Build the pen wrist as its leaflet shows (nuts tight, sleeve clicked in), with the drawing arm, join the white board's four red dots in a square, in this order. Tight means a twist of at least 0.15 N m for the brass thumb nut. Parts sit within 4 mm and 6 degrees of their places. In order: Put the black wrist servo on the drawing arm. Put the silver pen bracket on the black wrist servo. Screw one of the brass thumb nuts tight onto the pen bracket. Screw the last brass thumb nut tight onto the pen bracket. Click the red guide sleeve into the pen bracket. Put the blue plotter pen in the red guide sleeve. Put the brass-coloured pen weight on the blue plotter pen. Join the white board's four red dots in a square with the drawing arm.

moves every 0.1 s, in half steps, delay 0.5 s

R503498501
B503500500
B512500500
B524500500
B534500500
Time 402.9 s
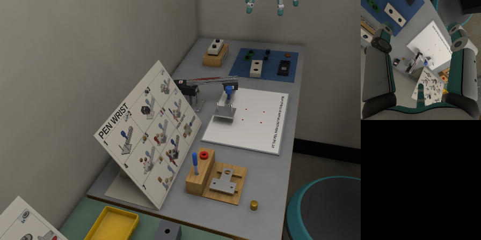C539 R572599526500600500456500410158t500410647i585472647m553573647r447573647l415472647e648497470

B540500500
B543500499
B543500499
B539500500
B532500500
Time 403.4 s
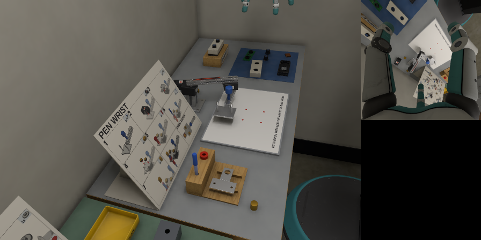C539 R567598529500600500456500410158t500410647i585472647m553573647r447573647l415472647e643497472

B523500500
B511500500
hold
hold
hold
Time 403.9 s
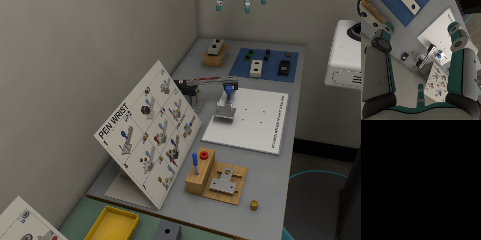C539 R545599539500600500456500410158t500410647i585472647m553573647r447573647l415472647e623497482

hold
hold
hold
hold
R496508500500510500500t500501500i499500500l501500500
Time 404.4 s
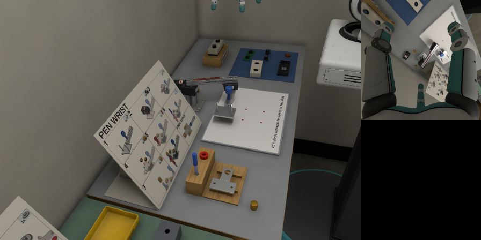C539 R543598541500600500456500410158t500410647i585472647m553573647r447573647l415472647e618497484

R485522502500522500500t500504500i496501500m498497500r502497500l504501500
R470542504500536500500t500507500i493502500m495494500r505494500l507502500
R458558505500550500500t500510500i491503500m494492500r506492500l509503500
R448572506501564502500t500510500i490504500m494491500r506491500l510504500
R442578505501572502500t500509500i490504500m494491500r506491500l510504500
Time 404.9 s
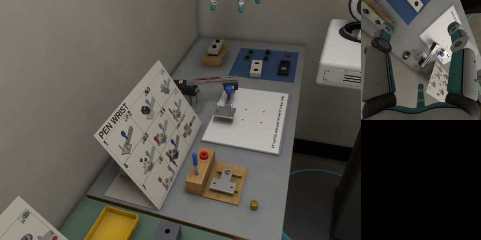C539 R542599541500600500455500411158t500410647i585472647m553573647r447573647l415472647e617497485

R440580506501574502500t500506500i490503500m494491500r506491500l510503500
R440582506501574502500t500505500i490503500m493491500r507491500l510503500
R440582506499574503500t500505500i490503500m493491500r507491500l510503500
R440580506499574503500t500506500i490503500m493491500r507491500l510503500
R440580506501574502500t500508500i490503500m493491500r507491500l510503500
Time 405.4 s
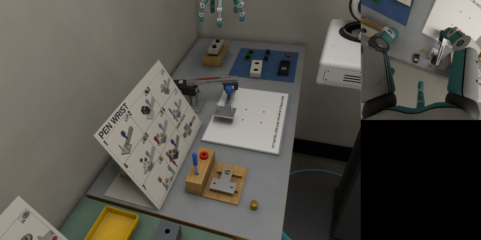C539 R530614542501600500420501440140t500422647i574476647m546563647r454563647l426476647e606501491

R440582506501574502500t500508500i489504500m493491500r507491500l511504500
R439582507501574502500t500509500i496502500m497496500r503496500l504502500
R439580507501574502500t500509500i496502500m497496500r503496500l504502500
R440580506501574502500t500509500i497501500l503501500
R442580505499572503500t500499500
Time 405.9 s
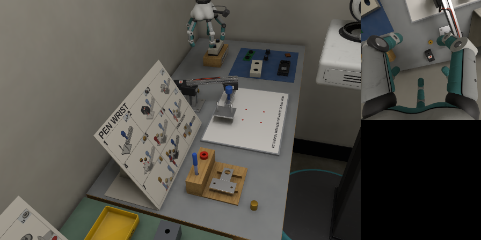C539 R513637544501600500400501507112t500431647i559481647m536550647r464550647l441481647e586514501

R449574505499562503500t500506499i486504498m493490498r507490498l514504498
R461566505501548502500t500502500i499500500m500499500r500499500l501500500
R479550504501528502500t500504499i497501499m498497499r502497499l503501499
R494534501501510502500t500502500i505498500m503504500r497504500l495498500
R501514502t500501500m502503500r498503500
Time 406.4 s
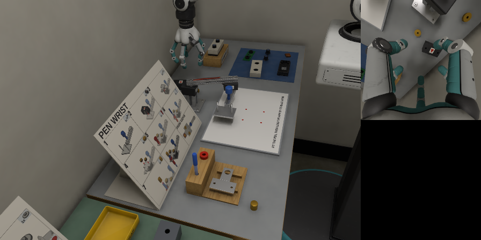C539 R495660546501600500429501571091t500445647i551484647m531543647r469543647l449484647e569534507

hold
hold
R503498501
hold
hold
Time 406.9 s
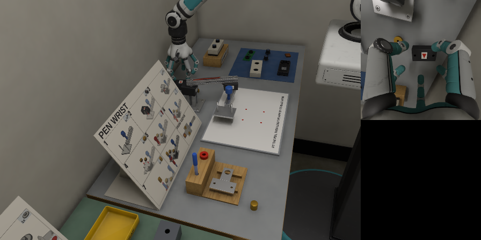C539 R488675546501600500454500589084t500448646i547485646m529540646r471540646l453485646e560551510

hold
hold
R503496501
R504496500
hold
R503498501
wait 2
R499508503
R497520502
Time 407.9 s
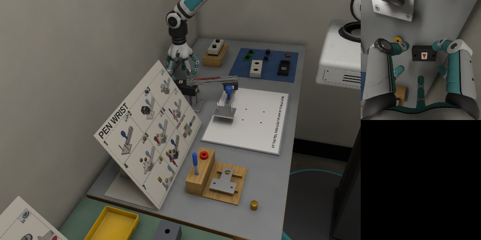C539 R488675547500600500453500588087t500448647i549484646m530542646r470542646l451484646e561551510

R493532504500502500500
R491538505
R493538504
R497532502t500502500i499501500m499499500r501499500l501501500
R500524500t500505500i496502500m497496500r503496500l504502500
R503518501t500508500i492503500m495493500r505493500l508503500
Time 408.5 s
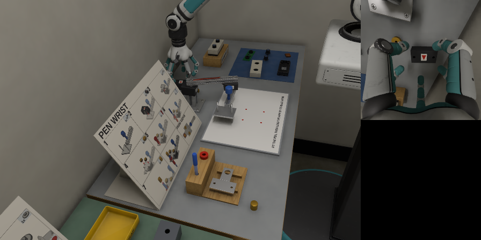C539 R487678547500600500454500589087t500448647i549484646m530542646r470542646l451484646e560553510

R503510501t500511500i490503500m494491500r506491500l510503500
Rt500512500i489503500m493490500r507490500l511503500
Rt500512500i489503500m500499500r507491500l500500501
Rt500511500i489503501m500502500r507491500l498500500
Rt500511500i489504500m500502499r507491500
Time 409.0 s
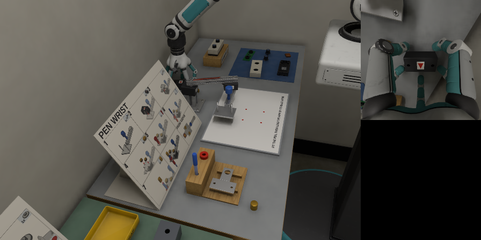C539 R485688548501600500454500589083t500451647i547485646m529540646r471540646l453485646e557562511

Rt500502499i498501499m496495498r502498499l506502498
Rt500505496i492503495m489485495r506492495l515505496
Rt500511493i485506491m485478491r511485490l523508492
Rt500514494i482507491m484477491r512483490l524509492
Rt500512495m484479491r512485491
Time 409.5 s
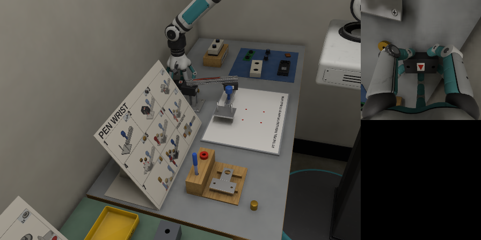C539 R485689548500600500454500589058t500467647i532489647m527537647r480527647l456486647e557563511

R503494501i485508493
R503486501
R503476501m484480492
R503462501i486509493l523510492
R503452501
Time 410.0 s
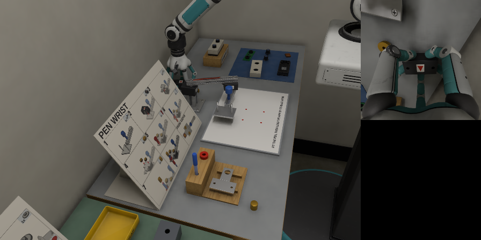C539 R485689548500600500454500589052t500470645i528489645m526533646r482524645l459486646e557563511

R503456501i490510495m481482491l523512492
R502468499t500507497i493510496m479484491r512482490l523513491
hold
R503494501i495510497m479486491r511481490l522514491
Rm478486491
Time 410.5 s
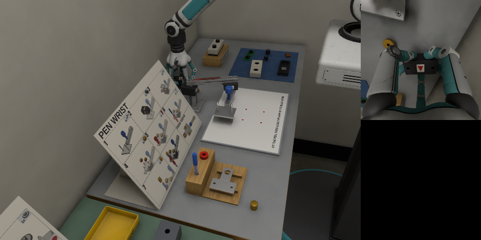C539 R485683548500600500454500589051t500473644i524490643m528531646r482526645l460485646e558559511

Rt500505498l522515491
R503500501i495509497m478486491
R502512499t500504498i496509497m478486491l522516491
R502528499
R503532501t500504499i497509498m478486491
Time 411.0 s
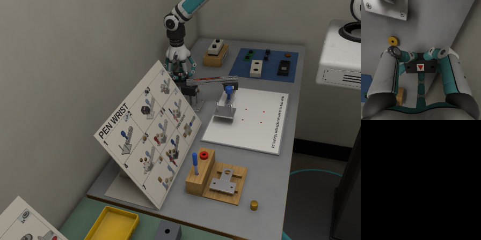C539 R485678548500600500454500589050t500475643i523491643m527531646r482527646l460485646e559555510

R503528501t500503499l522517491
R503522501i498509498m477486491l522517490
R503516501t500502499i497504499m486487494r509485493l518509494
R501508502t500501499i499502499m494496498r503495498l506505498
Rt500499500i501500500m501500500r500501500l499500500
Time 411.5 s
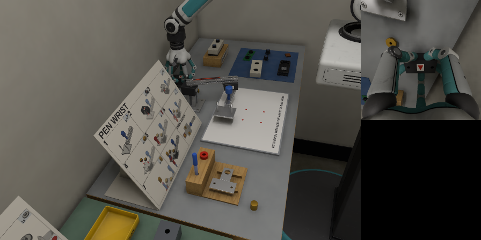C539 R485681547501600500454500589050t500475643i523492643m527532646r481527646l460485646e558557510

Rm500501500
Rt500499500m500501500r500501500
Rt500499500i502500500m500501500l499500500
Rt500497500i504500500m501503500r498502500l498500500
Rt500490501i512497501m503507500r495505500l493499500
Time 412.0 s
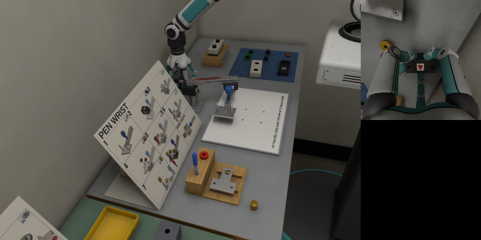C539 R485687548500600500454500589052t500474644i524491644m527532646r481527646l459484646e557562511

Rt500484502i516496502m504510500r492509500l490499500
Rt500482502i518495502m505510500r492510500l488498500
Rt500485501i515495502m504509500r493509500l490498500
Rt500490501i510497501m502505500l494499500
Rm500502500l498500500
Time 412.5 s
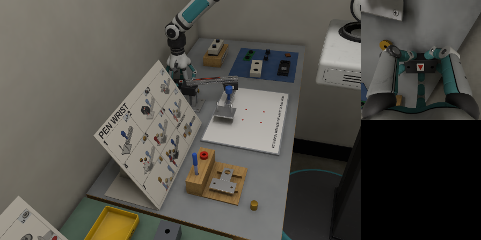C539 R485687548500600500454500589057t500471644i527491644m529534647r479530646l457484646e557562511

Rm499499500l501501500
Rl502501500
Ri501500500m498498500l503501500
Rm498497500l503501500
Rm498497500l503501500
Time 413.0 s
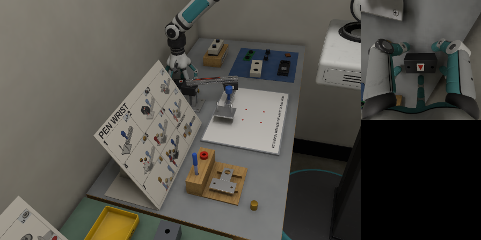C539 R485687548500600500454500589090t500450646i547484646m534546647r470541646l444482646e557562511

Rl503501500
Rl503501500
Rl503501500
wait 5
R505504504500498500500t500504500i497501500m498497500r502497500l503501500
R504508507t500507500i494502500m496494500r504495500l507502500
R504506507498498501500t500510500i490503500m494492500r506492500l510503500
Rt500511500i489503500m493491500r507491500l511504500
Rt500512500i489504500m493490500r507491500l511504500
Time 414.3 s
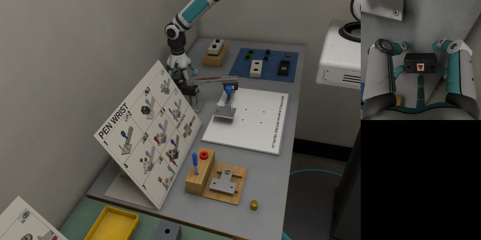C539 R485687548500600500454500589088t500448647i549484646m531543647r470542646l450484647e557562511

R502498499t500512500i489504500m500500499r507491500l499500500
Rt500512500i489504500m500501499r507491500l499500499
Rt500506500i490503500r506491500
Rt500502498i497501498m493491498r501498499l510503498
Rt500507495i490503494m488482494r506491494l520506494
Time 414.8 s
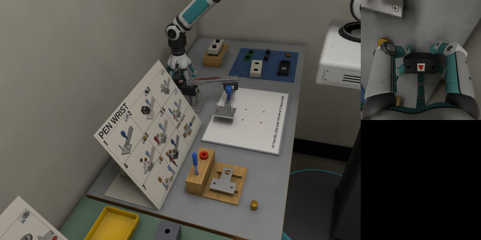C539 R486689549500600499453501588068t500460647i539487646m526536647r476534646l458486647e557563512

Rt500513493i483506490m483476491r511485490l527509491
Rt500514493i482507490m483477490r512484490l527510490
R503494501t500513494r511485491
R503486501i484508492m483479491l526510491
R503476501t500512495m483480491l525509491
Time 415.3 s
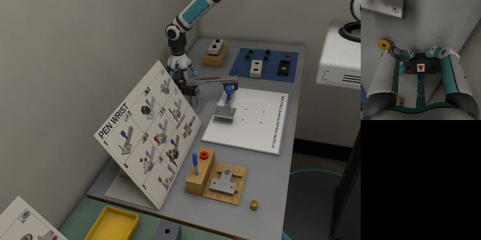C539 R486689549500600500453501588055t500469647i530490647m526536647r481526647l458486647e557563512

R503462501
R502452499
R500456500i485509493l525510491
R503468501
R503482501
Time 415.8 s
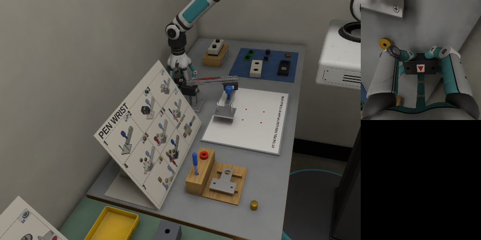C539 R486687549500600499453501588052t500471645i528490645m526534646r482525645l459486646e558562512

hold
hold
R503480501
R503460501
R503436498501498502500i486510492m482480491
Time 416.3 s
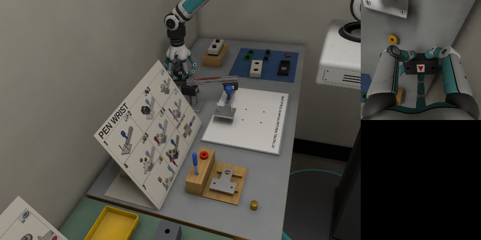C539 R486678549500600500453500588052t500471645i528490645m526534646r482525645l459486646e559555511

R507422493500492500500
R511414484500480500500
R520420471500466500500
R531432451500442500500
R542448432499420498500
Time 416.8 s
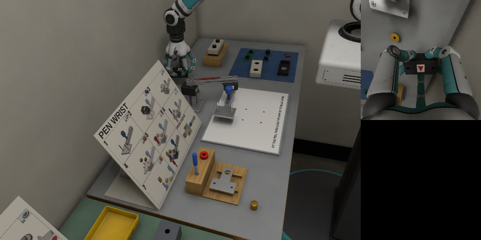C539 R486672549500600500453500588052t500471645i528490645m526534646r482525645l459486646e560552510

R549468420499406498500
R553486415500400500500t500511495i487510493r512484490l525511491
R556494411500396500500
R555494410499396498500
R554494413499396498500
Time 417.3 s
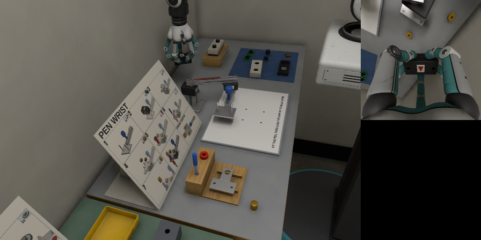C539 R491652540499600500424499565052t500471645i528491645m525535646r482525645l459486646e567534504

R554496413500396500500
R554496413500396500500
R554494413499396498500
R555494414499396498500t500510496r513484490l524512491
R553494415500400500500
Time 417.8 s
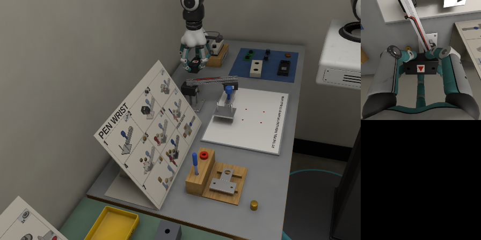C539 R505649515500600500403500474052t500471645i527491645m525535646r482525645l459486646e576519492

R547494424500410500500
R541496437499424498500
R530496458497448499500
R518496475497468499500i488510494r513483490
R510496489500484500500
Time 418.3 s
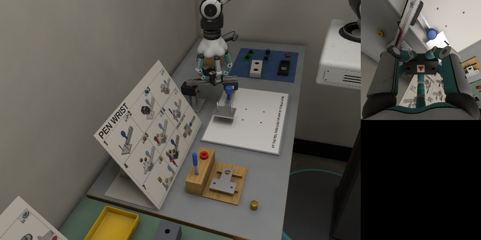C539 R519648491500600501469500405052t500472645i527491645m525535647r482525645l459486646e585510481

R505498497500496500500
hold
hold
hold
Rt499509496i489511494m482479490r513482489l524513490
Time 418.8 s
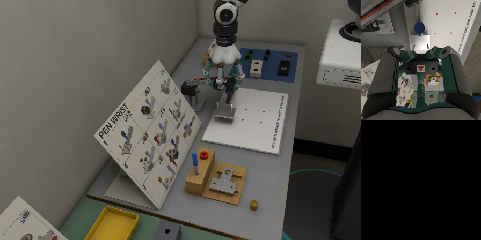C539 R527647478500600500523500403052t500472645i527491645m526535647r482526645l459487646e591506475

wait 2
R501510502
R501524502
R501538502500498500500
R501548502500496500500
R501546502
R501536502
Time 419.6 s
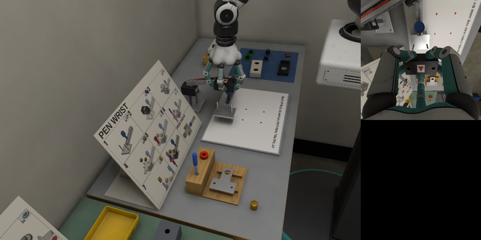C539 R527648477500600500523500403052t500472645i528491645m526535647r482525645l459487646e591505474

R504526502
R504520502
R503516501i490511494
R503512501t499508497
R503504501
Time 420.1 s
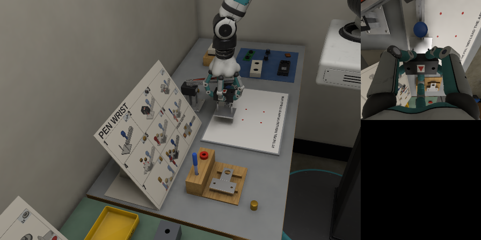C539 R527660478501600500525500403052t500472645i528491645m526535647r482525645l459487646e583511475

hold
R503498501
hold
hold
R503502501
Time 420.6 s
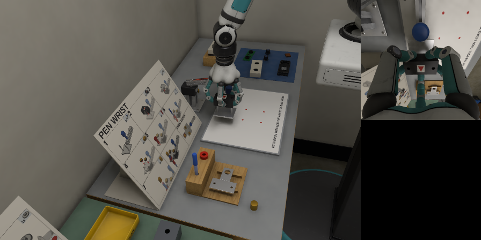C539 R527665478500600500525500403052t500472645i528491645m526535647r482525645l459487646e578514475

R503508501
R503510501t499508497i491512495m481480490r514482489l524514491
R503508501
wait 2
R503498501
hold
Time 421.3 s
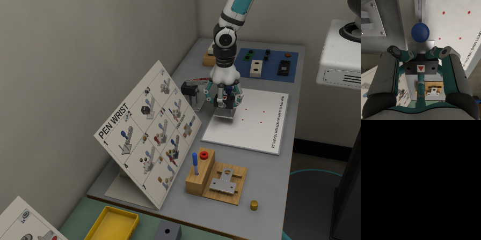C539 R527667478501600500525500403052t500471645i528491645m526535647r482525645l459487646e577515475

R503500501
R503510501
R503520501
R503524501
R503524501
R503520501
R503512501t499507497i491511495r514483489l523514490
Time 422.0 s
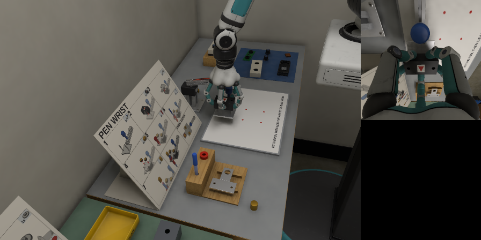C539 R527668478500600500525500403053t500472645i528492645m526535647r482526645l460487646e576516475

R503504501
hold
hold
Rt499505498i492506496m485484493r510487492l518509494
Rt500502499i498503499m495495498r504495498l506504498
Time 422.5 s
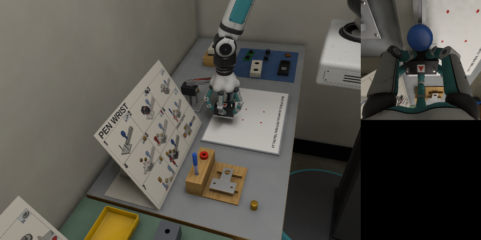C539 R527675478501600500525500403053t500472645i528492645m526535647r482526645l460487646e571520475

Rt500499500i501500500m500500501r500500501l499500500
Rm500501500r500501500
Rt500499500i501500500
Rt500499500i501500500m500500499r500500499l499500500
Rt500497500i503500500m501502500r499502500l498499500
Rt500490500i510498500m503506500r495506500l494498500
Rt500485501i514496501m506509500r491511501l490497500
Rt500484501i515495501m506509500r491511501l489497500
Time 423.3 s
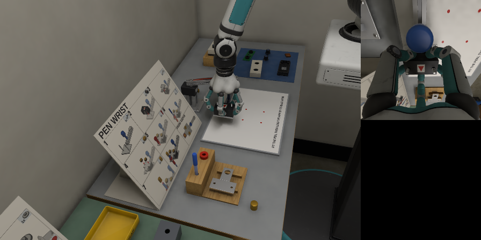C539 R527675478500600500525500403056t500470646i529490645m527536647r481527646l458486646e571521475

Rt500486501i514495501m506509500r491511501l489496500
Rt500490500m504506500
Rm502503500l496499500
Rl499500500
R501494502m499499500r499501500l501501500
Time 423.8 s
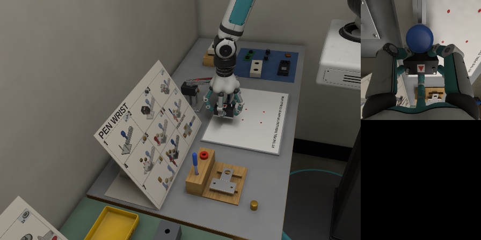C539 R527675478500600500525500403070t500461646i537489646m530541647r477532646l453485647e571521475

R501482502i501499500m499498500l502501500
R503466501m498497500l503501500
R503446493500504500500m498497500l503501500
R501434483500514500500m498497500l503501500
R499444461500532500500l503501500
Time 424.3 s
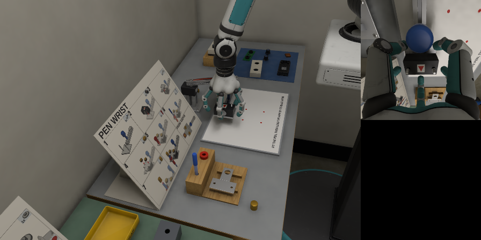C539 R527675478500600500525500403095t500446647i550484647m536549647r469543647l443482647e571521475

R499464437500550500500m498498500l503501500
R495488419500564500500
R494506410498572501500
R495514404498576501500
R495514404498578501500
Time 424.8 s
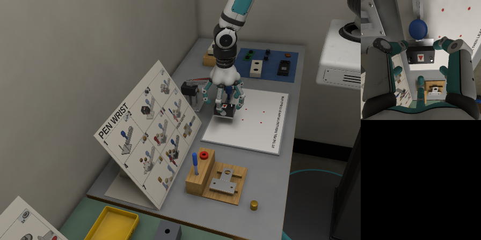C539 R527664476500600500520500402094t500446647i551483647m534546647r468543647l446483647e578514474

R497514403498578501500
R496514402497580499500
R493514401497580499500
R494514403498580501500
R496514402498580501500
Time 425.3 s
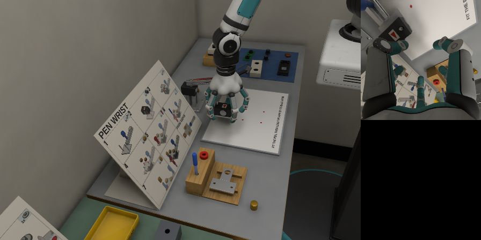C539 R525662453500600501460500408092t500446647i551483647m532544647r468543647l448484647e580514463

R496512402498578501500
R494512403498578501500
R494514407498576501500
R497518422498564501500
R498520440498550501500
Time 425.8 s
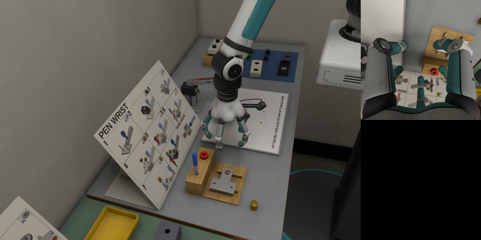C539 R522667426500600501408500461092t500446647i551483647m532544647r468543647l448484647e576520448

R500524465497530499500
R501526486497512499500
R502516499
hold
hold
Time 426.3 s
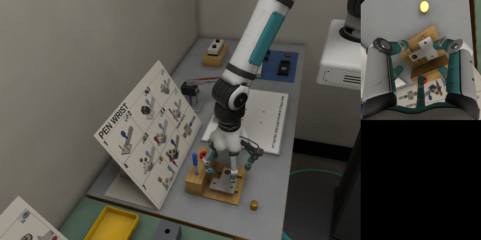C539 R520671400500600501405500530092t500446647i551483647m532544647r468543647l448484647e575529434

hold
hold
R500512500
R497528499
R497536499500502500500
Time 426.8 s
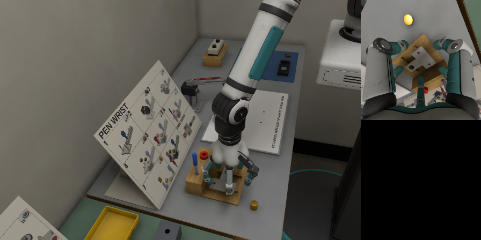C539 R520676395500600500410500543092t500446647i551483647m532544647r468543647l448484647e573534431

R497534499t500502500i498501500m499498500r501499500l502500500
R500530500t500505500i495502500m497496500r503496500l505501500
R503524501t500509500i492503500m495493500r505493500l508502500
R503514501t500511500i490503500m494491500r507491500l510503500
Rt500511500i489504500m493490500r505493500l511504500
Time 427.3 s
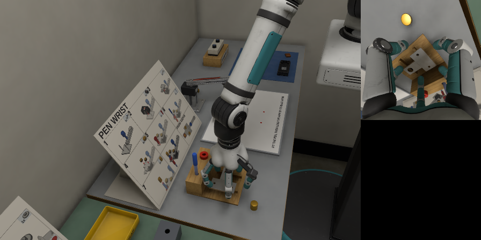C539 R519681395500600500410500543092t500446647i551483647m532544647r468543647l448484647e572536430

Rt500511500i488504500m493490500r499502500l512504500
Rt500511500i488504500m500501500l512504500
Rt500512500i488504500m501503499l512504500
Rt500499500i488504500l502501500
Rt500501499i497501499m497497499r502498499l502500499
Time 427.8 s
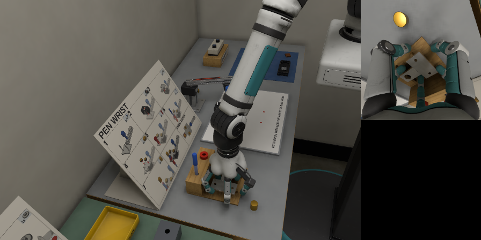C539 R519687395500600500410500544078t500454647i545486647m528539647r472538647l455485647e569542428

Rt500506497i493502496m491489497r507490497l508502496
Rt500513496i489503494m487483495r512484496l515505494
Rt500515495i485505492m486482493r513483494l518506492
Ri487504494m487487494r513484495
Ri487502494m487492495r514484494
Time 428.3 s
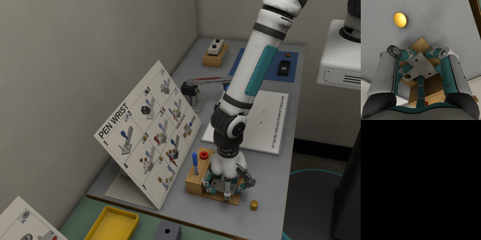C539 R519687394500600500410500544068t500467647i526492647m527536647r471540647l469490647e569542428

R501496502i487501494m487495496
R501486502i487500494r514485494l516504493
R501472502
R503452501m486496496
R503440501
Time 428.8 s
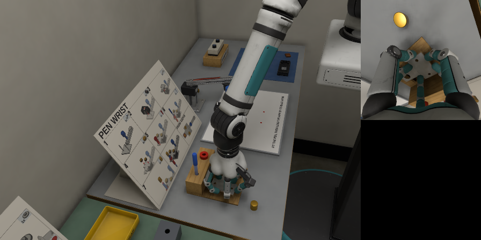C539 R519687395500600500410501544056t500471646i523494644m523525645r472536646l473491645e569542428

R503444501i487499494m485496496l516503493
R503460501
R500478500
Rt500507497i489503494m490490495r513485495l513505494
Rm489489493r512491496
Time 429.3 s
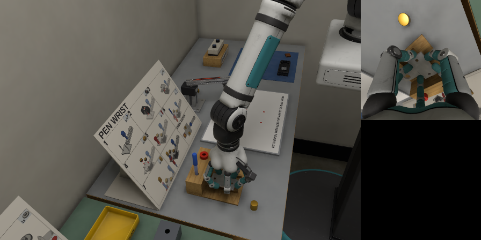C539 R519680395500600499410500544056t500471646i523494644m523525645r472536646l473491645e571538430

Ri501503500m488489493l504509497
R503498501
Ri501500501
Rm486492494
hold
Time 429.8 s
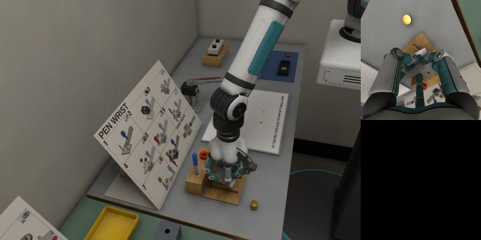C539 R519673395500600500410500544044t500482641i512494639m524525646r475528644l483487642e574532432

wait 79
R503500501
R503506501
R503516501
R501526502
R501532502
R501526502
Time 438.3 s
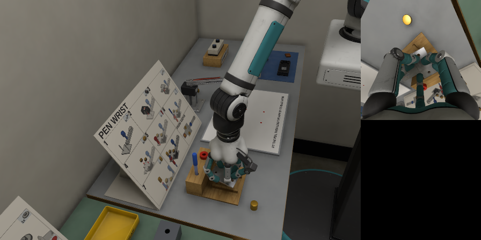C539 R519673395500600500410500544044t500481641i513496640m525523646r476528644l483487642e574532432

R504518502
R504508502
hold
hold
hold
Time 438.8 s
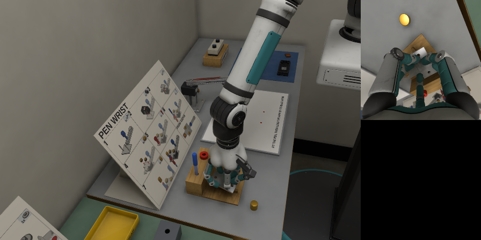C539 R519680395500600500410501544044t500481641i513496640m525523646r476528644l483487642e571536430

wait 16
R501498502497496499500
R502500503493492497500
R504502507490490495500
R505504509488488491500
R506504510486486490500
R504504510485486491500
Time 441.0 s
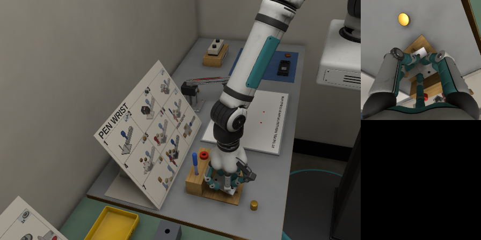C539 R519682395500600500410500544044t500481641i513496640m525523646r476528644l483487642e571538430

R502504508486486492500
R504504507489488493500
R503504505492492495500
R504504502
R503502501
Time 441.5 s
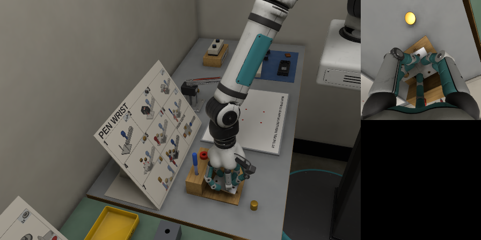C539 R520683396507599490406510534044t500481641i513496640m525523646r476528644l483487642e568539433

R503500501
hold
hold
hold
hold
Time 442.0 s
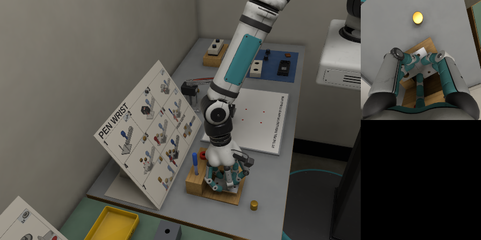C539 R520685397514598483405518524044t500481641i513496640m525523646r476528644l483487642e565541436

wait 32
Rt500499500i501499500m489491494r509493497l505505497
Rt500493502i508497503m493496497r507496499l498503500
Rt500485504i518494506m497502500r503500501l488499503
Rt500482504i522493506m499507501r501503502l483498504
Rm499508502r502503502l482498504
Rm499507501r503502501l487502502
Rt500498501i504499501m497506501r504501501l494503501
Rm496506501r504501500l499503500
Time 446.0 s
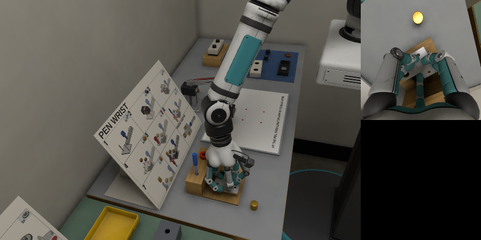C539 R520685397513598483405517524044t500480642i514495640m526522645r476528644l483486642e565541436

Rm495505501l500502500
Rm494505500r504499499l500502500
Rm493504500r505499499l500502500
Rr505498499l500502500
R503500501500502500500t500497500i503499500m495506500r504500499l497501500
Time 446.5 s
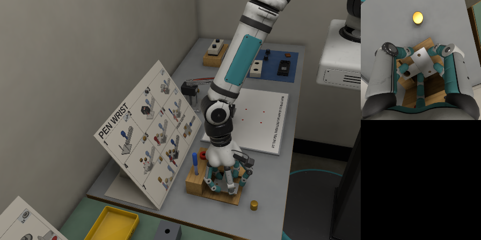C539 R520685397513598483405517524062t500462646i536489646m526529646r476532647l464486647e565541436

R502500499503504501500m494506499
R503498498507504503500m494506499r504500498l496501500
R505494497509506506500t500495500i504498500m497508499r502503498l493500500
R506490494510510508500t500498500i502499500m497505499r504501498l495500500
R505488492512512509500t500495500i505498500m500506499r502503498l492498500
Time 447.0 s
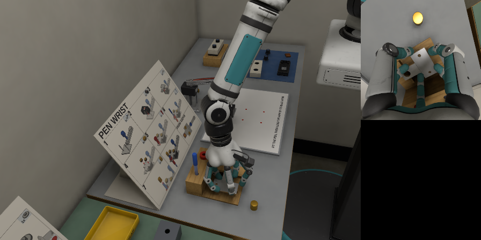C539 R520685397513598483404517524063t500462647i536488646m525532647r476533647l464487647e565541436

R506488491514512508500t500493500i507498500m502507499r499506499l491497500
R505488490512512509500t500490500i510497500m504509499r496509499l491496500
R505488492511510507500t500492500m505508500r494510500l494497500
R504490495509508506500m506500501r495504501
R502492496506506506500m504496501r496500501l499499500
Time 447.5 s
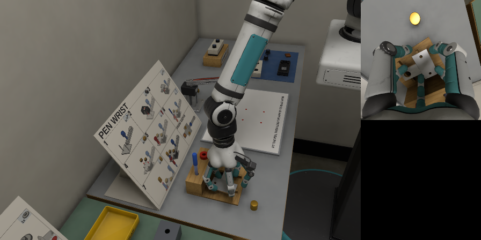C539 R520684396508599488405512530073t500457647i541487647m524540647r474536646l458488647e567539434

Rr498498501
Rm501497500
hold
hold
hold
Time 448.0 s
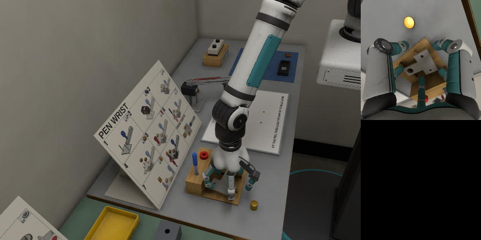C539 R521682394502600498408502540092t500447647i550484647m528549646r471545645l449484647e571537430

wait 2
R499504498500508500500t500499500i501500500
R494512494500516500500
R492518495500516500500
R496520498500512500500
R497518499
R501516502500502500500
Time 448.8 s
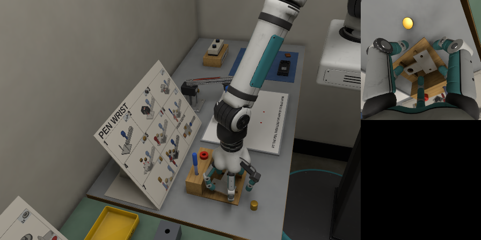C539 R521681394500600500409500542092t500446647i551483647m532544647r468544647l449484647e572537429

R503508501
hold
hold
Rt500502500i498500500m499499500r501499500l502500500
Rt500505500i495501500m497496500r503496500l505501500
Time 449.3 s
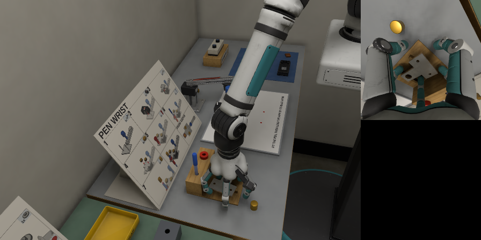C539 R519687393500600500414500552092t500446647i551484647m532544647r468544647l449484647e569542428

Rt500509500i492503500m495493500r505493500l508503500
Rt500511500i490503500m493491500r507491500l510504500
Rt500511500i489504500m493490500r507490500l511504500
Rt500511500i489504500m493490500r507490500l512504500
Rt500511500i489504500m500501500r500501500l512503500
Rt500512500i488504500l512504500
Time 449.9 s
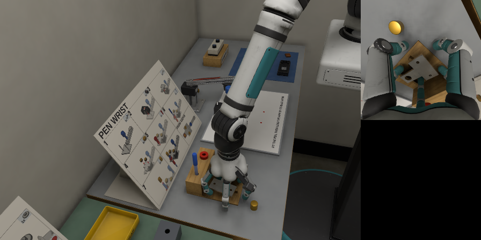C539 R519688393500600500415500552090t500447647i550484647m531543647r469543647l450484647e569542427

Rt500512500i488504500r499504499l512505500
R501498502t500501500i489503500l511505500
Rt500502498i496501497m493492498r507490497l504502497
Rt500506496i492502494m489486495r513481494l510503493
Rt500512494i486504491m486482493r515480493l514504490
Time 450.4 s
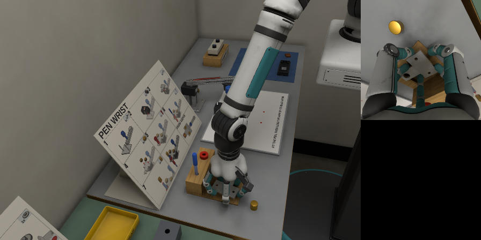C539 R519688393500600500415500552065t500465647i534489647m527533647r473534647l466488647e569542427

Rm488486494r514483494l513506492
Rm489491496l512506494
Ri487502494m489494497l512505494
Rt500510496
Rm488494496r515483493
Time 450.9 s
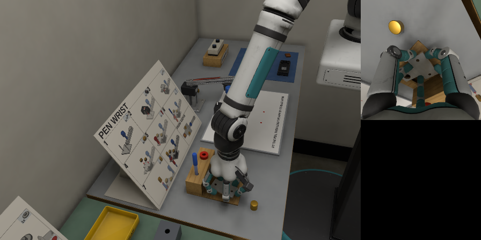C539 R519688393500600500415500552060t500471646i526492645m525531646r473535646l474491645e569543427

hold
Ri487501494l512504494
hold
Ri487500494m487495496
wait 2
R503486501i487499495m486495496l512503495
R503470501
R503450501
R501440502
R501446502
R503460501i487498494m486496496r517484492
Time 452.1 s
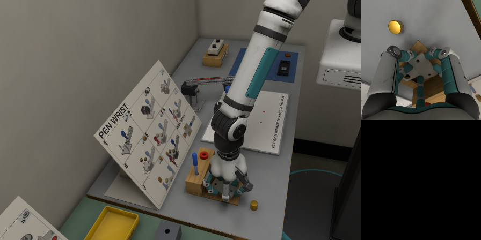C539 R519688393500600500415500552057t500472645i526492645m524528645r472535646l475491645e569543427

R503478501
hold
Ri487498495
hold
R502498503500498500500
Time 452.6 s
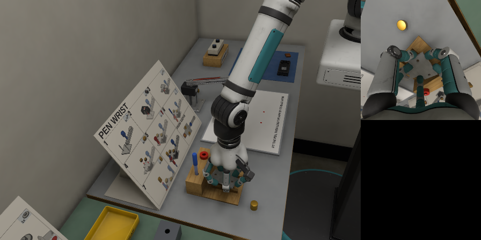C539 R519676393500600500415500552057t500471645i526492645m523528645r472535646l474490645e573534430

R503494512500488500500t500511495i487497495m485497496r518484492
R504490526500472500500
R504482545501450502500
R505478561501432502500
R505474572500420500500
R505474577500414500500
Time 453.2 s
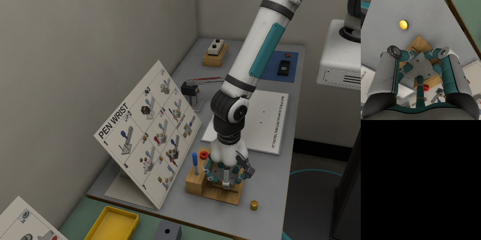C539 R519673393500600500414500552057t500471645i526491645m523528645r472535646l474490645e574533431

R506474578500412500500
R505474577502412499500
R504472575502414499500
R507474576500414500500i488497495m484498496l513503494
R507474576500414500500
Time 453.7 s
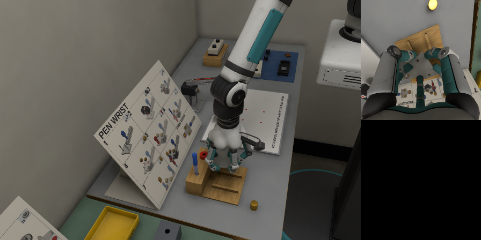C539 R520669406500600500400500502057t500471645i526491645m523528645r472535646l474490645e575526438

R507474576503414501500
R504474575503414501500
R504474575500414500500
R507474576500414500500
R507472576501414502500
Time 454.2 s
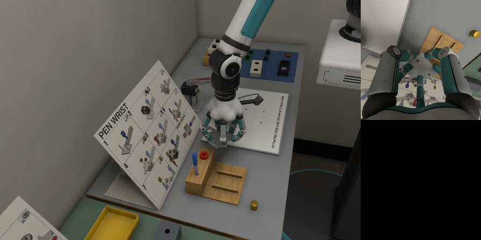C539 R521662427500600499431500428057t500471645i526491645m523529645r472535646l474490645e578518450

R506474574501416502500
R505476572502416499500
R505474572502416499500
R506474574501416502500i488497496r519484492l513502495
R506478571501420502500
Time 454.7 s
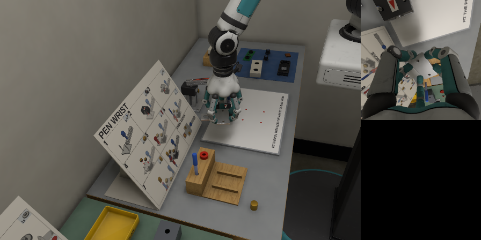C539 R522656448500600499506499400057t500471645i526491645m523529645r472535646l474490645e582512461

R506486560502432499500
R504498545502448499500
R503514524500472500500
R504520510500490500500
R504512502
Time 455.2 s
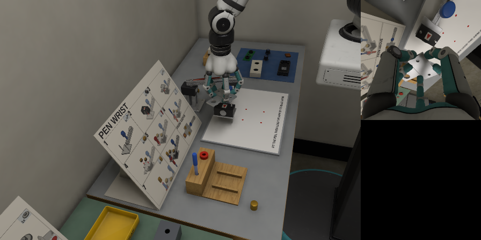C539 R523649468500600500576500435057t500471645i526491645m523529645r472534646l475490645e588507471

hold
hold
hold
hold
hold
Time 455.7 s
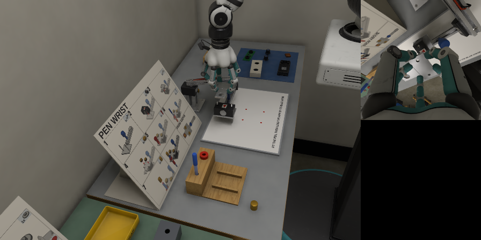C539 R523650478500600500595500470057t500471645i526491645m523529645r472534646l475490646e587508475

hold
R501510502
R501524502
R503540501
R503550501
R501548502
R501538502
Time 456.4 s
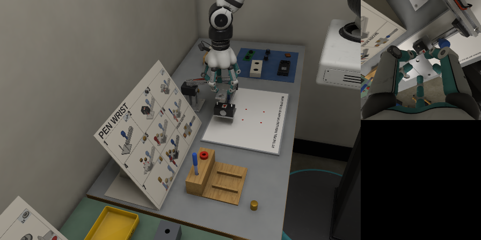C539 R523651478500600500595500470057t500471645i526491645m523529645r472534646l475490646e586508475

R503526501
R504520502
R503516501
R503512501
R503506501
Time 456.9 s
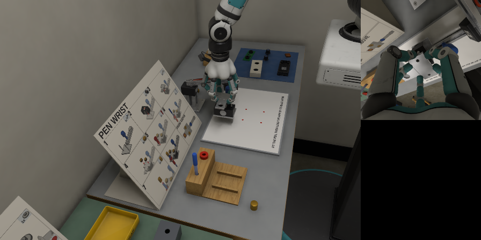C539 R523661478501600500595499470057t500471645i526491645m523529645r472534646l475490646e578514475

hold
hold
hold
R503502501
R503506501
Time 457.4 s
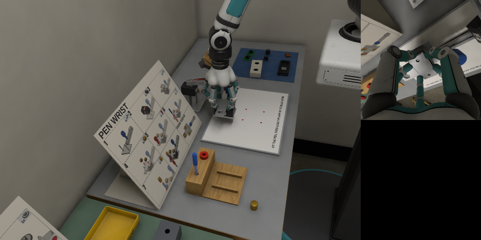C539 R523669479500600500595500470057t500471645i526491645m523529645r472534646l475490646e574518476

R503508501
R503506501
R503502501
hold
hold
Rt499506498i494499498m494498499r510492497l507501498
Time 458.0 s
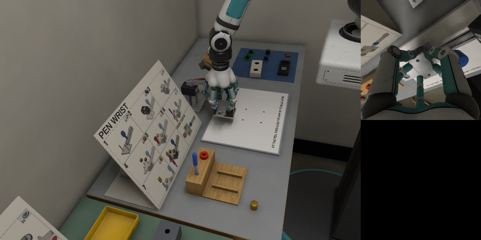C539 R523670479500600500595500470057t500471645i526491645m523529645r472534646l475490646e573518476

Rt500501500i499500500m500499500r500499500l501500500
Rt500499500i501500500m500501500r500501500l499500500
Rm500501500r500501500
Rt500499500i501499500m500502500r500501500l499500500
R503498501t500499500l499499500
Rt500495500i505497500m502505500r498504500l495498500
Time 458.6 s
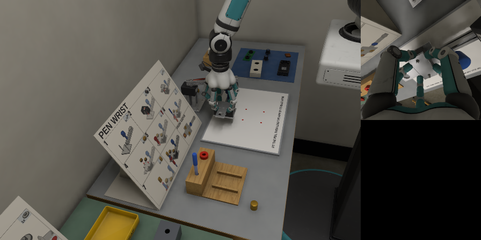C539 R523671478501600500595500470058t500471646i526491646m524529646r472535646l474490646e573519476

Rt500488500i512496500m504510500r496508500l486496500
Rt500486500i516495500m507514500r494513499l483496500
Rt500485501i516496501m507512501r494512500l483496501
Rt500487500i515496500m507511500r494510500l486497500
Ri510497500m504506500r497505500
Rt500495500i506498500m501502500r499501500
Rr501499500
R501496502m499498500r502498500
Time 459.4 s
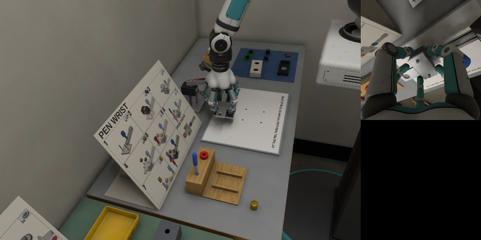C539 R523671478500600500595500470078t500459646i537487646m528538646r467543646l463487646e573519476

R501480502m498498500r502498500
R502462503m498498500r502498500
R499440510500502500500m498498500r502497500
R493426523500506500500t500502500i499501500r501498500l502500500
R485434552500512500500t500505500i495502500m498496500r503496500l505501500
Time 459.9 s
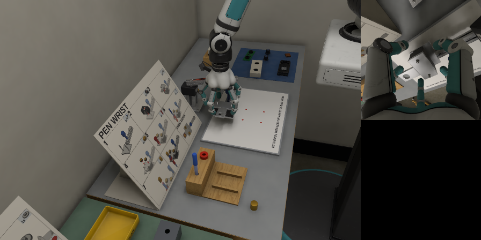C539 R523671479500600500595500470100t500446647i551483646m534547646r463551646l449484646e573519476

R475450577500518500500t500508500i492503500m496494500r504494500l508502500
R466468594500522500500t500511500i489503500m494492500r506492500l510503500
R463482600500522500500t500511500i489503500m493491500r507491500l511504500
R465488604500522500500t500512500i489504500m493491500r507490500l511504500
R465488604500524500500t500511500i489504500m493491500r507491500l511504500
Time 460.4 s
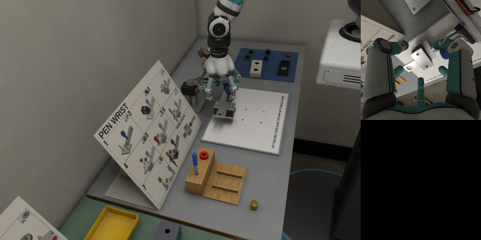C539 R522657482500600500594500467095t500447647i551483646m532544646r465548646l449484646e580512476

R464494602501524502500t500510500i489504500m493491500r507491500l511504500
R465504599503524501500t500505500i495501500m494492500r507491500l504501500
R469526590502520499500t500504500i495501500m497496500r507491500l505501500
R475548574500516500500m498497500r503496500
R485568552501512502500i498501500m499498500r503496500
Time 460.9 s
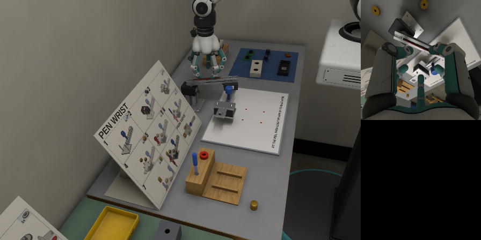C539 R512651509500600499586499448066t500462647i537488647m524533646r473537646l463488646e581514487

R491578531501508502500t500503499i496501499m498496499r501497499l503501499
R497584514t500500499i500501500m500499500r501498500l500501500
R500582504t500499500
R502562499i501500500
R503540498
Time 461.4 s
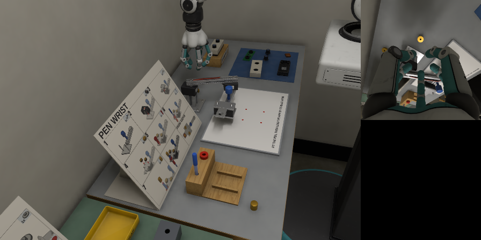C539 R503658533501600499574499433045t500471647i528491647m518525646r482526646l472490647e573525500

R503518498
R503504501501500502500
hold
hold
hold
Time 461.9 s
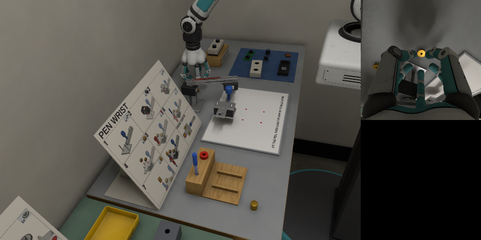C539 R502678536500600499572499431042t500471646i527492646m517523646r483524646l472491646e564540506

R503512501
R504524500
R506532501
R504532502t500502500i499500500m499499500r501499500l501500500
R501530502t500505500i496501500m497496500r503496500l505501500
R503524501t500508500i492502500m495494500r505493500l508502500
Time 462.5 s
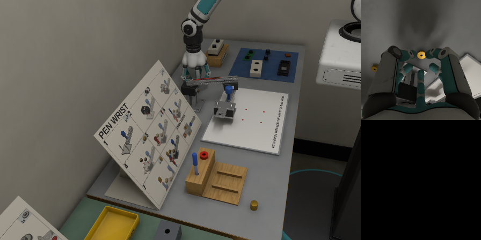C539 R502680536500600500572500431042t500471647i527491646m517523646r483524646l472491646e564541506

R503512501t500510500i490503500m494492500r506491500l510503500
Rt500502499i497501499m498498499r502497499l503501499
Rt500507497i490503495m494491495r506491495l510503495
Rt500502500i499501500m499499500r501498500l502501500
Rt500503501i500500501m499498501r502498501l502501501
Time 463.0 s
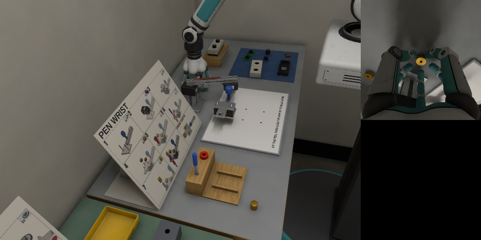C539 R502688536500600500572500431040t500472647i526492646m517522646r483523647l473492646e561547508

Rt500501499i498501499m499498499r502498499l502501499
R502496499t500507495i488503493m493490493r508490492l511503493
R502490499t500510493i483505489m489486489r511485488l516505489
R503478501r510487490
R503462501
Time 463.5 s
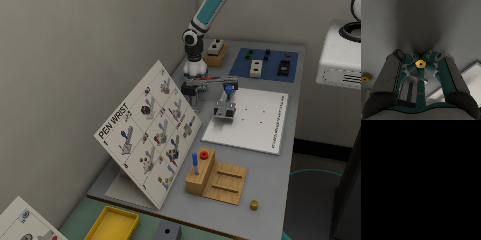C539 R502690536500600500572500431022t500481645i518494645m511515645r489515645l482494645e561548508

R503452501t500510495
R503458501i484505491
R503470501t500510494i483505490m489487490l515505491
R503484501t500511494r511487490
hold
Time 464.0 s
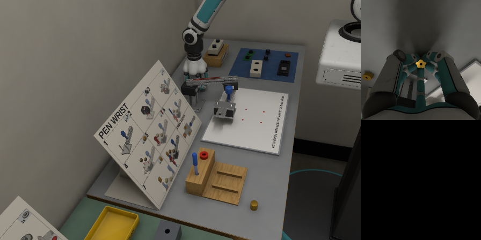C539 R502688536500600500572500431019t500482645i517494645m511514645r490513645l484495644e561547508

Ri482505489m488486489l516505490
hold
R503496501
R503482501
R503462501
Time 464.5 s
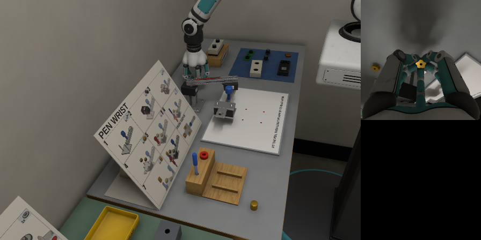C539 R503679536500600500572500431019t500482645i517495645m511514645r490514645l484495644e564540506

R502438499
R503420498
R506412491500498500500
R512414481500494500500
R522424463499490498500
R531436443499486498500
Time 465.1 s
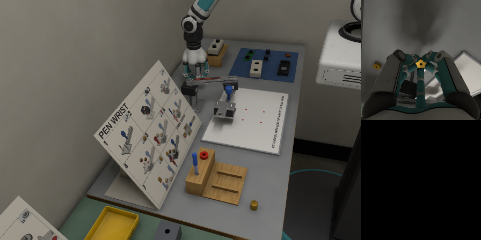C539 R503675536500600500572500431019t500482645i517495645m511514644r490513645l484494644e565538506

R540456424500482500500
R549476411500480500500
R553494406499478498500
R552502405499476498500
R550504406499476498500i481505489r512487490l516506490
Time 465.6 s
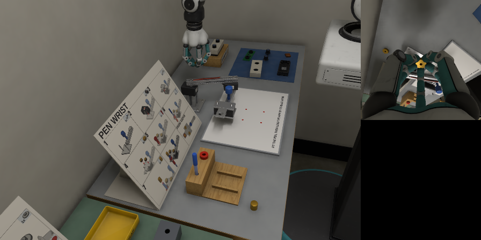C539 R505654531500600500575500434019t500482645i517495645m511514644r490513645l484494644e575523499

R552504405498476501500
R552504405498478501500
R551506407499478498500
R546510418499480498500
R538514432498482501500
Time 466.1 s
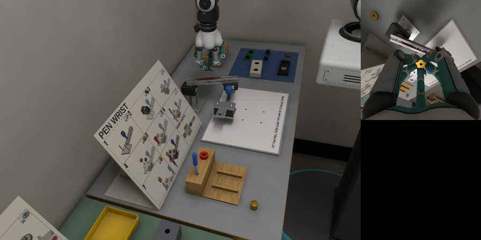C539 R516648509500600500586500448019t500482645i517495645m511514644r490513645l484494644e584511487

R524520459498490501500
R513526483497496499500
R505518497
R503504501500500500500
hold
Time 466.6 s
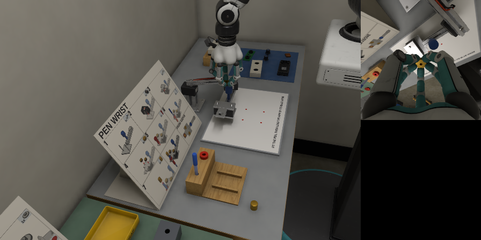C539 R529650483500600501595500468019t500482645i517495645m511514644r490514645l484495644e591506476

R503498501
hold
hold
hold
R503510501
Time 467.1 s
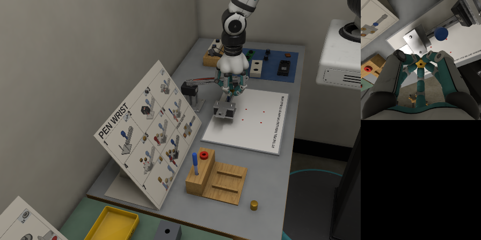C539 R533655475500600500597500475019t500482645i517495645m511514644r490514645l484495644e589507474

R501524502
R500532500
R500534500
R503530501t501511494i481504488r513488490l516504491
R503522501
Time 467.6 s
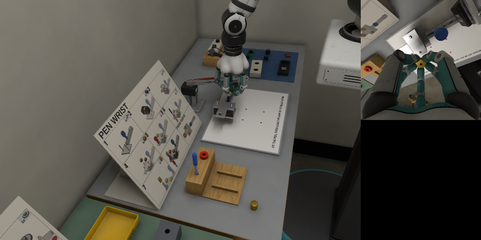C539 R533655475500600500597500475019t500482645i517495645m511514644r490514645l484495644e588507473

R503516501
R501512502
R503508501
Rt501511494r511486490l516505490
hold
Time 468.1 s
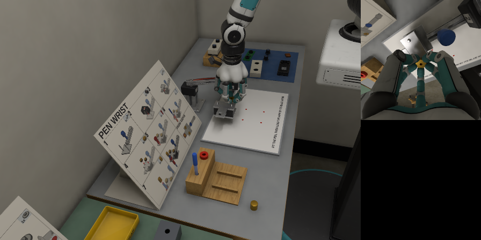C539 R533664475500600500597500475019t500482645i517494645m511514644r490514645l484495644e582512474

hold
R503500501500544500500
R503500501500586500500
R503500501500600500500
R504500502500604500500
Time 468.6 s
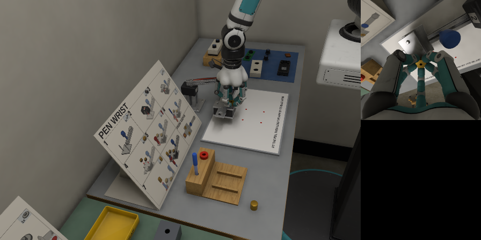C539 R533667475500600500597500475019t500482645i517494644m510514644r490514645l484494644e579513474

R504500502500604500500t501511494i482506489m487487489r511486489
R503500501500602500500
R503500501500604500500
R503500501500604500500t501511494m486487489l517503490
R503500501500602500500
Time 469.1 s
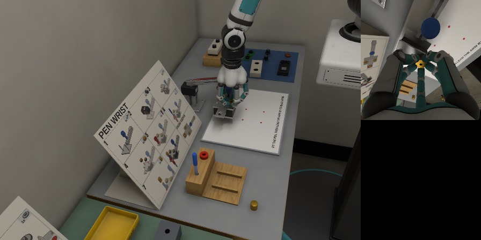C539 R533667475500600500565500424019t500482645i516494644m511513644r490514645l484495644e579513474

R504500502500602500500
R504500502498604501500
R503500501498604501500
R503500501500604500500
R503500501500604500500
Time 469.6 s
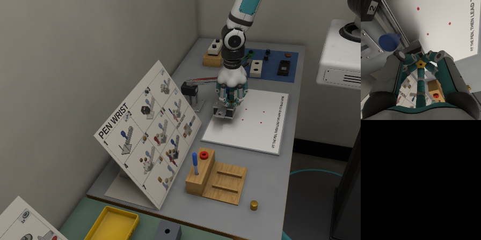C539 R533667475500600500474500404019t500482645i517494644m511514644r490514645l484495644e579513474

R503500501500602500500
R503500501500602500500
R503500501498604501500
R503498501498604501500
R503498501500604500500
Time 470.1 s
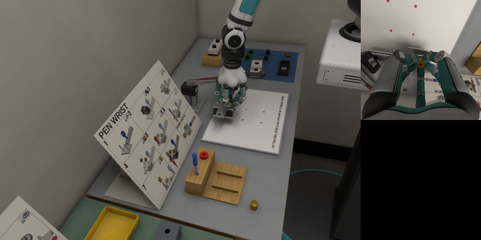C539 R533667475500600500405500468019t500482645i517495644m510514644r490514645l484494644e579513474

R503500501500602500500t501511494m488486489l516506490
R503500501500602500500
R503498501500602500500
R503498501500602500500
R503500501499602503500
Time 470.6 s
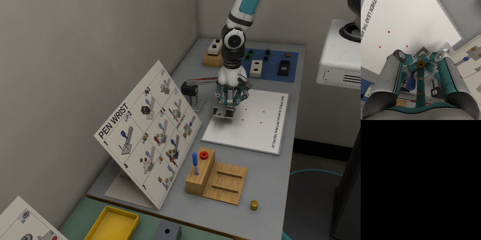C539 R533667475500600500420500561019t500482645i517495644m510514644r490514645l484494644e579513474

R503498501501602502500
R503498501500602500500
R503500501500602500500
R503498501500602500500
R503498501500600500500t501510494i483505490m488487490r511487490l516504491
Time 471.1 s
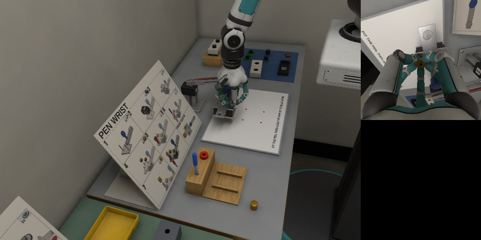C539 R533667475500600500506500600019t500482645i517494644m510514644r490514645l484495644e579513474

R503498501500580500500t500505498i492502496m494494496r505493496l508502496
R503498501500550500500t500499500i499500500m499500500r500499500l501500500
R503498501500524500500i501500500m500501500r500501500l499500500
Rr500501500
R503500501500494500500t500500499i500500499m500501499r500501499l499500499
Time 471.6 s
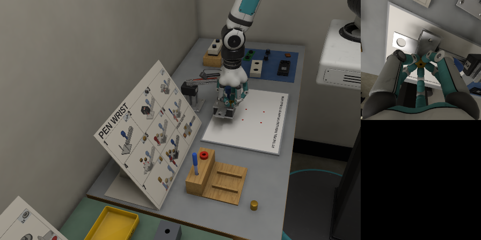C539 R533667475500600500586500552019t500482645i517494644m510514644r490514645l484495644e579513474

R504500502500482500500t500499499i501500499m500501499r499501499l499500499
R504498502500456500500t500497500i503499500m502503500r498502500l497499500
R503498501500422500500t500496500i503499500m502502500r498502500l497499500
R503498501500404500500t500498500
R501498502498400501500t500498501i502499501m501502501r498502501l497499501
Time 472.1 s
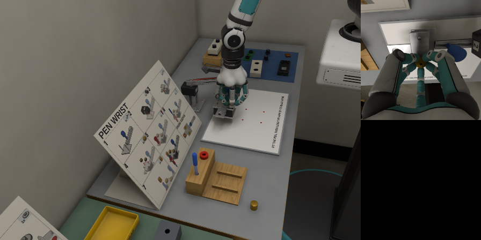C539 R533667475500600500598500521023t500480645i518494645m512515645r489516645l482494645e579513474

R501498502498398501500t500498501i503499501m501503501r498503501l497499501
R503498501501398502500i503499502m502503502l497499502
R503498501500398500500t500498501
R503498501500398500500r499502501l498499501
R501498502500398500500
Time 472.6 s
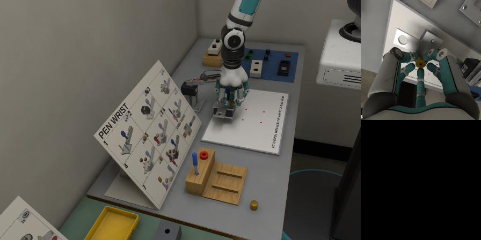C539 R533667475501600500567499575029t500477645i521493645m513518645r487518645l479493645e579513474

R503498501500398500500i501500500m500501500
R503498501500400500500
R503498501500400500500
R503498501500398500500
R503500501500398500500
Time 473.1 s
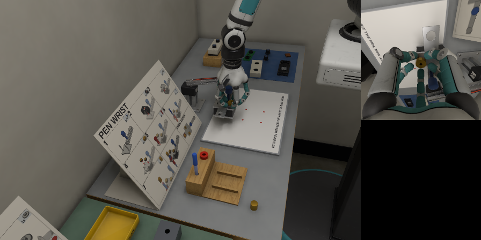C539 R533667475500600500475500597035t500474646i524492647m515520646r485521646l475492647e579513474

R503500501500398500500
R501498502500398500500
R501498502500398500500
R503498501500400500500
R503498501500400500500
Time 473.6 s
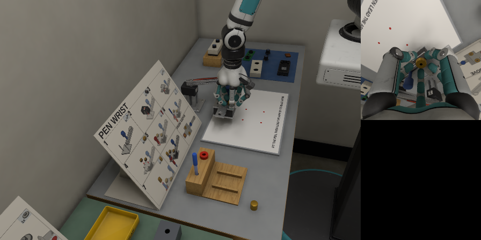C539 R533667475500600500406500534036t500474646i525492647m515521646r485521647l475492647e579513474

R503498501500398500500
R503498501500398500500
R503498501500398500500
R503498501500398500500
R503498501500398500500
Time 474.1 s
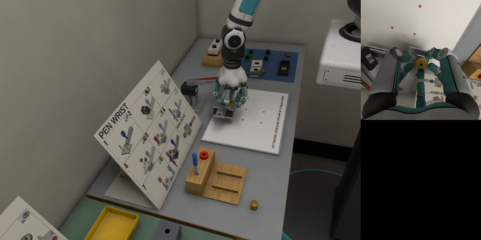C539 R533667475500600500419500442036t500474646i525492647m515521646r485521647l475492647e579513474

R503498501500398500500
R503498501500400500500
R503498501500400500500
R503498501500398500500t500502500i498501500m499498500r502498500l503501500
R503498501498398501500t500504500i495501500m498496500r503496500l505501500
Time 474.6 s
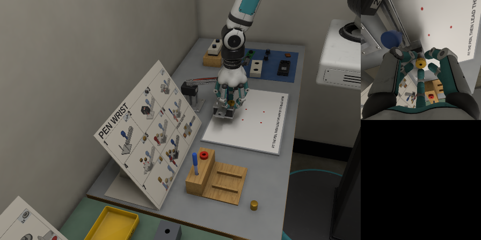C539 R533667475500600500503500400036t500474646i525492647m515521646r485521647l475492647e579513474

R503498501498412501500t500504500
R502498503501450502500t500504500i495501500m497496500r503496500l505502500
Rt500504500i495502500m497496500r503496500l505502500
R503498501t500502499i496502498m498497498r502497498l504502498
Rt500507496i489504494m493491494r507490494l511504494
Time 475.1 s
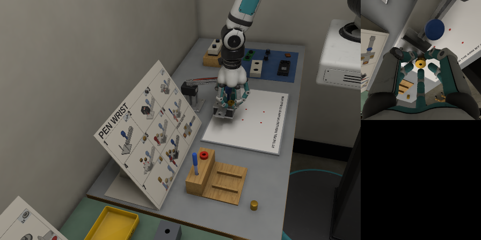C539 R533667475500600500584500446035t500475646i525492647m515521646r485521647l476492647e579513474

R503498501500514500500t500508496i489504494m493491494r507490493l512504493
R503498501500552500500
R503496501500588500500t500509496i488504494m492490494r508488493l514504493
R503496501500602500500t500509495i487504492m492490493r508487492l515504491
R503498501498604501500t500512493i484505490m490487490r510485489l518505489
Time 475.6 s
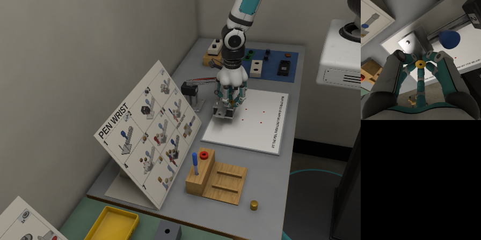C539 R533667475500600500597500475023t500480646i518494646m511515646r489516646l482494647e579513474

R503496501498604501500t500513493i482506489m488486489r511483488l520506488
R501496502500604500500
R501496502500604500500
R503496501500604500500
R503496501500604500500l519505488
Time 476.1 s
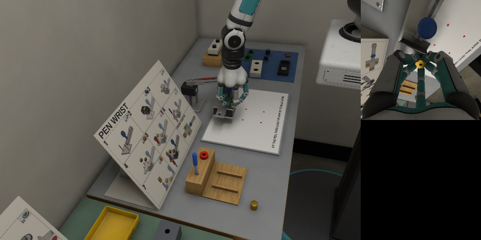C539 R533667475500600500561500420019t500482645i516494645m511513645r490515646l483495646e579513474

R501496502500604500500
R501496502500604500500
R504496502500604500500
R504496502500604500500
R504496502500604500500
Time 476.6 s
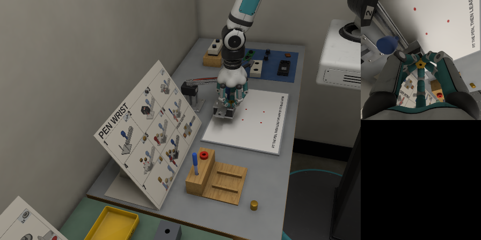C539 R533667475500600500466500406019t500482645i516495645m511513645r490515645l483495645e579513474

R503496501500604500500
R503496501500604500500
R504496502498604501500
R504496502498604501500
R503496501500604500500i483506489m487487490r510483489l519504489
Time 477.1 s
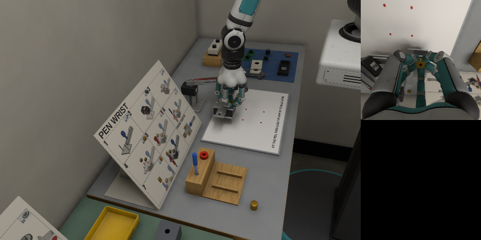C539 R533667475500600500405500467019t500482645i516495645m511513645r490515645l483495645e579513474

R503496501500604500500
R503496501500604500500
R503496501500604500500
R503496501500604500500
R503496501500604500500i483503490m490486490r512485489l518507489
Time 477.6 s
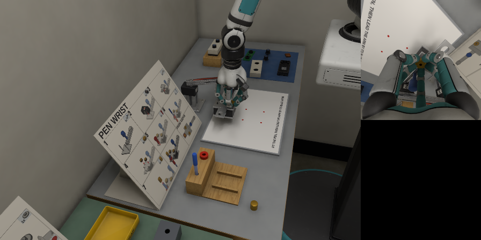C539 R533667475500600500428500569019t500482645i516495645m511513645r490515645l483495645e579513474

R503496501500604500500
R503496501500604500500
R503496501500600500500t500510495i486503493m492489493r509487492l514505492
R503496501501574502500t500504498i495501497m496496497r503495497l506502497
R503496501501540502500t500499500i500501500m499500500r499500500l500499500
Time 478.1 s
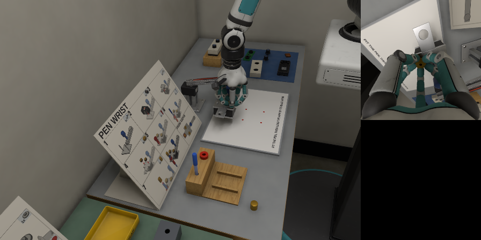C539 R533667475500600500519500598019t500482645i516496645m509514645r489514645l484493646e579514474

R503498501500518500500i501501500m500501500l500499500
R503498501500504500500r499500500l500499500
R503498501500490500500t500499499i501500499m500501499r499500499l500499499
R503498501500476500500t500498499i502500499m501502499r498502499l498499499
R503498501500444500500t500494500i506498500m503505500r496505500l494498500
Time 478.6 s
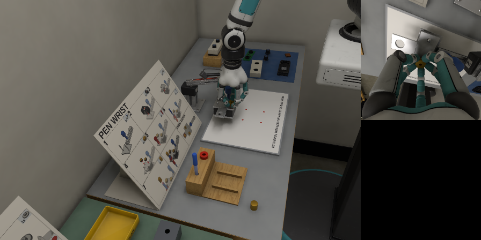C539 R533667475500600500585500553020t500482646i517495645m511514645r490515646l483494646e579513474

R503498501500414500500i506497501m504506501
R503498501500400500500t500496501l495499501
R503498501500396500500t500498501
R503498501500396500500m501501501
R503498501500396500500
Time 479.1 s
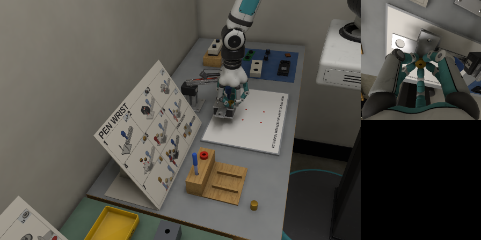C539 R533667475500600500583500556024t500479645i519495645m511516645r488516646l481493646e579513474

R503498501500396500500
R503498501500396500500
R501498502500396500500
R501498502500398500500
R503498501500398500500
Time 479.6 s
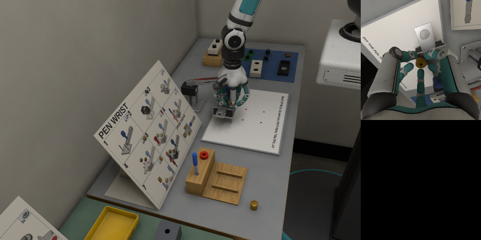C539 R533667475500600500496500600037t500474646i525492646m515522646r484521646l475492646e579513474

R503498501500396500500
R503498501500396500500
R503498501500396500500
R503498501500396500500
R501498502500396500500
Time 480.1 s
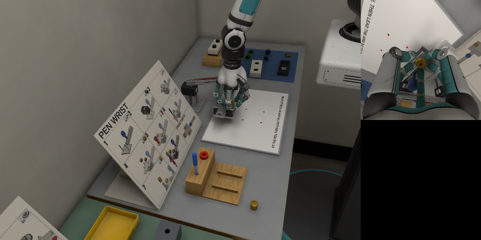C539 R533667475500600500414500551037t500473646i525492646m516522647r484521646l475492646e579513474

R501498502500396500500
R503500501500398500500
R503498501500398500500
R503498501500396500500
R503498501500396500500
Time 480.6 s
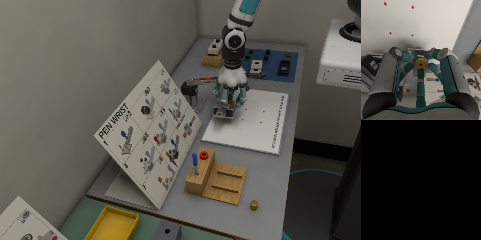C539 R533667475500600500410500456037t500473646i525492646m516522647r484521646l475492646e579513474

R503498501500396500500
R503498501500396500500
R503498501501396502500
R503498501501396502500m500499500
R503498501500396500500t500504500i497501500m498496499r502498500l503501500
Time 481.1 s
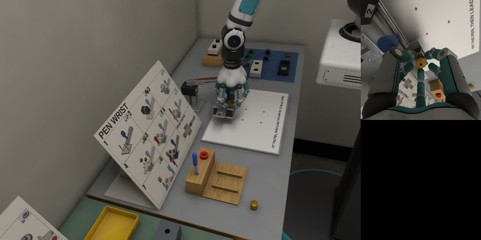C539 R533667475500600500488500401037t500473646i525492646m516522647r484521646l475492646e579513474

R503498501500398500500m497496500r503497500l504502500
R503498501500424500500t500504500i496501500m497496500
R503498501500466500500t500504500i496501500m497497500r502497500l504502500
Rt500504500i496501500m497496500r502496500l504501500
Rt500504500i496501500r502496500l504501500
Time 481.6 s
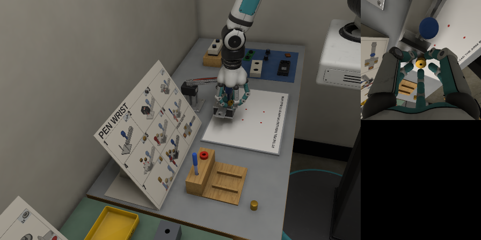C539 R533667475500600500577500436037t500473646i525492646m516521647r484521646l475492646e579513474

Rt500502499i497501498m497496498r502497498l504501498
Rt500506497i491503495m494491494r506492495l510503495
R503498501500528500500t500508495i488504493m492489492r507491493l512504493
R503498501500570500500i490504495m493490494r506492495
R501496502498596501500t500508496i489505494m492490493r506492495l512503493
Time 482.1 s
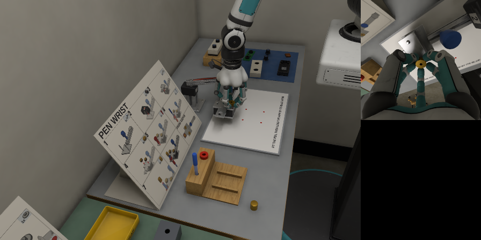C539 R533667475500600500597500475024t500480646i519493646m512516647r488517646l481494647e579513474

R501496502498604501500t500510494i486506492m490487491r507489493l515504491
R503496501500604500500t500512493i483507489m488484488r509486490l518505489
R503496501500604500500t500513492i482507488m488483487r510485489l519505488
R503496501500604500500t500513493i482507489
R503496501500604500500m488483488r510485490
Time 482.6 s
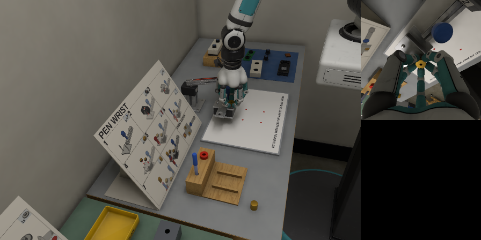C539 R533667475500600500583500443019t500482645i517493645m511514646r490514645l483495645e579514474

R503496501500604500500
R503496501500604500500
R503496501500604500500
R503496501500604500500
R503496501500604500500
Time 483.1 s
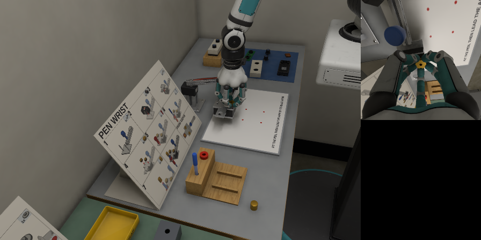C539 R533667475500600500497500400018t500483645i516494645m510514645r490514644l483495645e579514474

R503496501500604500500
R503496501500604500500i483508489m489483488
R503496501500604500500
R503496501500604500500
R503496501498604501500
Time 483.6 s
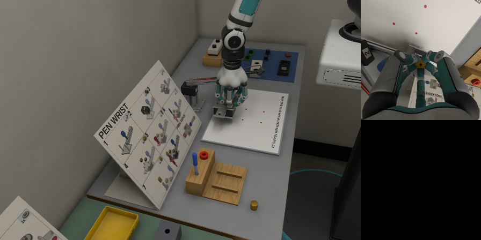C539 R533667475500600500415500448018t500482645i516494645m510514645r490514645l483495645e579514474

R503496501498604501500
R503496501500604500500
R503496501500604500500
R503496501500604500500i484508490m490483488r509486490l519504488
R503494501500604500500
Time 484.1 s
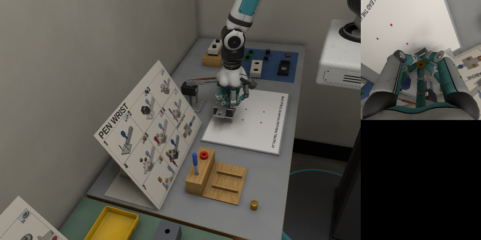C539 R533667475500600500410500543018t500483645i516494645m510514645r490514645l483495645e579514474

R503494501500604500500
R503496501500604500500
R503496501500604500500
R503494501501604502500
R503496501501592502500t500508496i490505494m493490494r505491495l511503494
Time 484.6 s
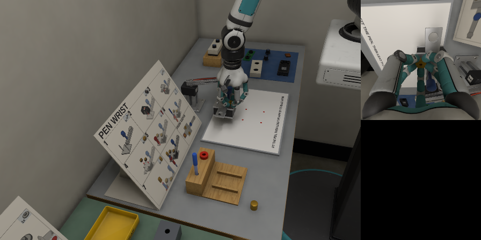C539 R533668475500600500487500599018t500483645i517494645m510514645r490514645l483495645e579514474

R503496501500560500500t500501499i498501499m499498499r501498499l502501499
R501496502500530500500t500499500i501500500m500501500r500501500l499500500
Rr500501500
R503498501500498500500t500499500i501500500m500500499
R503498501500486500500m501500499r499500499l500499499
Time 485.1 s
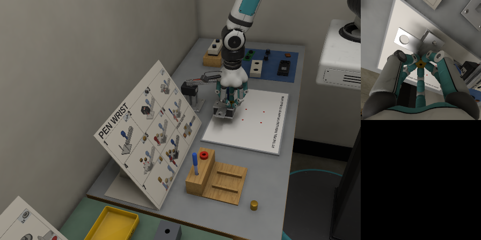C539 R533668475500600500575500566019t500482645i517494645m510514645r490514645l483494645e579514474

R503498501500464500500t500496499i504499499m503503499r498503499l497498499
R503498501500432500500r497504499l496498499
R503498501500406500500t500497500i503499500m503503500r498503500
R503498501500398500500t500497501i503499501m502503501r498503501l497499501
R503498501498396501500i503500502r499502502l497500502
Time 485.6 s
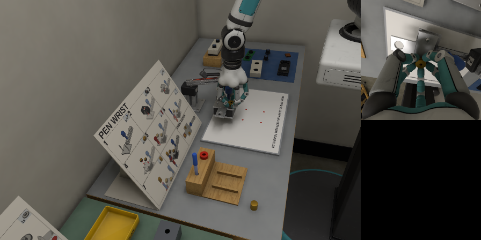C539 R533667475500600500586500551023t500480646i519493645m511516646r489516645l481494646e579514474

R503498501498396501500t500498501i503500501m501502501
R503498501500396500500t500498501i502500501r499502501
R501498502500396500500
R501498502500396500500
R504498502500396500500
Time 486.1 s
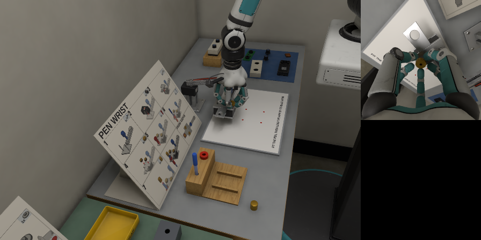C539 R533667475500600500527500596032t500476646i522492645m514519645r486519645l477492645e579514474

R503498501500398500500
R503498501500398500500
R503498501500396500500
R503498501500396500500
R503498501500396500500
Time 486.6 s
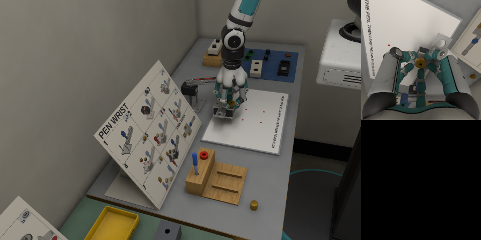C539 R533667475500600500434500575036t500474647i525492646m515521646r485521646l475492647e579514474

R503498501500396500500
R503498501500396500500
R503498501500396500500
R503498501500396500500
R503498501500398500500
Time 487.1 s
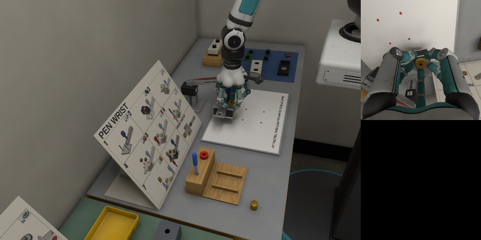C539 R533667475500600500401500486036t500474647i525492646m515521646r485521646l475492647e579514474

R503498501500398500500
R501498502500396500500
R501498502498396501500
R503500501498396501500
R503498501501396502500
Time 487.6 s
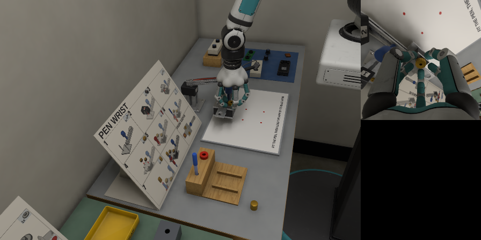C539 R533667475500600500458500409036t500474647i525492646m515521646r485521646l475492647e579514474

R503498501501396502500t500502500i498500500m499499500r501499500l502500500
R503498501500396500500t500505500i496501500m498497500r502496500l505501500
R504498502500404500500
R503498501500442500500t500505500i496502500m498497500r502496500l505502500
R503498501500480500500t500504500i496502500m498497500r503496500l505502500
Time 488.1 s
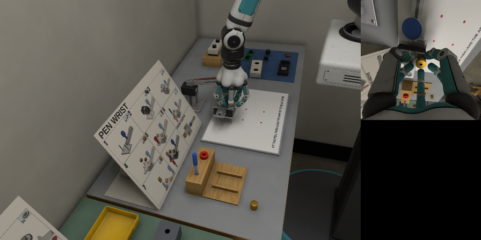C539 R533667475500600500553500415036t500474647i525492646m515521646r485521646l475492647e579514474

Ri496501500m498497500
Rt500503499i496501499m498497499r503497499l504501498
R503498501500508500500t500507496i491503495m495492495r506493495l510503494
R503498501500544500500m495493495r506493495
R503498501500584500500t500508496i490503495m494492495r506492495l510503495
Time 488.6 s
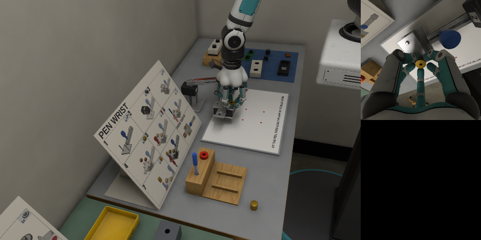C539 R533667475500600500597500475027t500479647i521493647m513518646r487518646l480493647e579514474

R503496501500602500500i490503494m493492495r505491495l511503494
R503496501500604500500t500511495i486505492m491490493r507488493l515504492
R503496501500604500500t500512494i484506491m489488492r509487492l517504491
R503496501501604502500i485505491m490489492l516504491
R503496501501604502500t500511494i486505492m491489493r508488492l515504492
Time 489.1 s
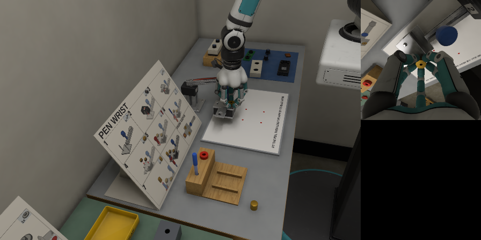C539 R533668475500600500589500454020t500482646i517494646m511515645r490515645l483495646e579514474

R503496501500604500500t500510495i487504493m491490493r508489493l514503492
R503496501498604501500t500509495i488504493m492491494r507490493l513503493
R503496501498604501500i488503494r507491494
R503496501500604500500t500509496i489503495m493492495l512503494
R503496501500604500500
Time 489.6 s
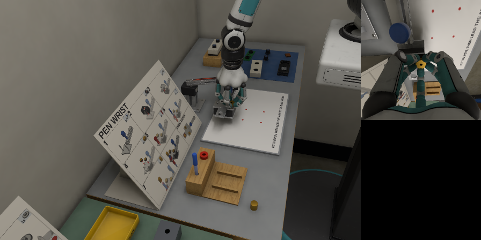C539 R533668475500600500509500400019t500482646i517495645m511514645r489514646l484495646e579514474

R503496501500604500500t500508496i489503494r506491495
R503496501500604500500i490503494m493493495r506492495l511502494
R503498501500604500500t500507496i492503495m494494496r505493496l509502495
R503498501498604501500t500506497i492502496r504494496l509501496
R501496502498604501500i493502496m495495496l508501496
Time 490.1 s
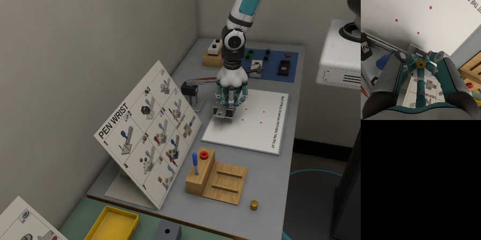C539 R533668475500600500422500438020t500482646i517495646m511515645r489514646l483495646e579514474

R501496502500604500500i492502496m494494496r505493496l509501496
R503496501500604500500
R503496501500604500500
R503498501500604500500
R503496501500604500500
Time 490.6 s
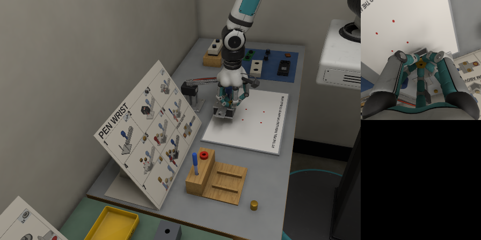C539 R533668475500600500405500532020t500482646i517495646m511515646r489515646l483495646e579514474

R503496501500604500500
R501498502501604502500
R503496501501604502500
R503496501500604500500m495495497r505494497l509502496
R503498501500602500500t500506497i493502497m496495497r504495497l508502496
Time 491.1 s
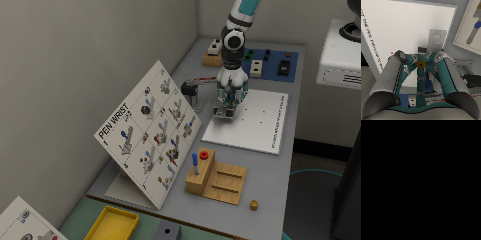C539 R533668475500600500475500597020t500482646i517495646m511515646r489514646l483494646e579514474

R503498501500580500500t500503499i497501499m498498499r502498499l503501499
R503498501500546500500t500499500i501500500m500500499r500500499l500499500
R504498502500520500500m500501500r499500500l499499500
Rt500499500r499500500
R503498501501494502500t500499500i501500500m500501500r499501500l499499500
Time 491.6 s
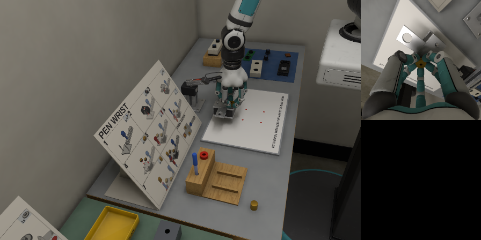C539 R533668475500600500567500574020t500482646i517495646m511515646r489515646l483494646e579514474

R503498501501480502500t500498500i502499500m501502500r499502500l498499500
R503498501500452500500t500494499i506498500m503505500r497505500l494498499
R501498502500418500500i506498500m504505500
R501498502500400500500t500496500i504498500m503504501l495499500
R503498501500398500500
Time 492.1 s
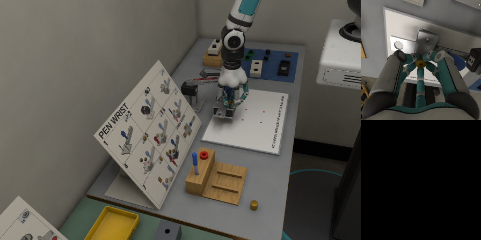C539 R533667475500600500587500549023t500480647i519494646m512516646r488515646l482494647e579514474

R503498501500398500500r499502501
R503498501500396500500i501500500r499501500
R503498501500396500500
R503498501499396498500
R501498502499396498500
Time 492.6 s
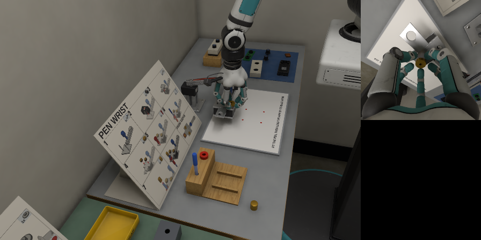C539 R533667475500600500538500592035t500474646i524492646m515521646r485520646l476492646e579514474

R501500502500396500500
R503500501498396501500
R504498500500396500500
R503498501500398500500
R503498501500398500500
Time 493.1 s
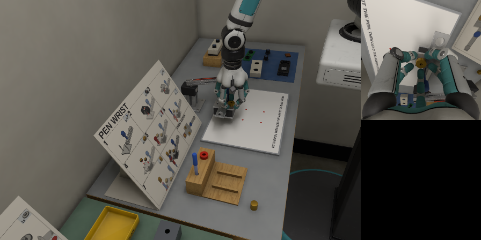C539 R533667475500600500443500582036t500474647i525492646m516521647r484521646l475492646e579514474

R501498502500396500500
R503498501500396500500
R503498501500396500500
R503498501500396500500
R503498501500396500500
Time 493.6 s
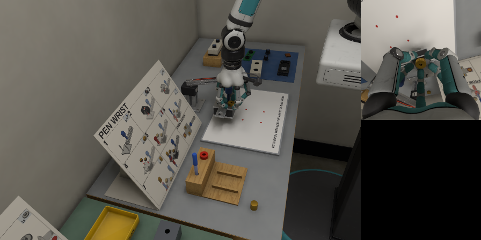C539 R533668475500600500400500498036t500474647i525492646m516521647r484521646l475492646e579514474

R503498501500396500500
R503498501500396500500
R503498501500398500500
R503498501500398500500
R503498501498396501500
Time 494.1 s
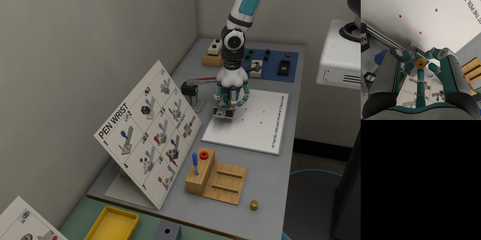C539 R533668475500600500447500415036t500474647i525492646m516521647r484521646l475492646e579514474

R501498502498396501500
R502498503500396500500t500504500i497501500m498497500r502498500l503501500
R503498501500396500500t500505500i496501500m497496500r503497500l504501500
R503498501500416500500t500505500m497496500r503497500l505501500
R503498501501458502500t500505500i496501500m497496500r503496500l505501500
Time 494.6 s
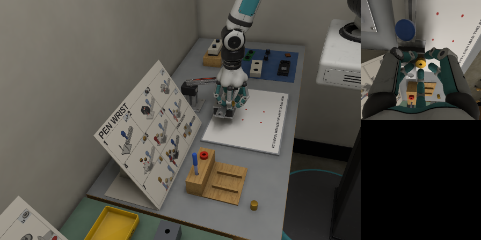C539 R533668475500600500542500409036t500474647i525492646m516521647r484521646l475492646e579514474

Ri496501500m497496500r503496500l504502500
Ri496501500
Rt500502499i498501499m498497499r501498499l503501499
R503498501500520500500t500505497i494502497m496494496r504495497l507502496
R503498501500562500500t500507496i493502495m495493494r504494495l509502495
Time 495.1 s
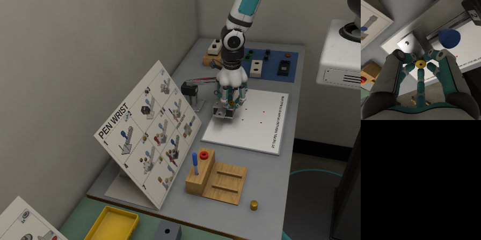C539 R533668475500600500597500474028t500479647i522493646m513518647r487519646l479493647e578514474

R503498501498592501500t500506497i494502496m495494495r504494496
R503498501498602501500t500507497i493503496m494493495r504493496l509502495
R503496501500604500500t500510495i489504494m491489493r506490494l513504493
R503496501500604500500t500511494i487505493m490488492r507488493l514505492
R503496501500604500500
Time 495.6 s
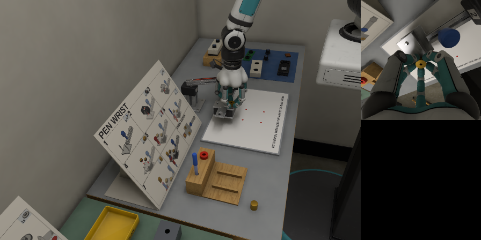C539 R533668475500600500595500469022t500481647i519494646m511515647r489516646l482494647e579514474

R503496501500604500500i488505493m491489492r506489493l513504492
R503496501500604500500i489504494
R503496501500604500500
R503496501500604500500
R503496501500604500500
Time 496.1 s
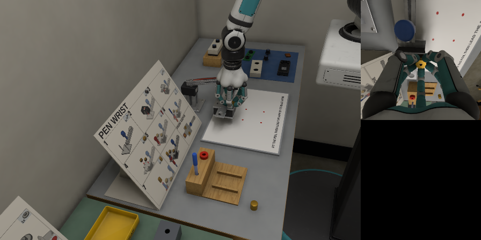C539 R533668475500600500531500405019t500482646i517494645m511514646r490515645l483494646e579514474

R503496501498604501500
R503496501498604501500
R503496501500604500500
R503496501500604500500
R503496501500604500500
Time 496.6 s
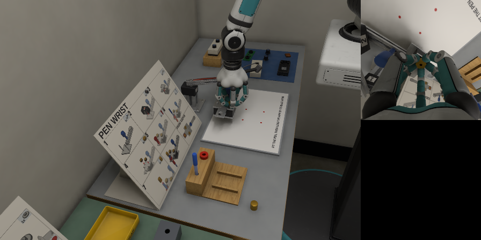C539 R533668475500600500430500429019t500483646i517494645m510514646r490515645l483494645e578514474

R503496501500604500500
R503496501500604500500
R503496501500604500500
R503496501500604500500
R503496501501604502500
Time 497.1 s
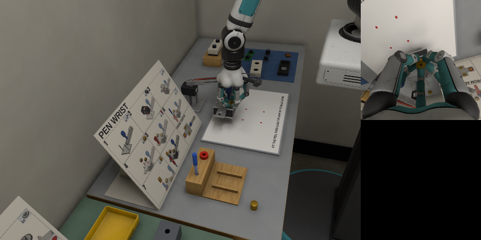C539 R533668475500600500402500520019t500483646i517494645m510514646r490515645l483494645e578514474

R503496501501600502500
R501494502498592501500i489506494r505488493l514503493
R501494502498584501500
R501496502500578500500i489507494m488490492r503487493l514500493
R503496501500566500500i490508493m486492492l514498493
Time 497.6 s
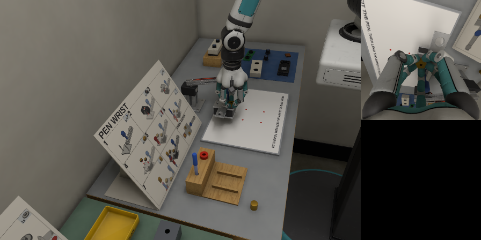C539 R533668475501600500454500589019t500483646i517494645m511514646r490515645l483495645e578514474

R504496502500550500500i492510494m485494492l515495493
R504496502500532500500r501486494l515494493
Ri493512495m484495493l515493493
R504496502500504500500
Ri493512494m483496492l516493492
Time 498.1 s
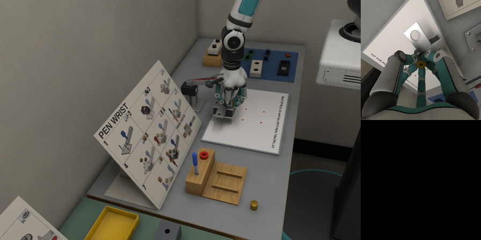C539 R533668475500600500542500591019t500483646i516491645m514511645r492516645l483499645e578514474

hold
R504496500500500500500t500506497i495505497m492496496r501493497l508499496
R504496500500496500500t500501500i499500500m500499500r501500500l501500500
R506496501500494500500t500499500i500499500m501500500r500501500l499500500
Ri501499500
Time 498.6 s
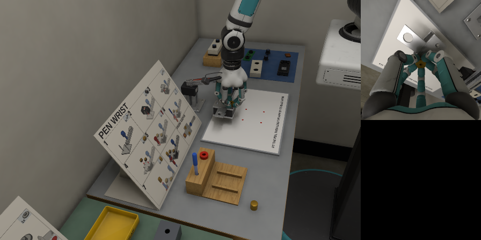C539 R532668475500600500559500581019t500483646i517493645m513512645r491515645l483496645e578514474

Rt500499499m500501499r499500499l499500499
R503498501i501500499m500501499r499501499
Rt500496500i504499500m502504500r497504500l496499500
Rt500491500i510498500m503510500r494507501l492496501
Ri509499501m502509501
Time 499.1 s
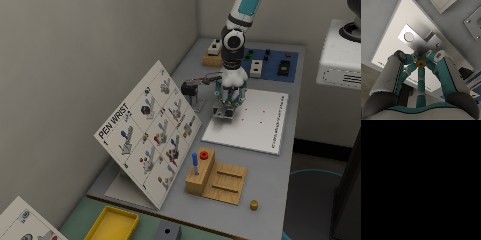C539 R533668475500600500556500583022t500481647i518492646m515513646r490516646l482496646e579514474

Ri506500501r496504501l494496501
Rm500503501r498502501
R501490502
R503474501
R501454502501494502500
R496434505501484502500r499500500
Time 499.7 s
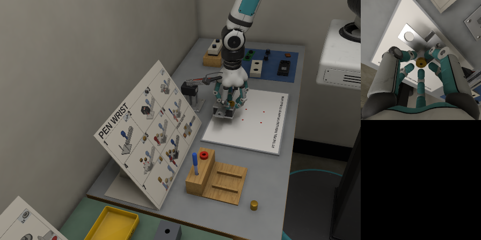C539 R533668475500600500556500583038t500472646i527491646m517521646r485522646l475493646e579514474

R487432513500464500500t500502500i498501500m498498500r501498500l503500500
R473448524499436498500t500501500m499499499l502500499
R461470531500416500500t500505498i492502497m494493497r505493497l509503497
R457488533500408500500t500501500i498500500m499499500r501499500l502501500
R459498532500406500500t500501500i497501499m499498500r502498499l502501500
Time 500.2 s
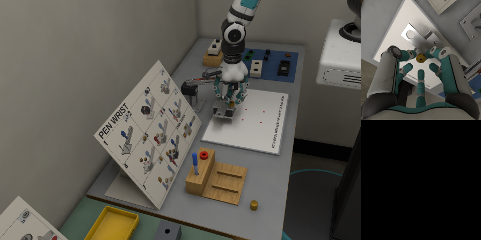C539 R532660475500600500553500585041t500471646i528491646m517523646r484523646l473492646e583511474

R461500531500406500500t500506498i491503496m495493496r505493496l508502496
R460500534501406502500t500499501i501500501m501501501r499501501l498499501
R460500534501404502500t500500501i499500500m499499500r500499500l501500500
R459500532500406500500t500496502i505498503m503505503r496505503l494498503
R461500531500404500500t500499501i503499502
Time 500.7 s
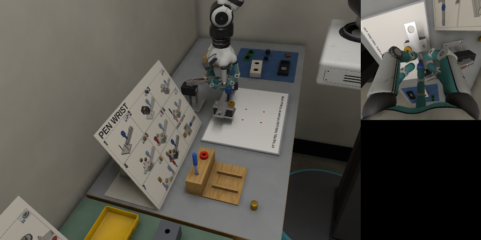C539 R523651482500600500486500599033t500474645i523492645m514519645r486519645l478493645e587508476

R459500532501402502500
R458500535501402502500t500501500
R457500533500402500500
R459500532500402500500
R458500535501402502500
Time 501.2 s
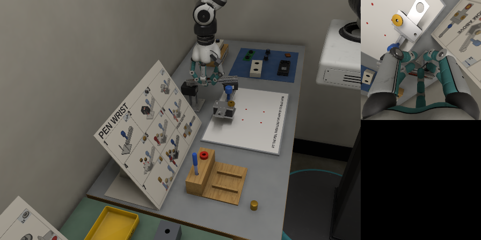C539 R511652491500600499414501551032t500474646i522493646m514519646r486519646l478493646e580513480

R458500535501402502500
R459500532500402500500
R459500532500402500500
R457500533501400502500
R457500533499400503500
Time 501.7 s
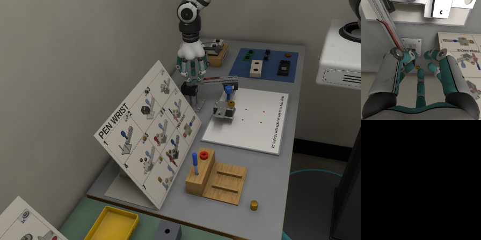C539 R499652500501600500408500460035t500474647i524492647m514520646r485521646l476492646e573520485

R457500533498402501500
R456508532501406502500
R452528525501416502500
R453548515501432502500
R458564505501460502500
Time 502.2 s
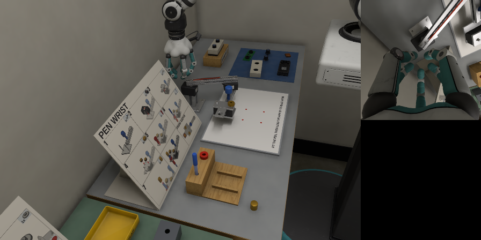C539 R486653510500600500479500402035t500474647i524492647m514520646r485521646l476492646e566528489

R465572493501484502500
R472576489
R479570492
R489552497
R497532499
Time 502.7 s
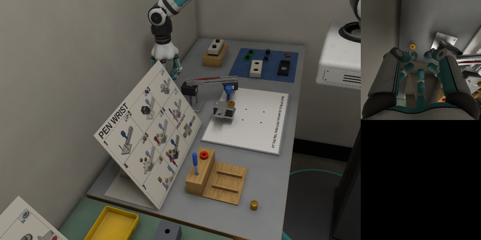C539 R473661516500600500552500415035t500475647i524492647m515521646r485521646l476492646e558543493

R502512499
hold
hold
hold
hold
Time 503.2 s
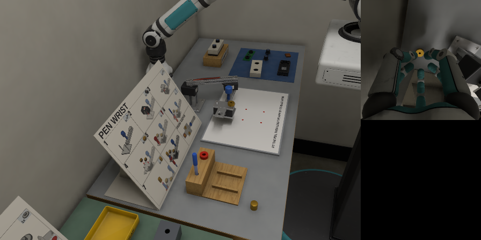C539 R466679514500600500556500417035t500475646i524492647m515521646r485521646l476492646e551561493

R502512503
R503524505
R503532505
R502532503t500502500i498501500m499499500r501499500l501501500
R502530503t500505500i495502500m498496500r503497500l504502500
R501522502
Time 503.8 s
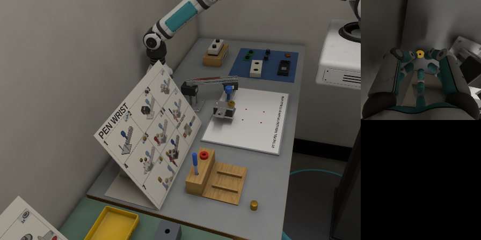C539 R466680514500600500555500417035t500475646i524492647m515521646r485521646l476492646e550562493

R503512501t500505500i494502500m497496500r503496500l505501500
Rt500505500i495501500m497496500r503496500l505501500
R503496501m497496500r502496500l505501500
Rt500502498i495501497m498497498r502497498l504501498
Rt500507495i487504492m493491493r507491493l512504493
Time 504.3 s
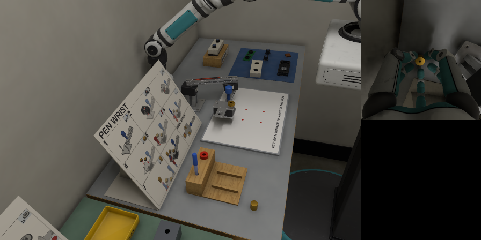C539 R466688515500600500555500417032t500476647i523493647m514520647r486520646l476493647e549569494

Rt500512492i481506488m490486489r511485489l518506488
R503496501t500514493i480507488m489485489r511484489l519506488
R503488501t500513493i480507487m489485489r511484489l520507488
R503476501r511483488
R503462501m489484489
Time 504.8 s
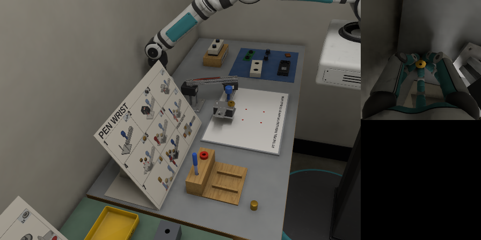C539 R466690515500600500555500417022t500481647i517494647m511515647r489516647l481494647e549571494

R503454501i481508487l519507488
R503456501
R504468500
R503482501
hold
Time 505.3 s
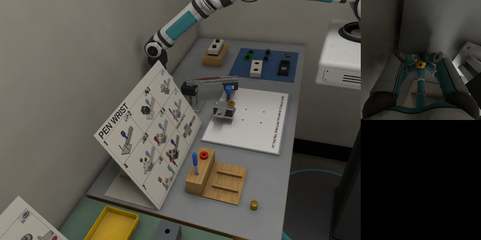C539 R466688515500600500555500417019t500483645i515494646m510514645r490515645l483494646e549569494

hold
R508484502
R515466505
R521444508
R530430507
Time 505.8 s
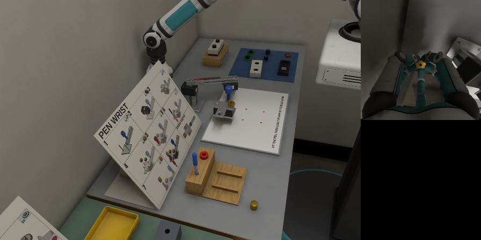C539 R466679515500600500555500417019t500483645i515495646m510514645r490515645l483494646e551562493

R537424503499496498500
R545426496499490498500
R554432485500484500500
R565438476500478500500m490483489r510482488
R574450464499472498500
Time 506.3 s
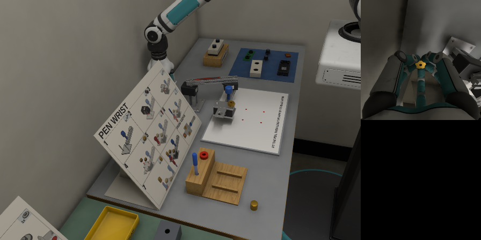C539 R469673516500600500555501417019t500483645i515495646m510514645r490515645l483494646e553555494

R580462455499466498500
R586472449499462498500
R589480445500460500500
R587484444500458500500
R585486443499460498500i481509488l519508487
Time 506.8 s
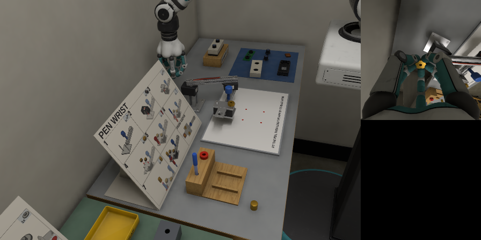C539 R482654513499600500565501424019t500483645i515495646m510514645r490515645l483494646e564533491

R576492441499466498500
R566504440499474498500
R549522442499484498500
R531536448
R515538467
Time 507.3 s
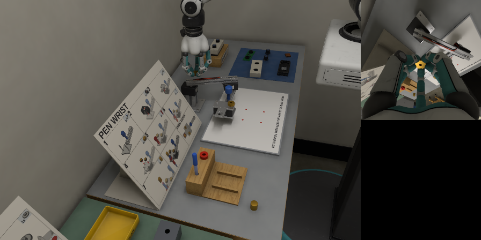C539 R505647499499600500588501452019t500483645i515495646m510514645r489515645l483494646e579515483

R505530490
R503516501
hold
Ri480507487m490483488l518509488
hold
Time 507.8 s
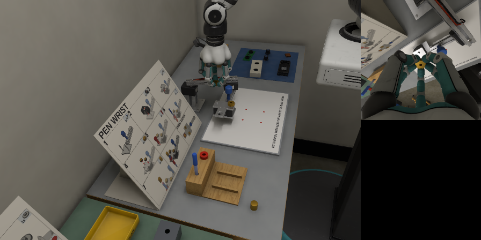C539 R519649484500600500596500471019t500483645i516496646m510514645r490515645l483494645e585509477

hold
hold
R503498501
hold
hold
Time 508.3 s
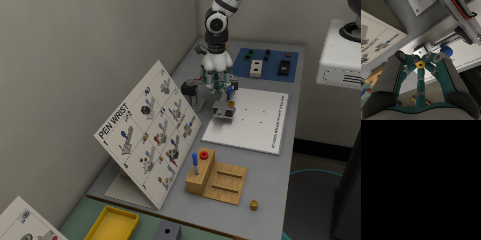C539 R520655481500600500596500471019t500483645i516496646m510514645r490515645l483494645e582511476

R502512499
R501526497
R499534498
R500534500
R502530499
R504522500
R503516501
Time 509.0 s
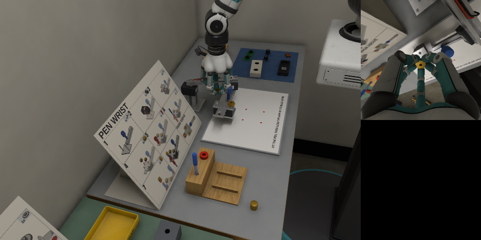C539 R520657480500600500596500471019t500483645i516495646m510514645r490515645l483495645e581512476

R503514501
R503508501
hold
hold
R503502501500544500500t500511494i482508489m491485490r508483490l517507490
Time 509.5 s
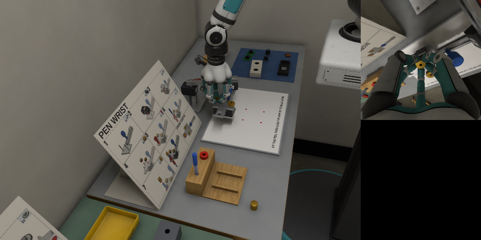C539 R520666480500600500596500471019t500483645i516495646m510514645r490515645l483495645e575517476

R503502501500586500500t500509495i484507490m492487491r507485491l515507491
R503502501500600500500i485507491m492488492r506485492l514506492
R503502501500604500500t500508496i486507491r505486492
R503502501500604500500m492489493l513505492
R503502501500604500500
R501502502500604500500i486506492m493489493l513505493
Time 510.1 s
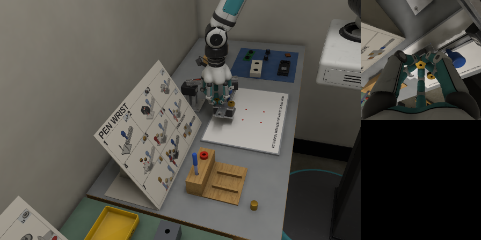C539 R520667480500600500591500459019t500483645i516495646m511514645r490515645l483495645e574518476

R501502502500602500500
R503502501500602500500
R503502501500604500500
R503502501500604500500
R503502501500604500500
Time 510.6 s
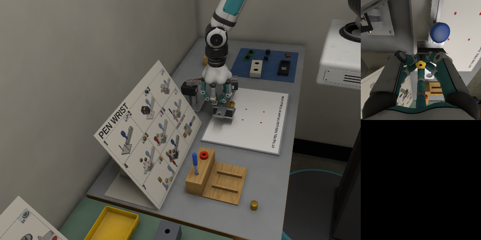C539 R520667480500600500527500404019t500483645i516495646m510514645r490515645l483495645e574518476

R503502501500604500500
R504502502500602500500
R504502502500602500500
R504502502500604500500
R504502502500604500500
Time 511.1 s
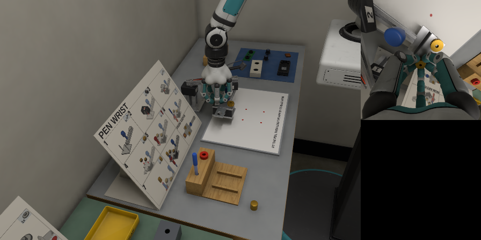C539 R520667480500600500429500430019t500483645i516495646m510514645r489515645l482494645e574518476

R504500502500604500500
R504500502500604500500
R506502501500602500500
R507502503500602500500t500508496i486505492m493490494r506487493l512506493
R507500503500604500500
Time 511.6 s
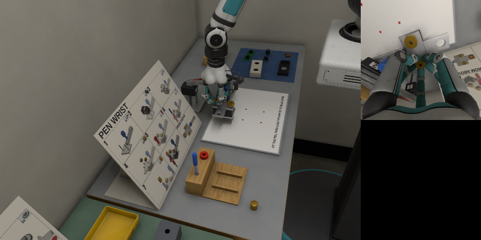C539 R520667480500600500401500510019t500483645i516495646m510514645r489515645l482494645e574518476

R506500501500604500500
R506502501500604500500
R506502501500604500500i487505492r505487493
R506500501500602500500t500507496l512505493
R506500501500602500500r505488493
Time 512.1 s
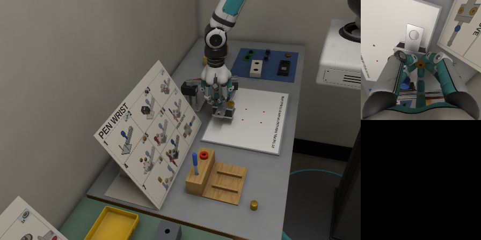C539 R519667480500600500452500588019t500483645i516495646m510514645r489515645l482494645e574518476

R506500501500604500500
R504500500500602500500i487505493m493491494
R504500500500582500500t500504498i494503497m497495497r502494497l506503497
R504498500500550500500t500500501i499500500m499500500r500500501l500500501
R504498500500522500500t500499500i501500500m500501500r500501500l499500500
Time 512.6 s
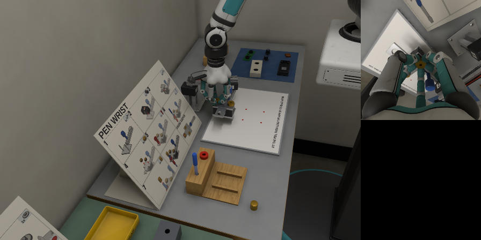C539 R519667480500600500554500584019t500483645i516495646m510514645r489515645l482494646e574518476

R504498500500508500500m500501500r499501500
R504498500500494500500t500499499i501500499m500501499l499500499
R503498501500482500500t500499499i501500499m501501499r498501499l498500499
R503498501500456500500t500495500i505499499m503505500r496504500l494498500
R503498501500422500500t500493501i507498500
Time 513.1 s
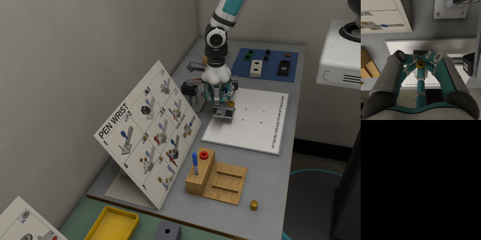C539 R520667480500600500598500520020t500482646i517494646m511514646r489516646l482494646e574518476

R503498501500402500500t500494501m503504501r497504501l496498501
R503498501500398500500i504499501m502503501l498499501
R501498502498400501500r499501501
R501498502498400501500
R503498501500398500500
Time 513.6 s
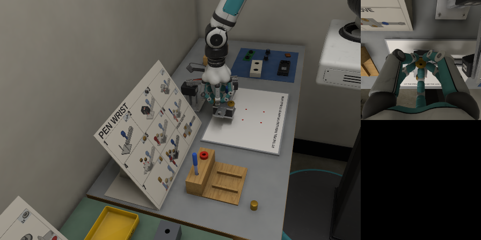C539 R520667480500600500594500533026t500479645i519494646m512517645r488517645l479494645e574518476

R503498501500398500500
R503498501500398500500
R503498501500398500500
R503498501500398500500
R501498502500400500500
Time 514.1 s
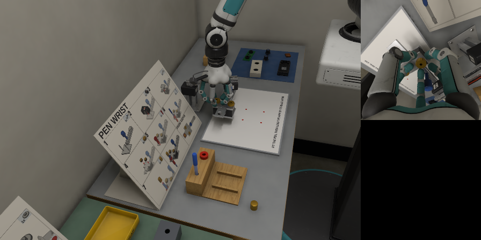C539 R520667480500600500528500596036t500473646i526492647m515521646r485521646l475492646e574518476

R501498502500400500500
R503498501500398500500
R503498501500398500500
R503498501500398500500
R503498501500398500500
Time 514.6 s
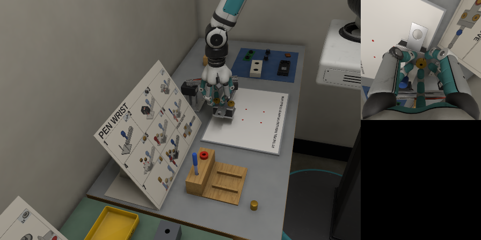C539 R520667480500600500436500577037t500473646i526492647m515521646r484521647l475492646e574518476

R503498501500398500500
R503498501500400500500
R503498501500400500500
R503498501500398500500
R503498501500398500500
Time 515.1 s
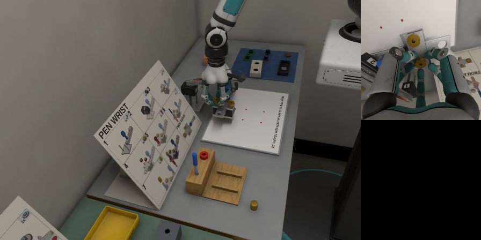C539 R520667480500600500400500500037t500473646i526492647m515521646r484521647l475492646e574518476

R503498501500398500500
R503498501500398500500
R503498501500398500500
R503498501500400500500
R503498501498400501500
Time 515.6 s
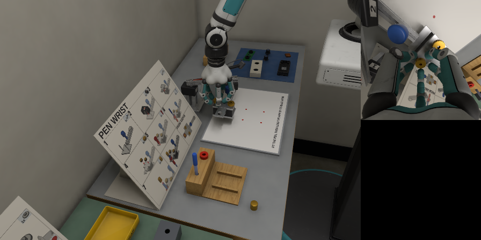C539 R520667480500600500452500412037t500473646i526492647m515521646r484521647l475492646e574518476

R501498502498398501500t500502500i497501500m499498500r502498500l502501500
R502498503500398500500t500504500i495501500m497496500r503496500l504502500
R503500501501412502500t500504500l504502500
R503498501501450502500t500504500i495501500m497496500r503496500l505501500
R503498501500484500500t500504500i495502500m497496500r503496500l505501500
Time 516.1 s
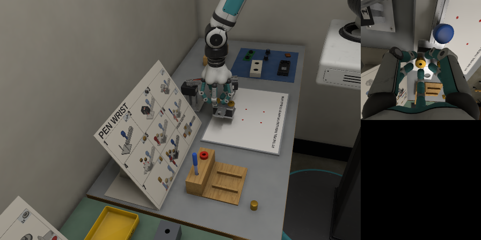C539 R520667480500600500545500411037t500473646i526492647m515521646r484521647l475492646e574518476

R503498501t500504500l504501500
Rt500503499i495502498m497496498r503496498l505502498
R503498501500514500500t500507497i489504494m493491494r507490494l511504494
R503498501500554500500t500507496i488504493m493490493r507490493l512504493
R503498501500588500500t500505497i491503495m495493496r505493495l509502495
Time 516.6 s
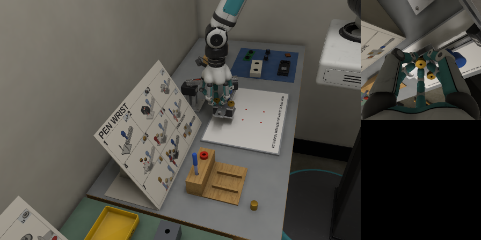C539 R520667480500600500595500470028t500478646i521493647m513518646r487518647l479493647e574518476

R503496501500602500500t500505497i491504495m495493496r505492495
R503496501500604500500t500508496i487505493m493491494r507490493l512504493
R503496501500604500500t500511494i484506490m490488491r509487491l516505490
R503496501500604500500i483507490m490487491r509486491l517505490
R503496501501604502500
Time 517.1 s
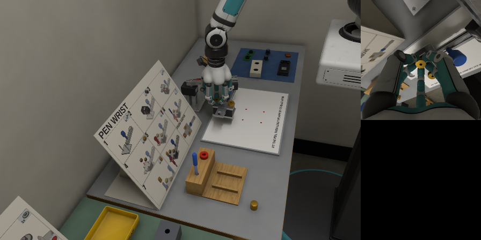C539 R520667480500600500589500454020t500481646i517494646m510514646r490514646l483495646e574518476

R503496501501604502500
R503496501500604500500r509485490
R503496501500604500500
R503496501500604500500
R504496502498604501500
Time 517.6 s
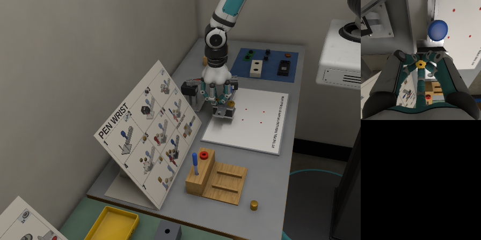C539 R520667480500600500511500401019t500482645i517494646m510514645r490514645l483494645e574518476

R504496502498604501500
R503496501500604500500
R503496501500604500500
R503496501500604500500
R503496501500604500500
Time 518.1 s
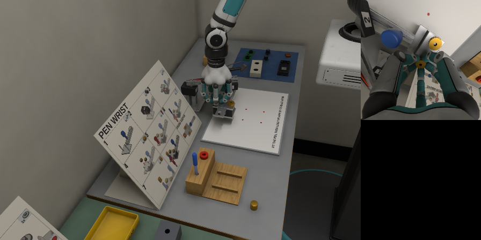C539 R520667480500600500423500436019t500482645i517494646m510514645r490514645l483494646e574518476

R503496501500604500500i483506490l516507491
R504496500500604500500
R504496500500604500500
R503496501500604500500
R503496501500604500500i484506490m491487491r508485491l516506490
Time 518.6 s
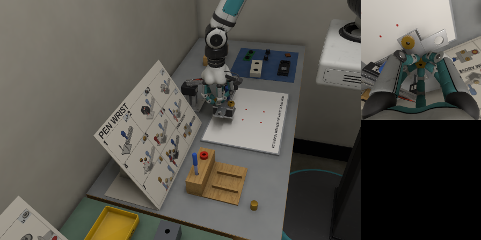C539 R520667480500600500405500530019t500482645i517494646m510514645r490514645l483494645e574518476

R503494501501604502500
R503494501501604502500
R503496501498604501500
R503496501498604501500
R503494501500600500500t500508496i487505493m493490494r506488493l513504493
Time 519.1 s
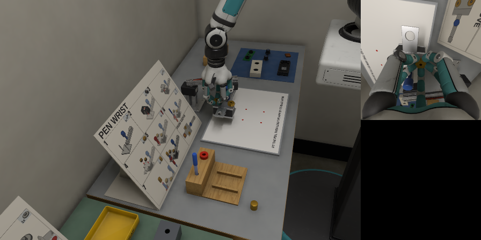C539 R520667480500600500473500596019t500482645i517494646m510514645r490514646l483495646e574518476

R503496501500574500500t500503499i495502498m497496498r502495498l505502498
R503496501500542500500t500499500i501500500m500501500r500501500l499500500
R503496501500518500500
R502498499500502500500m500501499r499501499
R503498501500490500500t500499499i500500499m500500499l500500499
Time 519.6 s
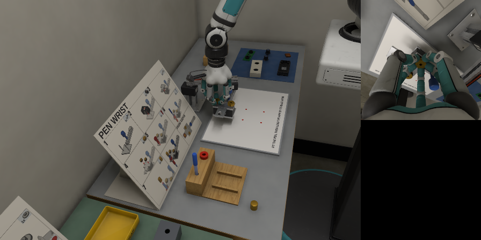C539 R520667480500600500566500575019t500482645i517494646m510514645r490514646l483495646e574518477

R503498501501476502500t500497499i502499499m501502499r498501499l498499499
R503498501501444502500t500495500i506498500m504505500r496505500l494498500
R503498501500414500500t500495501m505506500l493498500
R501498502500400500500m503504501r497504501l495498501
R501498502500396500500t500498501
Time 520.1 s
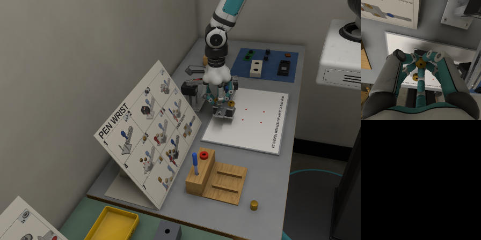C539 R520667480500600500589500545023t500480646i519494647m511516646r490516646l481494646e574518476

R503498501500396500500r499501501
R503498501500396500500t500499501
R503498501500396500500
R503498501500396500500
R503498501500398500500
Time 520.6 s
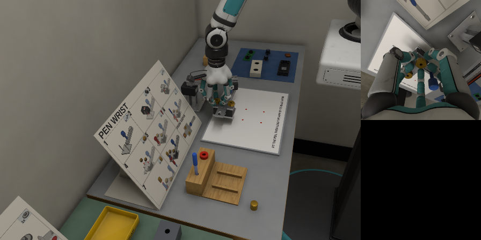C539 R520667480500600500556500583033t500476645i524492646m515520645r486520646l476492646e574518476

R503498501500398500500
R503498501500396500500
R501498502500396500500
R502498503500396500500
R504498502500396500500
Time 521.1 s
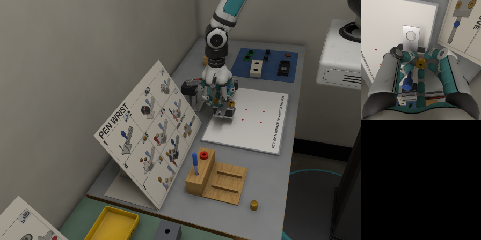C539 R520667480500600500452500588036t500474647i525492646m515521646r485521647l475492646e574518476

R503498501500396500500
R502498499500396500500
R503498501500396500500
R503498501500398500500
R503498501500398500500
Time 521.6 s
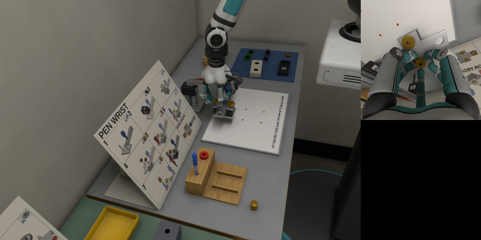C539 R520667480500600500400500508036t500474647i525492646m515521646r485521647l475492646e574518476

R503498501500396500500
R503498501500396500500
R503498501500396500500
R503498501501396502500
R503498501501396502500
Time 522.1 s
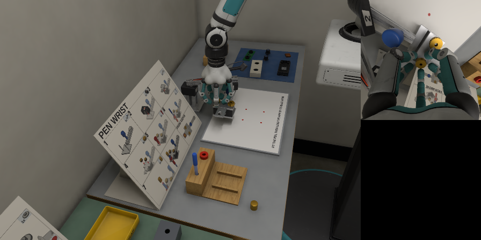C539 R520667480500600500439500421036t500474647i525492646m515521646r485521647l475492646e574518477

R503498501500396500500t500501500r500499500
R503498501500396500500t500505500i496501500m498497500r502496500l503501500
R503498501500398500500r503496500l504502500
R503498501500424500500t500505500i496502500m498497500r503496500l504502500
R501498502500466500500t500505500i495502500m498496500r503496500l504502500
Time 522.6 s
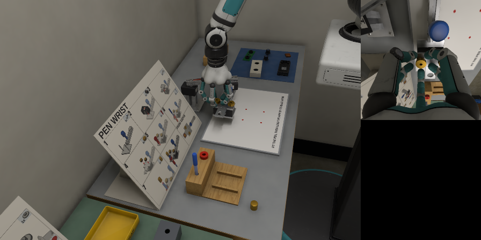C539 R520667480500600500533500406036t500474647i525492646m515521646r485521647l475492646e574518476

Rm498496500r503497500l505501500
Ri496501500m497496500l504501500
Rt500504498i496501498m497497498r503496497l504501498
R503498501498528501500t500507496i492503495m495494495r506492494l508503495
R503498501498570501500i492503495m495493495r506491494
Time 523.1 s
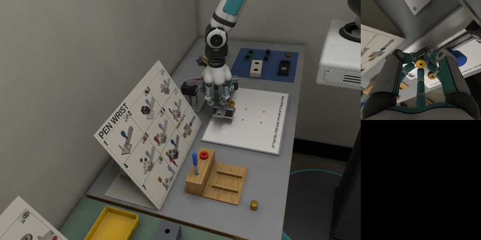C539 R520667480500600500593500464030t500478647i522493647m514519646r486518647l477493646e574518476

R503498501500596500500t500505497i495502497m496496497r504494497l505501497
R503496501500604500500t500506496i493503496m495494496r505492495l507501496
R503496501500604500500t500508496i490504495m493492495r506490494l509502495
R503496501500604500500t500509495i489505494m492491494r507489493l510502495
R503496501500604500500t500511495i487505493m491490493r508487492l512503494
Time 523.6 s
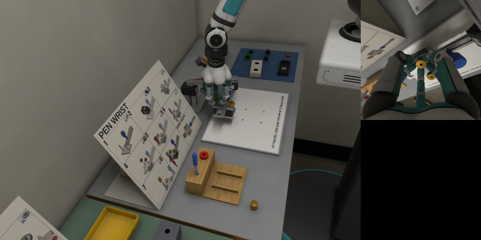C539 R520667480500600500593500463021t500482647i518494646m512515646r489515646l483494646e574518476

R503496501500604500500l512503493
R503496501500604500500
R502496499500604500500t500510495i489505494m492491494r508489493l511502494
R502496499500604500500t500509495i490504494m493492494l510502495
R503496501500604500500m493493495r507490494l509502495
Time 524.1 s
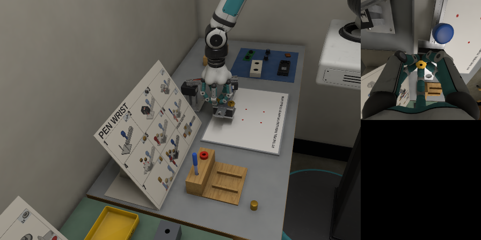C539 R520667480500600500523500403020t500482646i517494645m512515645r489514646l483495645e574518477

R503496501500604500500t500508496i491504495m494494496r507491495l509501496
R501496502500604500500l508501496
R501496502500604500500i492504496
R501496502499604503500
R503496501499604503500t500507496i493504496m494495496r506492495l507501496
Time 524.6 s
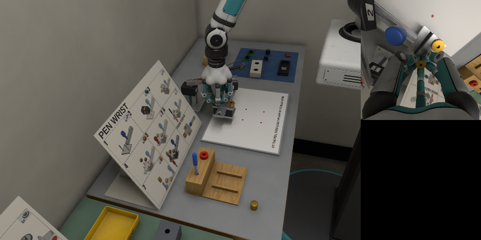C539 R520667480500600500431500428020t500483646i517494645m511514645r489514646l483494645e574518476

R503496501500604500500m495495496r505492495l507501497
R501496502500604500500i493503496l506501497
R501496502500604500500l507501497
R503496501500604500500t500508496i492503495m494494496r507491494l508502496
R503496501500604500500i491504495m494493496l509502496
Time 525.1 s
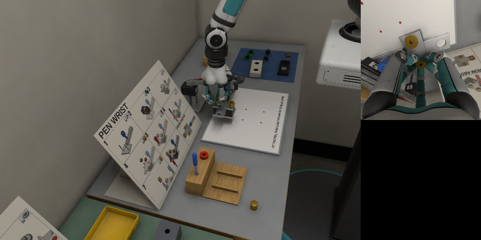C539 R520667480500600500402500518020t500482646i517494646m511515645r489514646l483494645e574518476

R503496501498604501500
R503496501499604503500t500509496
R503496501500604500500
R503496501500604500500
R504496502500604500500t500507496i492503496m494494496r506491495l507501496
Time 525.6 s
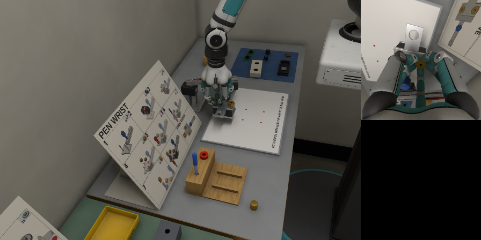C539 R520667480500600500453500588020t500482646i517494646m511515645r489514646l483494645e574518476

R504496502500592500500t500505498i495502498m496496498r504495497l504500498
R503496501500560500500t500501500i499500500m499499500r501499500l501500500
R503498501500530500500t500500499i501500500m500501500r500501500l499500500
Rt500500499m500501500
R503498501500498500500t500499499i501500499m500501499r499501499
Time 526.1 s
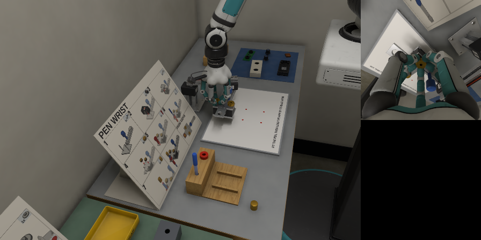C539 R520667480500600500557500582020t500483646i517494646m511515646r489514646l483494646e574518476

R503498501500486500500t500499500m501501500l499499500
R503498501500464500500t500496500i504499500m503504500r497503500l496498500
R503498501500432500500t500493500i506498500m504506500r496505500l494498500
R503498501500406500500i506498501
R503498501500398500500m501503500
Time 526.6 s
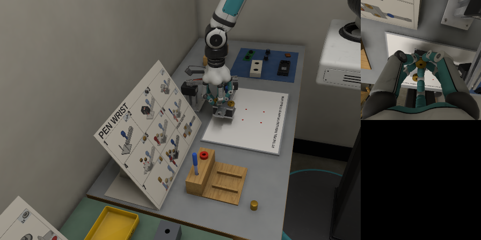C539 R520667480500600500589500545023t500481647i518493646m512516646r489516647l481494646e574518477

R503498501500396500500i502500501m500501501l498499501
R503498501498396501500
R503498501498396501500
R504498502500396500500
R503498501500396500500
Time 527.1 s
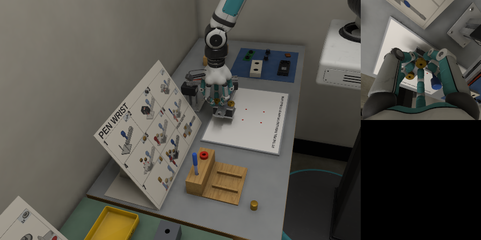C539 R520667480500600500557500582034t500475646i523492646m516521646r485520646l477492646e574518476

R503498501500398500500
R501498502500398500500
R501498502500396500500
R503498501500396500500
R503498501500396500500
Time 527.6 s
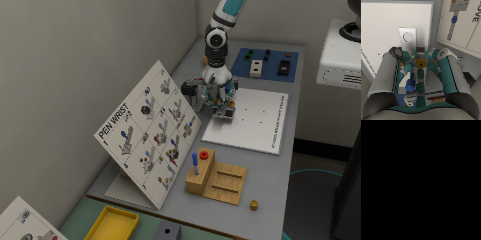C539 R520667480500600500463500593037t500473646i525492647m516522647r484521646l475491647e574518476

R503498501498396501500
R503498501498396501500
R503498501500398500500
R503498501500396500500
R503498501500396500500
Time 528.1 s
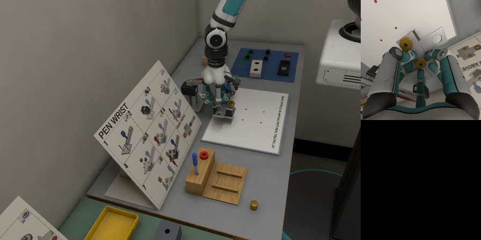C539 R520667480500600500402500520037t500473646i525492647m516522647r484521646l475491647e574518476

R503498501501396502500
R503498501501396502500
R503498501500398500500
R501498502500398500500
R501498502500396500500
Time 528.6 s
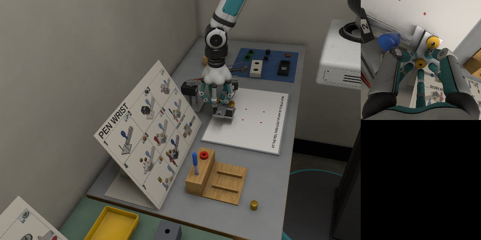C539 R520667480500600500430500429037t500473646i525492647m516522647r484521646l475491647e574518476

R503498501500396500500
R503498501500396500500t500502500i498501500m499498500r501499500l502501500
R503498501500396500500t500505500i495502500m497496500r503497500l505502500
R503498501500404500500m497496500
R503498501500440500500t500505500i495502500m497496500r503497500l505502500
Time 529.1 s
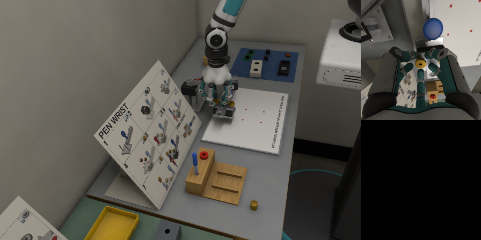C539 R520667480500600500521500402037t500473646i525492647m516522647r484521646l475491647e574518476

Rt500505501i495501500m497496500r502496501l505502500
Rt500504501r502496501
Rt500502499i496501498m498497498r501498499l504501498
R504498502498508501500t500504497i492502496m495494496r504495496l507502496
R503498501498544501500i493502496m496495496
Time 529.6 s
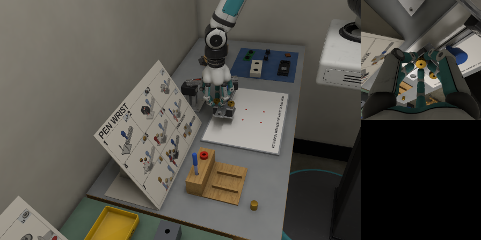C539 R520667480500600500593500463031t500477646i522493647m514519647r486519646l478493647e574518476

R503498501500584500500t500503498i494502497m497496498r502497498l505502497
R503496501500600500500t500505497i492503495m496494496r503495497l508502496
R503496501500604500500t500507496i489504494m494491495r505492495l511503494
R503496501500604500500t500510494i485505491m491489492r507490493l514504492
R503496501500604500500t500511494i484505490m490487491r508488492l516504490
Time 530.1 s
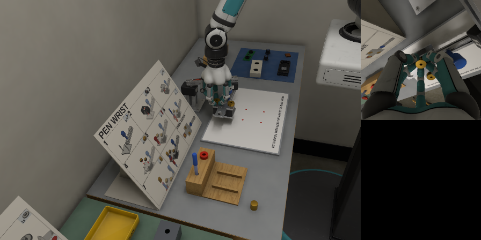C539 R520667480500600500595500469022t500481647i518494647m511515646r488516646l482494646e574518476

R503496501500604500500i483506490l517504490
R503496501500604500500t500511494i482506490m489486491r509487492l518505490
R503496501500604500500i482506489m489486490r509487491
R503494501500604500500
R503496501500604500500i482505490m490486490r509488492
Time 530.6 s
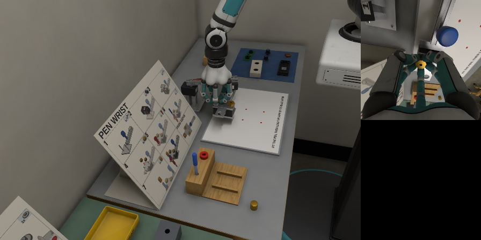C539 R520668480500600500534500406020t500482645i517495646m511514646r489515645l483495646e574518477

R503496501500604500500i483505490
R503494501500604500500m491487491r508489492l517505490
R503496501500604500500
R503496501500604500500
R503494501500604500500
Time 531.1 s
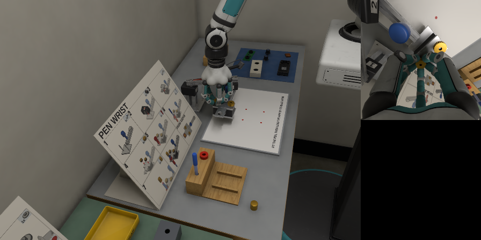C539 R520668480500600500440500420019t500482645i517495646m510514646r489514645l483494646e574518476

R503494501500604500500i484504490r507489493l516505490
R503496501500604500500
R503496501500604500500
R503494501501604502500
R503494501501604502500
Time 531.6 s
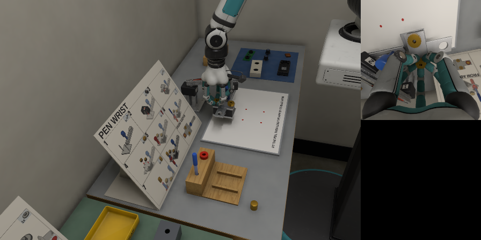C539 R520668480500600500400500507019t500482645i517495646m510514646r489514645l483495646e574518476

R503494501498604501500
R503494501498604501500
R503494501500604500500
R503494501500604500500
R503494501500604500500
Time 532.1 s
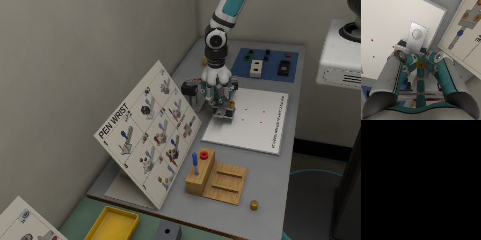C539 R520668480500600500451500587019t500482645i517495646m511514646r489514645l483495646e574518476

R503494501500602500500t500509495i484504491m490489492r507490494l515503491
R503496501500580500500t500504498i493502497m495495497r503496498l507502497
R503496501500546500500t500499500i500501500m501500500r499500500l500501500
R503496501500520500500i501500500m501500500l499500500
Rm501500500r500501500
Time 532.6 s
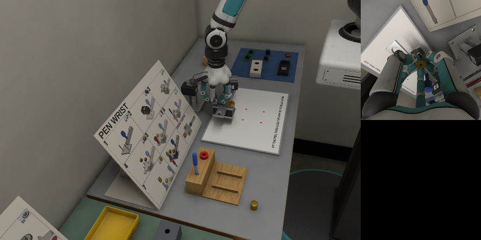C539 R520668480500600500547500588019t500482645i517495646m511514646r489514645l483495646e574518476

R503498501501494502500t500500499i501500499m500501499r500501499l500499499
R503498501501480502500t500498499i501499499m501501499r499502499l499499499
R503498501500452500500t500494500i506498500m503505500r497505500l494498500
R503498501500418500500t500494501i506498500m504506500r496505501
R503498501500400500500m503505501r497504502
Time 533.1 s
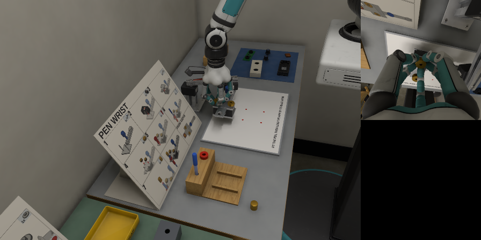C539 R520668480500600500588500547022t500481646i518494646m511515646r488515646l482495646e573518476

R503498501500398500500t500498501r499502501l497499501
R503498501500398500500
R503498501500396500500
R503498501500396500500i500500501
R504498502500396500500
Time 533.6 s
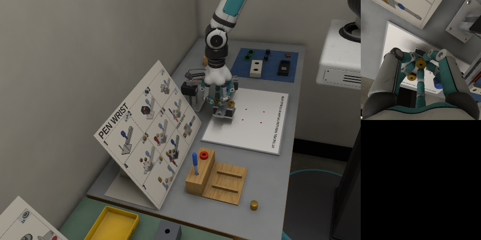C539 R520668480500600500567500575031t500476645i523493646m514519646r486519645l478493646e574518476

R502498503500396500500
R501498502500396500500
R503498501500396500500
R503498501500396500500
R503498501500398500500
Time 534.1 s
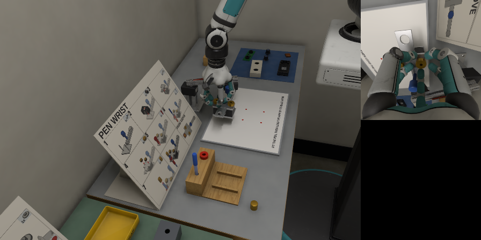C539 R520668480500600500474500597036t500474646i525492646m516521646r485521646l475492647e574518476

R503498501500398500500
R503498501500396500500
R503498501500396500500
R503498501500396500500
R503498501500396500500
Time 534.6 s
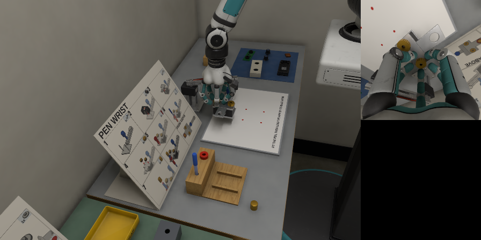C539 R520668480500600500405500531036t500474646i525492647m516521646r485521646l475492647e574518476

R503498501500396500500
R503498501500396500500
R501498502500396500500
R501498502501396502500
R503498501501398502500
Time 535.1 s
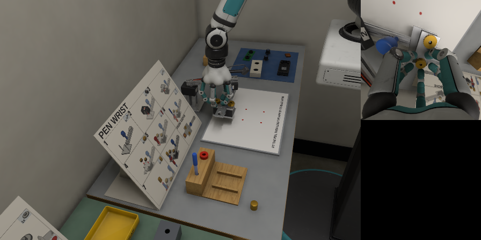C539 R520668480500600500422500437036t500474646i525492647m516521646r485521646l475492647e574518477

R504498500500398500500
R503498501500396500500
R501498502500396500500t500503500i496501500m498498500r502498500l504501500
R503498501500396500500t500505500i495501500m497496500r503496500l505502500
R503498501500416500500i494502500
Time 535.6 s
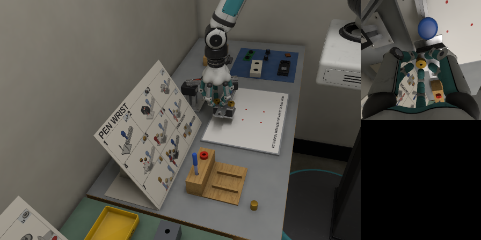C539 R520668480500600500510500401036t500474646i525492647m516521646r485521646l475492647e574518477

R503498501500458500500t500505500i494502500m497496500r503496500l505502500
Rt500504500m497496500r503496500l504501500
Rt500504498i494502497m497495498r503495498l506502497
Rt500508496i488504493m493490494r507490494l512504493
R503498501498520501500t500506496i490503494m495493495r505493495l510503494
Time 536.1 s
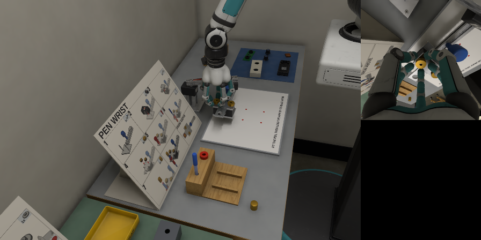C539 R520668480500600500589500454033t500476647i523493647m514520647r486520646l477493647e574518476

R503496501498562501500
R503496501500592500500t500506497i489504494m494492495r505492495l511502495
R503496501500602500500t500508496i487505492m493491494r506490494l513503493
R503496501500604500500t500510495i484506490m491488492r508488492l516504491
R503496501500604500500t500512494i482507489m490487491r509486491l518504490
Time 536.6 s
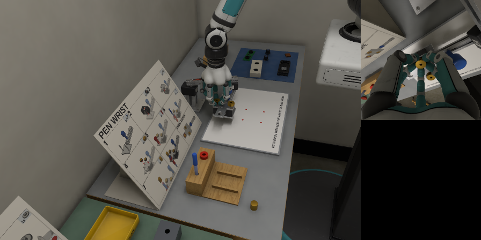C539 R520668480500600500596500471022t500481646i518494647m511515646r489515646l482495647e573518476

R503496501500604500500l518504489
R503496501500604500500t500511494i483507490m491487491r509487491
R503496501500604500500m492487491l518503490
R503496501500604500500i484506491l517503491
R503496501500604500500t500510495m492488492r508488492
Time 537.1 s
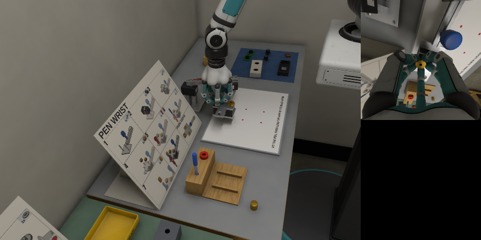C539 R520668480500600500546500411019t500482645i517494646m510514645r490514645l483495646e574518477

R503496501500604500500
R503496501500604500500i485506491m493488492
R503496501500604500500r508489492l516502491
R503496501500604500500t500509495i486506491m493489493r507489493
R503496501500604500500
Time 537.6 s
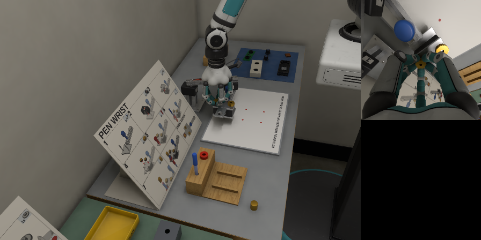C539 R520668480500600500450500413019t500482645i516494646m510514645r490514645l483495646e574518476

R503496501498604501500
R503496501498604501500
R503494501500604500500
R503494501500604500500
R503496501500604500500
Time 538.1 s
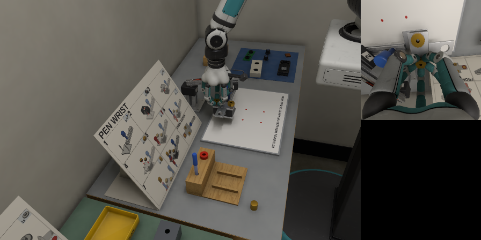C539 R520668480500600500400500494019t500482645i517494646m510514645r490514645l483495646e573518476

R503496501500604500500
R503494501500600500500
R503494501501592502500
R503496501501584502500
R503494501500576500500i486509492r505488493
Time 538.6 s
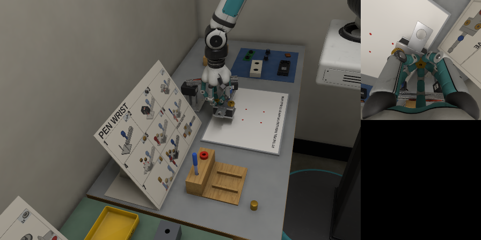C539 R520668480500600500433500574019t500482645i517494646m510514645r490514645l483495646e573518476

R501494502500566500500i486510491m490491493r504487493l515500492
R501496502500550500500
R503496501500532500500i486511491m488492493r502485493l515499492
hold
Ri487512491m487493493r500484493l515498492
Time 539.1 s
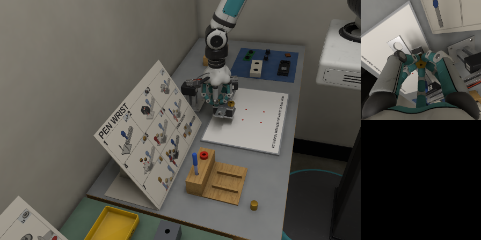C539 R520668480500600500527500596019t500482645i516492646m512513645r492515645l483496646e573518476

hold
hold
Rm486494493r500484492l516497492
Rt500508496i489507493m491493494r503488494l512500494
R503496501500498500500t500503499i496503498m496498498r500495498l505499498
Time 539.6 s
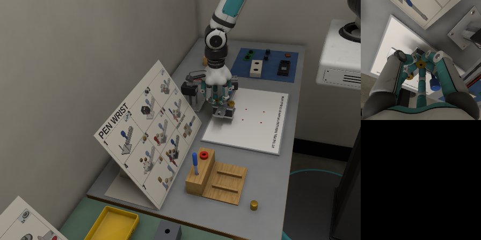C539 R520668480500600500562500579020t500482645i516492646m513512645r493516645l483496645e573518476

R503496501500494500500t500499500i500499500m501500500r500501500l500501500
Ri500499500l499500500
R503496501i501500500m500501500r499500500
Rt500499500m500501500r499500500l499499500
Rt500497499i502500499m501502499r498502499l498499499
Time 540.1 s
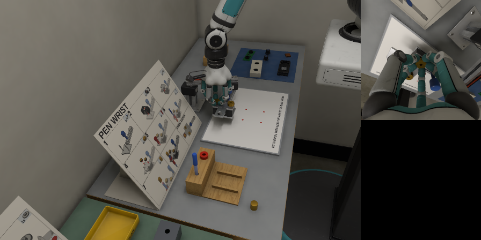C539 R520668480500600500561500579019t500482645i517495646m513513645r492516645l483495645e573518476

Rt500493500i507498499m503507500r494505500l493497500
Rt500492500i509497499m503508500r493506500l492497500
Rt500494501i507498500m502507501r494505501l493497501
R503496501i504499501m501505501r496502501l496498501
R503482501
R502466499
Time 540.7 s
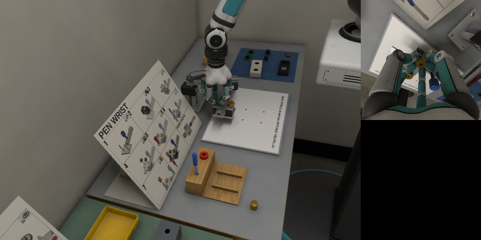C539 R520668480501600500559500581024t500479646i519493647m515514646r491518646l481495646e573518476

R501452486t500499500l499499500
R495446465498502501500
R484464437500506500500
R479490412500508500500
R475504398500508500500
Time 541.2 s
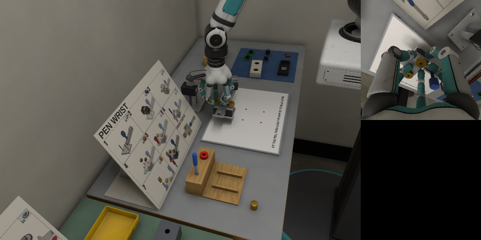C539 R520666480501600500559499581040t500472646i527491646m517523646r484523646l473492646e574517476

R475504395500510500500
R476504397498510501500
R476504397498508501500
R475504395498508501500
R475506395498510501500
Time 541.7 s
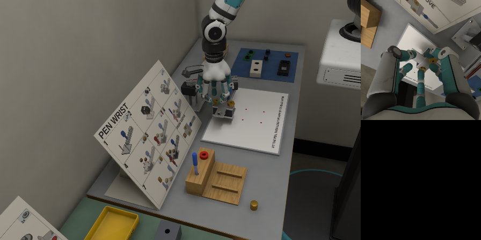C539 R516657467500600500562500578041t500471646i528491647m517523646r483523646l472491646e579514470

R480510407498508501500
R482514422498506501500
R490520450498504501500
R496526479
R501518497
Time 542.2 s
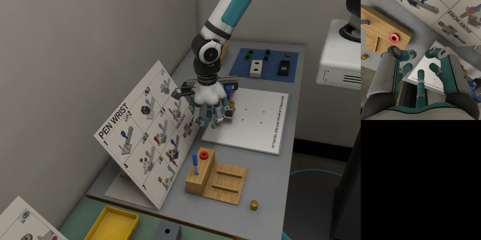C539 R509659437500600501569499573041t500471646i528491647m517523646r483523646l472491646e574520455

hold
hold
hold
hold
R500512500
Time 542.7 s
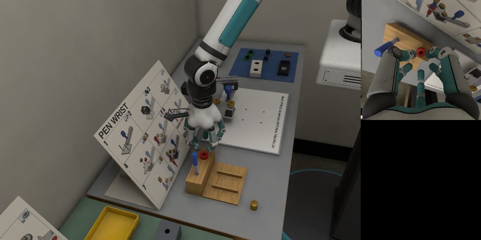C539 R504664420500600500572500569042t500471646i528491647m517523646r483523646l472491646e570528446

R500526500
R501532502
R499532503t500501500i498501500m499499500r500499500l501500500
R501530502t500505500i495502500m497496500r502496500l505502500
R503524501t500508500i492503500m495493500r505493500l508503500
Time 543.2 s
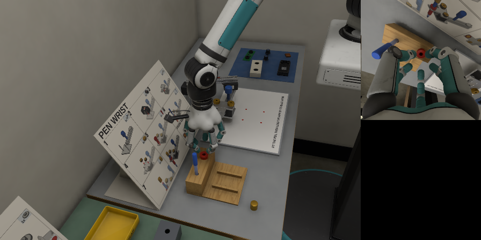C539 R504665419500600500572500569042t500471646i528491647m517523646r483523646l472491646e569528446

R503512501t500510500i490503500m494491500r506491500l510503500
Rt500504500i498501499m498497500r502497500l504501500
Rt500505498i492503496m495494497r504494497l508502497
Rt500510494i485505491m491488491r509488491l514505491
Rt500515492i478507487m487482487r514482487l521507487
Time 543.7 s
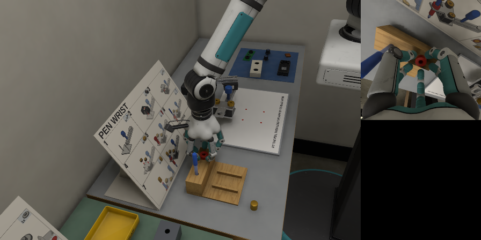C539 R503675420500600500572500569037t500473646i525492647m516521647r484521646l474492647e566534445

Rt500514492l519507488
R503496501r513484489
R503484501
R503470501l518506489
R503448501m487484488
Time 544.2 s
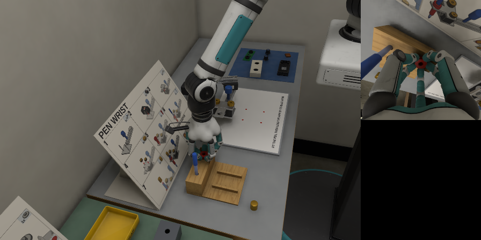C539 R503676420500600500572500569023t500481645i519494646m512515646r488515645l482494645e565535444

R503436501
R503442501
R503458501
R501476502
hold
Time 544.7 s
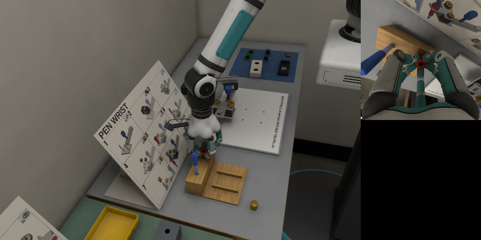C539 R503671420500600500572500569022t500481645i518495645m512515645r488515645l483494645e566533445

hold
Ri480505488r514485488
R504498502
R508494514500498500500
R514488531500494500500
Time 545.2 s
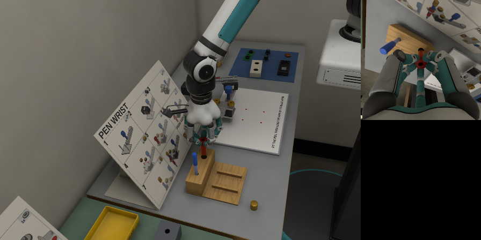C539 R503660420500600500572500569022t500481645i518495645m512515645r488515645l483494645e571526447

R523482556500486500500
R530478575500480500500
R535476587500478500500
R538474592500478500500
R537474595500476500500
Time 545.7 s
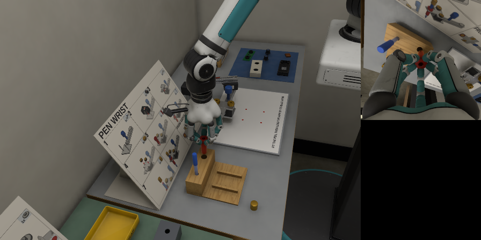C539 R504660422500600500571500570022t500481645i518494645m512515645r489515645l483494645e571525448

R537474595502476499500
R535474587502478499500
R531478577502480499500
R524484558502486499500
R518490536500492500500
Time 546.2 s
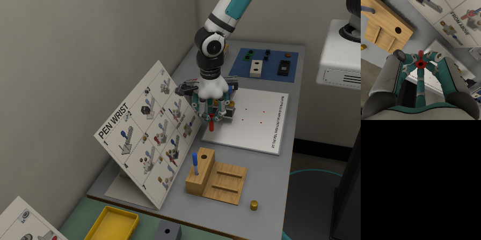C539 R513654444500600499557501582022t500481645i518494645m512515645r489515645l483494645e578516458

R508494516
R503496505502498499500
hold
hold
hold
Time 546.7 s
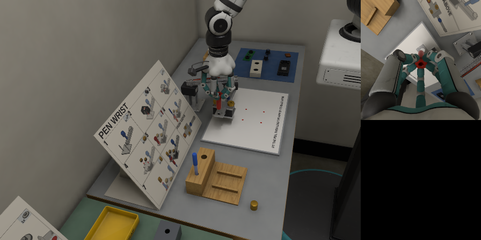C539 R520649464500600500541500591022t500481645i518494645m512515645r489515645l483494645e586509468

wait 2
R504510500i480505489r514486488l517506490
R504522500
R504526500
R503524501
R504522502
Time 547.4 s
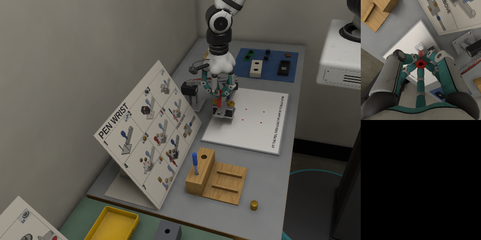C539 R521648465500600500540500592022t500481645i518494645m512515645r489515645l483494645e587508469

R504516502
R503514501
R503512501
hold
Ri479505488m486485488l517504491
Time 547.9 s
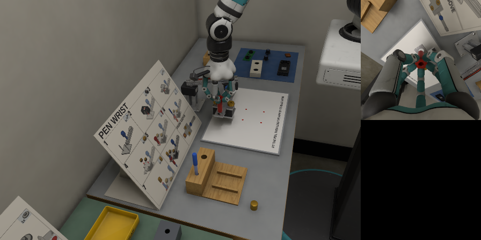C539 R521655465501600500540500592022t500481645i519494646m512515645r489515645l483495645e583510469

R503498501
hold
R503500501
R503510501
R503524501
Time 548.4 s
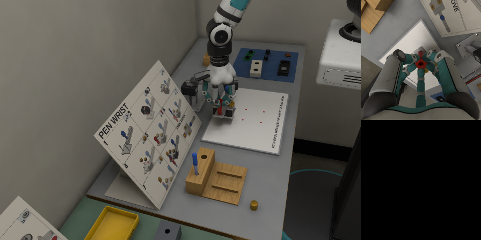C539 R521658465500600500540500592022t500481645i519494646m512515645r489515645l483495645e580512469

R503534501
R503536501
R503528501
R503518501
R503514501
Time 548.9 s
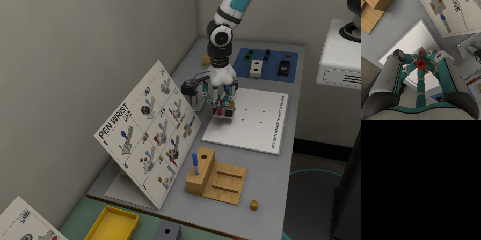C539 R521660465501600500540500592022t500481645i518494646m512515645r489515645l483494645e580513469

R503512501
hold
hold
R503502501
R503498501
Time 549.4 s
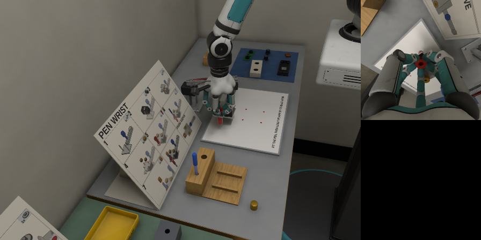C539 R521668465501600500540500592022t500481645i518494646m512515645r489515645l483494645e574518468

R503496501
R503494501
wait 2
R503498501t500507497i489503495m493492495r507492495l509503496
R503500501t500501500i499500500m500499500r500499500l501500500
Rt500499500i501500500m500501500r500501500l499500500
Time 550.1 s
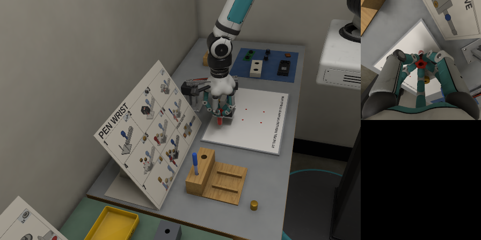C539 R521668465500600500540500592022t500481645i518494646m512515645r489515645l483494645e574518468

Rm500501500r500501500
Rt500499499i500500499m500500499l499500499
Ri501499499m500501499r500501499
Rt500495500i505498500m503504500r497504500l495498500
Rt500491500i508497500m504507500r495507500l491497500
Rt500493501m504506501l492497501
Rt500496501i504499501m503505501r497504501l495498501
R503492501m502504501
R503478501
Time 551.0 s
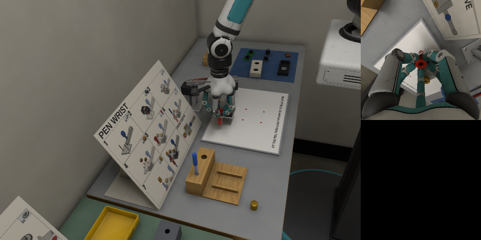C539 R521668465500600500540500592026t500479645i521494646m513517646r488517646l481494645e574518468

R500462496t500502500i498500500m499499500r501499500l502501500
R497444483t500504500i495501500m498497500r503496500l504502500
R489440462m498496500
R479452435t500503500m498496500l503501500
R469468416i497501499m499498499r501498499l503501499
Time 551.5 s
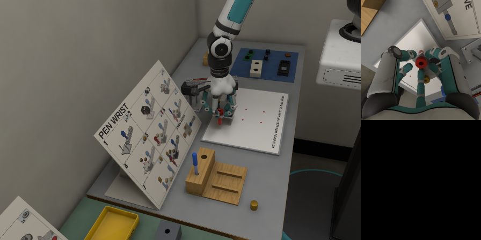C539 R521667465501600500540500592042t500471646i528491647m517524646r483524646l473491646e574518468

R466476406t500506497i492503496m495493496r505493496l509502496
R467478405t500501500i499500500m499499500r500499500l501500500
R468476407t500502499i497501499m498498499r502497499l503501499
R467476408t500503499i494502498m496495498r503495498l505502498
R467476408t500498501i503499501m501501501r498502501l497499501
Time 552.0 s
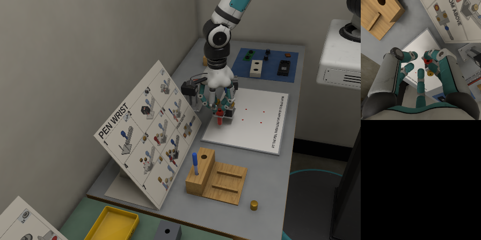C539 R517654454500600500540500592034t500475646i523492647m515521646r486520646l476493646e581512465

R468476407498498501500r498503502
R468476407m503504503
R470480413
R474490427
R481502446
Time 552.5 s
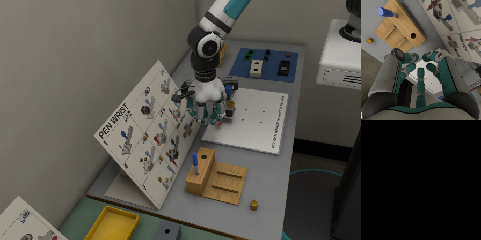C539 R507648427501600501540499592023t500479645i517494644m512516644r489515644l483494644e578517453

R492514472
R499518491
R502510499
hold
R503498501
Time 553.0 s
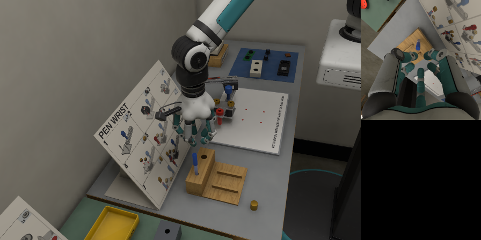C539 R498645404500600500539499592031t500476646i523492646m514519647r486519647l477493646e574524443

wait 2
R501512502
R499528503
R498538504
R499538503t500501500i499500500m499498500r501499500l500500501
R501532502t500504500i496501500m497496500r503496500l503501501
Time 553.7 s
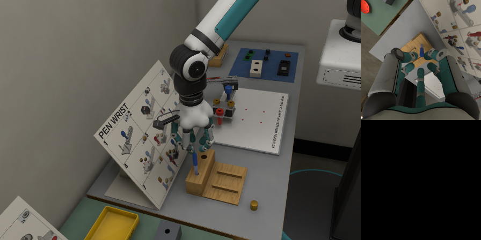C539 R497648401500600500539500592032t500476646i523492646m514519647r486519647l477493646e572528440

R503524501l504501500
R503514501t500504500i496502500m496496500r503496500l505502500
Rt500504500i496502500m496495500r503496500l505502500
Rt500504500i496502500r503496500l505502500
Rt500504500i496501500m497495499r503496499l505502499
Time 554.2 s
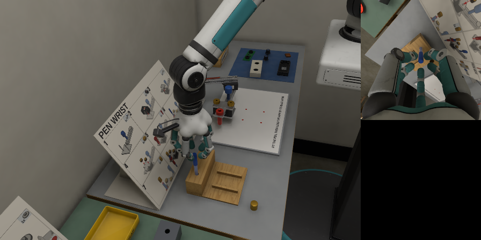C539 R496656402500600500539500592031t500476646i523492646m514519647r486519647l477493646e569532439

Rt500505500i495501500m496495499r503495499l506502499
Rt500504500i495501500r503496500l505501500
Rt500505500i495502500l504501500
R503496501t500502499i498501499r502498499l502501499
R503488501t500506496i493502495m495492494r505493494l508503494
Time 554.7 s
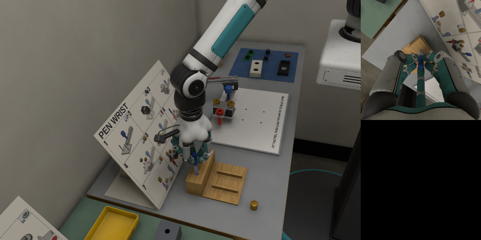C539 R496659402500600500539500592018t500482646i517495647m509513647r490513647l483495647e568534439

R503480501t500509494i488504491m491487490r509488490l513504491
R504466502t500510494i486504491m490486490r509487490l515505491
R504454502t500508495i489504493m492490492r507490492l512504493
R501444502t500507496i492503495m494492494r505492494l509503494
R501442502
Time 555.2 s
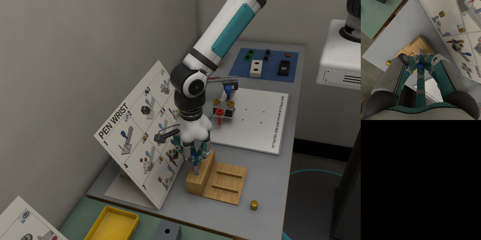C539 R496659402500600500539500592010t500486647i513496647m507510647r492510648l487496648e568534439

R503452501i492503496l509503495
R503470501
R503486501
hold
hold
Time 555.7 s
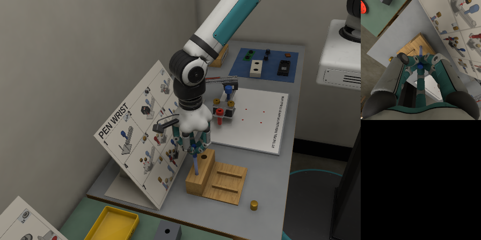C539 R496651402500600500539500592008t500487646i512496646m507509646r493509646l488496646e571529440

R504482502
R506468510
R515466535
R524474562
R532480582
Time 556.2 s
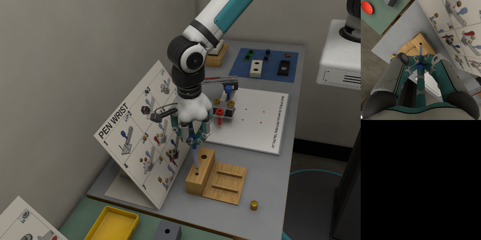C539 R496643402500600500539500592008t500487646i512496646m507509646r493509646l488496646e574526441

R535486591
R535488596
R537488597
R538488596
R538490596502502499500t500508496i491504494m492490493r506490493l511504493
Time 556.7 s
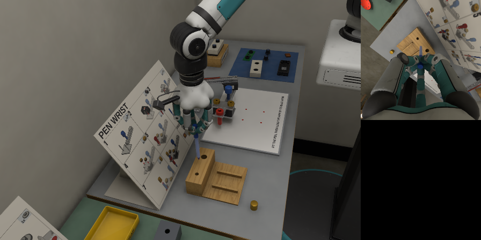C539 R499637409500600500539500592008t500487646i512496646m507509646r493509646l488496646e578520446

R535490596t500509495i489504493m491489492r507489492l513504492
R535488596t500508496i491504495m492490494r506490494l511504494
R534488589t500509495i490504494m492489492r507489493l512504493
R531490577t500508496i491504495m493490493r506491494l511504494
R523492556t500509495i490504493m492489491r507489492l512504492
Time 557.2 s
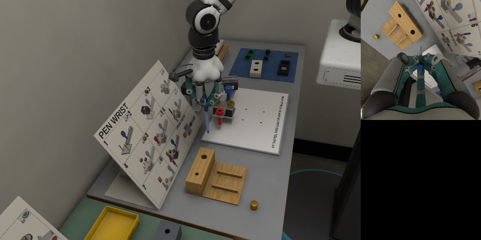C539 R508634435500600499539501592008t500487646i512496646m507509646r493509646l488496646e587509458

R516494537t500508496i491504495m493490493r506491494l511504494
R509496518t500507496i493503495m494492494r506492494l510503494
Ri493503496
hold
Rr505492495
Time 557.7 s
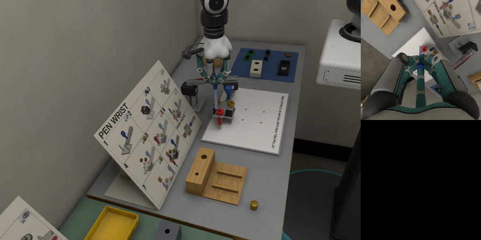C539 R517631460500600500540500592008t500487646i512496646m506509646r493509646l488496646e595503468

hold
hold
hold
R506512501
R509524499
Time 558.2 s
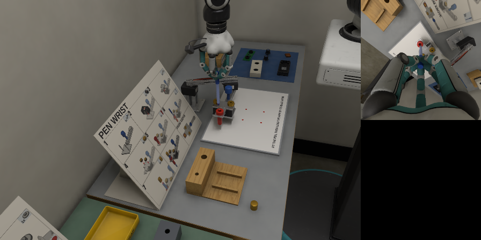C539 R519631465500600500540500592008t500487646i512496646m507509646r493509646l488496646e597502470

R506530499
R504530500
R503534501
R504536502
R504540502
R506544501
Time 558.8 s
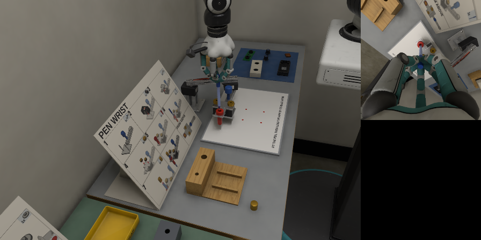C539 R520634464501600500540500592008t500487646i512496646m507509646r493509646l488496646e595503470

R506546501
R503546501499500503500m493491494r505491494l509504495
R503546501i491503495m493489493r506490493l511504494
R503540501t500508496m492489492r507489493l511504493
R503530501l512504493
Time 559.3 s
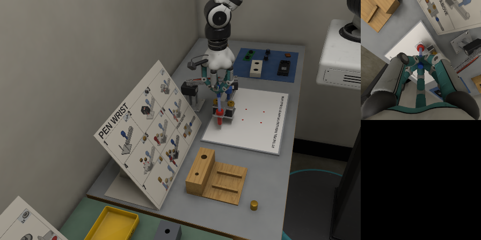C539 R520645464501600500540500592008t500487646i512496646m507510646r493509646l488496646e589507469

R503518501
R503506501i490504495m492488492r508489492
hold
Rt500509495l512505492
R501500502
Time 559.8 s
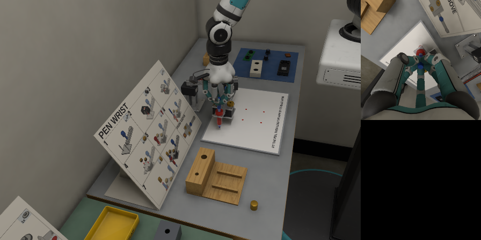C539 R520658465500600500540500592008t500487646i512496646m507510646r493509646l488497646e581512469

Rt500507497i493503496m494491494r506491494l509504495
R503498501t500502499i498501498m498497498r502497498l503501498
R503496501t500499500i501500500m500501500r499500500l500499500
Rr500501500l499500500
Rt500499500i501500500m500501500r500501500l499500500
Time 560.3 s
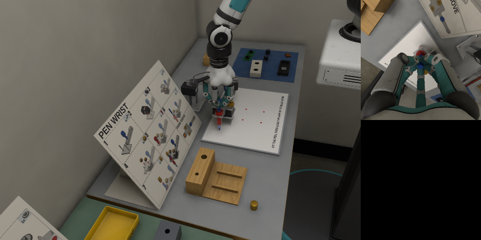C539 R520659465500600500540500592008t500487646i512496646m507510646r493509646l488497646e579513469

Rt500499500m501500500r500501500
Rt500497499i503499499m502502499r498502499l497499499
Rt500493500i506498500m505507499r495507499l494497500
Rt500492500i508497500m506508500r494508500l492497500
Rl493497501
Ri505498501
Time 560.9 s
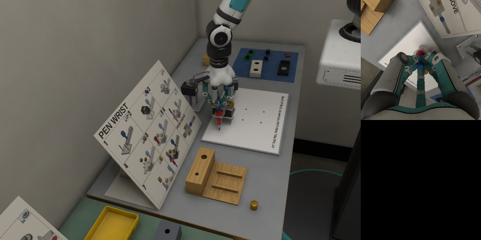C539 R520659465500600500540500592012t500485646i514496646m508511647r492511647l486496646e579513469

R503496501
R503484501
R502468499t500498500i502499500m501502500r499502500l498499500
R505456490t500496500i503499500m502502500r498502500l497499500
R509454476500498500500m502502500r498502500l497499500
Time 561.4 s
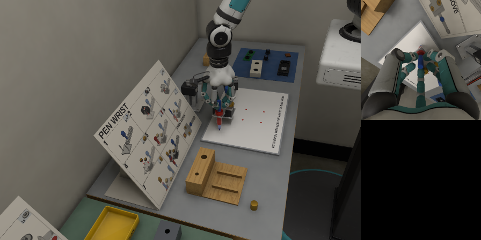C539 R520659465500600500540500592028t500477646i520493646m513518646r487518646l480494646e580513469

R513476449500496500500
R518504426500494500500
R521520412499494498500
R522526406499494498500
R521528405500492500500
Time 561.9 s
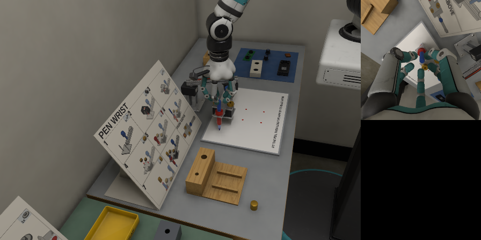C539 R521652463499600500540500592035t500474646i524492646m515521647r485521646l476492646e584510468

R522528406498492501500
R522526406498494501500
R522526406498494501500
R524528405498492501500
R522528406498492501500
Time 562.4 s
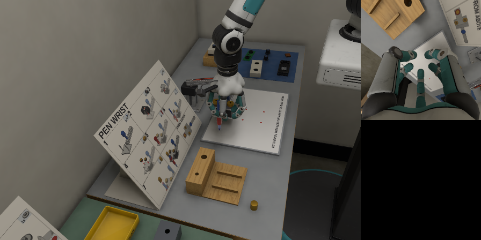C539 R525655441500600501535499594038t500473646i525492647m516522647r484522646l475492646e585510459

R522526406499494498500
R521526405499494498500
R522526406498492501500
R522528409498492501500
R520530417498494501500
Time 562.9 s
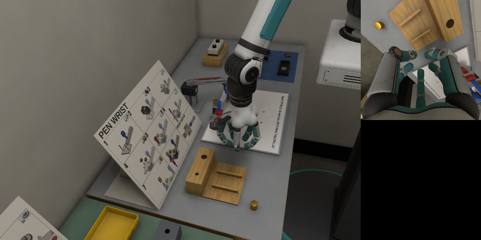C539 R530663414500600501528500596038t500473646i525492647m516522647r484522646l475492646e582516444

R516534431498496501500
R511532460
R504528488497498499500
R502514499
R501502502
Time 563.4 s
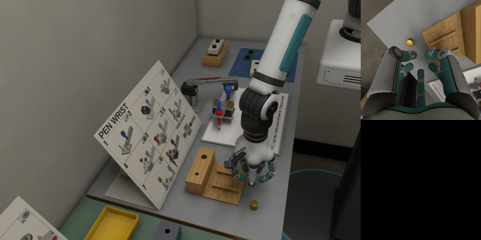C539 R536671388500600501521499598038t500473646i525492647m516522647r484522646l475492646e582526429

hold
hold
hold
hold
hold
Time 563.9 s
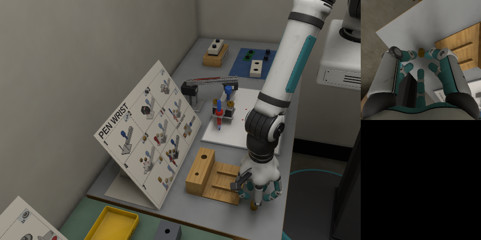C539 R537678380500600500519500598038t500473646i525492647m516522647r484522646l475492646e581533422

R501498502
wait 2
R498512501
R496528500
R496536500
R497534499t500501500i498501500m499499500r501499500l501500500
R500530500t500504500i495502500m497496500r503496500l505502500
R501524502t500508500i492503500m495493500r505493500l508503500
R501512502t500510500i490503500m493491500r507491500l510503500
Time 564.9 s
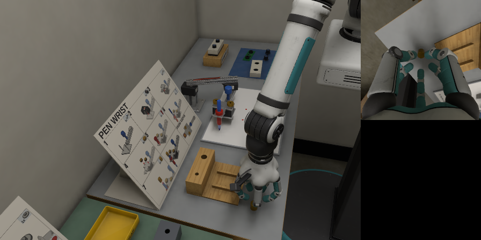C539 R537681380500600500519500598038t500473646i525492647m516522647r484522646l475492646e580534421

Rt500511500i495502500m495494500r506492500
Rt500504501i494502500m496495500r503496500
R503498501t500500499i498501499m499498499r501499499l502501499
Rt500503497i492502496m495493495r504494495l507502496
Rt500508495i487504492m492489492r508489492l512504493
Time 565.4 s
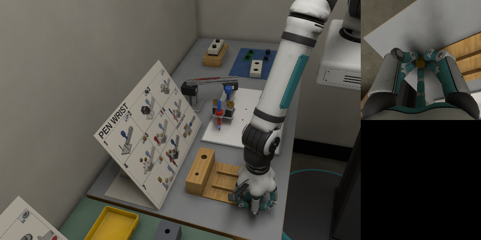C539 R536689380500600500519500598028t500478646i521493647m513518647r487518647l479493647e577541419

R501496502t500508496i489503494m493491494r507491494l511504494
R501488502m494492495r506492495
R501476502
R501462502
R503452501
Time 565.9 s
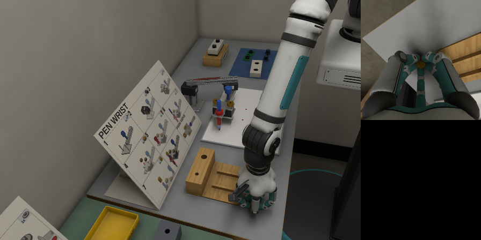C539 R536689380500600500519500598017t500483646i516495647m509513647r490513646l484495647e577541419

R503456501
R501468502
R501482502
hold
hold
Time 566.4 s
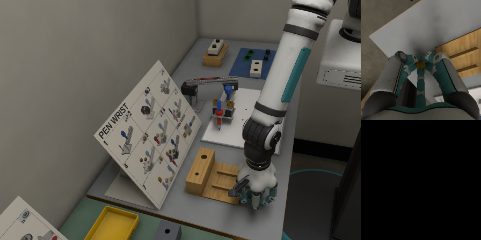C539 R536683380500600500519500598016t500483646i515495646m509513646r491513646l485495646e578538420

hold
R499494514
R496486531
R490476553
R486470572
R484466585
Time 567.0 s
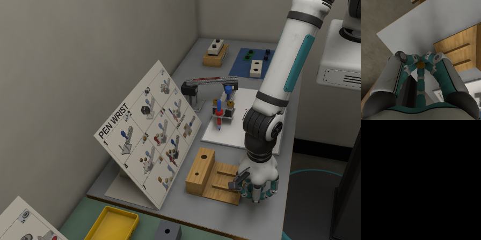C539 R536678380500600500519500598016t500483646i515495646m509513646r491513646l485495646e581533422

R483464590
R482462593i490504494m494491494r505491495
R482462593503498501500
R484462592t500508496i488505493m493490494r506490494l512504493
R484464592t500509495i487505492m492489493r508489493l514505492
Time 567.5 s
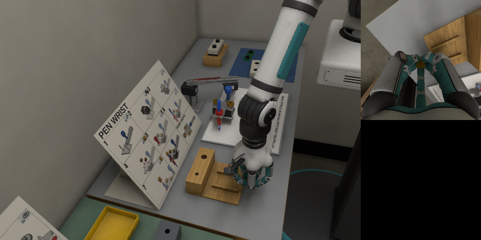C539 R534673391500600499519501598016t500483646i515495646m509513646r491513646l485495646e580528429

R484464592t500510494i486505491m492488492r508488492
R484462592t500510495i486504492
R482462593t500509495l514505492
R482462593
R484462592500498500500
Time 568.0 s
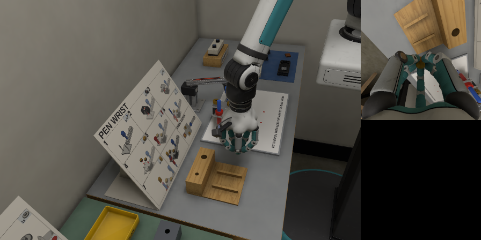C539 R529664416500600500518500598016t500483646i515495646m509512646r490512646l485495646e581518444

R486464591
R484466585t500508496i488503493m494490493r507490494l512505493
R487468574t500509495i487504492m493488492r508489493l513505492
R491476555t500508496i488503494m494490494r507491494l512505493
R496484535t500507497i490503495m495491495r506492495l510504494
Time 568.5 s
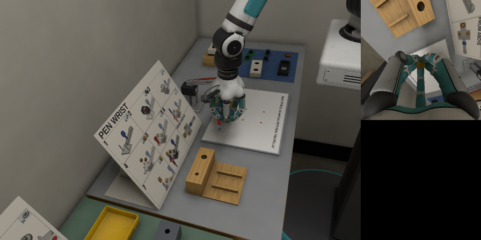C539 R523654442500600500519500598015t500484646i515495646m509513646r490512646l485495646e584511459

R498492515t500506497l509504495
R500496504
hold
hold
hold
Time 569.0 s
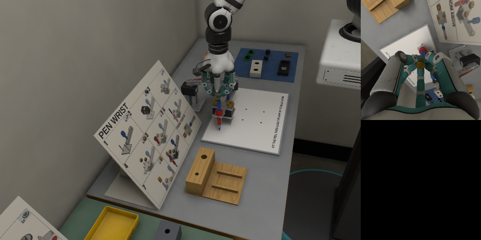C539 R519646463500600499518501598015t500484646i515495646m509512646r491512646l485495646e588507469

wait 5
R504498500
hold
hold
hold
R507512500
R510526501
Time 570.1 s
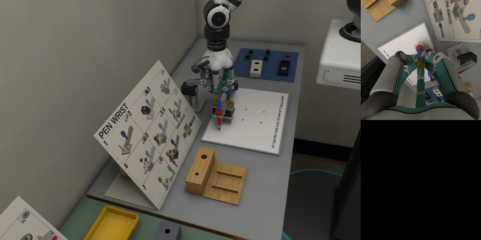C539 R519645465500600500518500598016t500484646i515495646m510513646r491512646l485495646e588507469

R507530500
R506528501
R504524500
R504516500
R503508501
hold
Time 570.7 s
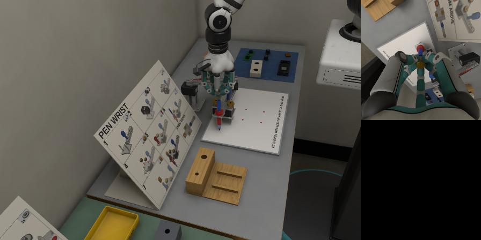C539 R520648464500600500518500598016t500484646i515495646m510513646r491512646l485495646e587508469

hold
hold
R503502501t500507496i489503494m494492495r505493496
R503506501
R503508501
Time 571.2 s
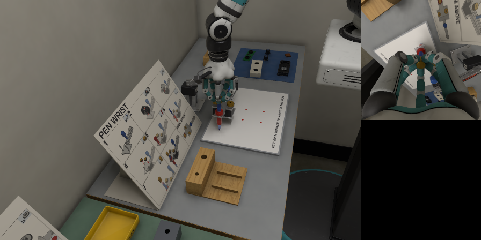C539 R520654464500600500518500598016t500484646i515495646m510512646r491512646l485495646e583511469

R503508501
hold
R503500501
hold
hold
Rt500503499i494502498m497496498r503496498l505502498
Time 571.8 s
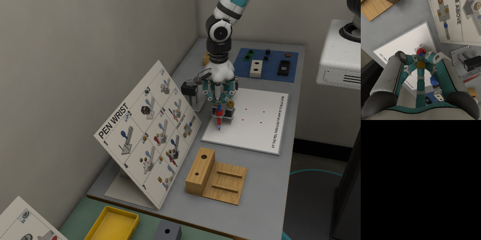C539 R520655464500600500518500598016t500484646i515495646m509513646r491513646l485495646e582511469

R503496501t500499500i499500500m500499500r500499500l501500500
Ri501500500m500501500r500501500l499500500
Rm500501499
Rt500500499i501500499m500501499r499501499l499500499
Rt500499499m501501499
Rt500495500i505498500m503504500r496504500l495498500
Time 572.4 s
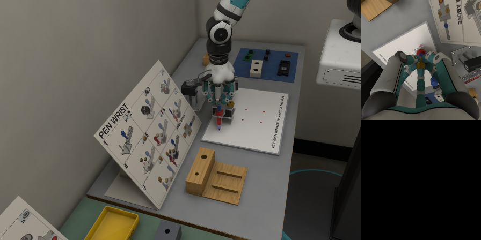C539 R520656464500600500518500598016t500483646i516495647m509513647r491513647l485495646e581512469

Rt500491501i509497500m506507500r494508500l492497500
Ri508497500r495507500
hold
hold
R501484502
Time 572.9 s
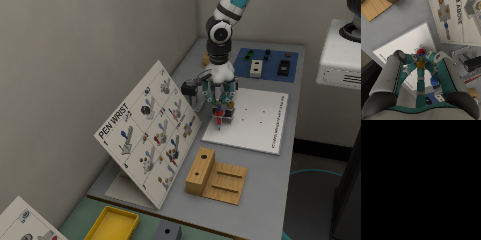C539 R520656464500600500518500598020t500482645i517495646m511515646r489515646l483495646e582512469

R502468503t500498500i502499500m501502500r499502500l497499500
R507452512500502500500
R513446525500504500500
R523466552500510500500
R532490574500514500500
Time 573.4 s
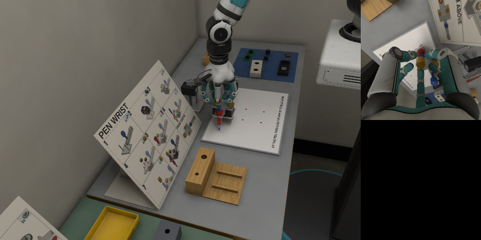C539 R520656464500600500518500598038t500473646i526492646m516522646r484522646l475492646e582512469

R536504586500518500500
R536508588500518500500
R533514581502516499500
R527518563502512499500
R518524536502508499500
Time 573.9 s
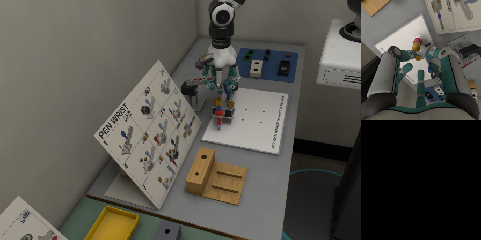C539 R524646473500600500523500597041t500471646i527491646m517523646r483523646l472491646e590506472

R508524514
R502514503
hold
hold
hold
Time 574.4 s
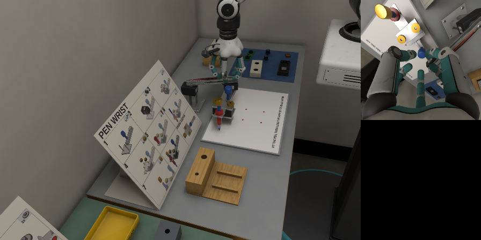C539 R532650493500600499537501593042t500471646i527491646m517523646r483523646l472491646e592505480

hold
R504516500
R504532500
R504538500
R504538500t500501500i499501500m499499500r500499500l501500500
R503534501t500505500i495502500m497496500r502497500l504501500
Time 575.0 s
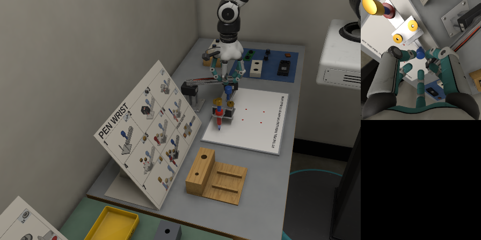C539 R532653494500600500537500593042t500471646i527491646m517523646r483523646l472491646e590507482

R501526502t500508500i492503500m495494500r504494500l507503500
R503514501t500511500i490503500m494492500r506492500l510503500
Rt500511500i489504500m493491500r507491500l511504500
Rt500502500i498501500m498497500r503496500l504501500
Rt500507495i490503493m494491493r506492494l509503494
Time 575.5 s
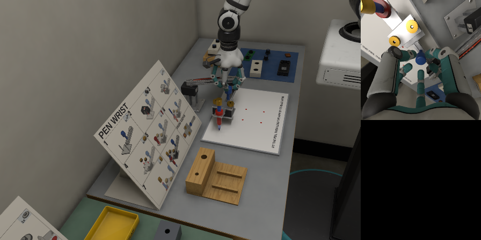C539 R532661493501600500537500593041t500471646i527491646m517523646r483523646l472491646e584511483

Rt500517488i477507482m486480482r514481483l522507483
Rt500525482i466511472m479472473r520473473l532511474
Ri468510475m480473475r519474476
Rt500523484l530510477
Ri469510476
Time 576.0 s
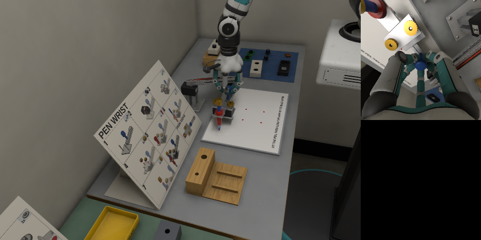C539 R532664493500600500537500593024t500481648i519494648m512517648r488517648l481494648e581513483

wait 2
R503494505
R502494508500498500500
R505494511500494500500
R507494515499492503500
R509494518499488503500
R511494521500486500500
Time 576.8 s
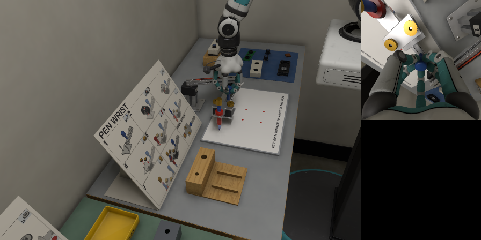C539 R532665493500600500537500593021t500482645i517494645m511515645r489515645l483494645e581513483

R512494523500484500500
R514494522500482500500
R513494520500484500500
R513494520500484500500
R513494520500482500500
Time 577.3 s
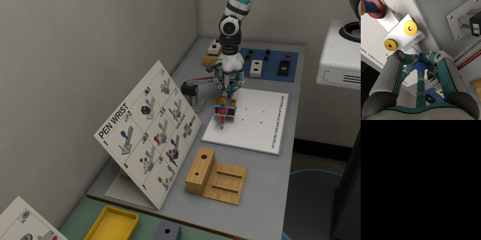C539 R534665496500600500530500595021t500482645i517494645m511515645r489515645l483494645e581513485

R513494520500482500500
R512494519500482500500i469511476m480474476r518473477
R512494519500482500500
R512496519500484500500
R512496516500482500500
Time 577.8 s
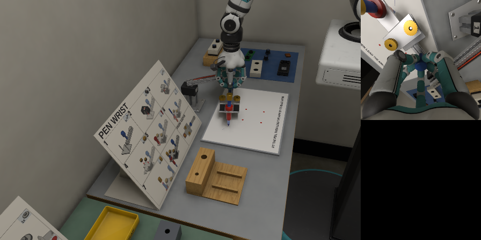C539 R536665502500600500515500599021t500482645i517494645m511515645r489515645l483494645e582513488

R512494516500482500500
R512494516500484500500
R511496514500484500500
R510496513500486500500
R509494511500490500500
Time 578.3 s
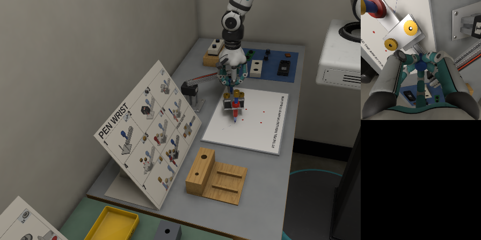C539 R537665506500600500499500600021t500482645i517494645m511515645r489515645l483494645e583513490

R507494507500492500500
hold
hold
hold
hold
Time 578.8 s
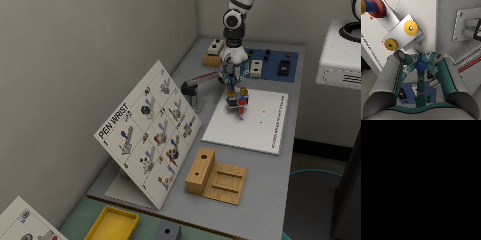C539 R539665509500600500484500599021t500482645i517494645m511515645r489515645l483494645e584512492

hold
R502496503
R500496504r518473476l529511477
R498494508500498500500
R498494513500496500500
R497494518501492502500
R498494523501490502500
R496494524501490502500
R493494523500490500500
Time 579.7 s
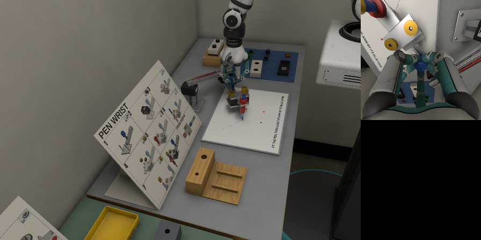C539 R539665510500600500482500598021t500482645i517494645m511515645r489515645l483494645e584513492

R493494523500488500500
R495494522501488502500
R495494522501490502500
R495494522501490502500
R496494521501488502500
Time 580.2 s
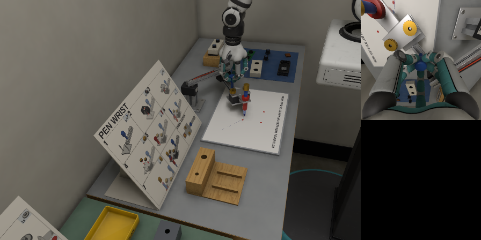C539 R539665514500600500473500596020t500482645i517494645m511515645r489515645l482494645e584513494

R498494520501488502500
R498494520500488500500
R499494517500490500500
R499494514501494502500
R502496511501496502500
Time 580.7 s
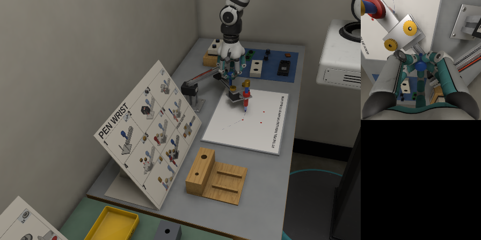C539 R538665519501600500464500593020t500482645i517494645m511515645r489515645l482494645e584514497

hold
hold
R502494503
hold
hold
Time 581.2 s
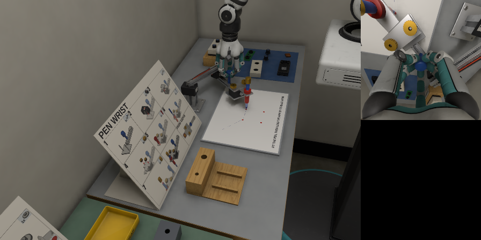C539 R537665523500600500455500589020t500482645i517494645m511515645r489515645l483494645e584515499

R506494499
R509496495
R512496493500498500500
R516494492499496498500
R520494490499496498500i470510477m479474475
R521496489500494500500
R522496486500492500500
R522494486498492501500
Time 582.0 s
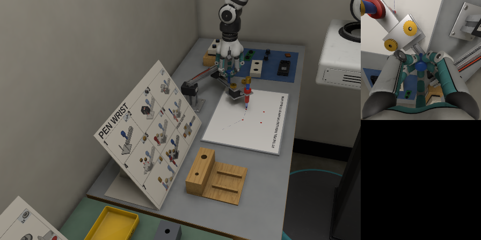C539 R537665523500600501455499589021t500483645i517494645m511515645r489515645l483494645e584515499

R522494486497492499500
R523496488499492498500
R522496486500492500500
R524494485500492500500
R522494486499492498500
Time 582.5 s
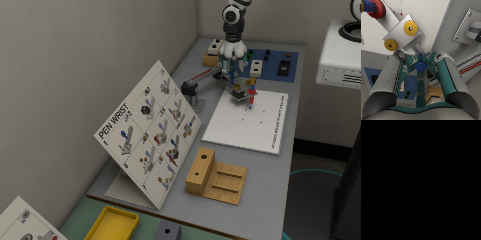C539 R540665521500600501451499587021t500483645i517495645m511515645r489515645l483494645e585513497

R522496486499492498500
R521496485500492500500
R519494486500492500500
R517494489499494498500
R515496493499496498500r519473475l529510478
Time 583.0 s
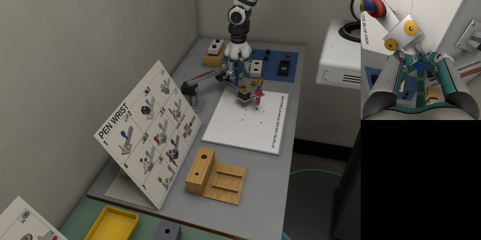C539 R544665517499600500443499582021t500483645i517495645m511515645r489515645l483494645e587512496

hold
hold
hold
hold
hold
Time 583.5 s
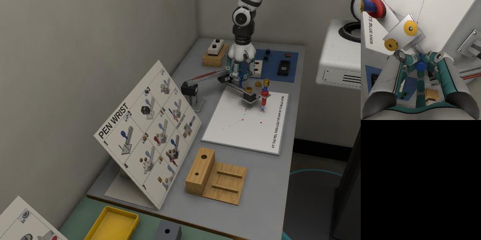C539 R548665514499600500438499578021t500483645i517495645m511515645r489515645l483494645e588510494

R505494497
R501494494499502498500
R500496493500504500500
R502496492500506500500
R504494488500508500500
R505494485500508500500
R506496482500508500500
R507496481498510501500t501522486r520473475l529511478
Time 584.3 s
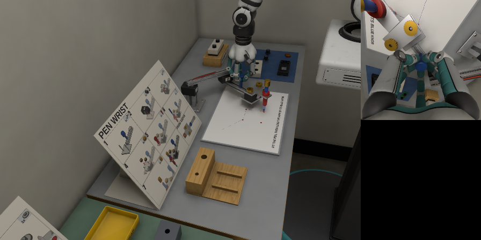C539 R548665513500600500437500578021t500483645i517495645m511515645r489515645l483494645e588510494

R507494481498510501500
R507494481499508498500
R507496481499508498500
R507496481500508500500
R509496480500508500500
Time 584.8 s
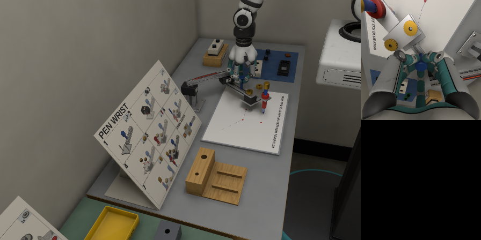C539 R548665510500600501443499582021t500483645i517495645m511515645r489515645l483494645e588510492

R508496479499508498500
R507496481499508498500
R507496484
R508496486499504498500
R508496490
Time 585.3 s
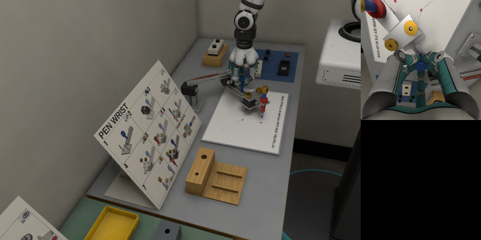C539 R548665505499600501450499586021t500483645i517495645m511515645r489516645l483494645e588509490

hold
hold
Rt501522486m478474474r519473474
hold
hold
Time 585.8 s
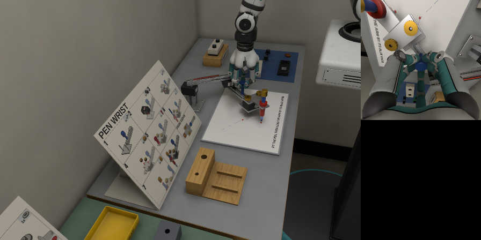C539 R547665501500600501455499589021t500483645i517495645m511515645r489516645l483494645e587509487

R500496504
R495494510500502500500
R491494512498504501500
R490496514499508503500t501522485i471512478
R486496516501510502500
R484494517501510502500
R485494518501512502500
R487496517501512502500
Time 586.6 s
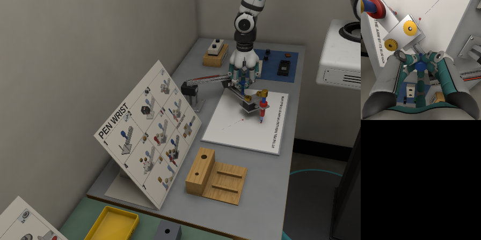C539 R547665500501600500456500590020t500482645i517494645m511515645r489515645l482494645e587509488

R486494516501512502500
R484494517501512502500
R484496517501512502500
R486494516501510502500
R486494516501510502500
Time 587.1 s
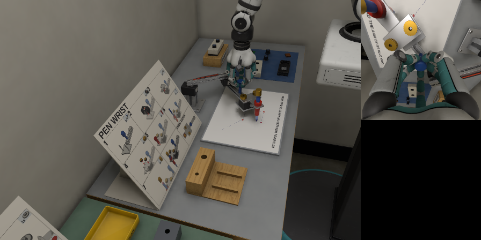C539 R545665503500600500463500593020t500482645i517494645m511515645r488515645l482494645e586510489

R486494516501510502500
R488494515501510502500
R488494512501510502500
R490494511
R492494510499504503500
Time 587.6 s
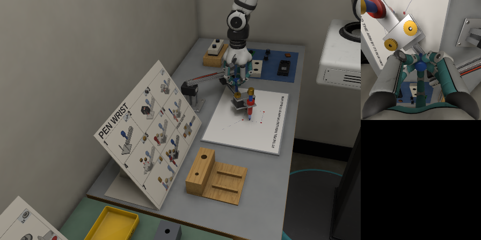C539 R542665507501600500474500596020t500482645i516494645m510515645r488515645l482494645e585512491

hold
hold
hold
hold
hold
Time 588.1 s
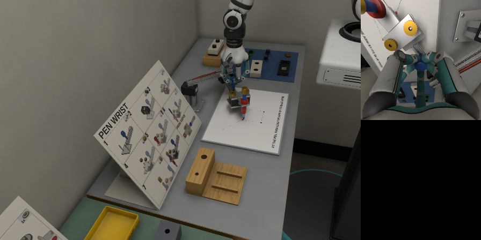C539 R539665509501600500481500598020t500482645i516494645m510515645r488515645l482494645e584513492

R499494503t500512493i484506490m488486489r511485489l516506490
R502494503t500500501i499500500m500499500r500499500l501500500
Rt500499500i501500500m500501500r500501500l499500500
hold
Rt500500499i500500499m500500499r500500499
R503496501t500500499i500500499m500501499r500500499l500500499
R503484501t500496499i504499499m503504499r497504499l496499499
R503466501t500491500i510498500m506508501r494508501l492498500
R503446501t500491501i510497501m505507502l490498501
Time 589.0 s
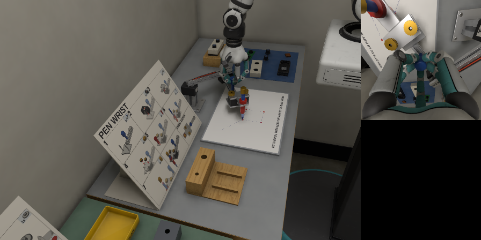C539 R539665510500600500482500598024t500480646i518493646m512516646r487516646l481493646e584512492

R503430501t500494501i507498502r497504502l494499502
R503416501
R503414501
R503434501m501500500r501500500
R501458502
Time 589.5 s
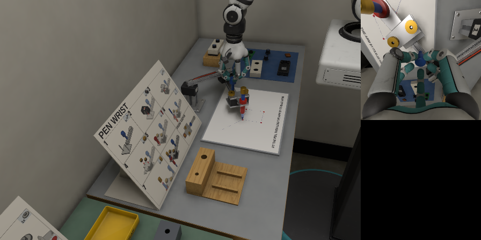C539 R539660510499600500483500598036t500474646i524492645m515521645r484521645l476492645e587510491

R501478502
hold
hold
hold
hold
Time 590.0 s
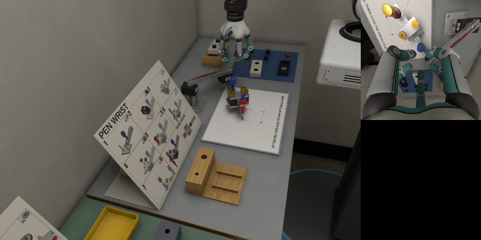C539 R539640510499600500483500598043t500470646i529491647m517524647r482524647l471491647e602501485

hold
hold
hold
hold
hold
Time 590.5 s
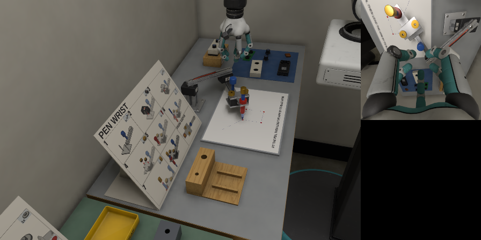C539 R539638510500600500483500598043t500470646i529491647m518524647r483524647l471491647e603501484

hold
hold
hold
hold
hold
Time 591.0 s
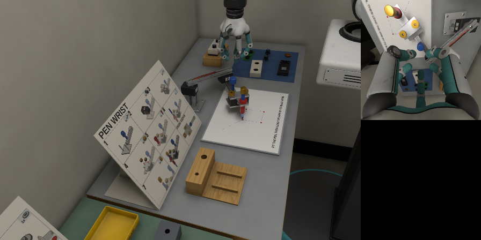C539 R539638510500600500483500598043t500470646i529491647m518524647r483524647l471491647e603501484

done
